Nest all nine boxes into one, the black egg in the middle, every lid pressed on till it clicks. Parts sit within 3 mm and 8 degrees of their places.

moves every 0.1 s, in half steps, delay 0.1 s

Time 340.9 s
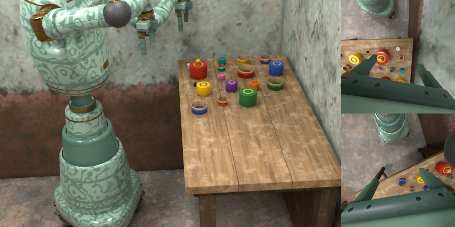C533 R466708695500600500524500597110e448643626 L503722784499600500524501597110e463697732

hold
B501499499
B504496498
B507491496
B510487494
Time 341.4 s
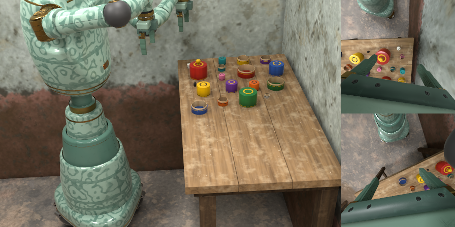C533 R466708694500600499524501597110e448643625 L503722783499600499524501597110e463697731

R500500496 L500498496 B514483492
B517479491
B520476490
B522473488
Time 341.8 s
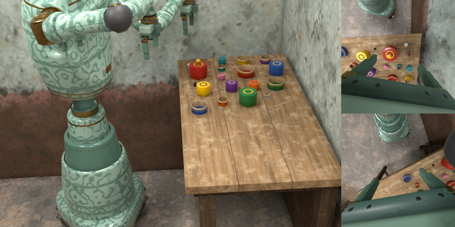C533 R470708682500600499526500596110e450643615 L509722770499600500526501596110e467697721

B524471486
B525469486
B526468486
B526468486
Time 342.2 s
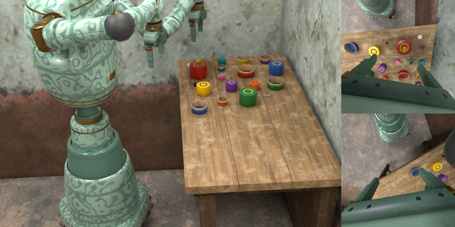C533 R477708661500600500531500595110e453643593 L520722746499600500531501595110e476697698

B526468485
B525469486
B524470486
B522472487
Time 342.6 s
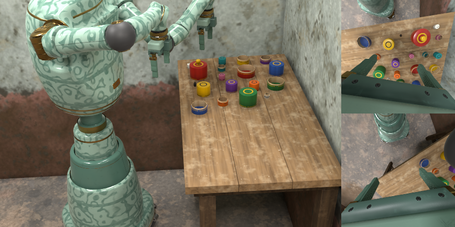C533 R481708643500600500535500594110e455643578 L527722727499600500535500594110e481697683

B521474489
B518477490
B515481491
B512485493
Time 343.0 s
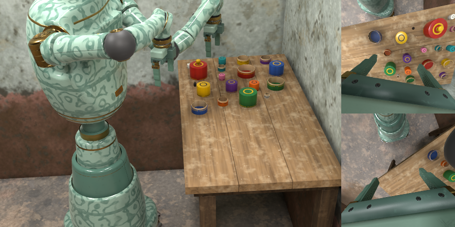C533 R484708625500600500538500592110e456643560 L534722707499600500538500592110e486697663

B510489495
L498500503 B506493497
hold
hold
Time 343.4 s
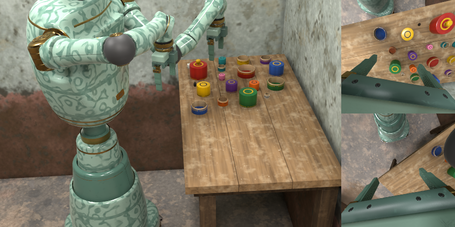C533 R485708620500600500539500592110e456643555 L536722702499600500539500592110e488697658

hold
hold
hold
hold
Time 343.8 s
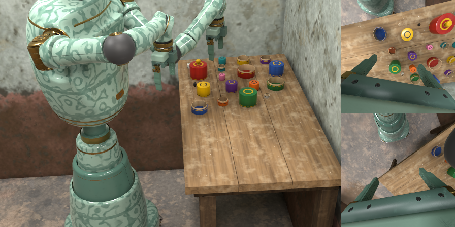C533 R485708621500600500539500592110e456643555 L535722702499600500539501592110e488697658

hold
hold
hold
hold
hold
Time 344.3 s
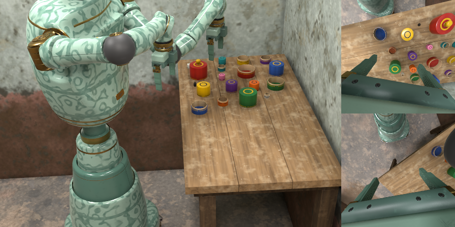C533 R485708621500600500539500592110e456643555 L535722702499600500539501592110e488697658

Re500502500 Le506504499
hold
hold
L500498500
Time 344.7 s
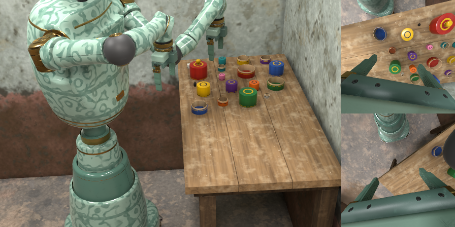C533 R485708621500600500539500592110e456643555 L535722702499600500539501592110e488698658

L499500502
hold
hold
R500484500 L502486501
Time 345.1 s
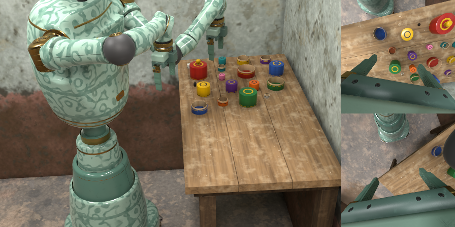C533 R485708621500600500539500592110e456643555 L536722702499600500539501592110e488698658

R497458501 L501482503
R497456501
hold
R500496500
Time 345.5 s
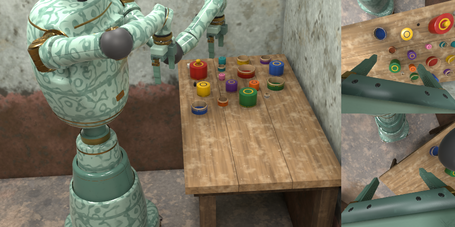C533 R485701621500600500539500592110e454638556 L536720703499600500539501592110e489696658

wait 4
L500498500
hold
hold
hold
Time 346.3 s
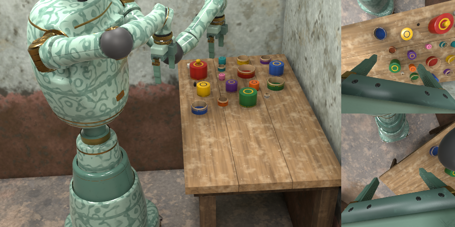C533 R485701621500600500539500592110e454638556 L536720703499600500539501592110e489696658

R498504499 L497504501
R500516500e497492505 L500518500e501516498
R500532500e497492508 L503536499502500501500e505534496
R500546500e500506507 L503554499502500504500e506550499
R500550500e503516507 L504562498e502558501
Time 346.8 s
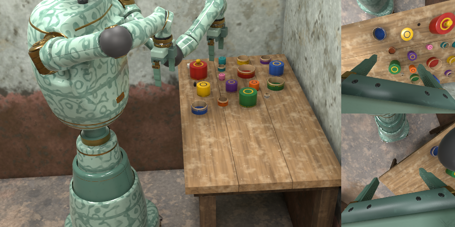C533 R485705621500600499539500592110e454638556 L536724703499600500539500592110e490700657

R500548500e504520505 L503562499501500503500e503556499
R498540499e505522503 L503552499501500503500e507548497
R498538499e503522502 L503548499502500504500e507546497
R499538502e505522503 L501548498502500504500e507548497
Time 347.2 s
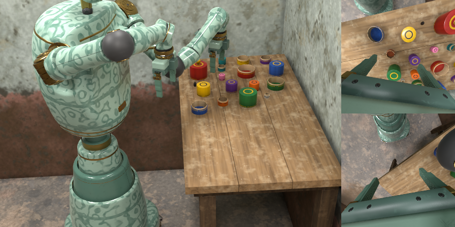C533 R485716621500600500539500592110e455642557 L537738702496600501539500592110e490712657

R499538502e505522503 L501550498501500503500e507548497
R497534501e502518504 L503546499501500503500e509546496
R497524501e500512504 L503534499e513538494
R497508501e496498507 L500514500
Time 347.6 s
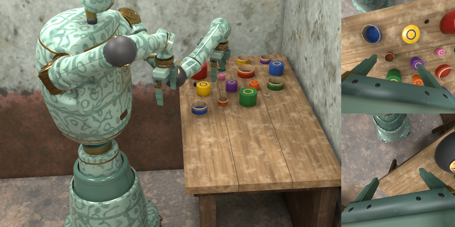C533 R485724621500600500539500592110e456646558 L537749702493600502539500592110e492722656

L498502499
hold
hold
hold
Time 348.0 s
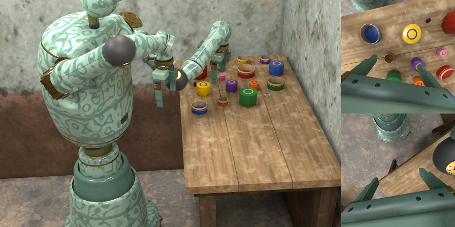C533 R485725621501600500539500592110e455646559 L537750702493600502539500592110e493725656

hold
L501498503
L503494507503498499500
L507492511507496497500
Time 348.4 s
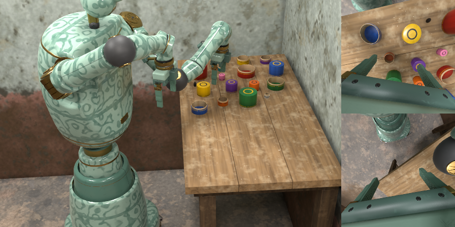C533 R485725621500600500539500592110e455646559 L538750702493600503539500592110e493725656

L513486517510496492500
L517480522514496490500
L519474526516494489500
L524470529519492486500
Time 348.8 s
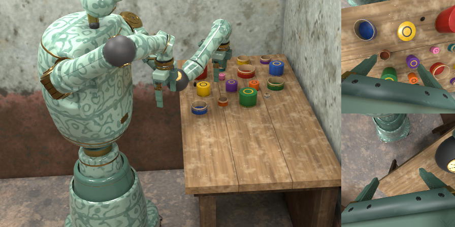C533 R485725621500600500539500592110e455646559 L540747706498600510536492593110e494726658

L527464531522492483500
L529458533524494480500
L530452531527494479500
L531448529531494477500e506530544
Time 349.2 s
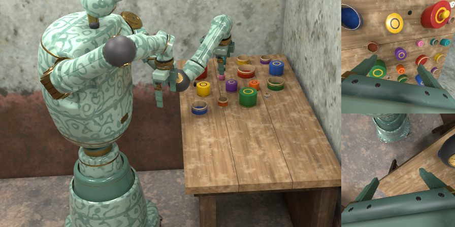C533 R485725621500600500539500592110e455646559 L547740712509596526529473592110e495730664

L533446523533496474500e504534550
L535444515536500473500e503534552
L535442505539502472500e502532553
L532444494540504471500e497532557
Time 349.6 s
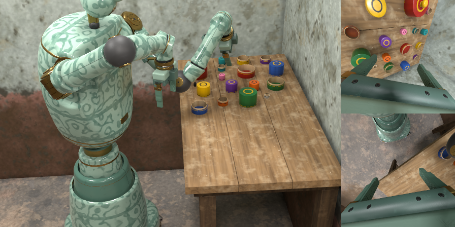C533 R485725621500600500539500592110e455646559 L554728717525583549519446582110e497737674

L531448481540510471500e494532562
L529458469541514472500e492532566
L526472455543520473500e487532570
L521488440544526476500e485530573
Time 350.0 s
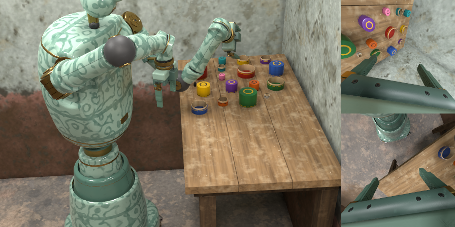C533 R485725621500600500539500592110e455646559 L561716714544557569508421560110e496743687

L518504426542532479500e484524578
L513528416538540484500e485518583
L514556407533550497500e493504590
L520574416523554517500e512484586
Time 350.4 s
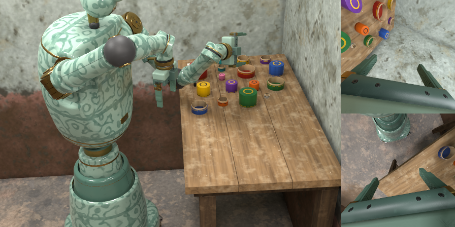C533 R485725621500600500539500592110e455646559 L565717698567525569505405530110e492748703

L521568440509546531500e529468570
L520546465500536538500e537458550
L516528479496528540500e538454538
L510518485495524542500e539450532
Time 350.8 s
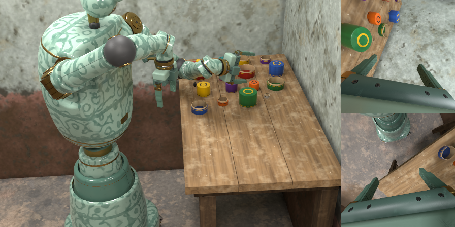C533 R485725621500600500539500592110e455646559 L570731684582533546530406515110e497743718

L502510489498522541500e536450530
L495506492499522539500e531450529
L488504497499522539500e527450531
L481502500499520539500e525450532
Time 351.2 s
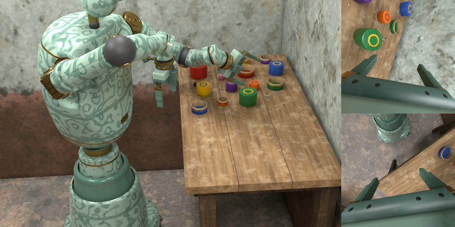C533 R485725621500600500539500592110e455646559 L570734681575558532559419509110e505732725

L475498503497518538500e521448530
L471492505498518537500e517446532
L466488509496514536500e516442534
L463484514494508536500e515434536
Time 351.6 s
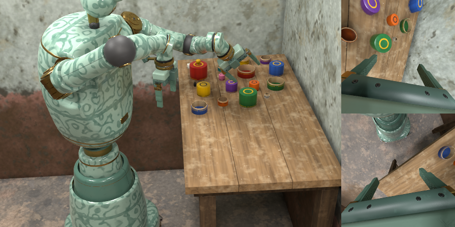C533 R485725621500600500539500592110e455646559 L566734682560577522579439499110e509721732

L461480520490496534500e512422541
L463478529486478529500e507416542
L468478536485462524500e499418542
L473480540484454518500e493428538
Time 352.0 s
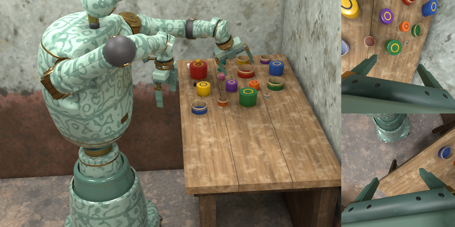C533 R485725621500600500539500592110e455646559 L557729687537591517592461510110e512700742

L477482540483450515500e486440536
L480486539483448513500e483446534
L481488538484448511500e480450535
L482488536484448511500e477460533
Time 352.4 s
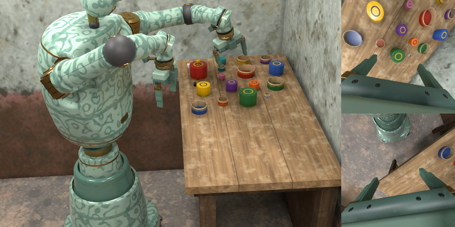C533 R485725621500600500539500592110e455646559 L553726695522596516586473543110e509691748

L481488533484450511500e475468532
L482490529485456509500e480476525
L483492523487460509500e482484522
L487492518487464509500e484484518
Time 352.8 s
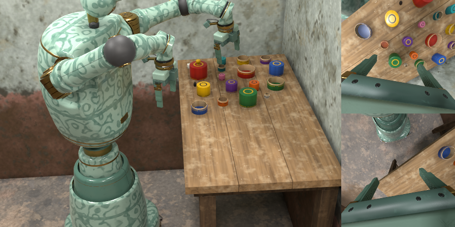C533 R485725621500600500539500592110e455646559 L549724702509599510565486574110e504684755

L488494516489470507500e481486519
L489496514491476506500e486490515
L492496509492480505500e489492510
L494498506495484504500
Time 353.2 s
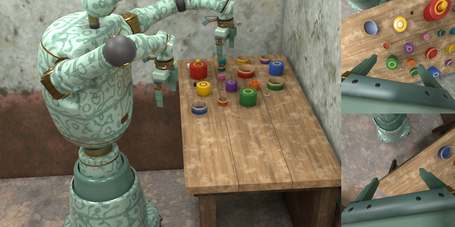C533 R485725621500600500539500592110e455646559 L546723706502600502545497589110e500681760

L496496502496490502500
hold
hold
hold
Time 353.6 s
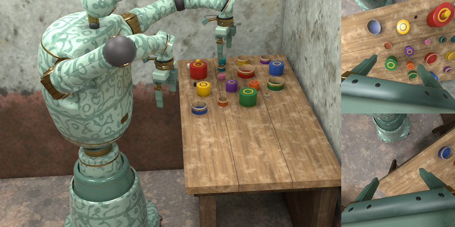C533 R485725621500600500539500592110e455646559 L545723706500600500539500592110e499680760

R500504500 L500506500
R500518500e502510504 L500520500e504526500
R500536500e505524503 L500538500e507550500
R501550498501500503500e511536502 L502550501501500503500e509562501
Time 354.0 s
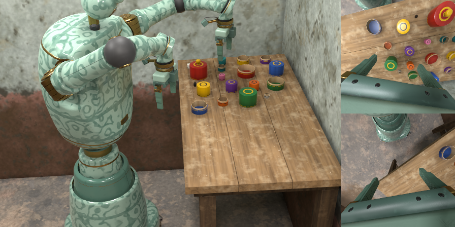C533 R485730621500600500539500592110e456649559 L545727706500600500539500592110e500686760

R503554499e512536503 L503554499e506558502
R500552500e513536501 L498552499e505556503
R497542501e509532501 L497542501e505550503
R497534501e507528500 L497534501e505548503
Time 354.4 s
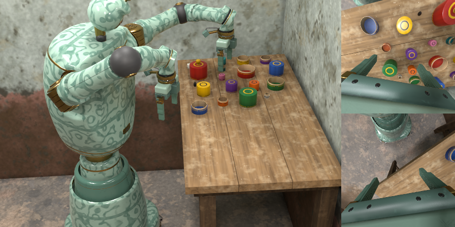C533 R485740621499600500539500592110e458655560 L546738706499600500539500592110e501696761

R497524501e503522499 L497522501499500497500e505546503
R497510501499500497500e496506502 Le501528503
hold
hold
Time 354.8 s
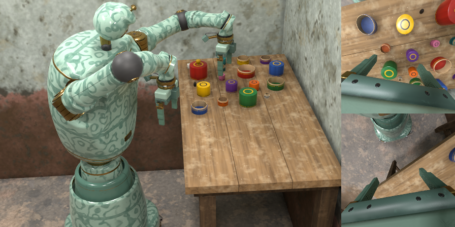C533 R485744621501600500539500592110e459659560 L546741706500600500539500592110e502704761

hold
L500502500
R498500496 L496502502500502500460
R487498473 L486506510500508500460
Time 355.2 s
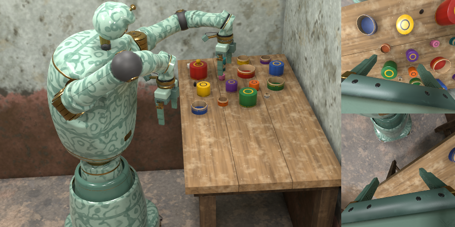C533 R485744621500600500539500592110e459659560 L545742706500600500540500592110e502704761

R478498446 L474514522500514500460
R469500421 L465522530500520500464
R464500407 L459526535500526500500
R460500402 L455528538499528502500
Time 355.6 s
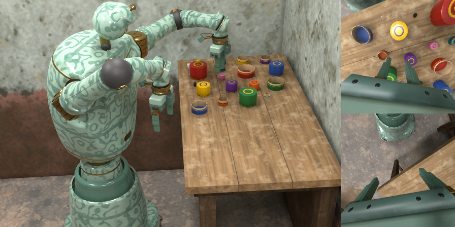C533 R480744608501600500539500592110e452659550 L540745711500600500551500586038e496705766

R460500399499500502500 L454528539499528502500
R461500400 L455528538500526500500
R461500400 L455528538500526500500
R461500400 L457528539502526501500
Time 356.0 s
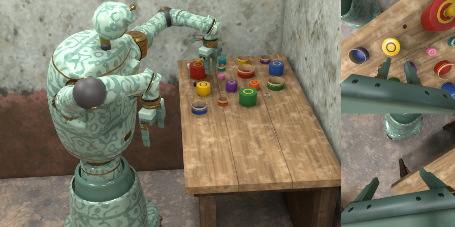C533 R472744586500600501539499592110e434664532 L530752720500600500567500574038e483704773

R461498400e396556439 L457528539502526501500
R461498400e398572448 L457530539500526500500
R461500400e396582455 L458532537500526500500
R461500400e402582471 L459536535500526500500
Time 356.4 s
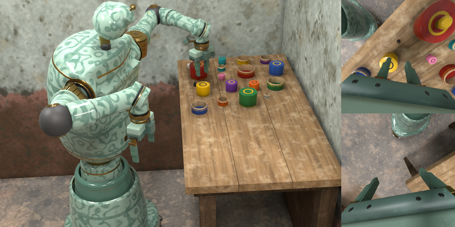C533 R463744564500600501539499592110e411677518 L521758728501600500581499559038e469702778

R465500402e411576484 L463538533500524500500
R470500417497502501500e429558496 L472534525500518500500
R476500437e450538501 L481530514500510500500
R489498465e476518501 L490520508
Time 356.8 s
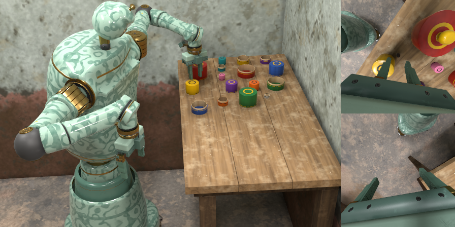C533 R456744545500600501540499592110e392693514 L514765734501600500589499546038e458703779

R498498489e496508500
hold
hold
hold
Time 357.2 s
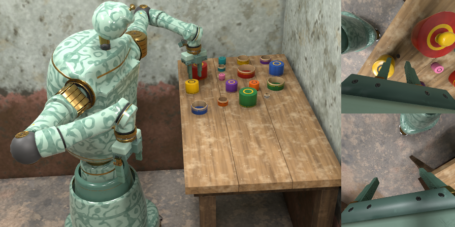C533 R455744542500600500540500592110e388696514 L514765735501600499589499545037e456703780

L496484502
L497446501e504490498
L503418499e503486499
L504416505e507486497
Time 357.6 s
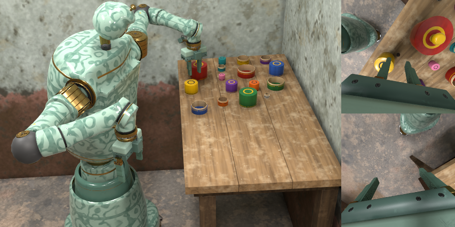C533 R455744542500600500540500592110e389696514 L513758735501600500589500545038e456702780

R500500500 L521448542e498494499
L540482579e496506500
L547496598e494508501
L547498601e504510500
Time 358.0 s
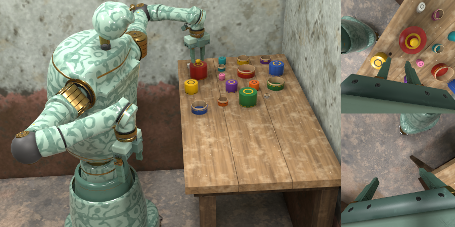C533 R455744542500600500540500592110e389696514 L519749746500600500589500545038e455701780

L549498599e514510500
L546504593e520506498
L529536559e510512499
L509568520e507518500
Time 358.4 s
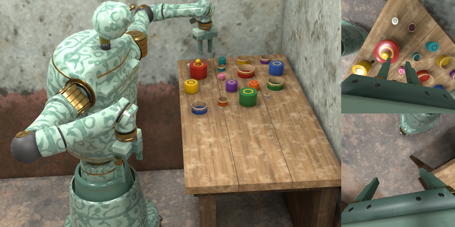C533 R455744542500600500540500592110e389696514 L529750766500600500589500545038e457703779

L501580503e497518501
L500576500e503514499
L500550500500500500500e503510499
L505506503
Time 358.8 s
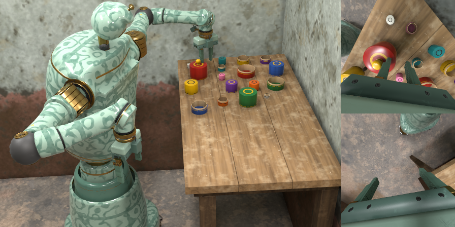C533 R454744541500600500540500592110e389696514 L529761767501600500589499545037e458705780

L506508506
L505508503
hold
hold
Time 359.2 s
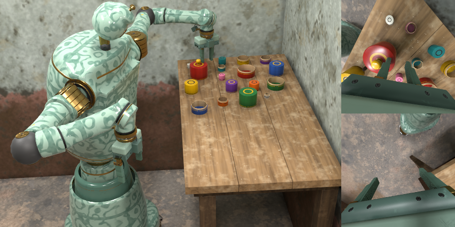C533 R455744542500600500540500592110e389696514 L530761767499600500589501545038e459705779

L502504501
L502492501
L500474500
L498452499
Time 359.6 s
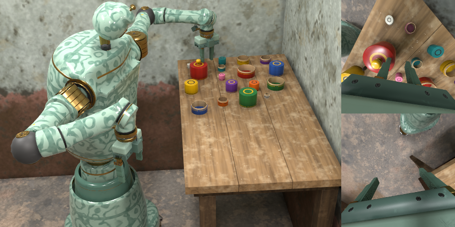C533 R455744542500600500540500592110e389696514 L530760768500600500589500545038e458705779

L496444495499504497500
L489454479501514498500
L481470462500524500500e494502501
L476484452500532500500
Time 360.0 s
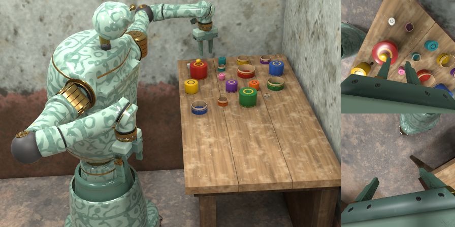C533 R455744542500600500540500592110e389696514 L527749763501600500593499536038e457703780

L474496448500534500500
L474504448500534500500
L474506448500534500500
L474508448500534500500e498506499
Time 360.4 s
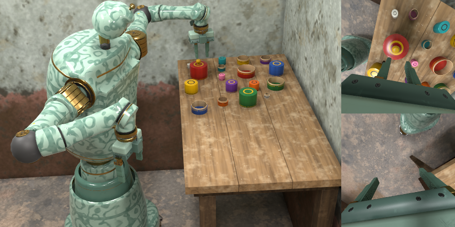C533 R455744542500600500540500592110e389695514 L523749753502600500599498514038e455703780

L474510448499534502500e503512499
L474516451499534502500
L477524455500530500500
L480534461500526500500
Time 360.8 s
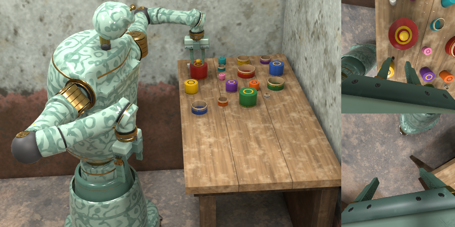C533 R455744542500600500540500592110e389696514 L517752742501600501599499488038e455705780

L484544466498520499500
L489552476498514499500
L492552486500510500500e506516499
L495544492
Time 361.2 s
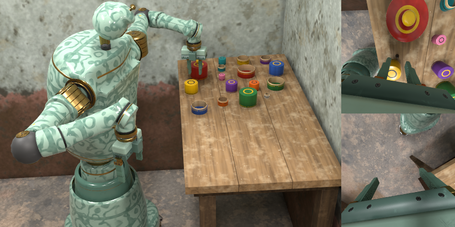C533 R455744542500600500540500592110e389696514 L514763736502600500597499475038e455707780

L498534496498502499500
L498518499
L499504502500500500500
L499500502
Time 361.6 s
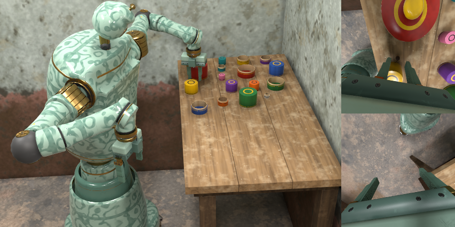C533 R455744542500600500540500592110e389696514 L514769735502600500596499473038e456708780

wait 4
L501500503
hold
hold
hold
L498516499499500502500
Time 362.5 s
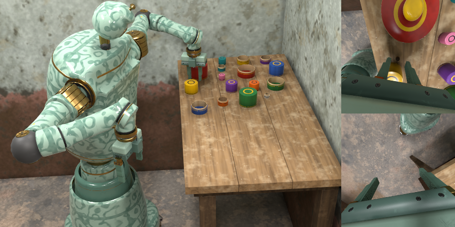C533 R455744542500600500540500592110e389696514 L514769735502600500596499473038e456708780

L498534499
L498530499
L499516502
hold
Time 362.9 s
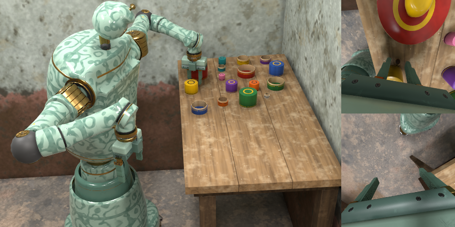C533 R455744542500600500540500592110e389696514 L514774735501600500596499473038e457709780

L500500500
hold
L498500499498500499497
L498500499498500499496
L500498500500500500500
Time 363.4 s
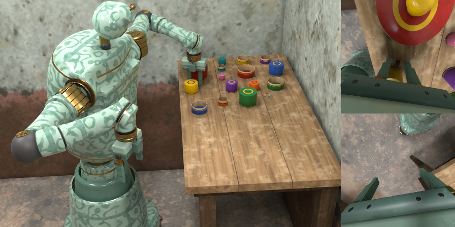C533 R455744542500600500540500592110e389696514 L514775735501600499596499473038e456709780

L500498500500500500497
hold
L499500502500500500497
hold
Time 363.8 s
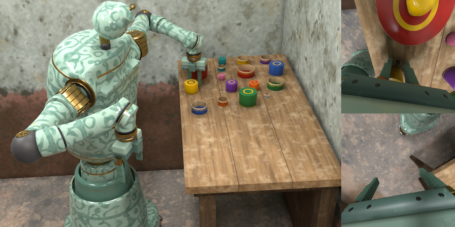C533 R455744542500600500540500592110e389696514 L514775735501600499596499473028e456709780

L500500500500500500497
hold
L500498500500500500497
Le501508498
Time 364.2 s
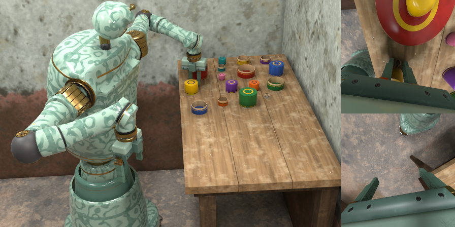C533 R455744542500600500540500592110e389696514 L514775735501600499596499473025e456709780

L500500500500500500497
hold
L497500501500500500497
hold
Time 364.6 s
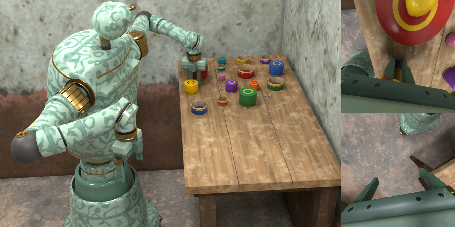C533 R455744542500600500540500592110e389696514 L514775735501600499596499473019e456710780

L500498500500500500497
hold
L500500500500500500497
hold
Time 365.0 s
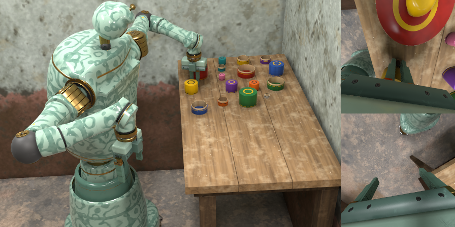C533 R455744542500600500540500592110e389696514 L514775735501600499596499473014e456710780

hold
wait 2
L499470502
L503438499
L517420492500498500500
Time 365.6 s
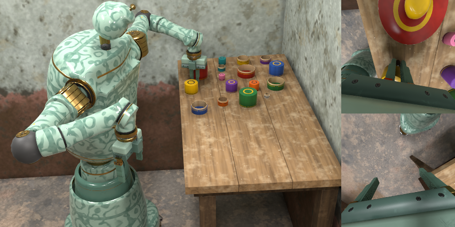C533 R455744542500600500540500592110e389696514 L514770735501600499596499473014e456709780

L537416483500494500500e548486495
L563432471499492502500e581492487
L586452462499490502500
L597472455502488501500
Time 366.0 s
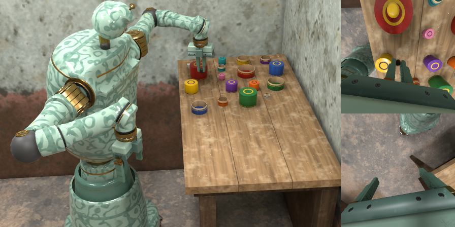C533 R455744542500600500540500592110e389695514 L524755731501600499597499477014e465706779

L596484452500488500500
L598492453500488500500
L600496454499486497500
L598498453499486497500
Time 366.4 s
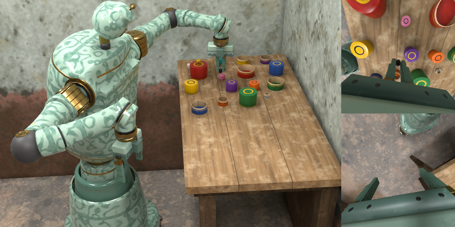C533 R455744542500600500540500592110e389696514 L548752719500600498599500488014e493704767

L599500451501488498500
L601504453501488498500
L600508454499486497500e574498424
L600514454499486497500e565498420
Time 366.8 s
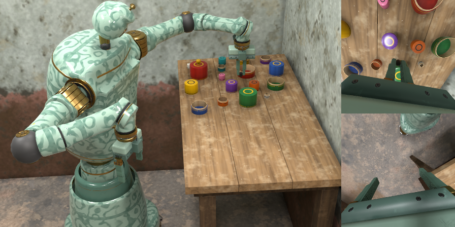C533 R455744542500600500540500592110e389696514 L567752710499600498600501496014e507705756

L597520455499488497500
L590536458499490497500
L580552463500490496500
L555558476502492497500
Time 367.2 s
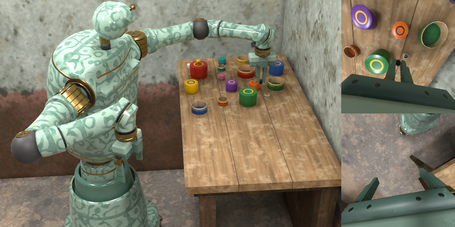C533 R455744542500600500540500592110e389696514 L587759700499600497600501505014e521706737

L528554489
L511532498
hold
L500500500
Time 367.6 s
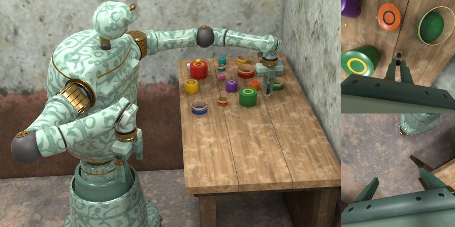C533 R455744542500600500540500592110e389696514 L592768698500600498600500507014e525711726

hold
L500500504
L499502513
L498506522
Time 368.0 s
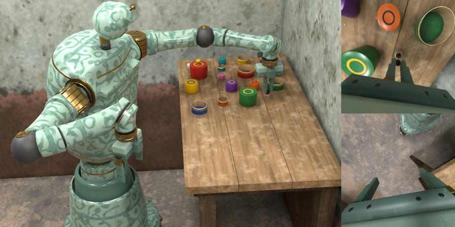C533 R455744542500600500540500592110e389696514 L592768698500600498600500507014e525711726

L497508517
L498510506
L499510502
L500510500
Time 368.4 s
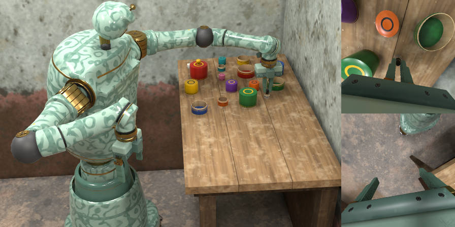C533 R455744542500600500540500592110e389696514 L592770701501600498600500507014e524712728

L499510502
L498510499
L500506500
L500502500
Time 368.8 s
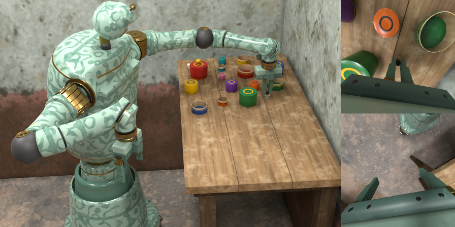C533 R455744542500600500540500592110e389696514 L592773701500600498600500507014e524713728

hold
hold
L499500502500500500513
hold
hold
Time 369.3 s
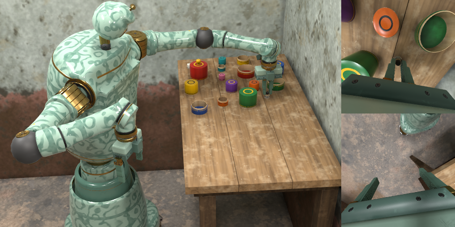C533 R455744542500600500540500592110e389696514 L592773701501600498600500507027e524713728

hold
hold
hold
L497470501
L493440507500498500500
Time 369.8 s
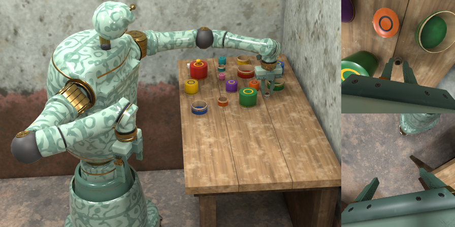C533 R455744542500600500540500592110e389696514 L592772701500600498600500507027e524713728

L473432528500492500500
L449440551500486500519
L431454568500482500500
L424466572499482502500
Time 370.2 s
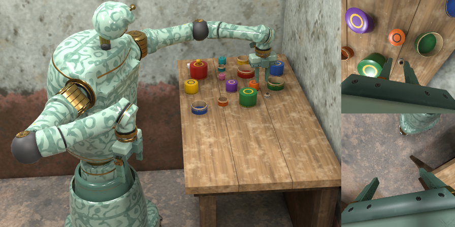C533 R455744542500600500540500592110e389696514 L583758711502600499599499517046e517707744

L423476574499482502500
L423480574499480502500
L421484576501480503500
L421486576501480503500
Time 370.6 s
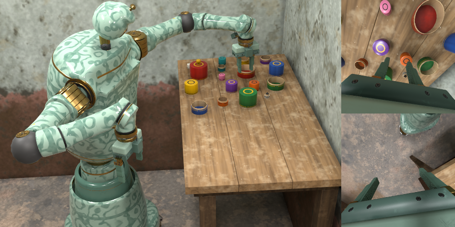C533 R455744542500600500540500592110e389696514 L568753725502600498596499529046e506706758

L420488577501478503500
L420490577499480502500
L421492576499480502500
L421492576501480503500e413502540
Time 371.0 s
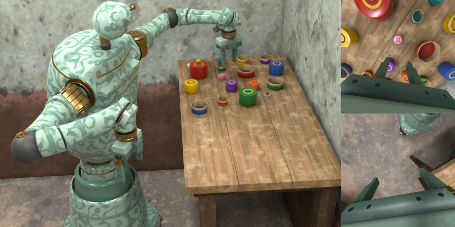C533 R455744542500600500540500592110e389696514 L549751743502600499589499545046e483704773

L421492576501480503500e411506532
L423492577499480502500e407508527
L422490579501478503500e409506521
L420490577501478503500e409504513
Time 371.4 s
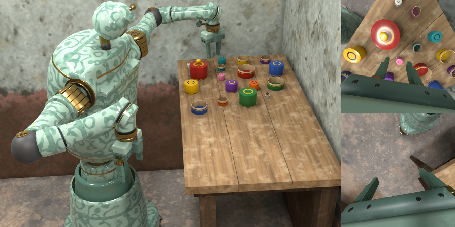C533 R455744542500600500540500592110e389696514 L535749758502600499583499556046e468706778

L420492577501480503500e410502507
L424496575502480501500e416502502
L426512572500482500500e421512498
L432534566500482500500e430524494
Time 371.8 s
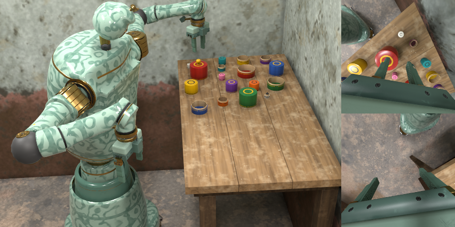C533 R455744542500600500540500592110e389696514 L516749776501600500572499569046e444708779

L450564549499486502500e449540491
L469586530501492503500e470550491
L486582515
L494562506
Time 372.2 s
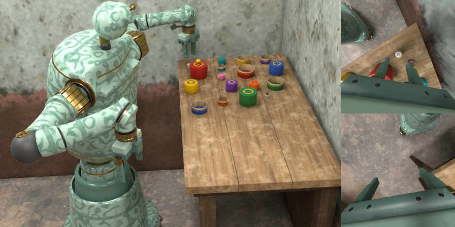C533 R455744542500600500540500592110e389696514 L509763784500600499567500574046e437715778

L497532501
hold
hold
hold
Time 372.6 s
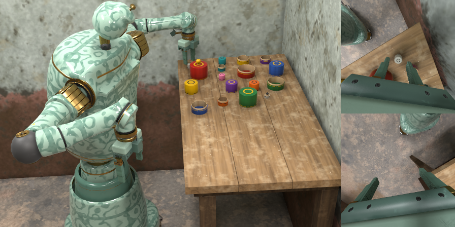C533 R455744542500600500540500592110e389696514 L508769784500600500567500574046e436719777

L499512502
L497522501e498520496
L497520501e498518496
L500514500
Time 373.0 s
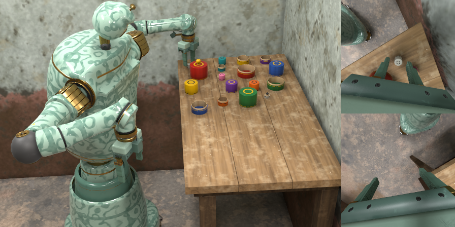C533 R455744542500600500540500592110e389696514 L508773784500600500567500574046e436721777

L500512500
L500510500
hold
hold
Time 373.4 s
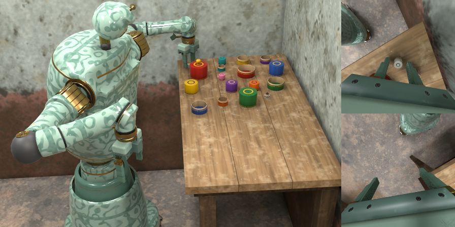C533 R455744542500600500540500592110e389696514 L508775784500600500567500574046e436722777

L500500500500500500467
hold
hold
hold
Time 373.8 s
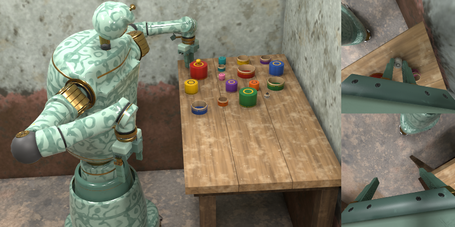C533 R455744542500600500540500592110e389696514 L508775784500600500567500574022e436722777

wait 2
L501470498
L504438498e503468507
L509414489e511456509
L519404481e524450510
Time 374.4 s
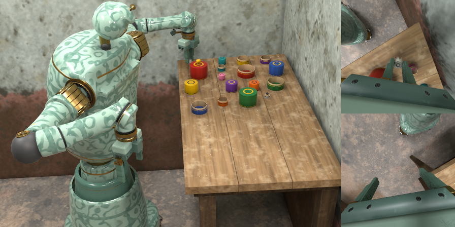C533 R455744542500600500540500592110e389696514 L509766784501600500567500574022e436718777

L535406468
L548418454
L558436442
L566454433e577472501
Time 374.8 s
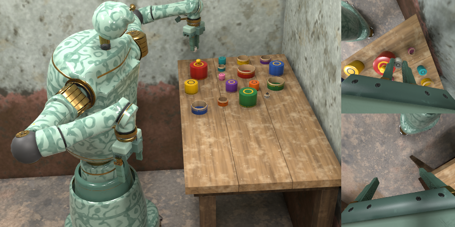C533 R455744542500600500540500592110e389696514 L517747775500600500567500574022e444707780

L572472427e585486497
L576486425e591492491
L576498425e591502487
L576506425
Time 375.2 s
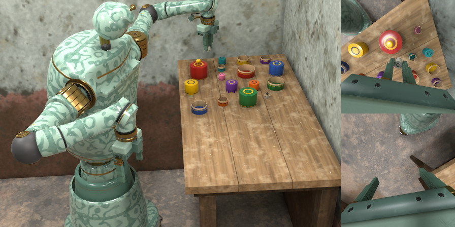C533 R455744542500600500540500592110e389696514 L533742759500600500567501574022e462702779

L576512425
L575520427
L575524427
L575526427
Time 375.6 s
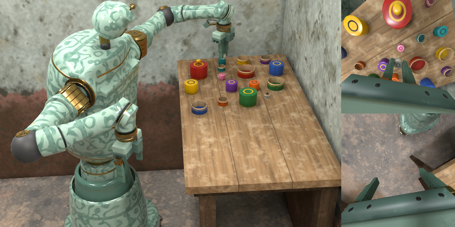C533 R455744542500600500540500592110e389695514 L550746743499600499567501574022e482703773

L575528427
L574528428
L574528428
L574530428
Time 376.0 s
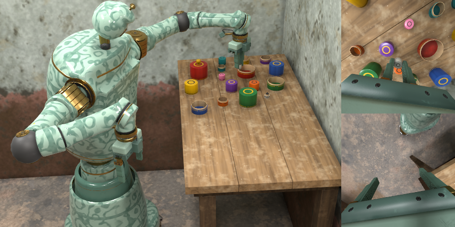C533 R455744542500600500540500592110e389695514 L566752727499600499567501574022e500706762

L574530428
L574532428
L574534428
L570536433
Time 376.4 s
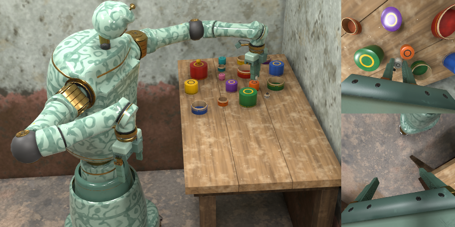C533 R455744542500600500540500592110e389695514 L582759711499600499567502574022e516710745

L556534448
L539532465
L521520485
L508506498
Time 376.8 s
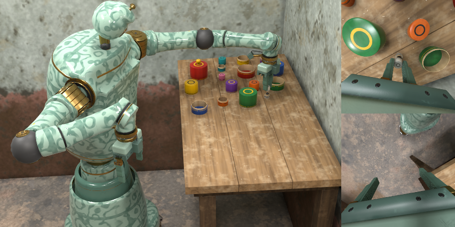C533 R455744542500600500540500592110e389695514 L592766700499600499567502574022e525714727

hold
hold
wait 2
L496500502
L494502506
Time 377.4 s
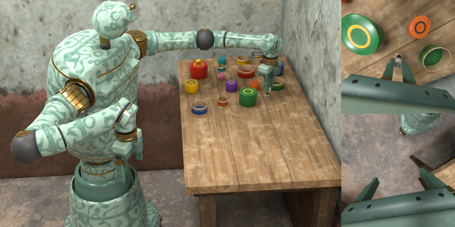C533 R455744542500600500540500592110e389695514 L593767700500600499567501574022e525714725

L493504507
L497506505
L499508502
L500510500
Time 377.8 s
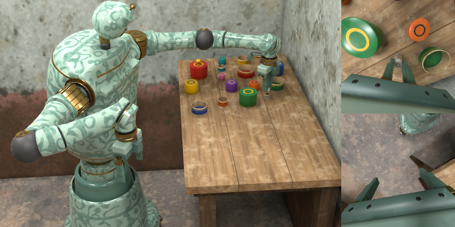C533 R455744542500600500540500592110e389695514 L592768701500600499567501574022e524715727

L500510500
L499510502
L497510501
L498510499
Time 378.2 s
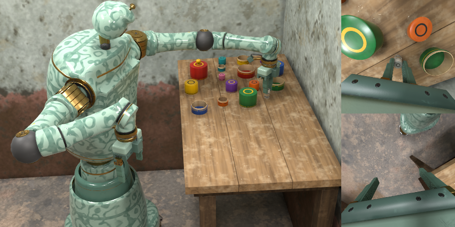C533 R455744542500600500540500592110e389695514 L592770701500600499567501574022e524716727

L500506500
hold
hold
L497504501
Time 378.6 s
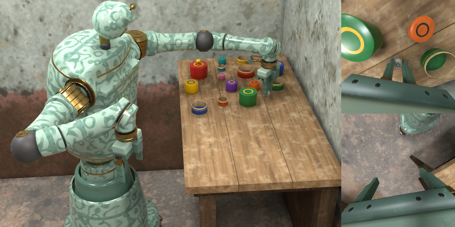C533 R455744542500600500540500592110e389695514 L592772701500600499567501574022e524716727

L500508500
L500510500
L500512500
L499514502
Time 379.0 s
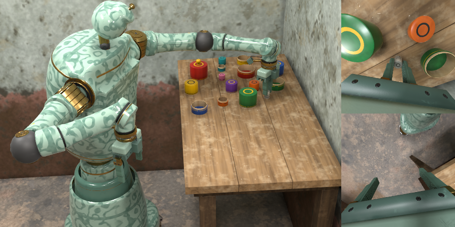C533 R455744542500600500540500592110e389695514 L592772701500600499567501574022e524717726

hold
hold
L499476502
L494444506e498468518
L477428528
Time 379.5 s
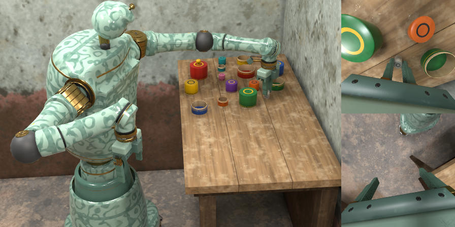C533 R455744542500600500540500592110e389696514 L592771701500600499567501574022e524716727

L456436555
L444452571
L438466579
L437476581
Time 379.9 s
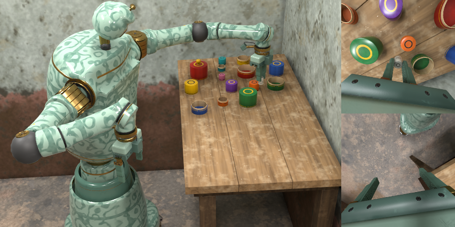C533 R455744542500600500540500592110e389696514 L584758711501600499567500574022e518710741

L434480582
L433484583
L435488584
L434490586
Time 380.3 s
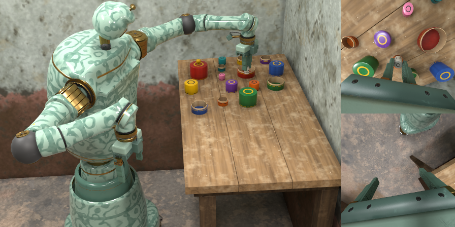C533 R455744542500600500540500592110e389696514 L569753731501600499567500574022e501707762

L432490585
L433492583
L435494584
L435496584
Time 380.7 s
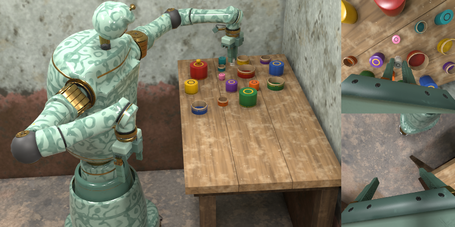C533 R455744542500600500540500592110e389696514 L555751749501600499567500574022e484704773

L435498584
L434500582e426494524
L434504582
L437512581
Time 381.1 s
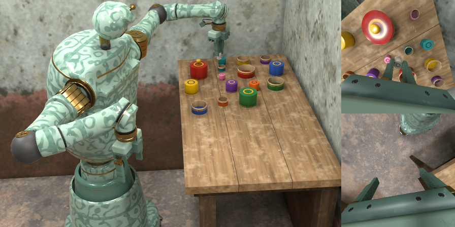C533 R455744542500600500540500592110e389696514 L542751765501600499567500574022e471702777

L437518581
L440530576
L447542568e446516504
L463550548
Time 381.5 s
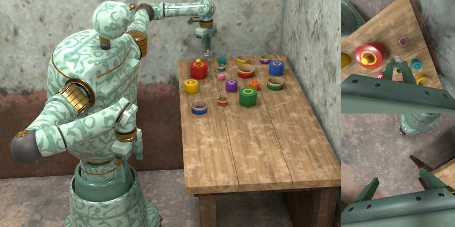C533 R455744542500600500540500592110e389696514 L527757784500600499567500574022e454703780

L480548525500500500500
L492530509
hold
hold
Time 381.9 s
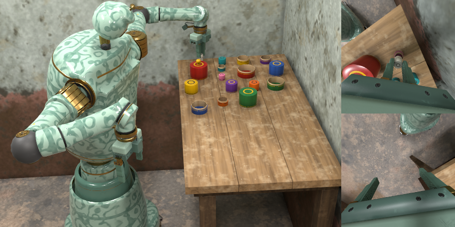C533 R455744542500600500540500592110e389696514 L523765789500600499567500574022e452704780

hold
L498502503
L496508507
L497520505
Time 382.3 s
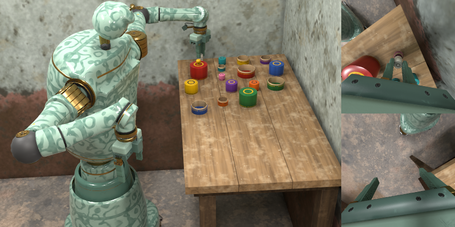C533 R455744542500600500540500592110e389696514 L523766790500600499567500574022e451705780

L499530502
L497528501
L497516501
L497506501
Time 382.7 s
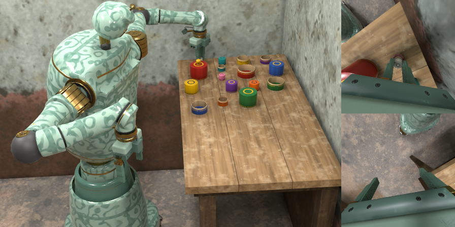C533 R455744542500600500540500592110e389696514 L523771790500600499567500574022e452705780

hold
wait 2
L500500500500500500531
hold
hold
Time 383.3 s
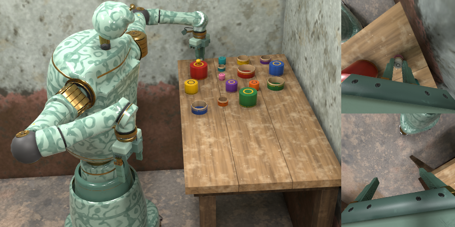C533 R455744542500600500540500592110e389696514 L523771790501600499567500574030e451706780

hold
hold
hold
L501468498e496500500
L503436495e496490500
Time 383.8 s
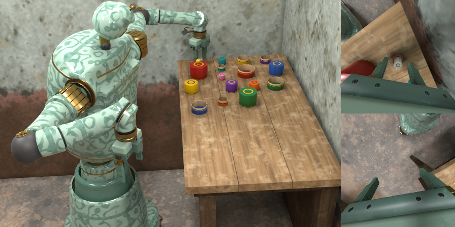C533 R455744542500600500540500592110e389696514 L523771790500600499567500574053e451706780

L508414484e503476499
L518406468e517472499
L531418446e534476498
L544442426e547482497
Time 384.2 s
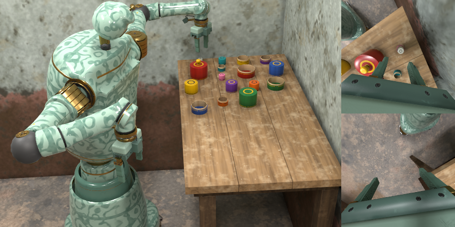C533 R455744542500600500540500592110e389696514 L526752785501600500567500574053e452702780

L551474412e555492495
L553498405e562500492
L553520408500500500500e566510489
L552536410
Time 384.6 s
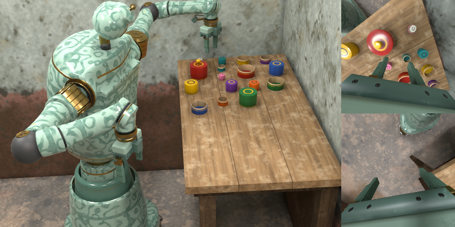C533 R455744542500600500540500592110e389696514 L538749763500600500567500574053e467700778

L545556422
L535574437
L520572461
L508560484
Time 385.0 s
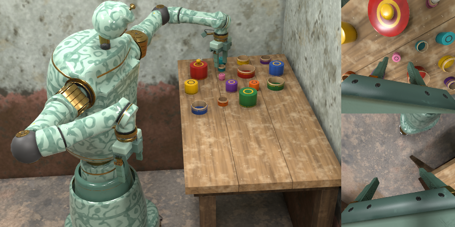C533 R455744542500600500540500592110e389695514 L546761750500600500567500574053e477702775

L502534497
L500510500
hold
hold
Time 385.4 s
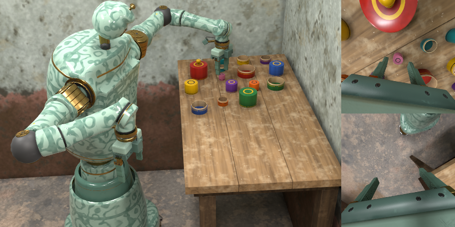C533 R455744542500600500540500592110e389695514 L546768749500600499567500574053e479703775

L499524502
L499546502
L500538500
L498518499
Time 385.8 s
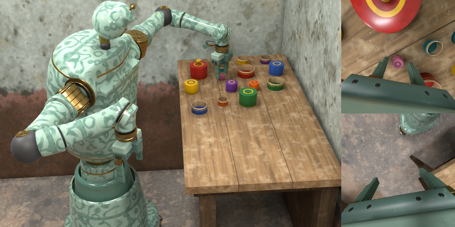C533 R455744542500600500540500592110e389695514 L546774749500600499567500574053e480704774

hold
hold
hold
L500500500500500500467
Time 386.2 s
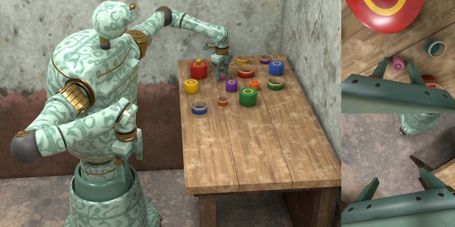C533 R455744542500600500540500592110e389695514 L546775749500600499567500574053e480704774

hold
hold
hold
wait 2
L498470503
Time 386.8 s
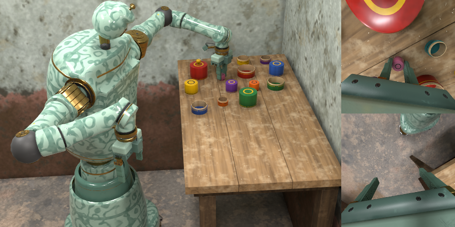C533 R455744542500600500540500592110e389695514 L546775749500600499567500574030e480704774

L496438507
L489416517
L481408530
L471418550e459492512
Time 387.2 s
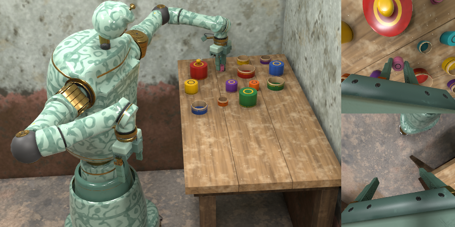C533 R455744542500600500540500592110e389695514 L545761751501600499567500574030e477702775

L462434568e449492513
L455456583e442490513
L448476590e436492512
L446496593e440496509
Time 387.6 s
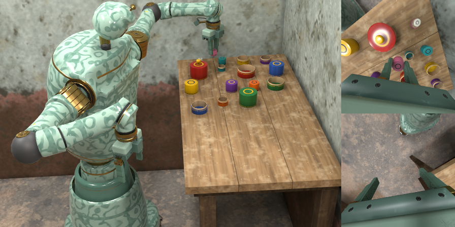C533 R455744542500600500540500592110e389696514 L536749767501600499567500574030e466700778

L448514590e446506506
L454538580
L462560568
L476564542
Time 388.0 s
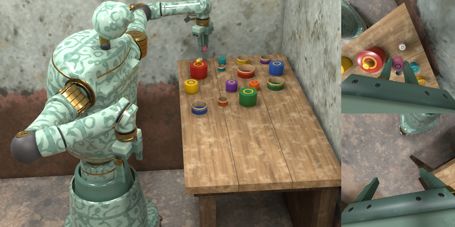C533 R455744542500600500540500592110e389696514 L526754785500600499567500574030e454701780

L488556519
L496532507
hold
hold
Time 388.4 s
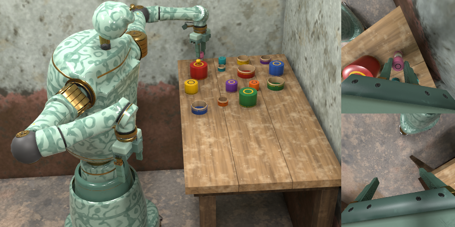C533 R455744542500600500540500592110e389696514 L523764790500600500567500574030e451703780

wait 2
L497502501
L495504504
L495508504
L499510502
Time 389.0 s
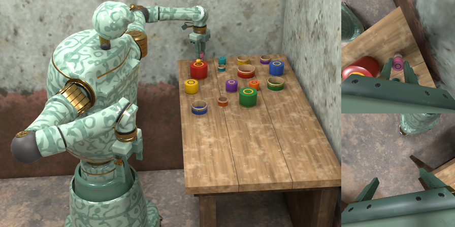C533 R455744542500600500540500592110e389696514 L523764790500600500567500574030e451703780

L500510500
L500510500
L500510500
L500510500e500510500
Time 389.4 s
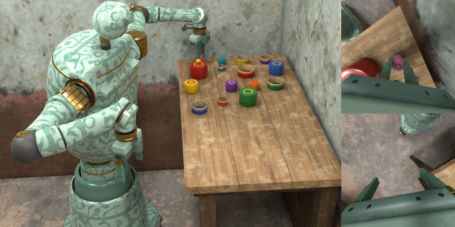C533 R455744542500600500540500592110e389696514 L523767790500600500567500574030e451704780

L498512499
L497512501
L497512501
L502498501
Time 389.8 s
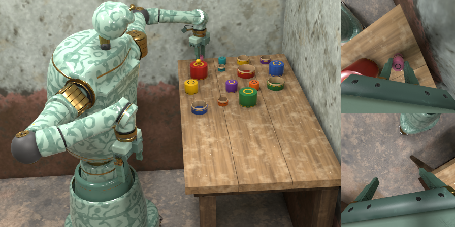C533 R455744542500600500540500592110e389696514 L522769790500600500567500574030e451705780

L502500501
hold
hold
hold
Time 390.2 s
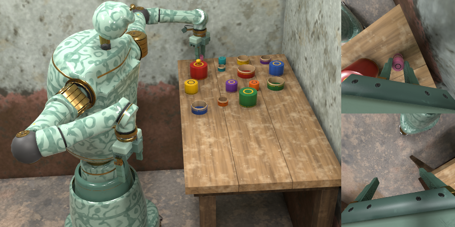C533 R455744542500600500540500592110e389696514 L523768790500600500567500574030e451705780

hold
hold
L500496500
L500494500
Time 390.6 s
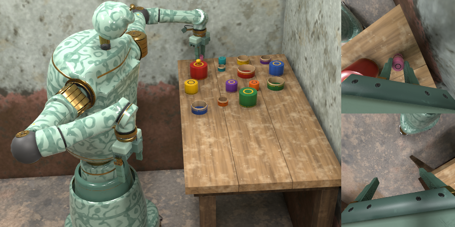C533 R455744542500600500540500592110e389696514 L523768790500600500567500574030e451705780

L499498502
L499502502
L500506500
L500510500
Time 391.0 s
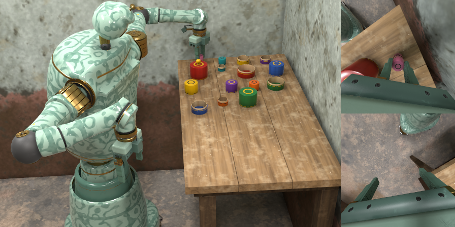C533 R455744542500600500540500592110e389696514 L523768790500600500567500574030e451705780

L500512500
L500510500
L498506499
hold
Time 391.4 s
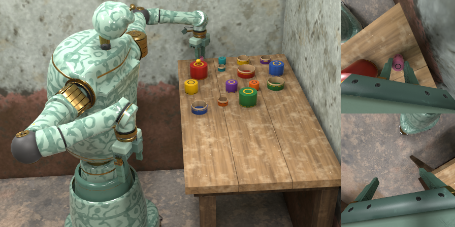C533 R455744542500600500540500592110e389696514 L523771790500600500567500574030e452705780

hold
L500504500
L500508500
L500510500
L500514500
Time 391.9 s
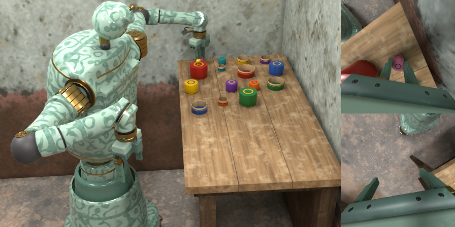C533 R455744542500600500540500592110e389696514 L523771790501600500567500574030e451705780

hold
hold
L509480494
L524450484e514492500
L550442465e542494498
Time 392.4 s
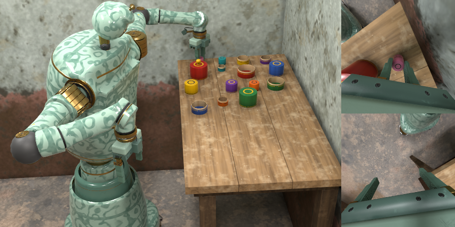C533 R455744542500600500540500592110e389696514 L523770790500600500567500574030e452705780

L573454449
L588476440500500500500
L588492440
L568508453
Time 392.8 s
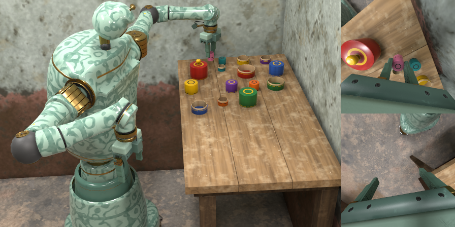C533 R455744542500600500540500592110e389696514 L540760778500600499567500574030e470703777

L544520468
L521516485
hold
L497500501
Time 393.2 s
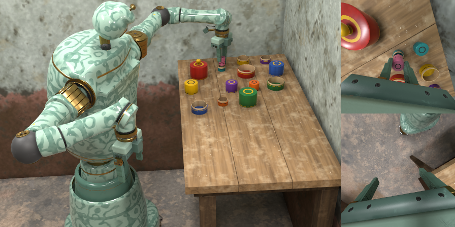C533 R455744542500600500540500592110e389696514 L549763772500600499567500574030e476704776

L497500501
hold
hold
L496502502
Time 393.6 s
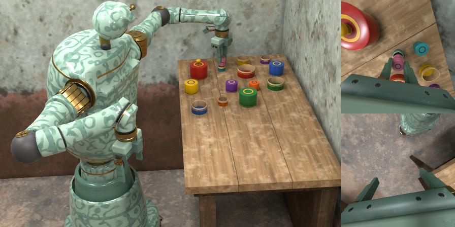C533 R455744542500600500540500592110e389696514 L549764772501600499567500574030e476704776

L495506504
L498514503
L499520502
L500522500
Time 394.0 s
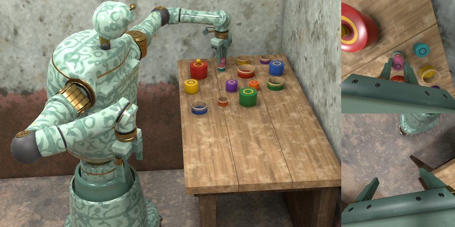C533 R455744542500600500540500592110e389696514 L548766773501600499567500574030e476704776

L500520500
L500518500
L501512498
L501506498
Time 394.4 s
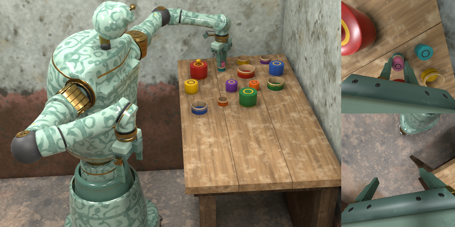C533 R455744542500600500540500592110e389696514 L548770773501600499567500574030e476704776

hold
hold
L498500499500500500531
hold
hold
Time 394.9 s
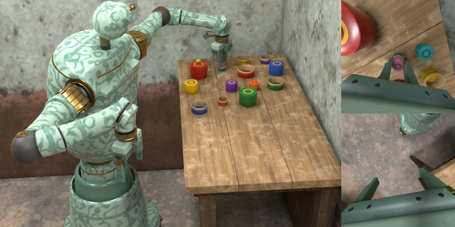C533 R455744542500600500540500592110e389696514 L548771772501600499567500574032e476704776

hold
hold
hold
L499474502
L500450507
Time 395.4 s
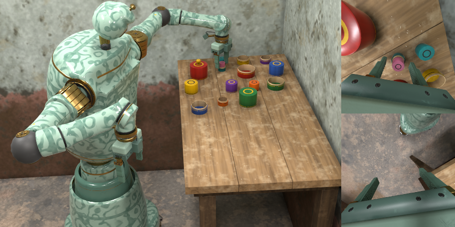C533 R455744542500600500540500592110e389696514 L548770772501600499567500574061e476704776

L502442530
L505452555
L509480572
L509510576
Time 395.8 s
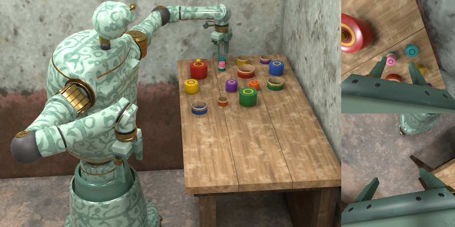C533 R455744542500600500540500592110e389696514 L549759781501600499567500574061e476704776

L505532555
L503538528503500499500
L501526510
hold
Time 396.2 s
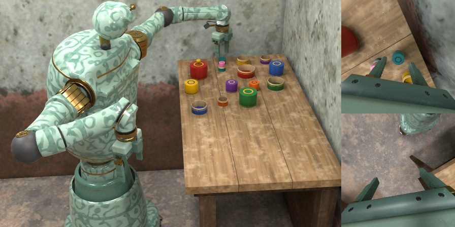C533 R455744542500600500540500592110e389696514 L551766790501600499567500574061e480704774

hold
hold
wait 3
L501500498
hold
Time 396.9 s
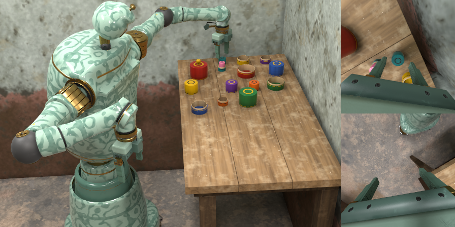C533 R455744542500600500540500592110e389696514 L550766791501600500567499574061e480705774

hold
hold
L498514499
L498528499
L499534502
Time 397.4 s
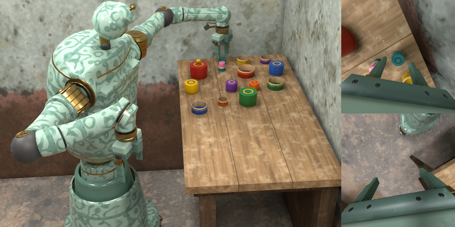C533 R455744542500600500540500592110e389696514 L551769790501600500567499574061e480705774

L499532502
L497522501
L498512499
L500506500
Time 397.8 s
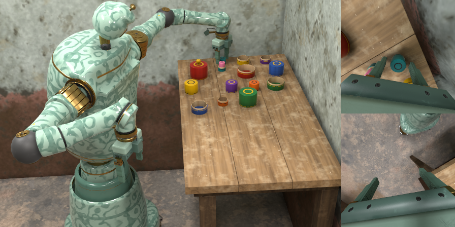C533 R455744542500600500540500592110e389696514 L551775790501600500567500574061e481705774

hold
hold
L498498499500500500467
hold
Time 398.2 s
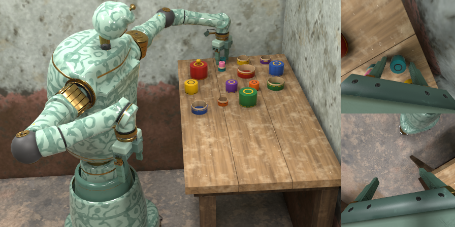C533 R455744542500600500540500592110e389696514 L551775790501600500567500574061e481705774

hold
L499500502
hold
hold
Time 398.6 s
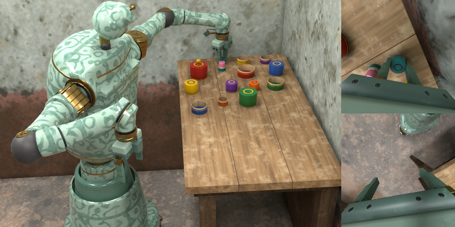C533 R455744542500600500540500592110e389696514 L551775790501600500567500574038e481705774

hold
L499474497
L500444493e489498507
L497424482e484498507
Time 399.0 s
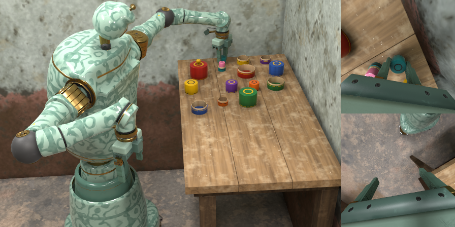C533 R455744542500600500540500592110e389696514 L551771790501600500567499574038e481705774

L496422465e487498506
L493448439
L491480421
L492508434
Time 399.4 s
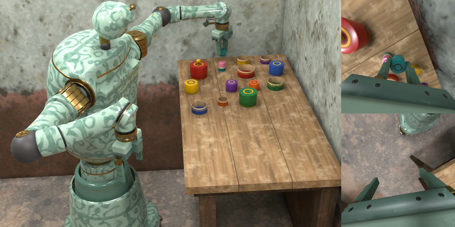C533 R455744542500600500540500592110e389696514 L550758780501600501567499574038e477704775

L494526456
L497522479
hold
L498500499
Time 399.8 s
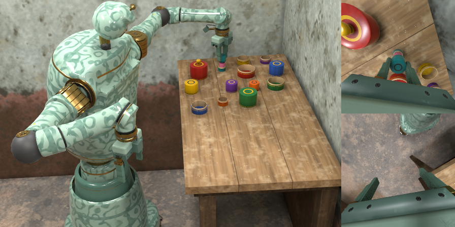C533 R455744542500600500540500592110e389696514 L549762772501600500567499574038e476704776

hold
hold
L500502500
L499506502
L499508502
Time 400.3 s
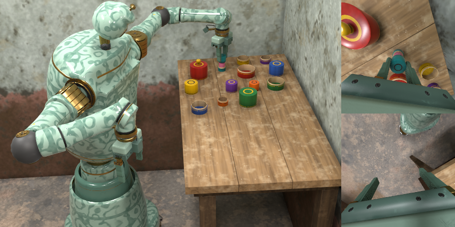C533 R455744542500600500540500592110e389696514 L549762772501600500567500574038e476704776

L500510500
L500510500
L498510499
L498510499
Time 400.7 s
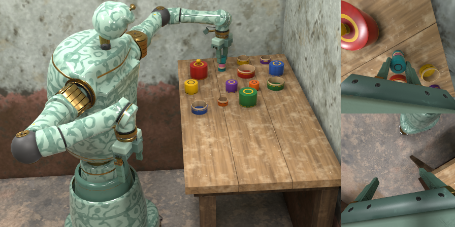C533 R455744542500600500540500592110e389696514 L549765772501600500567500574038e476704776

L500510500
L499510502
L499510502
L500510500
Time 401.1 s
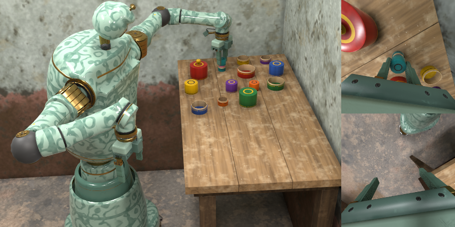C533 R455744542500600500540500592110e389696514 L549767772501600500567499574038e476704776

L498510499
L498510499
L500510500
L500508500
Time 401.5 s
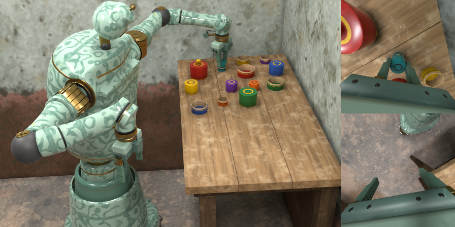C533 R455744542500600500540500592110e389696514 L549770772501600500567500574038e477705776

hold
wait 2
L499504502
L500508500
L500510500
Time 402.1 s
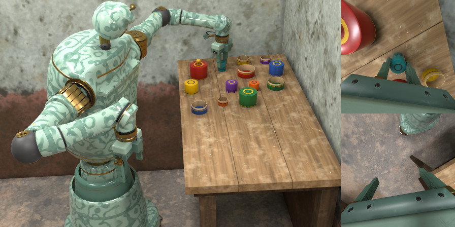C533 R455744542500600500540500592110e389696514 L549771772501600500567500574038e477705775

L499512502
L499514502
hold
hold
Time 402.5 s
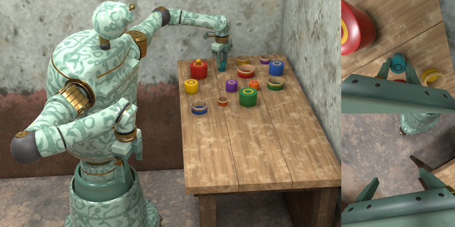C533 R455744542500600500540500592110e389696514 L549771772501600500567499574038e477705775

L499482487
L498454470
L496442443
L494448420
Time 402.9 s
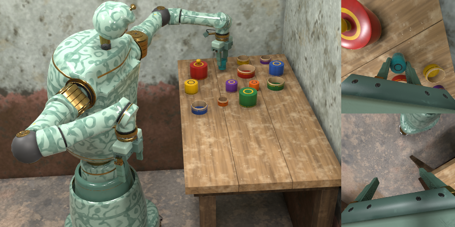C533 R455744542500600500540500592110e389696514 L549765768501600500567499574038e476704776

L494460409
L493472403
L491478402
L492482400
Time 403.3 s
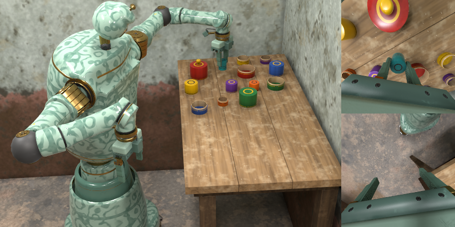C533 R455744542500600500540500592110e389696514 L547757747501600500567499574038e478703775

L493486399
L493488399
L493490399
L492494400
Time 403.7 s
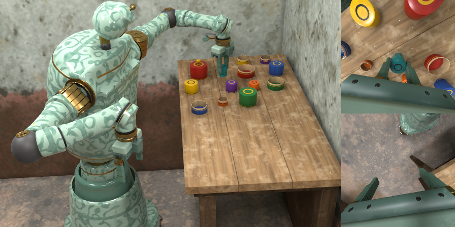C533 R455744542500600500540500592110e389696514 L545754723501600500567499574038e490705769

L492498400e558502464
L492504400
L493512403
L491526409
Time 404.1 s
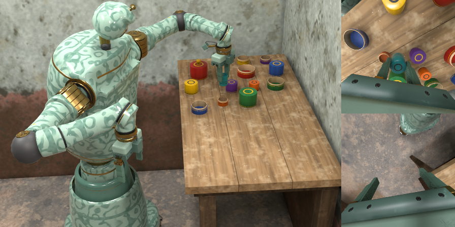C533 R455744542500600500540500592110e389696514 L544755701501600500567499574038e503706760

L494536435
L497538463
L499524487
L498508499
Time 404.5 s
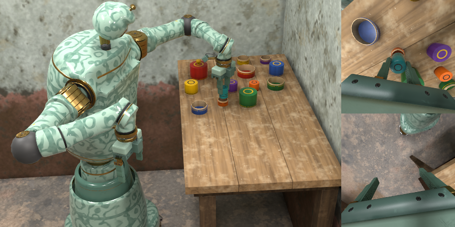C533 R455744542500600500540500592110e389696514 L543762691500600500567500574038e508709755

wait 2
L500498500
hold
L499500502
L498504503
L497512505
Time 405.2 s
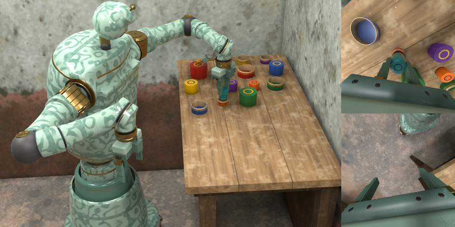C533 R455744542500600500540500592110e389696514 L543763691501600500567500574038e508709755

L498518503
L497522501
L498524499
L497520501
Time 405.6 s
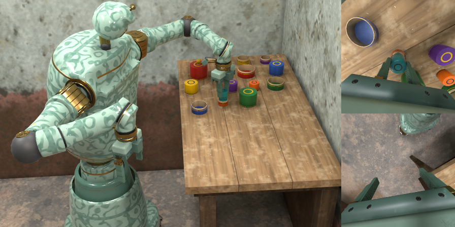C533 R455744542500600500540500592110e389696514 L543766692500600500567500574038e508710755

L498516503
L498510503
hold
hold
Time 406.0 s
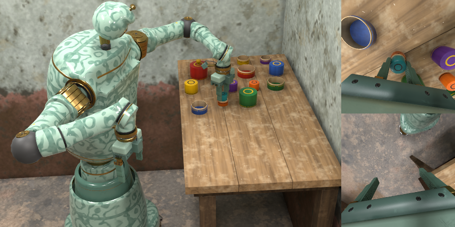C533 R455744542500600500540500592110e389696514 L542770692501600500567500574038e507711756

L498500499500500500531
hold
hold
hold
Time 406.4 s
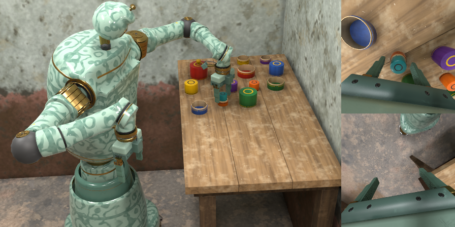C533 R455744542500600500540500592110e389696514 L542770692501600500567500574069e507711756

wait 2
L502468501
L507440504
L527432522
L553442540
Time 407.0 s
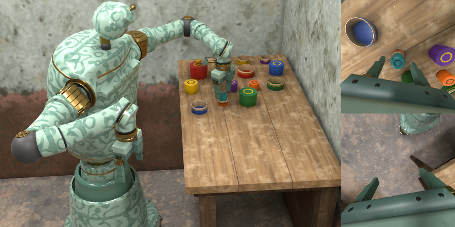C533 R455744542500600500540500592110e389696514 L543764692501600500567500574069e507709756

L574466556
L584490562
L586502566
L586506566
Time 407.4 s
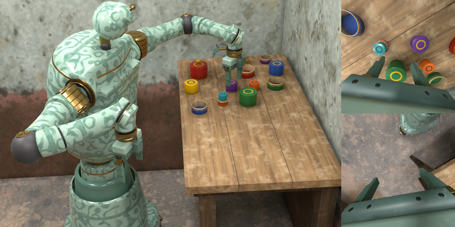C533 R455744542500600500540500592110e389696514 L557756703500600499567501574069e507708756

L586514566
L582526561
L561536546
L537540528
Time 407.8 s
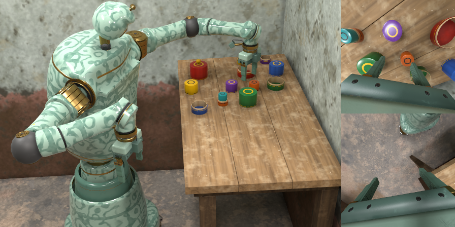C533 R455744542500600500540500592110e389696514 L577760718500600499567501574069e513710749

L516526512
L504510505
hold
hold
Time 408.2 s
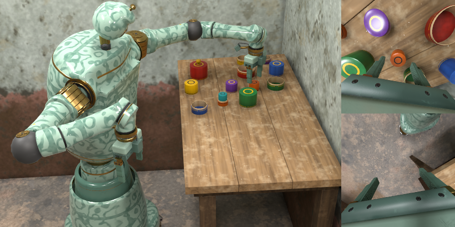C533 R455744542500600500540500592110e389696514 L581765721500600499567500574069e513712748

L500518500
L500534500
L498540499
L498538499
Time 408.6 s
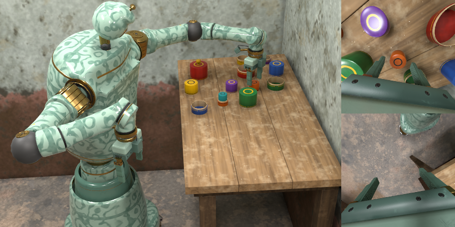C533 R455744542500600500540500592110e389696514 L581769721500600500567500574069e513713748

L500528500
L500514500
L499504502
L499500502
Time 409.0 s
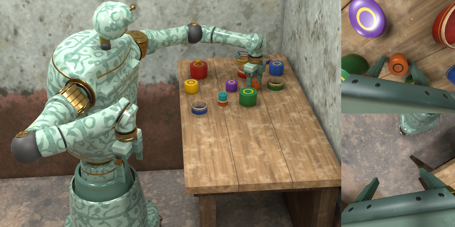C533 R455744542500600500540500592110e389696514 L581775720500600500567500574069e513716748

hold
L500500500500500500467
hold
hold
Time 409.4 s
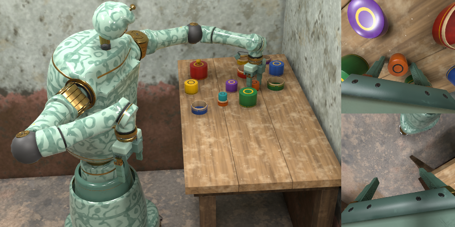C533 R455744542500600500540500592110e389696514 L581775721500600500567500574061e513716748

hold
hold
hold
L497468498
L490436494
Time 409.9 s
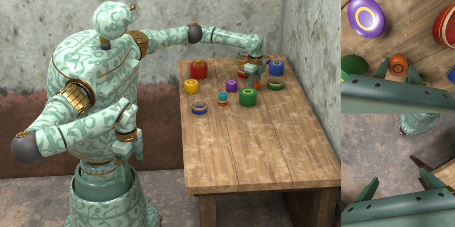C533 R455744542500600500540500592110e389696514 L581775721500600500567500574046e513716748

L474416481e493464515
L458416469e488462519
L437434453
L421458441
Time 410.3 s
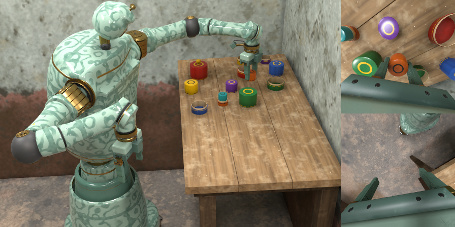C533 R455744542500600500540500592110e389696514 L574757715502600500567499574046e511709751

L413482436
L410500433
L408512432
L413518436
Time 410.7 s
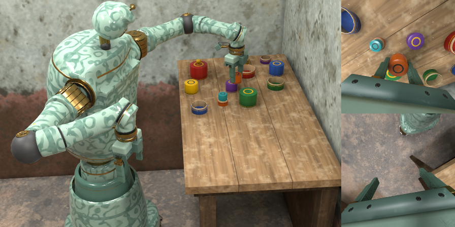C533 R455744542500600500540500592110e389696514 L556754701502600500567499574046e508707756

L430526449
L453530466
L476522482
hold
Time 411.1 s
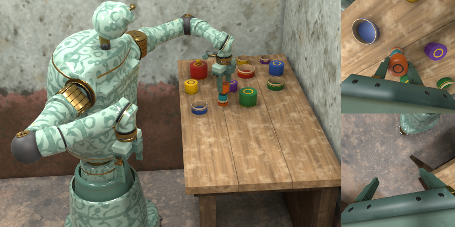C533 R455744542500600500540500592110e389696514 L543760692501600500567500574046e508708756

L497500498
hold
hold
L499502502
L498506503
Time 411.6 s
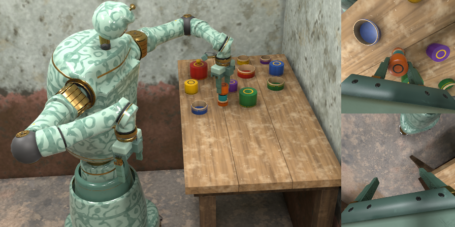C533 R455744542500600500540500592110e389696514 L542760691501600500567500574046e508708755

L498508503
L499510502
L498510499
L498510499
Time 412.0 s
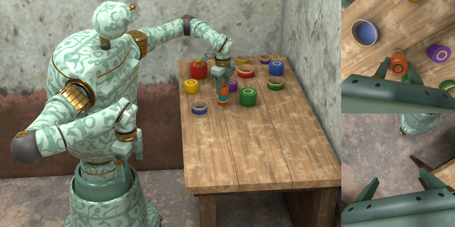C533 R455744542500600500540500592110e389696514 L542762692500600500567500574046e507709756

L500510500
L500510500
L500510500
L499510502
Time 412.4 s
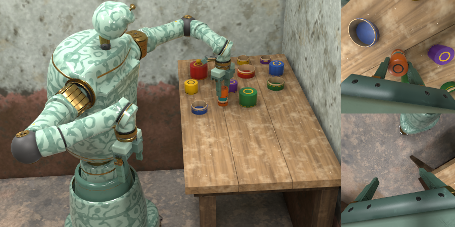C533 R455744542500600500540500592110e389696514 L542764692500600500567500574046e507710756

L500512500
L500500500
hold
hold
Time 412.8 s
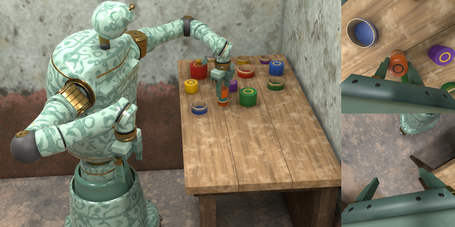C533 R455744542500600500540500592110e389696514 L542765692501600500567500574046e507710756

hold
hold
hold
hold
L498498499
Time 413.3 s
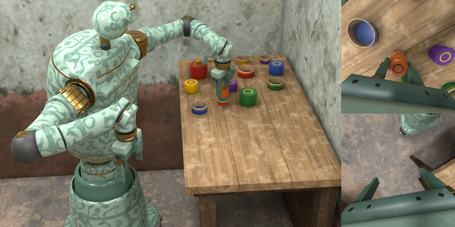C533 R455744542500600500540500592110e389696514 L542765692500600500567500574046e507710756

L498494499
L500496500
hold
L500504500
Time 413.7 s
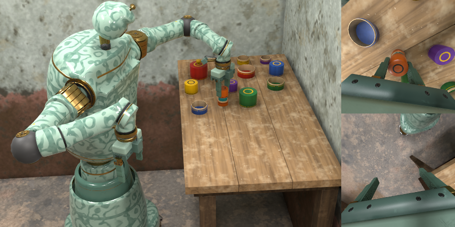C533 R455744542500600500540500592110e389696514 L542764692500600500567500574046e507710756

L500508500
L499510502
L497512501
L497512501
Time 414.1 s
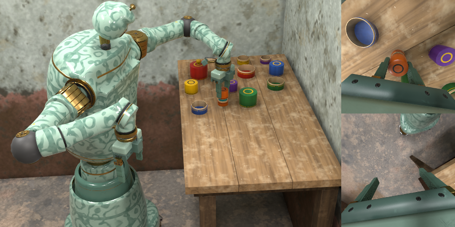C533 R455744542500600500540500592110e389696514 L542766692500600500567500574046e507710756

L500510500
L500510500
L500510500
L499510502
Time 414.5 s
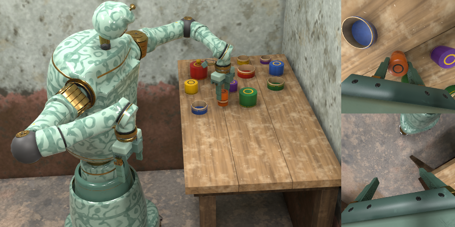C533 R455744542500600500540500592110e389696514 L542769692500600500567500574046e507711756

hold
L498502499
hold
hold
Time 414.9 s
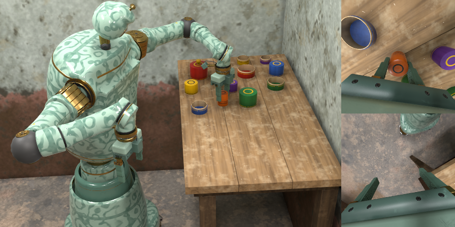C533 R455744542500600500540500592110e389696514 L542770692501600500567500574046e507712756

L500504500
L500508500
L500510500
L500512500
L499514502
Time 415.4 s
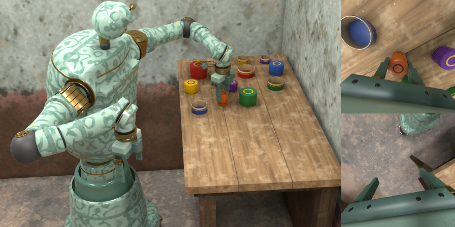C533 R455744542500600500540500592110e389696514 L542770692501600500567500574046e507712755

hold
hold
L500500500500490500500
L500488500500480500500
L500480500500472500500
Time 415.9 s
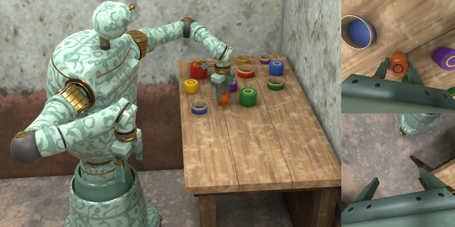C533 R455744542500600500540500592110e389696514 L542770692501600500565500576046e507712756

L498476499500466500500
L497476501500464500500
L500476500500464500500
L500478500500464500500
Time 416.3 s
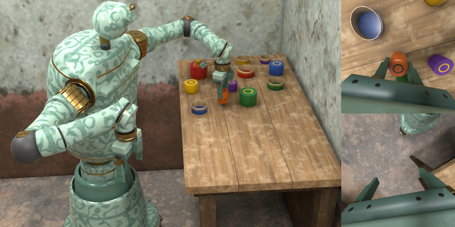C533 R455744542500600500540500592110e389696514 L542766692501600500545500589046e507710756

L500478500500464500500
L499478502500464500500
L499478502500466500500
L500478500500466500500
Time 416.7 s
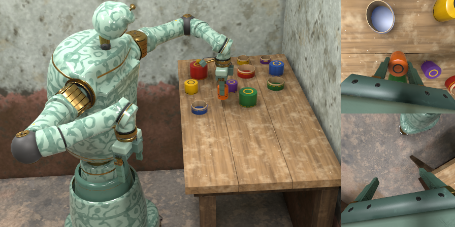C533 R455744542500600500540500592110e389696514 L542761692501600500518500598046e507708756

L500478500500464500500
L500478500500464500500
L500478500500464500500
L498478499500464500500
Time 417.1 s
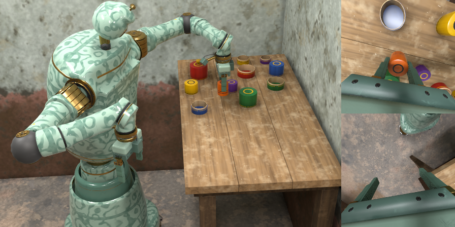C533 R455744542500600500540500592110e389696514 L542757692501600500492500600046e508706756

L497478501500464500500
L499478502500464500500
L500478500502466501500
L500482500502472501500
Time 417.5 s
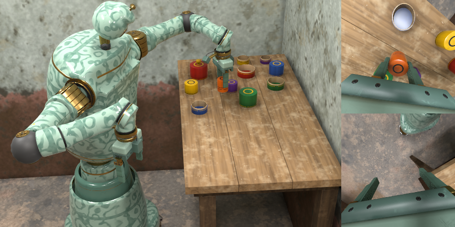C533 R455744542500600500540500592110e389696514 L542752692501600500465500593046e508704755

L500486500501480498500
L499492502500488500500
L499496502500496500500
hold
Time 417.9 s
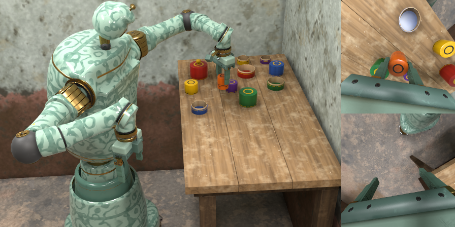C533 R455744542500600500540500592110e389696514 L542749692501600501450500587046e508702755

L498500499
hold
B503505500
B508513500
B513521501
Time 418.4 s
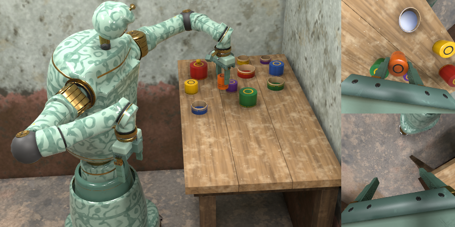C533 R455744542500600500540500592110e389696515 L542749692501600501450500587046e509702755

B518528501
B521533501
B523537501
B524538502
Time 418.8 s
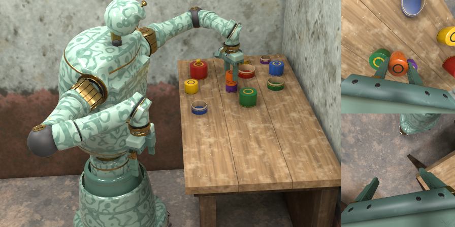C533 R467744550500600500539500592110e401696522 L554749700501600501450500586046e520702763

B523537501
B521534501
B518528501
B513521501
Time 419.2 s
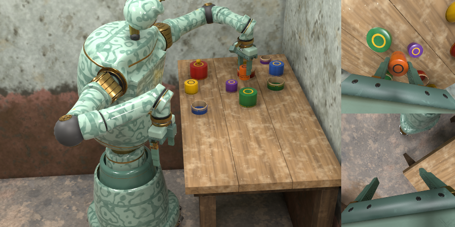C533 R485744563500600500539500592110e420696535 L571749713501600501449500586046e537702777

B508512500
hold
hold
hold
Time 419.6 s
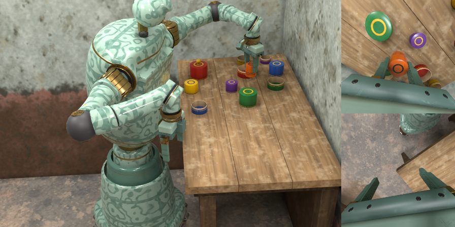C533 R489744566500600500539501592110e423696537 L576749716500600501449500586046e541702779

hold
hold
hold
hold
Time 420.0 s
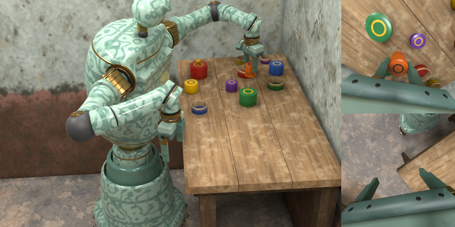C533 R489744566500600500539500592110e423696537 L575749716501600501449500586046e540702779

hold
hold
L510500525500508500500
L522502554500518500500
L531504579500526500500
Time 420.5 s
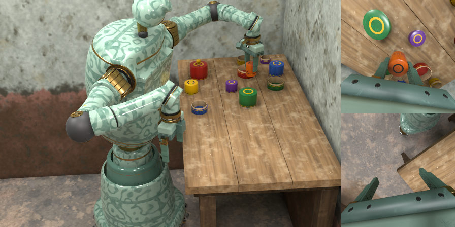C533 R489744565500600500539500592110e423696537 L577749719501600501453500588046e540703780

L538504590500530500500
L540504594500532500500
L539506596500532500500
L539504596501532498500
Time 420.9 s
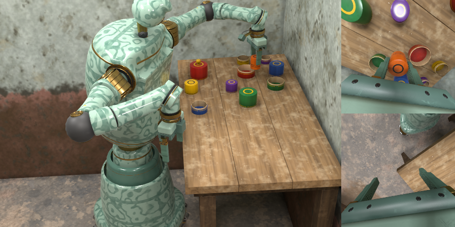C533 R489744566500600500539500592110e423696537 L585750739500600500474500597046e532704786

L539504596501532498500
L540506594500532500500
L540506594501532498500
L540510594501532498500
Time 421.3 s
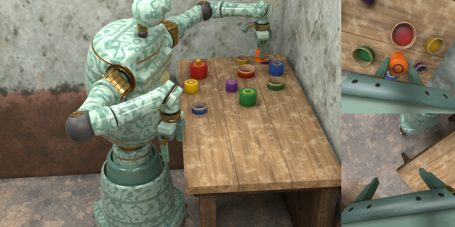C533 R489744566500600500539500592110e423696537 L594752760500600499498501600046e528705789

L540512594501530498500
L541518592501530498500
L538526586501530498500
L528532565503522499500
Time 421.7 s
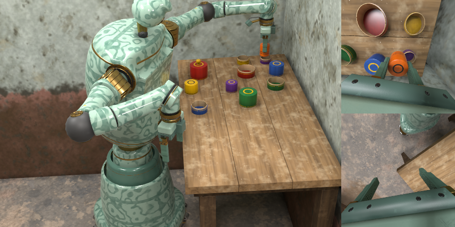C533 R489744566500600500539500592110e423696537 L602756780500600499521501598046e530706788

L518534542503514499500
L509522520501508498500
hold
L500498500
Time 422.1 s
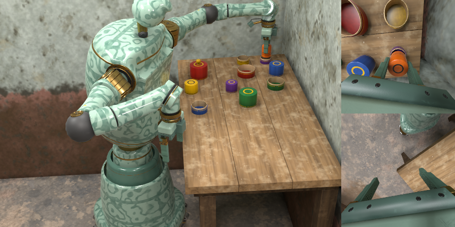C533 R489744566500600500539500592110e423696537 L606762788501600500530500595046e533708786

hold
hold
L497502498
L495508497
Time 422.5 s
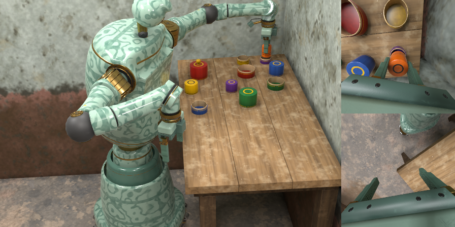C533 R489744566500600500539500592110e423696537 L606761788501600500530500595046e533708786

L496516500
L497522501
L500526500
L500524500
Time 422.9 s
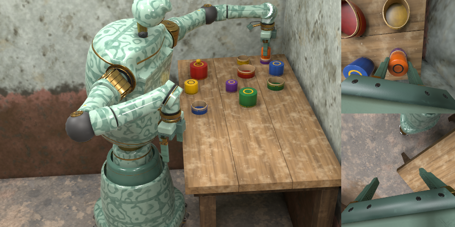C533 R489744566500600500539500592110e423696537 L605766788501600500530500595046e532709786

L500518500
L502512501
L503506499
hold
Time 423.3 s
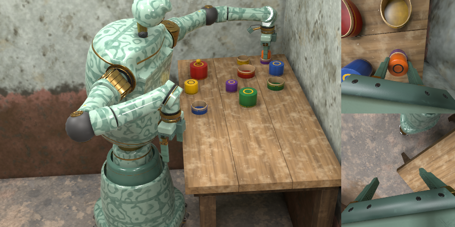C533 R489744566500600500539500592110e423696537 L606770788501600500530500595046e533710786

hold
L497500501500500500531
hold
hold
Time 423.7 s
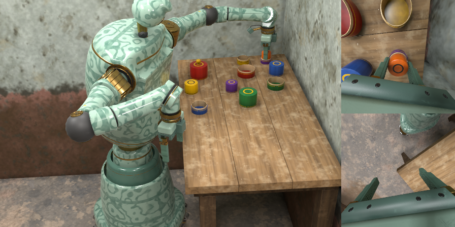C533 R489744566500600500539500592110e423696537 L606770788501600500530500595064e533710786

L500498500
hold
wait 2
L500468500
L496438495
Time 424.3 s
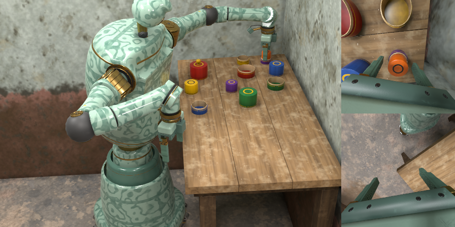C533 R489744566500600500539500592110e423696537 L606770788501600500530500595077e533710786

L483422478500502500500
L466426457
L450446437500504500500
L439470421500506500500
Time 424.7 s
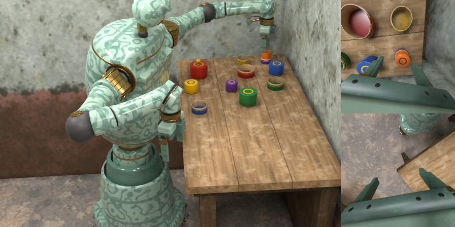C533 R489744566500600500539500592110e423696537 L601753781501600500531500595077e527706790

L432490412499506502500
L429502410498504503500
L429508410498504503500
L431510411499506502500
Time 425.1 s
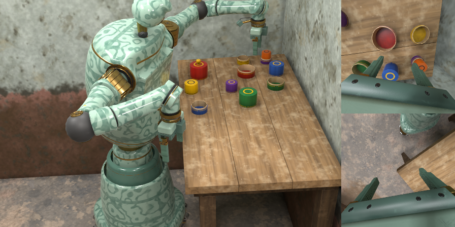C533 R489744566500600500539500592110e423696537 L588751765502600500535499594077e521705793

L431514411499506502500
L431518411498506503500
L431520411498506503500
L431522411499504502500
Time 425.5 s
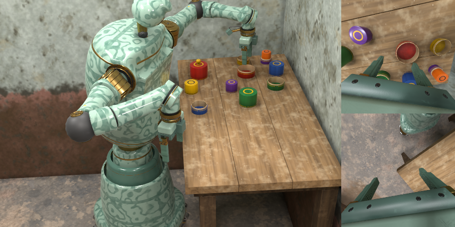C533 R489744566500600500539500592110e423696537 L574754746501600501539499592077e520705794

L432524412499504502500
L435528416499506502500e535508482
L447530431e533506481
L463530453497504501500e524504484
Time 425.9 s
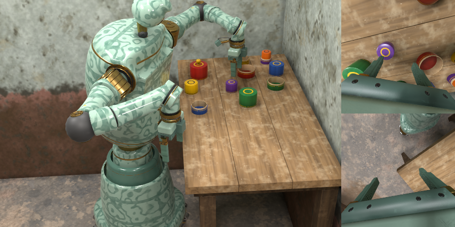C533 R489744566500600500539500592110e423696537 L560759728501600501542499591077e525706791

L480520476
hold
hold
hold
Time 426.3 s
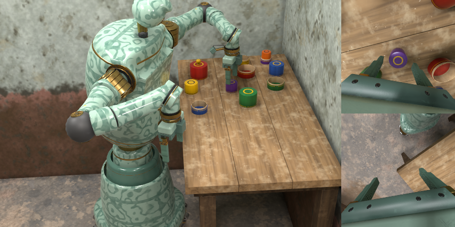C533 R489744566500600500539500592110e423696537 L555764721501600500544500590077e528707789

L500518500
L500538500
L499546502
L499544502
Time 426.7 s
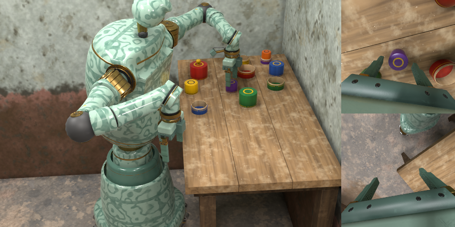C533 R489744566500600500539500592110e423696537 L555768721501600500544500590077e529708789

L500530500500500500500
L500516500
hold
hold
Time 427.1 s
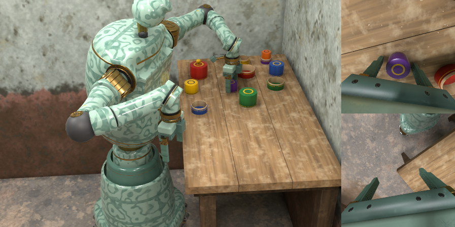C533 R489744566500600500539500592110e423696537 L555775721500600500544500590077e529710788

hold
L498500499500500500467
hold
hold
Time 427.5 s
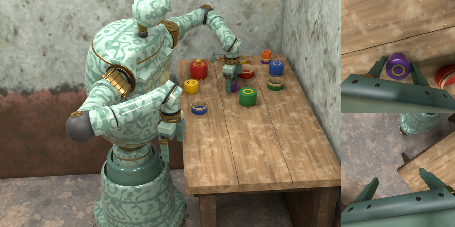C533 R489744566500600500539500592110e423696537 L555775721500600500544500590054e529710788

hold
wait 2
L508474510
L518452523
L533446545
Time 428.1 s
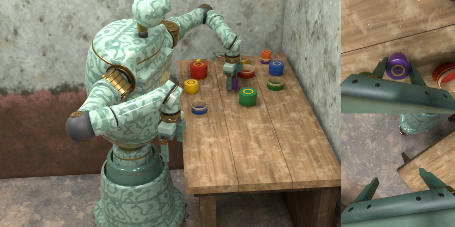C533 R489744566500600500539500592110e423696537 L557770723500600500544500590054e527708790

L548450563
L556458573
L558468577
L560474578
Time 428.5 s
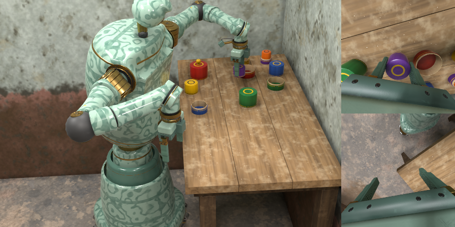C533 R489744566500600500539500592110e423696537 L567762736500600499544501590054e522706793

L561476579
L560480581
L560484581
L562486582
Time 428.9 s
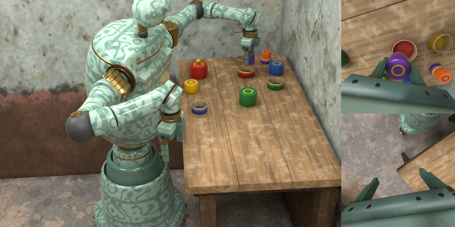C533 R489744566500600500539500592110e423696537 L580757754500600499544501590054e520705794

L563488580
L563490580
L563492580
L563498580
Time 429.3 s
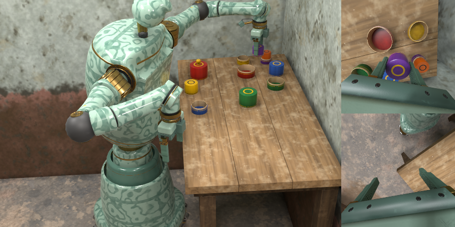C533 R489744566500600500539500592110e423696537 L594754772500600499544501590054e523705792

L560506578
L547518560e538498474
L531526541e524500480
L516516520
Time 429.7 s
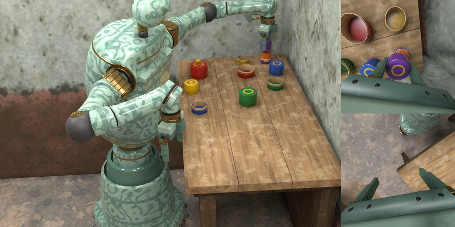C533 R489744566500600500539500592110e423696537 L605757786500600499544501590054e532706787

L504508505
hold
hold
hold
L498502499
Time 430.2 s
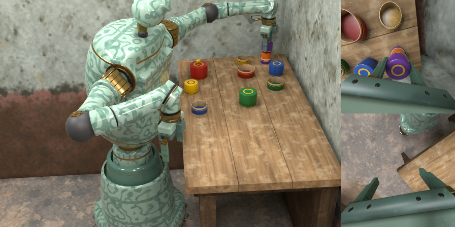C533 R489744566500600500539500592110e423696537 L606758788500600500544500590054e533707785

L497506501
L499508502
L500510500
L498510499
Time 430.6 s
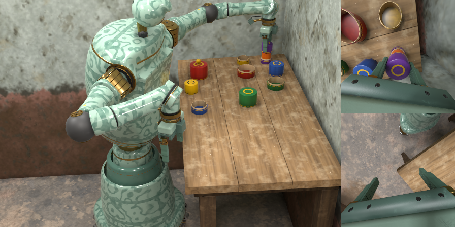C533 R489744566500600500539500592110e423696537 L606760788500600500544500590054e533707785

L498510499
L499510502
L499510502
L500510500
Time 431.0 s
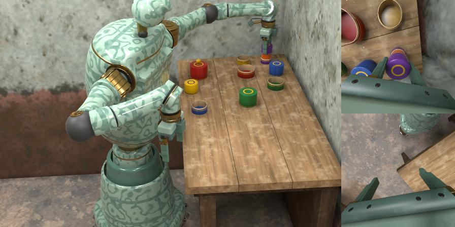C533 R489744566500600500539500592110e423696537 L606762788500600500544500590054e533707786

hold
hold
hold
L497516501
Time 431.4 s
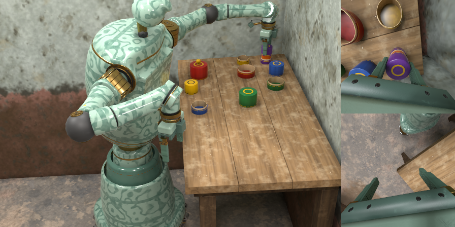C533 R489744566500600500539500592110e423696537 L606764788500600500544500590054e533708785

L497532501
L500530500
L500518500
L499512502
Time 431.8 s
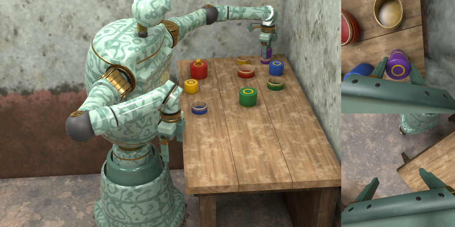C533 R489744566500600500539500592110e423696537 L606769788500600500544500590054e533709785

L500510500
L500510500
L500514500
hold
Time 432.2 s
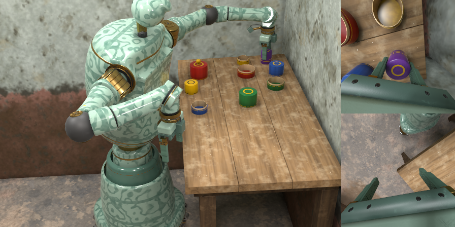C533 R489744565500600500539500592110e423696537 L606770788501600500544500590054e533709785

hold
L493478500
L480446502
L448430503
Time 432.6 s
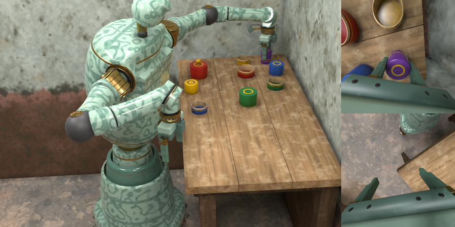C533 R489744566500600500539500592110e423696537 L605769788500600500544500590054e533709786

L418440503
L402464505
L398490504
L418512503
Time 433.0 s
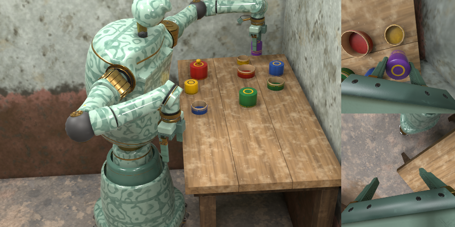C533 R489744566500600500539500592110e423696537 L590757788501600501544499590054e517704795

L445524501e452496517
L472518499e476506508
L490506501e492502502
hold
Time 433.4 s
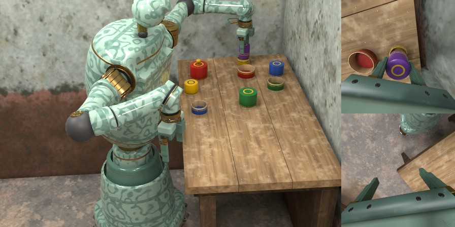C533 R489744566500600500539500592110e423696537 L578760789501600500544500590054e506703800

hold
hold
hold
L497502501
L496508502
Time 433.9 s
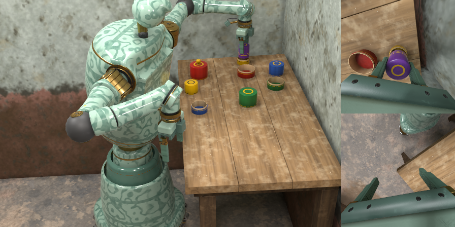C533 R489744566500600500539500592110e423696537 L577760789500600500544500590054e505703800

L496516502
L497524501
L498528499
L500528500
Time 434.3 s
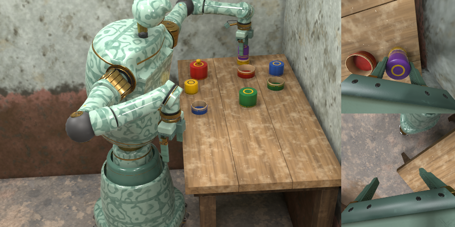C533 R489744566500600500539500592110e423696537 L577764789500600500544500590054e505703800

L499520502
L496512502
L496506502
hold
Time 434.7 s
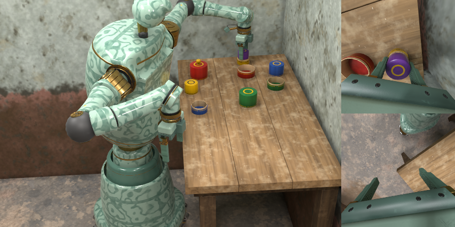C533 R489744566500600500539500592110e423696537 L577769789500600500544500590054e506703800

L498500499
hold
L498500499500500500531
hold
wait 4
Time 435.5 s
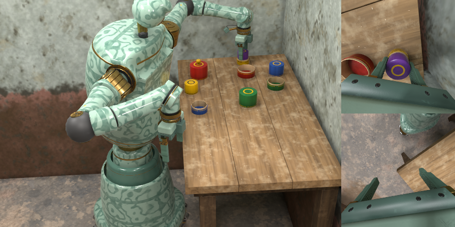C533 R489744566500600500539500592110e423696537 L576769789501600500544499590054e505703800

hold
hold
L500496500
L500476500
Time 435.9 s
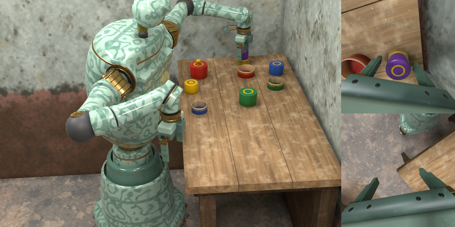C533 R489744566500600500539500592110e423696537 L576769789501600500544500590085e505703800

L500450500
L500430500
L500422500e497500501
L499432502e503500499
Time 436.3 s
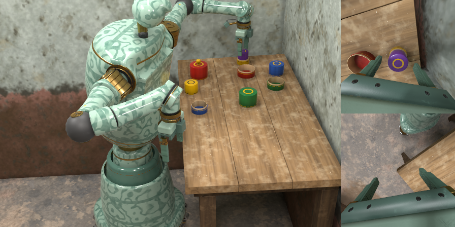C533 R489744566500600500539500592110e423696537 L577760789501600500544499590085e505702800

L502448501e506500499
L500472500
hold
hold
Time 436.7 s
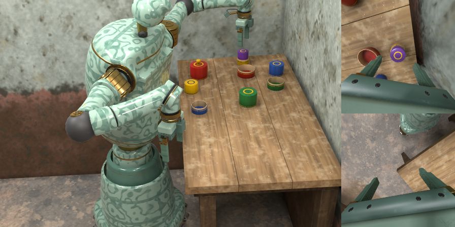C533 R489744566500600500539500592110e423696537 L577748789501600500544499590085e505702800

hold
hold
B498496500
B496488500
B493480500
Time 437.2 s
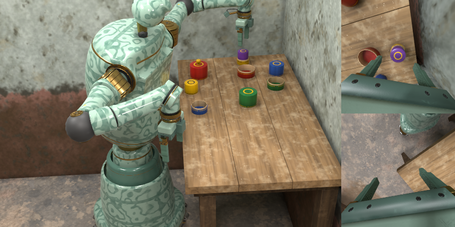C533 R489744565500600500539501592110e422696536 L576749789500600500544500590085e505702800

B489473500
B486466499
B485460499
B484456500
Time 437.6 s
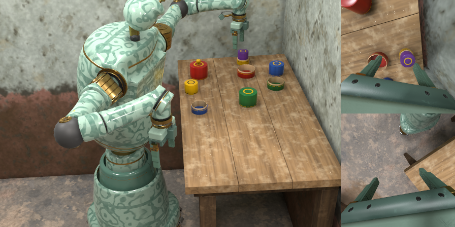C533 R480744557500600500539501592110e414696528 L568749780500600500544500590085e496702791

B482453500
B481451499
B481451499
B482453499
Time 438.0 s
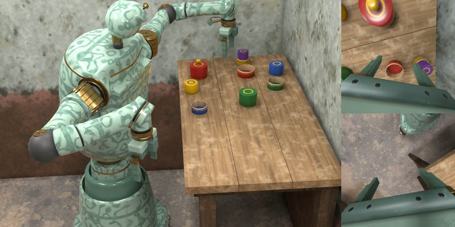C533 R465744541500600500539500592110e399696512 L553749764500600500544500590085e482702775

B483456499
B485460500
B487465500
B489471500
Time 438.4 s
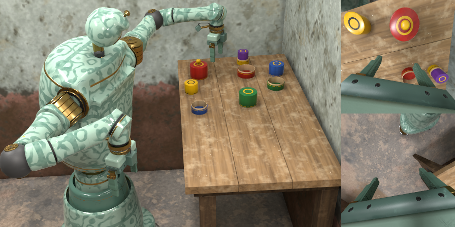C533 R449744524500600500539500592110e381696494 L537748747501600500544499590085e465702757

B491478499
B495486500
hold
hold
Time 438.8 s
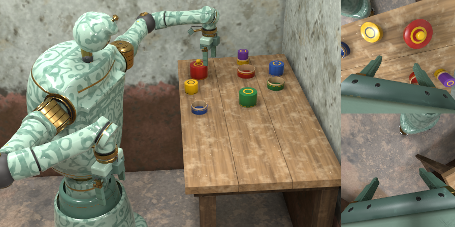C533 R442744517500600500540500592110e376696489 L531748741501600500544499590085e460702752

hold
hold
hold
hold
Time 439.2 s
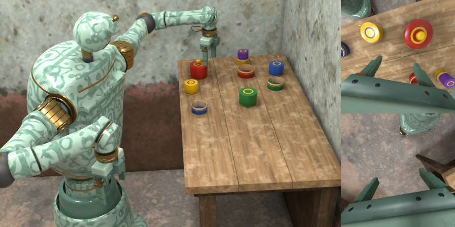C533 R443744518500600500539500592110e377696489 L531749741501600500544500590085e460702752

hold
hold
hold
L482488487
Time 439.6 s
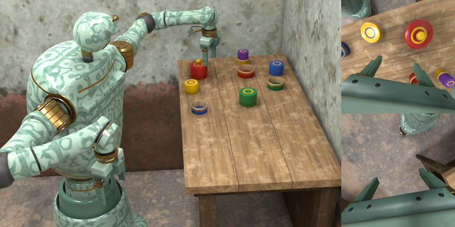C533 R443744517500600500539500592110e376696489 L531748741501600500544500590085e460702752

L463484472
L444502458
L430528449
L428548445e447502509
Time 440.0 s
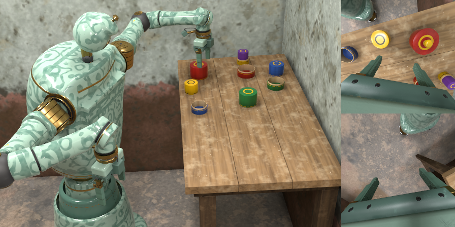C533 R443744517500600500539500592110e376696489 L523748734501600501544499590085e454701753

L433554448
L449554461
L467546477
L485526490
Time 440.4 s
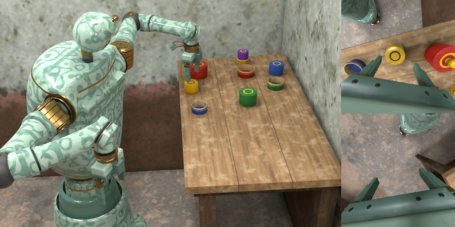C533 R443744517500600500539500592110e376696489 L510761724501600501544499590085e444701755

L495508497
hold
hold
L498512499
L497524498
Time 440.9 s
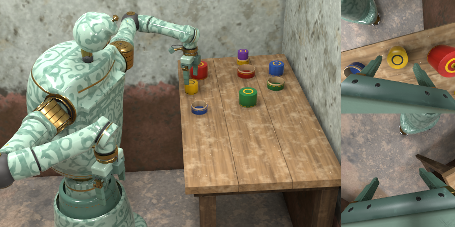C533 R443744517500600500539500592110e376696489 L509762724501600500544499590085e444701755

L497532498e499510502
L498536499e502512501
L500538500
L500536500
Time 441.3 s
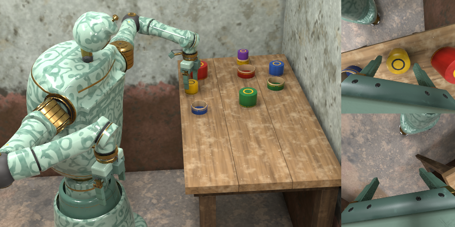C533 R443744517500600500539500592110e376696489 L509770723500600500544499590085e445703755

L500526500
L499516502
hold
hold
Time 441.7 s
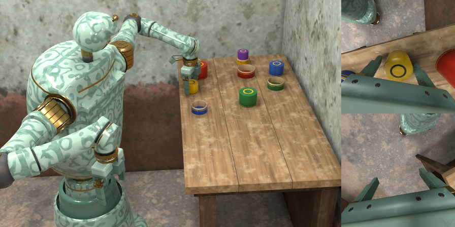C533 R443744517500600500539500592110e376696489 L509775723500600500544499590085e445703755

hold
L498500499500500500467
hold
hold
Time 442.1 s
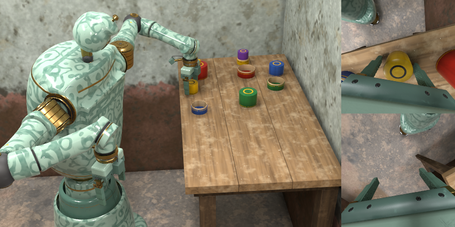C533 R443744517500600500539500592110e376696489 L509775723501600500544499590062e445703755

L500498500
L500486500
L500466500
L499444502e487496501
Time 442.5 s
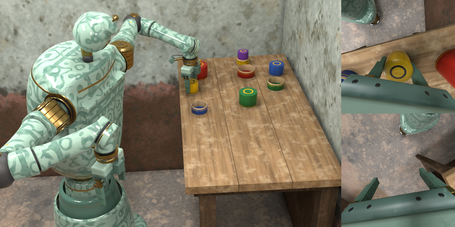C533 R443744518500600500539500592110e376696489 L509773723501600500544499590062e445703755

L500428500e490494501
L500418500e496490500
L500418500e497488501
L500426500
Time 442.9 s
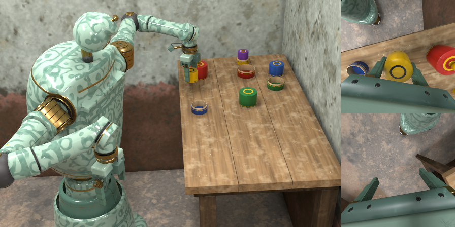C533 R443744517500600500539500592110e376696489 L509757723501600500544499590062e443701755

L500442500
L500462500
hold
L500496500
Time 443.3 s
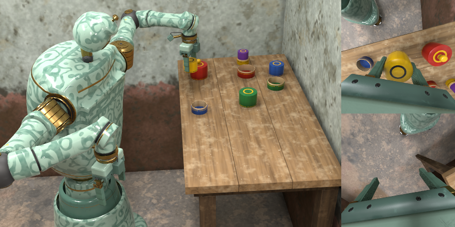C533 R443744517500600500539500592110e376695489 L509746723501600500544499590062e443699755

hold
hold
B500503500
B500510500
L501500503 B500520500
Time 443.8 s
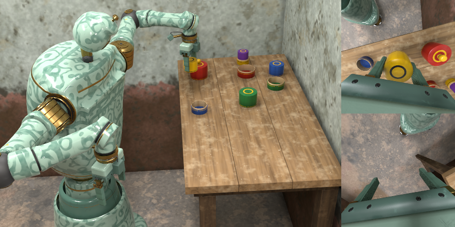C533 R443744518500600500539500592110e377695491 L509746724501600501544499590062e444698756

B500531501
B500540501
B500546501
B500550500
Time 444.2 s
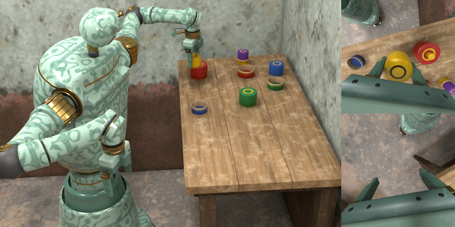C533 R448744529500600500539500592110e382696501 L514746735501600501544499590062e448698767

B500552500
B500551501
B500547501
B500541501
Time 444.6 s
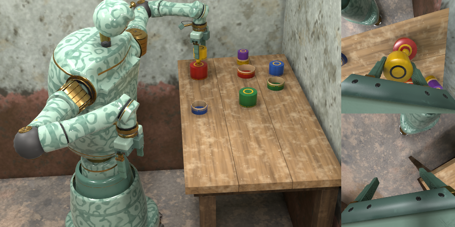C533 R458744553500600500539500592110e393695526 L523746758500600500544500590062e459698792

B500533501
B500524500
B500513500
hold
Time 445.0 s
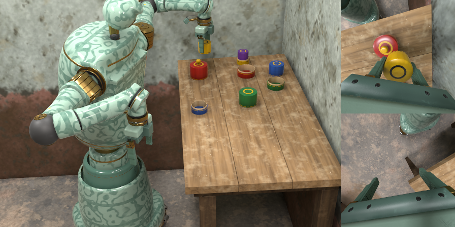C533 R463744564500600499539501592110e397695535 L528746770500600500544500590062e462698801

hold
hold
hold
hold
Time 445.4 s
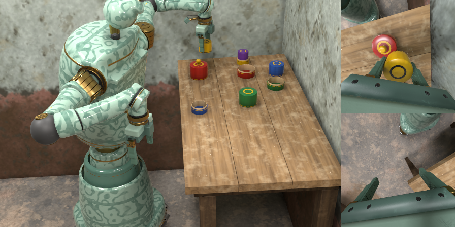C533 R463744564500600500539500592110e397695536 L528746770501600501544499590062e463698802

hold
hold
L521486508
L544476516
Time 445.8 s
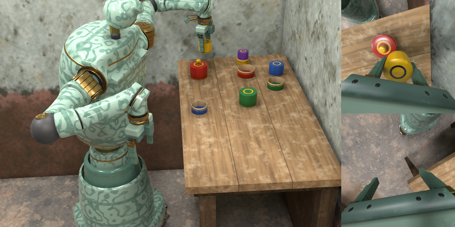C533 R463744565500600500539500592110e397695536 L528746771500600500544499590062e463698802

L570486520
L589500528
L596512532
L597516533
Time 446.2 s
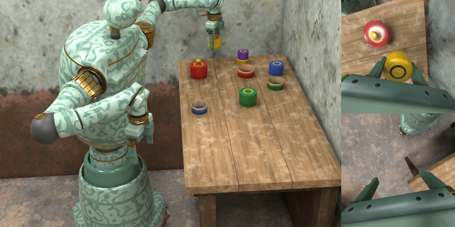C533 R463744565500600500539500592110e397695536 L545744776499600500544501590062e479700799

L596520532
L597524530
L597528530
L591530529
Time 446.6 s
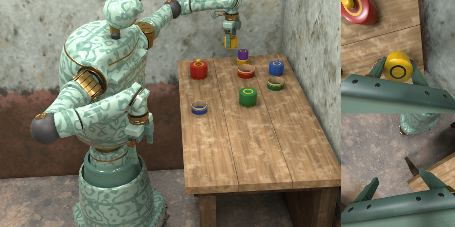C533 R463744565500600500539500592110e397695536 L566749783499600499544501590062e497705791

L568534524
L544532516
L522520509
hold
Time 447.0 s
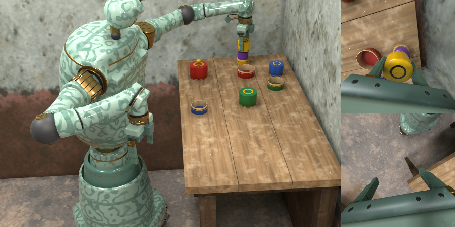C533 R463744565500600500539500592110e397695536 L579756787500600499544501590062e507708785

hold
hold
hold
L493498507
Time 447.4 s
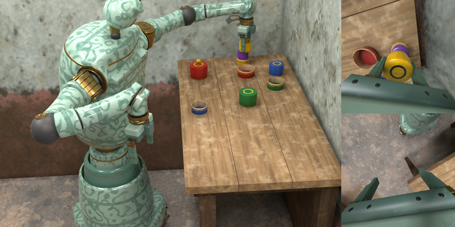C533 R463744565500600500539500592110e397695536 L579756787500600500544500590062e507708785

L485498512
L487498509
L495498504
hold
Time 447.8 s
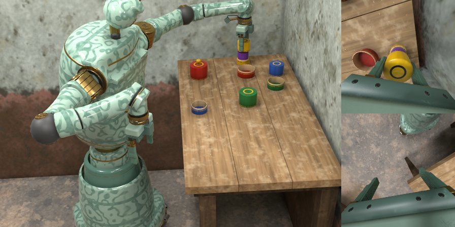C533 R463744565500600500539500592110e397695536 L577756789500600500544500590062e505708786

hold
hold
L496502502
L494506501
L496508502
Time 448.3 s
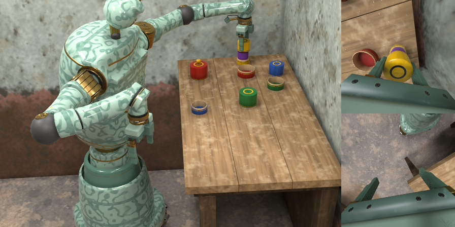C533 R463744565500600500539500592110e397695536 L577757789500600500544500590062e504708786

L497510501
L498510499
L500510500
L500510500
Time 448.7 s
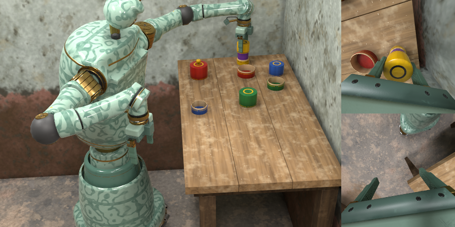C533 R463744565500600500539500592110e397695536 L576759789500600500544500590062e504708787

L500510500
L497508501
L498504499
L500500500
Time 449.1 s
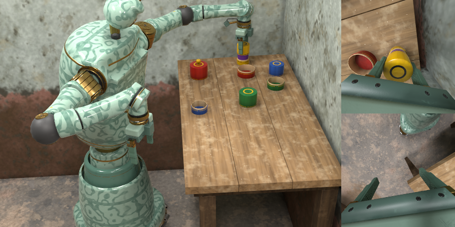C533 R463744565500600500539500592110e397695536 L576761789500600500544500590062e504709787

hold
hold
L500512500
L500524500
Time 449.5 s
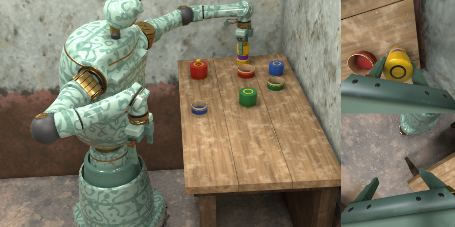C533 R463744565500600500539500592110e397695536 L577762789500600500544500590062e504709787

L500528500
L497524501
L497518501
L499516502
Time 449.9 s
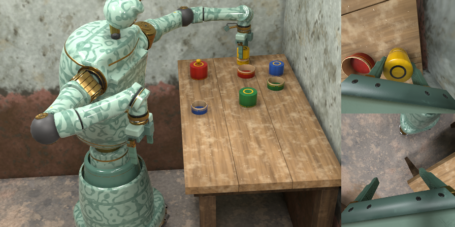C533 R463744565500600500539500592110e397695536 L576768789500600500544500590062e504710787

L500512500
L500510500
L500510500
L500514500
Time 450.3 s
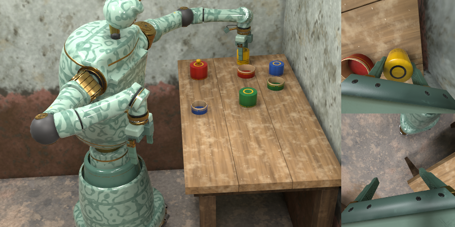C533 R463744564500600500539500592110e397695536 L576769789501600500544500590062e504711787

hold
hold
L494478491
L488444478
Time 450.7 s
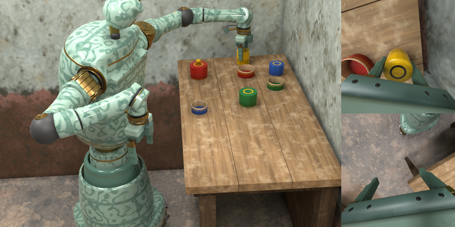C533 R463744565500600500539500592110e397696536 L576768789500600500544500590062e503710787

L474428455498502499500
L458432431
L452448415499502502500
L449464409499504502500
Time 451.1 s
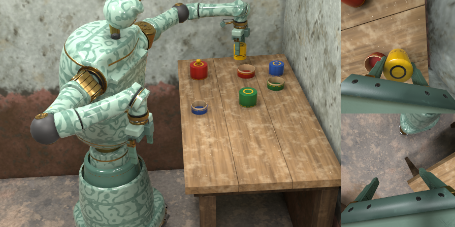C533 R463744565500600500539500592110e397695536 L570756778501600500545499589062e499707790

L447474405499504502500
L447480405499504502500
L445486404499504502500
L446492402499504502500
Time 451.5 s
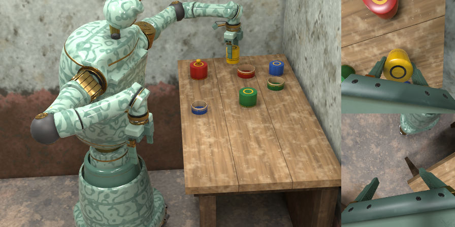C533 R463744565500600500539500592110e397695536 L559751757501600500547499588062e496705792

L446494402
L446496402497504501500
L444498401e531504481
L445500404500504500500e538504474
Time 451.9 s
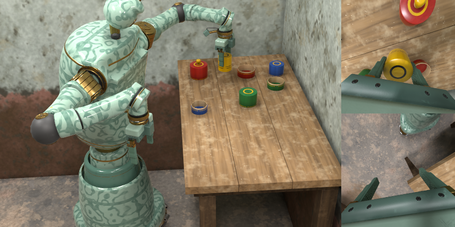C533 R463744565500600500539500592110e397695536 L547751736501600500550500587062e499706791

L446500402500504500500e547504466
L446502402499504502500
L448502403499504502500
L445504404
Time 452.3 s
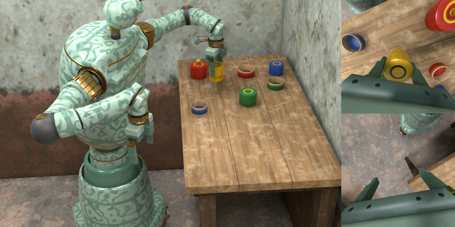C533 R463744565500600500539500592110e397696536 L536751715500600500552500585062e508707783

L443506403498504499500
L446508402498504499500
L448514403500504500500
L449520409499504502500
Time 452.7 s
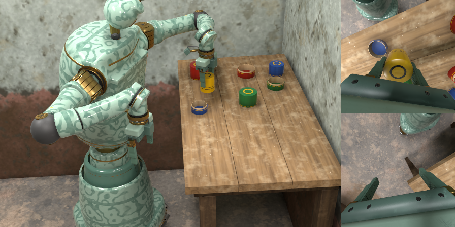C533 R463744565500600500539500592110e397696536 L524753694501600500554500584062e522709768

L459526429
L472528451498502499500
L484518476
hold
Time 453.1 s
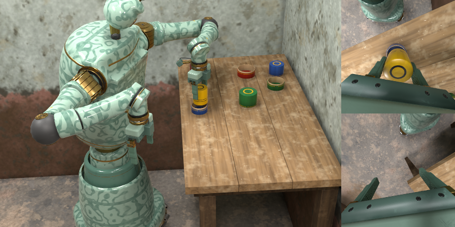C533 R463744565500600500539500592110e397696536 L516759680501600500556500583062e531712751

hold
hold
hold
L497502501
L497508501
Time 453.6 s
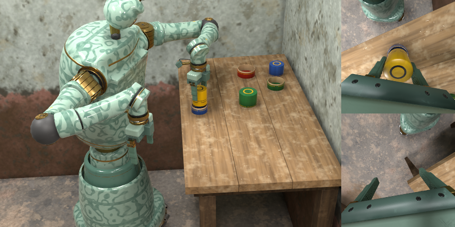C533 R463744565500600500539500592110e397696536 L516759680501600500556500583062e531712751

L497518501
L497526501e496528502
L499530502
L500530500
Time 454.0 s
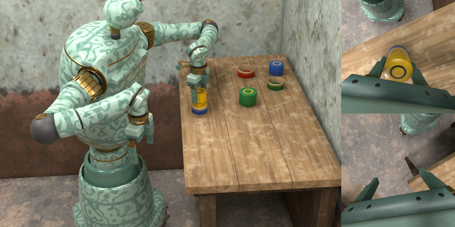C533 R463744565500600500539500592110e397696536 L516763680500600500556500583062e530715751

L500522500
L501512498
L502506501
hold
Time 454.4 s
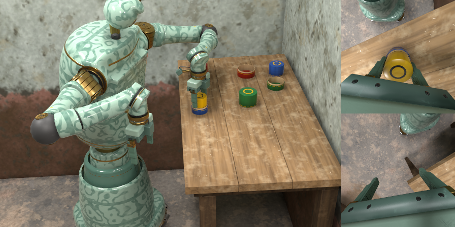C533 R463744565500600500539500592110e397696536 L516769680501600500556500583062e530719751

hold
L500500500500500500500
L500500500500500500531
hold
hold
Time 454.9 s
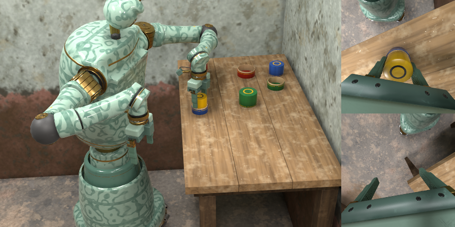C533 R463744565500600500539500592110e397695536 L516769680500600500556500583071e530719751

hold
L499496502
L500480500
L500462500
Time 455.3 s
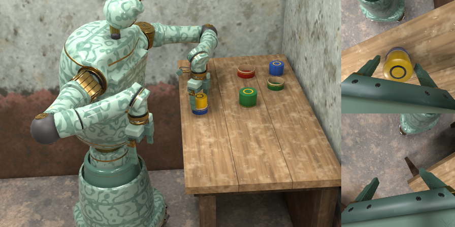C533 R463744565500600500539500592110e397695536 L516769680500600500556500583093e530719751

L498446499
L500436500
L500444500
L499458502
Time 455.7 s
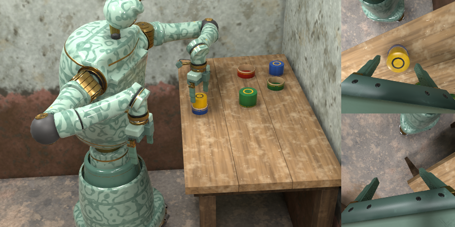C533 R463744565500600500539500592110e397695536 L516758680501600499556500583093e531711751

L499478502
L500492500
hold
hold
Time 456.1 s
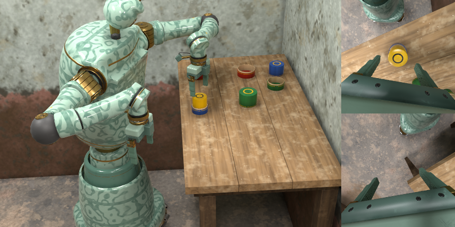C533 R463744565500600500539500592110e397695536 L516752680500600499556500583093e531707751

hold
B503501500
B507503500
B512506500
B517508500
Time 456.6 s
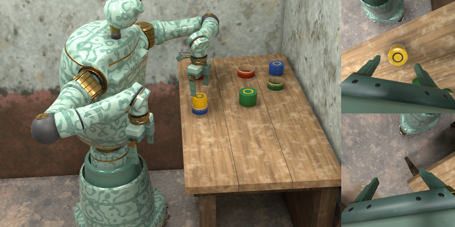C533 R465744565500600500539500592110e400696536 L518752680501600500556500583093e534706751

B521509500
L500500500 B523510499
B524511499
B524511500
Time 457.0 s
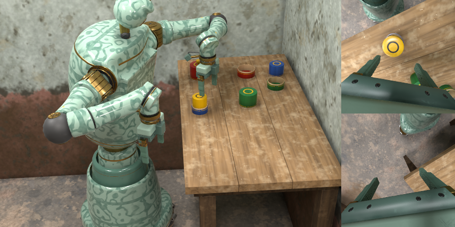C533 R474744565500600500539500592110e408696536 L527752680500600500556500583093e542706751

B523511500
B520510500
B517508499
B513506500
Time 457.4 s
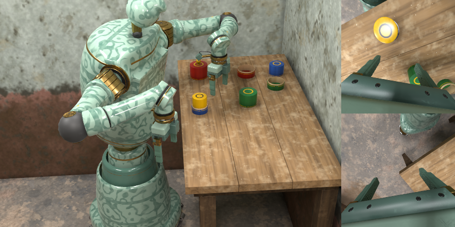C533 R485744565500600500539500592110e419695537 L538752681500600500556500583093e553707751

B508504500
hold
hold
hold
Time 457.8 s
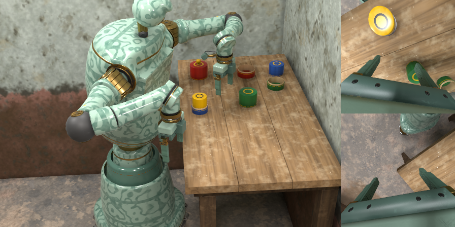C533 R489744565500600500539500592110e423695537 L543752681500600500556500583093e557707751

hold
hold
hold
L502498504
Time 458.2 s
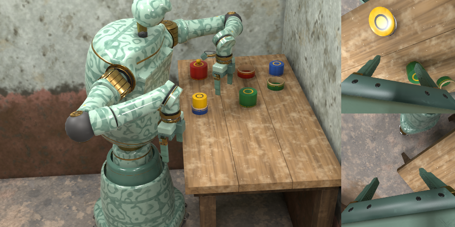C533 R489744565500600500539500592110e423696537 L542752681500600500556500583093e557707751

L519500522
L537502542
L554502560
L564504571
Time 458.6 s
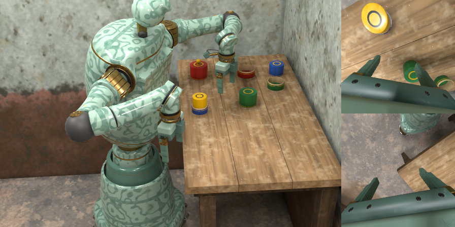C533 R489744565500600500539500592110e422696537 L548752687500600499556500583093e553708761

L568504576
L570504577
L570502577
L570502577
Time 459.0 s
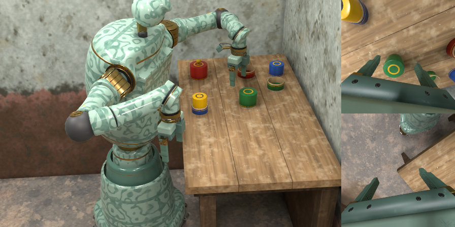C533 R489744565500600500539500592110e422696537 L561753701500600499556500583093e546709772

L571502575
L571502575
L571504575
L571504575500500500500
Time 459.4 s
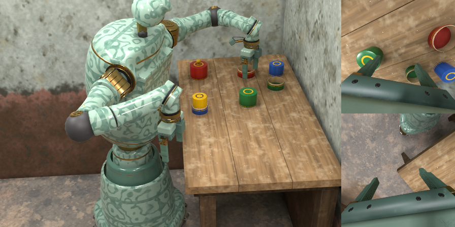C533 R489744565500600500539500592110e422696537 L577754718500600499556500583093e539709780

L571504575
L571506575
L569506574
L569508574
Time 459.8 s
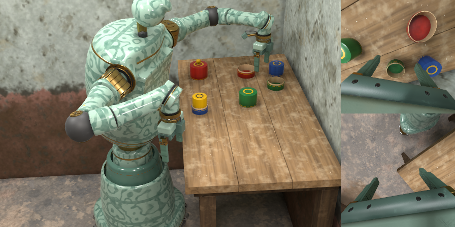C533 R489744565500600500539500592110e422696537 L592755735500600499556501583093e537710782

L570512573
L569514570
L555518556
L539522539
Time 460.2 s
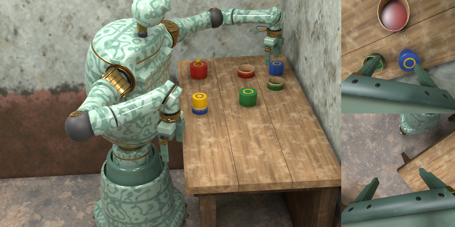C533 R489744565500600500539500592110e422696537 L607758751499600499556501583093e540711778

L522514518
hold
hold
hold
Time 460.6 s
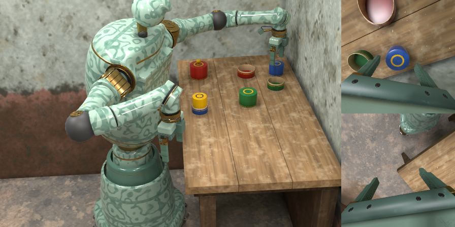C533 R489744565500600500539500592110e422696537 L612761757500600499556501583093e543713776

hold
hold
L498524499
L499550497
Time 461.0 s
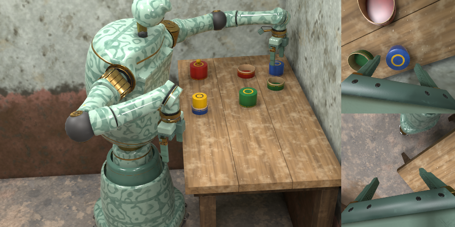C533 R489744565500600500539500592110e423695537 L612763757500600499556500583093e543713776

L500560500
L500554500
L498536499
L500518500
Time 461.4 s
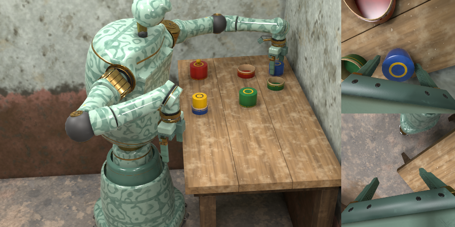C533 R489744565500600500539500592110e423696537 L613773756500600500556500583093e542717775

L500506500
hold
hold
L499498502500500500467
hold
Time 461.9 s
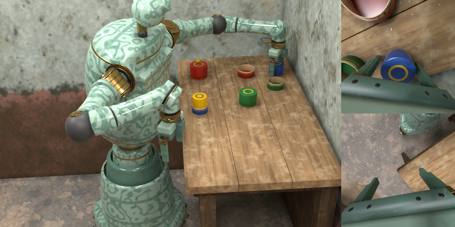C533 R489744565500600500539500592110e422695537 L613775756500600499556500583093e542718775

hold
hold
L498494499
L498474499
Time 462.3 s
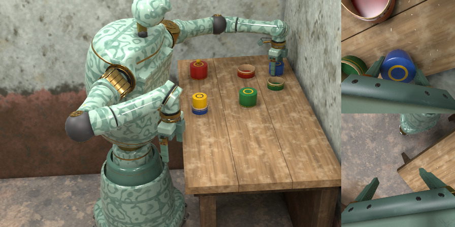C533 R489744565500600500539500592110e422696537 L613775757500600499556500583070e542717775

L500450500
L500428500
L500418500
L499428502
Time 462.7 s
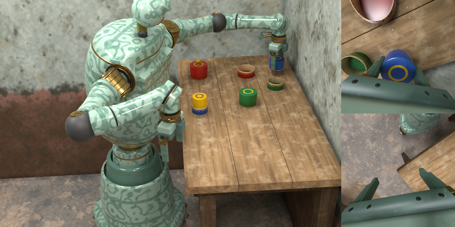C533 R489744565500600500539500592110e423695537 L613763756500600499556500583070e543713775

L499446502
L499470502
hold
L498500499
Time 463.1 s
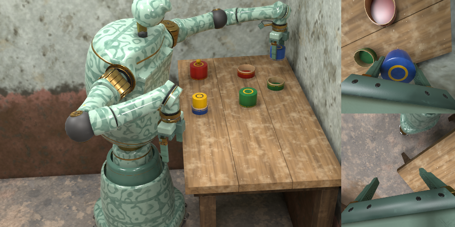C533 R489744565500600500539500592110e423695537 L613753757500600499556500583070e543710775

hold
B499500499
B491499490
B477499475
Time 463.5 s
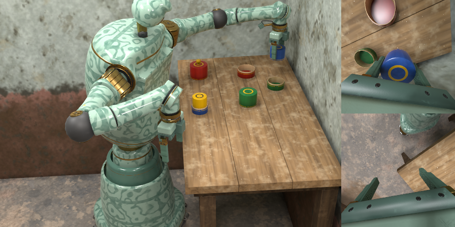C533 R488744565500600500539500592110e420695537 L613754756500600499556501583070e543711774

B463498459
B452498447
B446498442
B447499443
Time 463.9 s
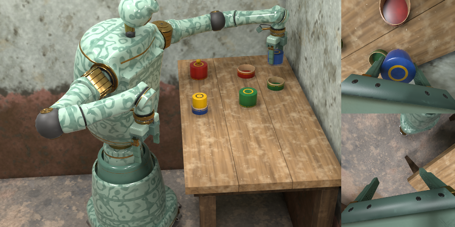C533 R456744566500600500551500586110e381695549 L605753738500600499567500574070e538710765

B454499450
B466499462
B481499479
hold
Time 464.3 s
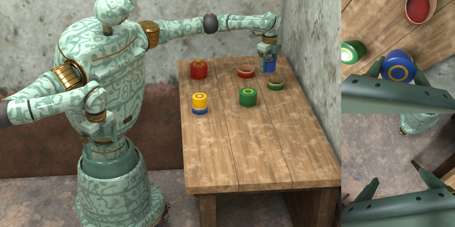C533 R426744571500600500562500579110e355696561 L595753723500600499576500565070e534710759

hold
hold
hold
hold
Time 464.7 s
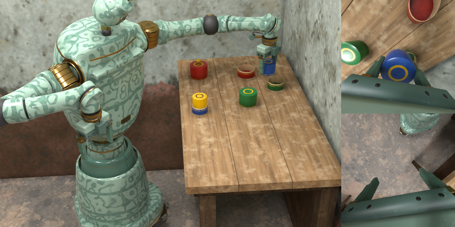C533 R424744572500600500563500578110e352696562 L595754722500600500576501565070e533711758

hold
hold
L480484490
L456470477
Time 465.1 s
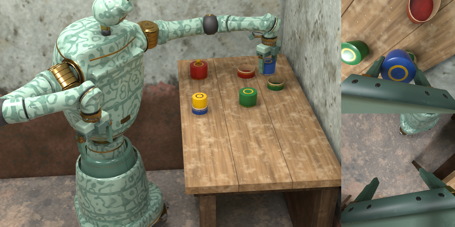C533 R424744572500600500563500578110e352696562 L595754722500600499576500565070e533711758

L433472465
L418484458
L411492453
L408494451
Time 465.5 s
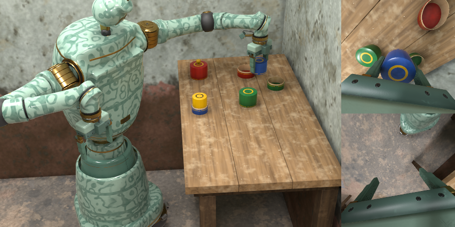C533 R424744572500600500563500578110e352695562 L582749715501600500576499565070e530708764

L406496450
L406498450
L408500451
L408502451
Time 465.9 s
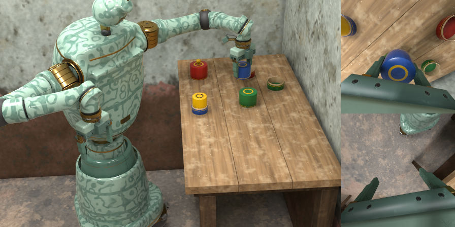C533 R424744572500600500563500578110e352695562 L562748704501600500576500565070e529708767

L408502451
L408504451
L408506451
L408506451
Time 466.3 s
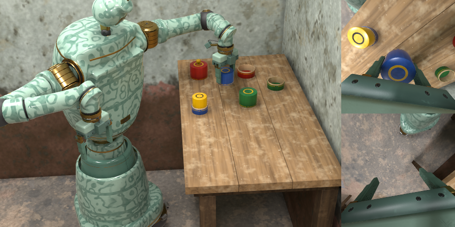C533 R424744572500600500563500578110e352695562 L543749693501600500576500565070e531707764

L408510451
L411514453
L427518461
L451520474
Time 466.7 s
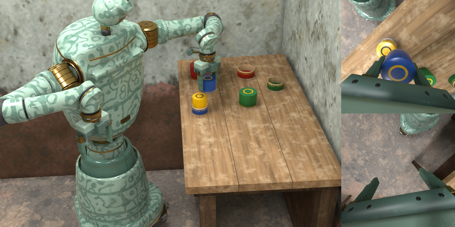C533 R424744572500600500563500578110e352695562 L523751683500600500576500565070e535708754

L472514487
L490504496
hold
hold
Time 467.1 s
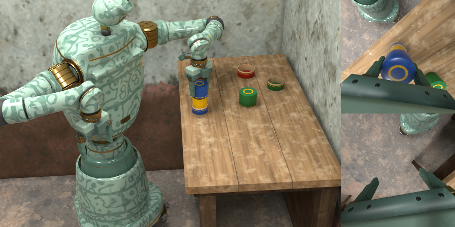C533 R424744572500600500563500578110e352695562 L517754679500600499576501564070e537709749

L499502502
L498504503
L498506503
L498508503
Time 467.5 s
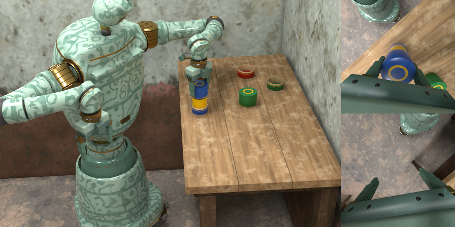C533 R424744572500600500563500578110e352695562 L516755680500600499576501565070e537709749

L499510502
L500510500
L500510500
L499510502
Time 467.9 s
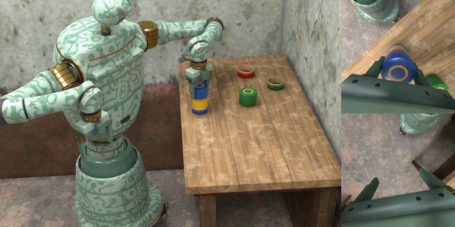C533 R424744572500600500563500578110e352696562 L516757680500600499576501564070e537711749

L499510502
L499508502
L500504500
hold
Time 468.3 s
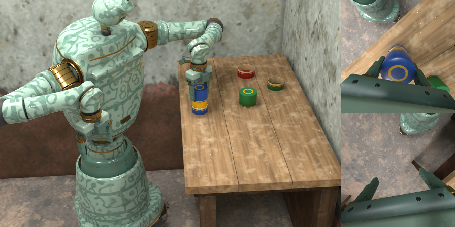C533 R424744572500600500563500578110e352696562 L516759680500600499576501565070e536712750

hold
L499516502
L499530502
L499534502
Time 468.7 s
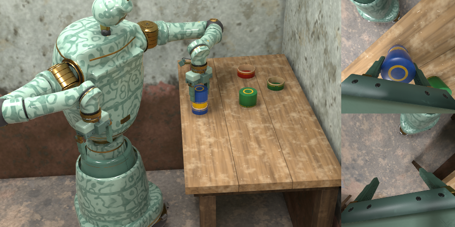C533 R424744572500600500563500578110e352695562 L516762680500600499576501565070e536713750

L498528499
L498522499
L499516502
L499512502
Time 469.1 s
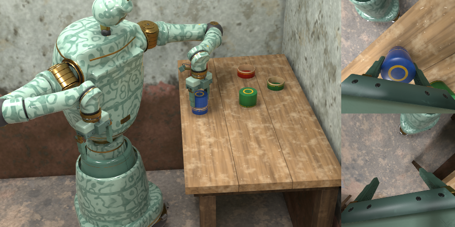C533 R424744572500600500563500578110e352695562 L516768680500600499576501565070e536716750

L500510500
L500512500
L500514500
hold
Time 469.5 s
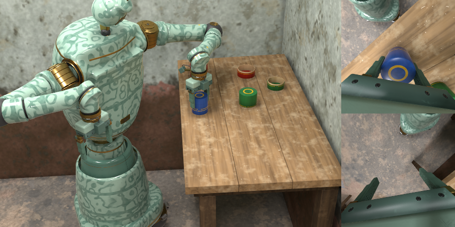C533 R423744572500600500563500578110e352695562 L516769680500600499576500565070e536717750

hold
L507480504
L516448508
L536428518
L556428528
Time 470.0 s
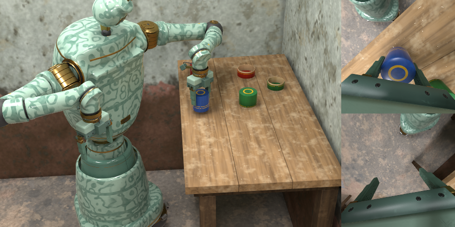C533 R424744572500600500563500578110e352696562 L519762681500600499577501564070e535712753

L572442536
L581460540
L588472541
L591478543
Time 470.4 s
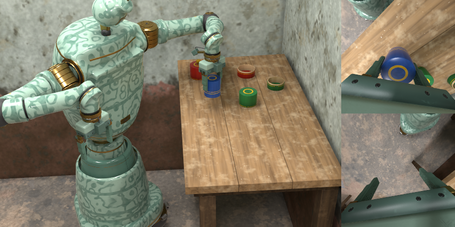C533 R424744572500600500563500578110e352696562 L533752688499600499576501564070e533708760

L591484543
L590488545
L590492545
L591494543
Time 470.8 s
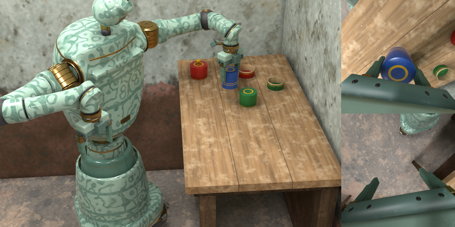C533 R424744572500600500563500578110e352696562 L553748697499600499576501564070e530707765

L593498544
L593500544
L591502543
L591504543
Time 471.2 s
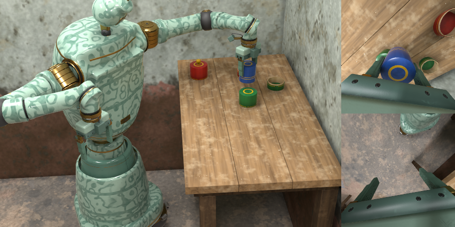C533 R424744572500600500563500578110e352696562 L573747707499600499576501564070e530708764

L591508543
L591512543
L589520542
L583530538
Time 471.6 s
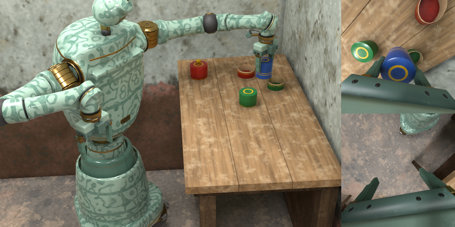C533 R424744572500600500563500578110e352696562 L593749717499600499576502564070e534709757

L560540528
L535540515
L515524507
hold
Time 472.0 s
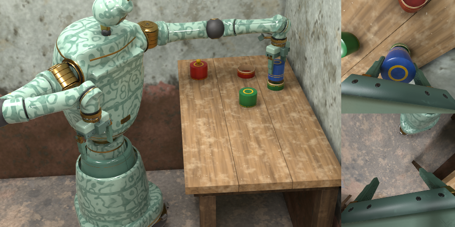C533 R424744572500600500563500578110e352696562 L606757723499600499576501565070e538711746

hold
hold
L497504501
L496508502
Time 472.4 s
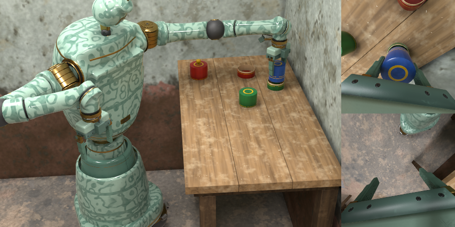C533 R424744572500600500563500578110e352695562 L606758724500600499576501565070e538712745

L498518503
L500528500
L499532497
L497530501
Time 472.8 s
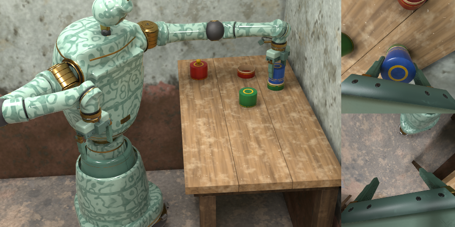C533 R424744572500600500563500578110e352695562 L606763724500600499576501565070e537713746

L496522502
L496512502
L497504501
hold
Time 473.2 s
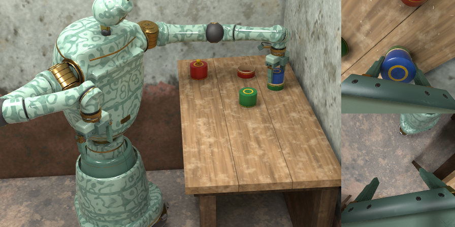C533 R424744572500600500563500578110e352695562 L606768724500600499576500565070e537716747

hold
L500502500500500500531
hold
hold
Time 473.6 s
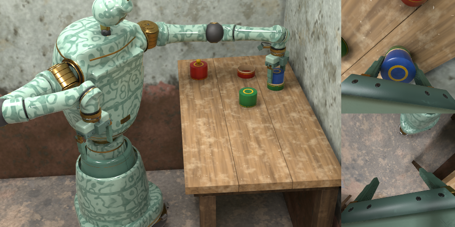C533 R424744572500600500563500578110e352695562 L606768724500600499576500565088e537716747

hold
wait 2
L500472500
L498442499
L493418496
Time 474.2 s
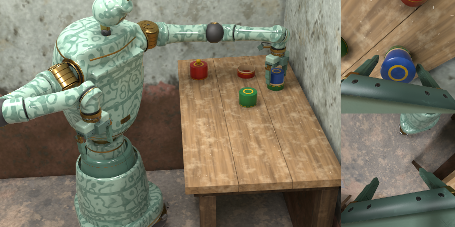C533 R424744572500600500563500578110e352696562 L606767724500600500576500565101e537715747

L486414489
L464436468
L440466445
L426492437
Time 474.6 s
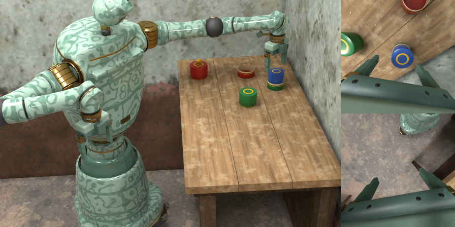C533 R424744572500600500563500578110e352695562 L600749719501600500576500565101e536710751

L421508434
L421516434
L424522433
L424528433
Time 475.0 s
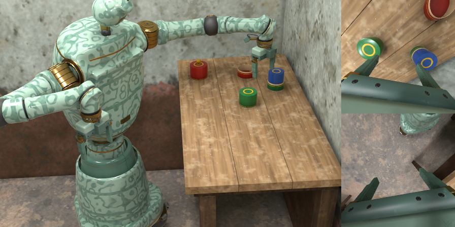C533 R424744572500600500563500578110e352695562 L584751704501600500576499565101e534711756

L429532436
L444534450
L462534467
L481522486
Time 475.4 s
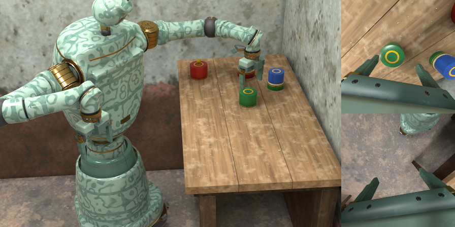C533 R424744572500600500563500578110e352695562 L572757693501600500576499565101e535713755

L493508496
hold
hold
L500526500
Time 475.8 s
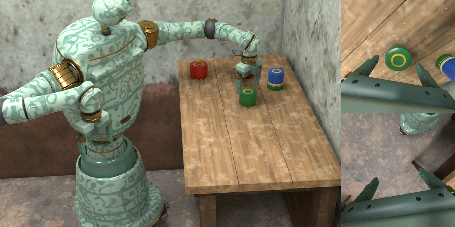C533 R424744572500600500563500578110e352695562 L569760691500600500576500565101e535714754

L500554500
L499564502
L499560502
L499540502
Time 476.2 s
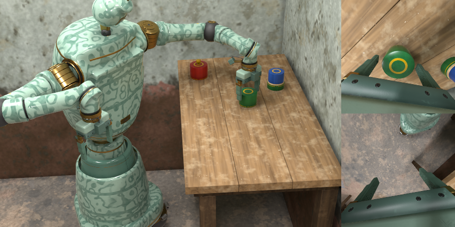C533 R424744572500600500563500578110e352696562 L569769691500600500576500565101e534718754

L500520500
L500506500
hold
hold
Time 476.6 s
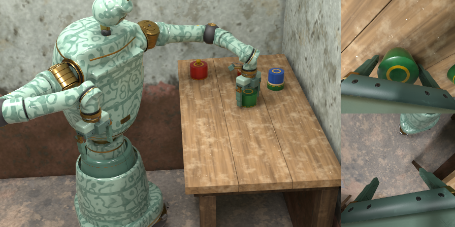C533 R424744572500600500563500578110e352696562 L570775691500600499576500565101e534720754

L500498500500500500467
hold
hold
hold
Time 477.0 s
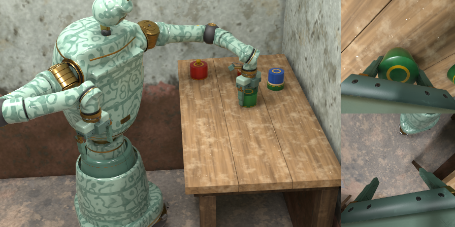C533 R424744572500600500563500578110e352696562 L570775691500600500576500565078e534720754

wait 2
L501472503
L506444506
L518426516
L530422528
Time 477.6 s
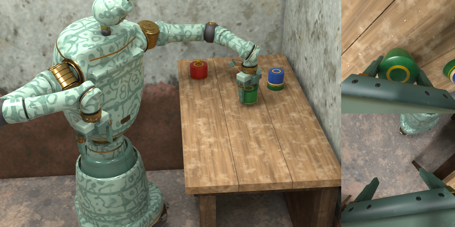C533 R424744572500600500563500578110e352695562 L570769691500600499576500564078e534718755

L544428539
L556440550
L563454554
L567466559
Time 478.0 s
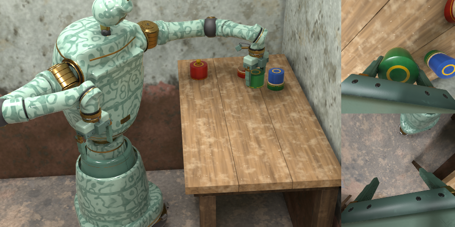C533 R424744572500600500563500578110e352696562 L581753701500600499576501564078e535711755

L570476561
L572484562
L574490563
L570502561
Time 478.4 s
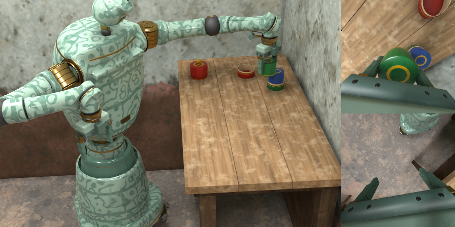C533 R424744572500600500563500578110e352696562 L594748713499600499576501564078e536709752

L551518546
L531530529
L515522514
hold
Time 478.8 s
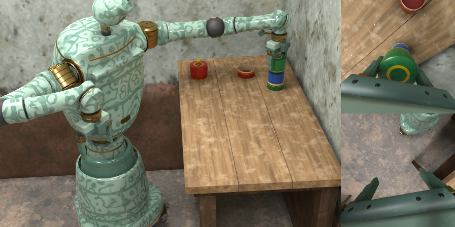C533 R424744572500600500563500578110e352696562 L606752723499600499576501564078e538709745

hold
hold
hold
L498502503
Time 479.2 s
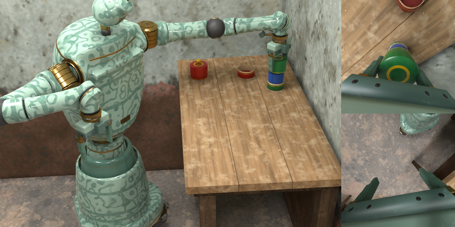C533 R424744572500600500563500578110e352695562 L606753723500600500576500564078e538710744

L494504506
L495508504
L499510502
L500510500
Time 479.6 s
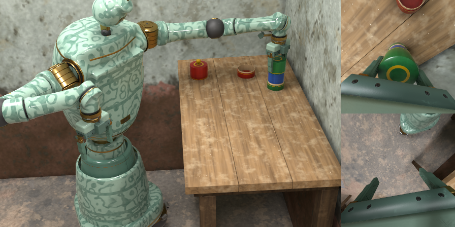C533 R424744572500600500563500578110e352695562 L606754724500600500576500565078e538710746

L498510499
L497510501
L499510502
L500508500
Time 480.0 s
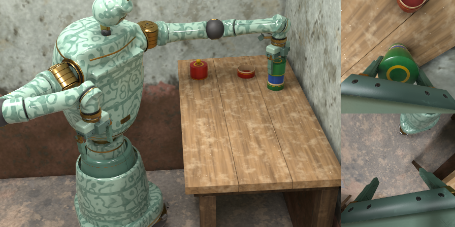C533 R424744572500600500563500578110e352695562 L606757724500600500576500564078e537712746

L500504500
hold
hold
L500516500
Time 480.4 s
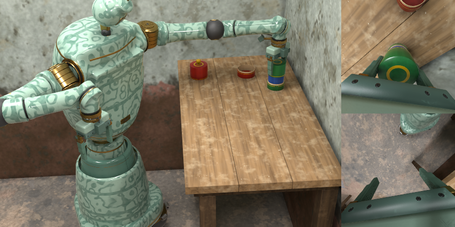C533 R424744572500600500563500578110e352695562 L606758724500600500576500565078e537712746

L500534500
L500540500
L500534500
L497524501
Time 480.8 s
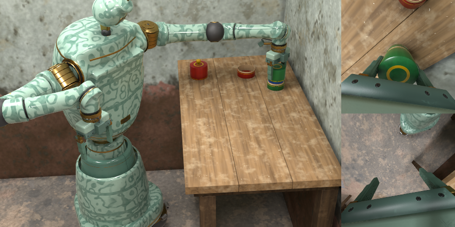C533 R424744572500600500563500578110e352696562 L606765724500600500576500565078e537715746

L497516501
L499512502
L500510500
L500510500
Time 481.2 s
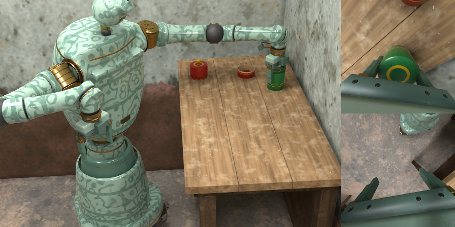C533 R424744572500600500563500578110e352695562 L606768724500600499576500565078e537716746

L500514500
hold
hold
L493484507
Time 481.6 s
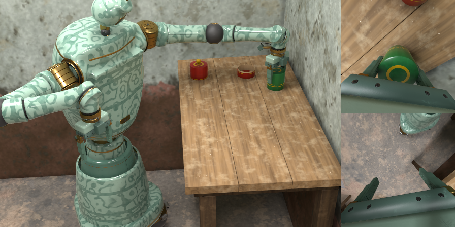C533 R423744572500600500563500578110e352695562 L606768724500600500576500565078e537717746

L484456518
L468440536
L451442552
L443454564
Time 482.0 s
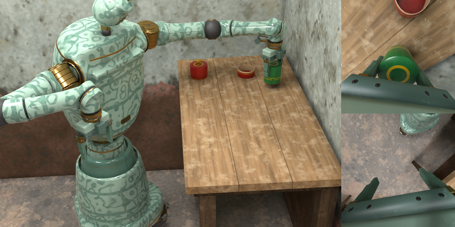C533 R424744572500600500563500578110e352696562 L600759731501600500576499564078e533713759

L443464568
L439472570
L437480569
L437488569
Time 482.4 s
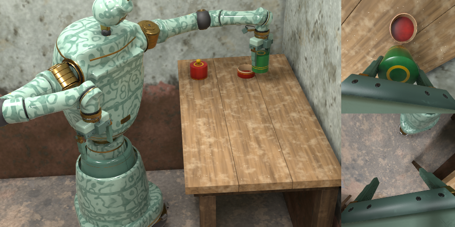C533 R424744572500600500563500578110e352696562 L589753743501600500576499564078e525710773

L441498567
L455514552
L472526530
L487518513
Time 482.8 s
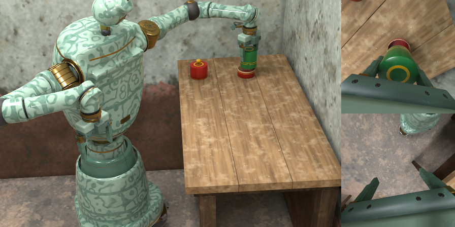C533 R423744572500600500563500578110e352695562 L578755756501600500577500564078e513702786

L495504504
hold
hold
L498502503
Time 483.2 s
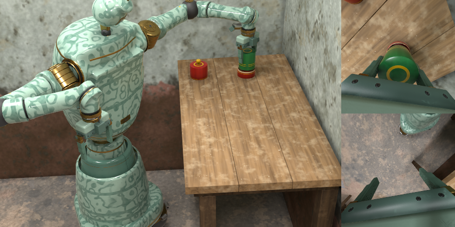C533 R424744572500600500563500578110e352696562 L577757756500600500577500564078e511701787

L497508505
L497518505
L498528503
L500532500
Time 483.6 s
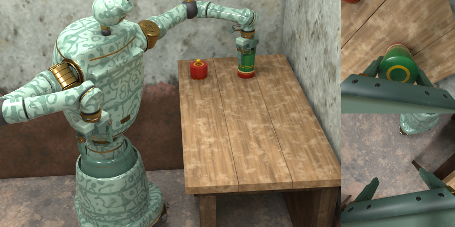C533 R424744572500600500563500578110e352695562 L577762757500600500576500564078e511701787

L500530500
L500522500
L501514498
hold
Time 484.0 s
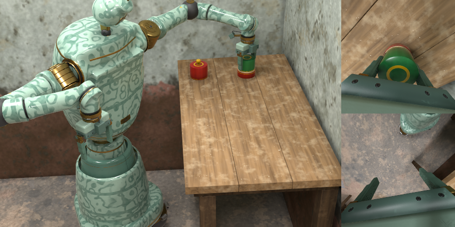C533 R424744572500600500563500578110e352696562 L577767757500600500577500564078e511702787

hold
hold
L499500502500500500531
hold
hold
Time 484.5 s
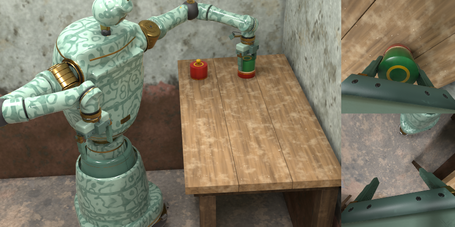C533 R424744572500600500563500578110e352695562 L577767757500600500577500564096e511702787

hold
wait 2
L500472500
L498444499
L493422500
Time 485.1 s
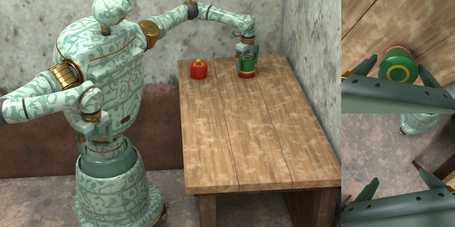C533 R424744572500600500563500578110e352696562 L577765757500600500577500564109e511702787

L482416503e486490510
L453434503e462484526
L424460504e440476538
L407482505e427468541
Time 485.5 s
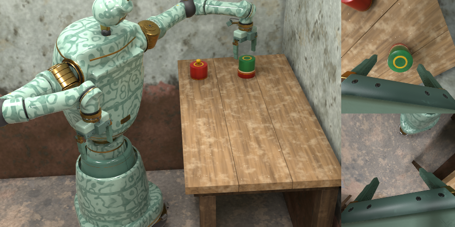C533 R424744572500600500563500578110e352695562 L572749757501600500577499564109e507699790

L402496505
L400500505
L400500505
L400502505e417482523
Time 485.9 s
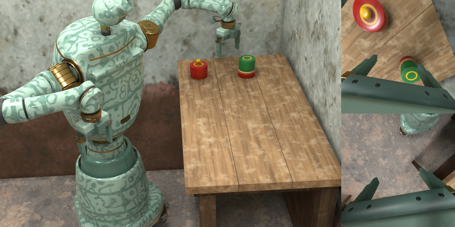C533 R424744572500600500563500578110e352695562 L552747758501600501577499564109e491692798

L401504504e414488519
L401508504e412490516
L405512504e414494509
L425520502e432504507
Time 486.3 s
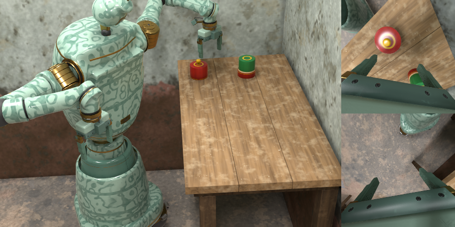C533 R424744572500600500563500578110e352695562 L531748759501600501577499564109e472689802

L450526501e456506503
L474518500e477504502
hold
hold
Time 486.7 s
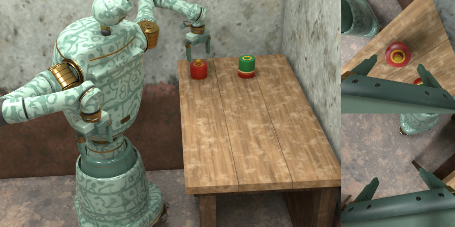C533 R424744572500600500563500578110e352695562 L519752760501600500577499564109e461690803

hold
L499510502
L501524503
L502538501
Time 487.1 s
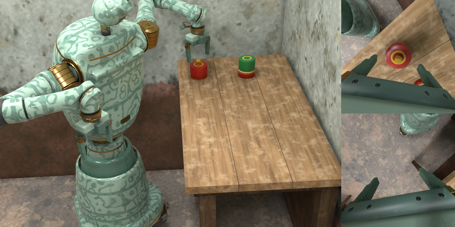C533 R424744572500600500563500578110e352695562 L519754760500600500577500564109e461690803

L500548500
L498552499e507528504
L497550501e505530503
L499550502e508524503
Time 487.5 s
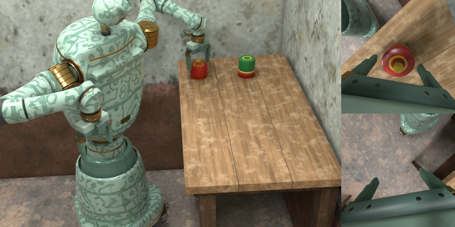C533 R424744572500600500563500578110e352696562 L519766760500600500577500564109e463696804

L500548500e510520504
L500534500
L500518500
L500506500
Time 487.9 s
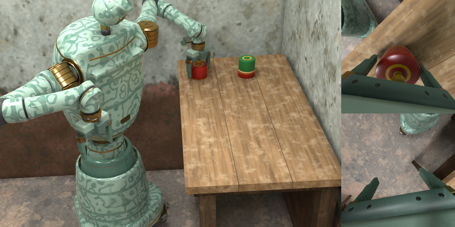C533 R424744572500600500563500578110e352695562 L519773760500600500577500564109e465699804

hold
hold
L499498502500500500467
hold
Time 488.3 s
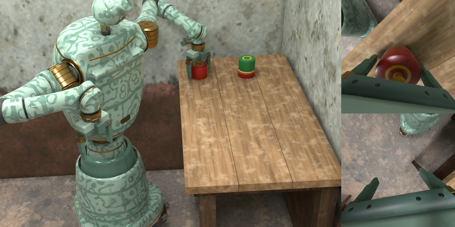C533 R424744572500600500563500578110e352695562 L519774760500600500577500564092e465699804

L500500500
hold
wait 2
L503468499
L509436501e492478497
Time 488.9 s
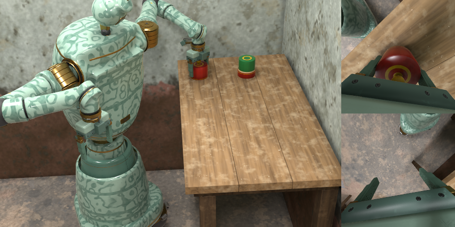C533 R424744572500600500563500578110e352695562 L519774760500600500577500564086e465699804

L524416499e507472497
L544408497e529470495
L569418496
L588434496
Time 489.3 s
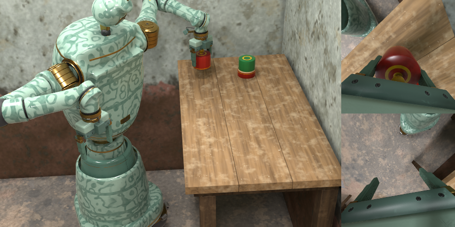C533 R423744572500600500563500578110e352695562 L526755760500600500577500564086e471692803

L601456493
L609472493e594512479
L610484494e595526473
L611492492
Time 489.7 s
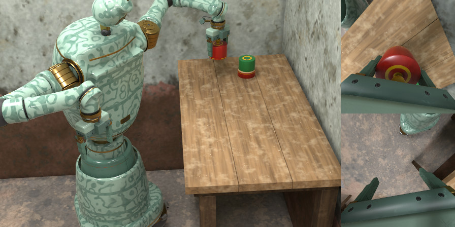C533 R424744572500600500563500578110e352695562 L545746759499600500577501564086e486691800

L613500493
L610504494
L588514496
L560522495
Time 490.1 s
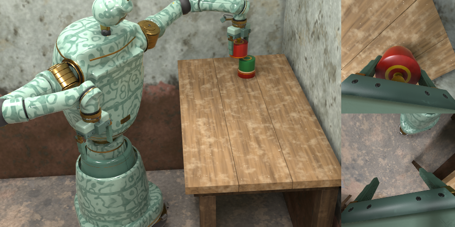C533 R424744572500600500563500578110e352695562 L569746757499600499577501564086e506698791

L530514498
L509504501
hold
hold
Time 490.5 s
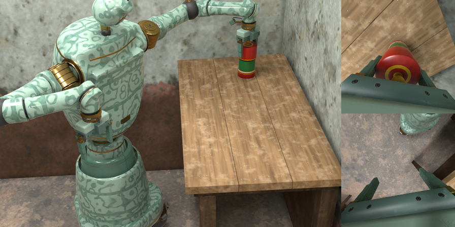C533 R424744572500600500563500578110e352695562 L577749757500600500577500564086e512701787

hold
L499500502
L497504505
L497508505
L499510502
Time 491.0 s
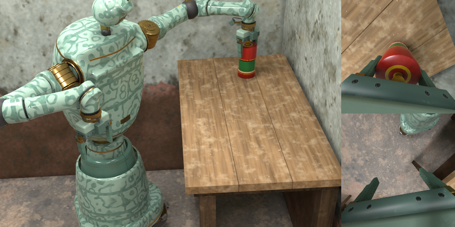C533 R424744572500600500563500578110e352695562 L577750757500600500576500564086e511701787

L498510499
L498510499
L499510502
L499510502
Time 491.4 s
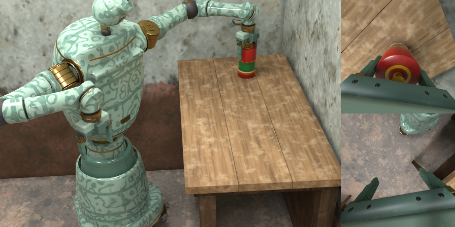C533 R424744572500600500563500578110e352695562 L577753757500600500577500564086e511701787

L500508500
L500504500
hold
hold
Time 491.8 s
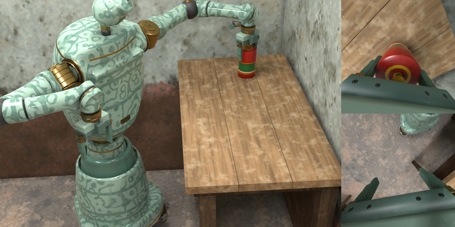C533 R424744572500600500563500578110e352695562 L577754757500600500576500564086e511701787

L497520501
L497542501
L500546500
L500540500
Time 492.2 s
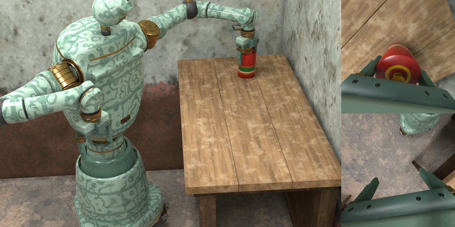C533 R424744572500600500563500578110e352695562 L577760757500600500577500564086e511701787

L498528499
L497518501
L499512502
L500510500
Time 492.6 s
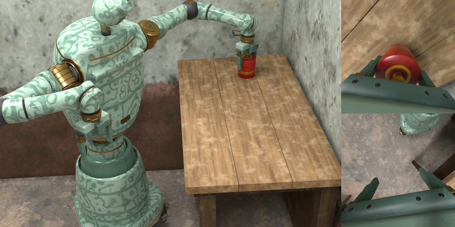C533 R424744572500600500563500578110e352695562 L577766757500600500577500564086e511702787

L500510500
L500514500
hold
hold
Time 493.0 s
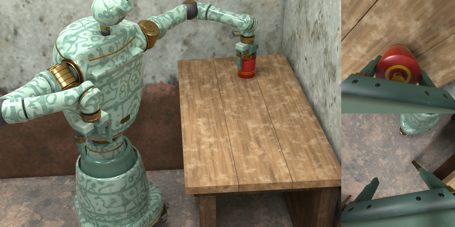C533 R423744572500600500563500578110e352695562 L577766757500600500576500564086e511702787

L500506500
L500500500500500500524
hold
hold
hold
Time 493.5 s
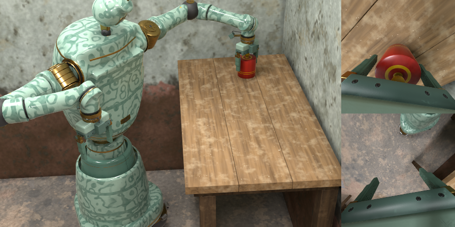C533 R424744572500600500563500578110e352696562 L577767757500600500576500564110e511702787

L499494502
L499474502
L500452500
L498432499
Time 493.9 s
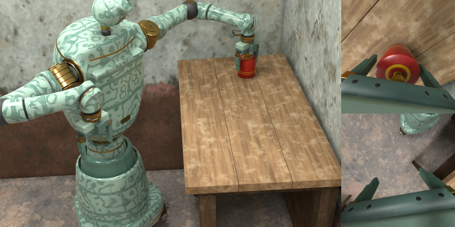C533 R424744572500600500563500578110e352695562 L577764757500600500576500564110e511702787

L500418500
L500414500
L500418500
L500432500
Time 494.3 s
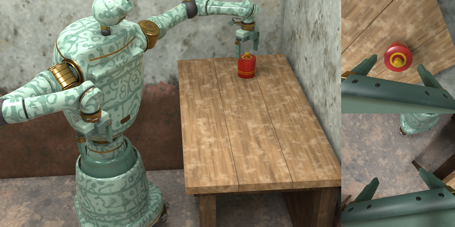C533 R424744572500600500563500578110e352695562 L577748757501600500576500564110e511701787

L500448500
L500472500
hold
hold
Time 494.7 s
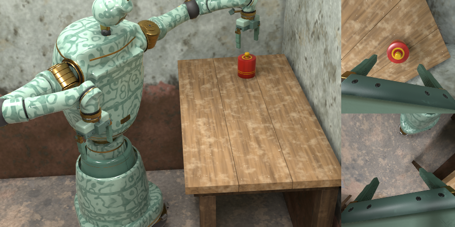C533 R424744572500600500563500578110e352695562 L577736757501600500576500565110e513701786

hold
hold
hold
hold
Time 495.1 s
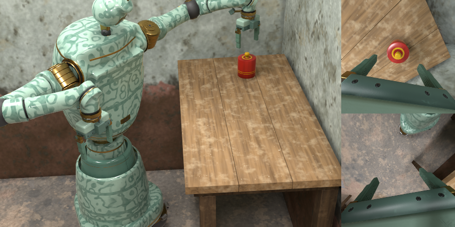C533 R424744572500600500563500578110e352695562 L577736757500600500576500565110e513701786

hold
hold
hold
hold
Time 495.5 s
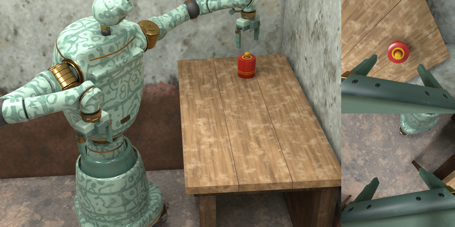C533 R424744572500600500563500578110e352695562 L577737757500600500576500564110e513701786

done
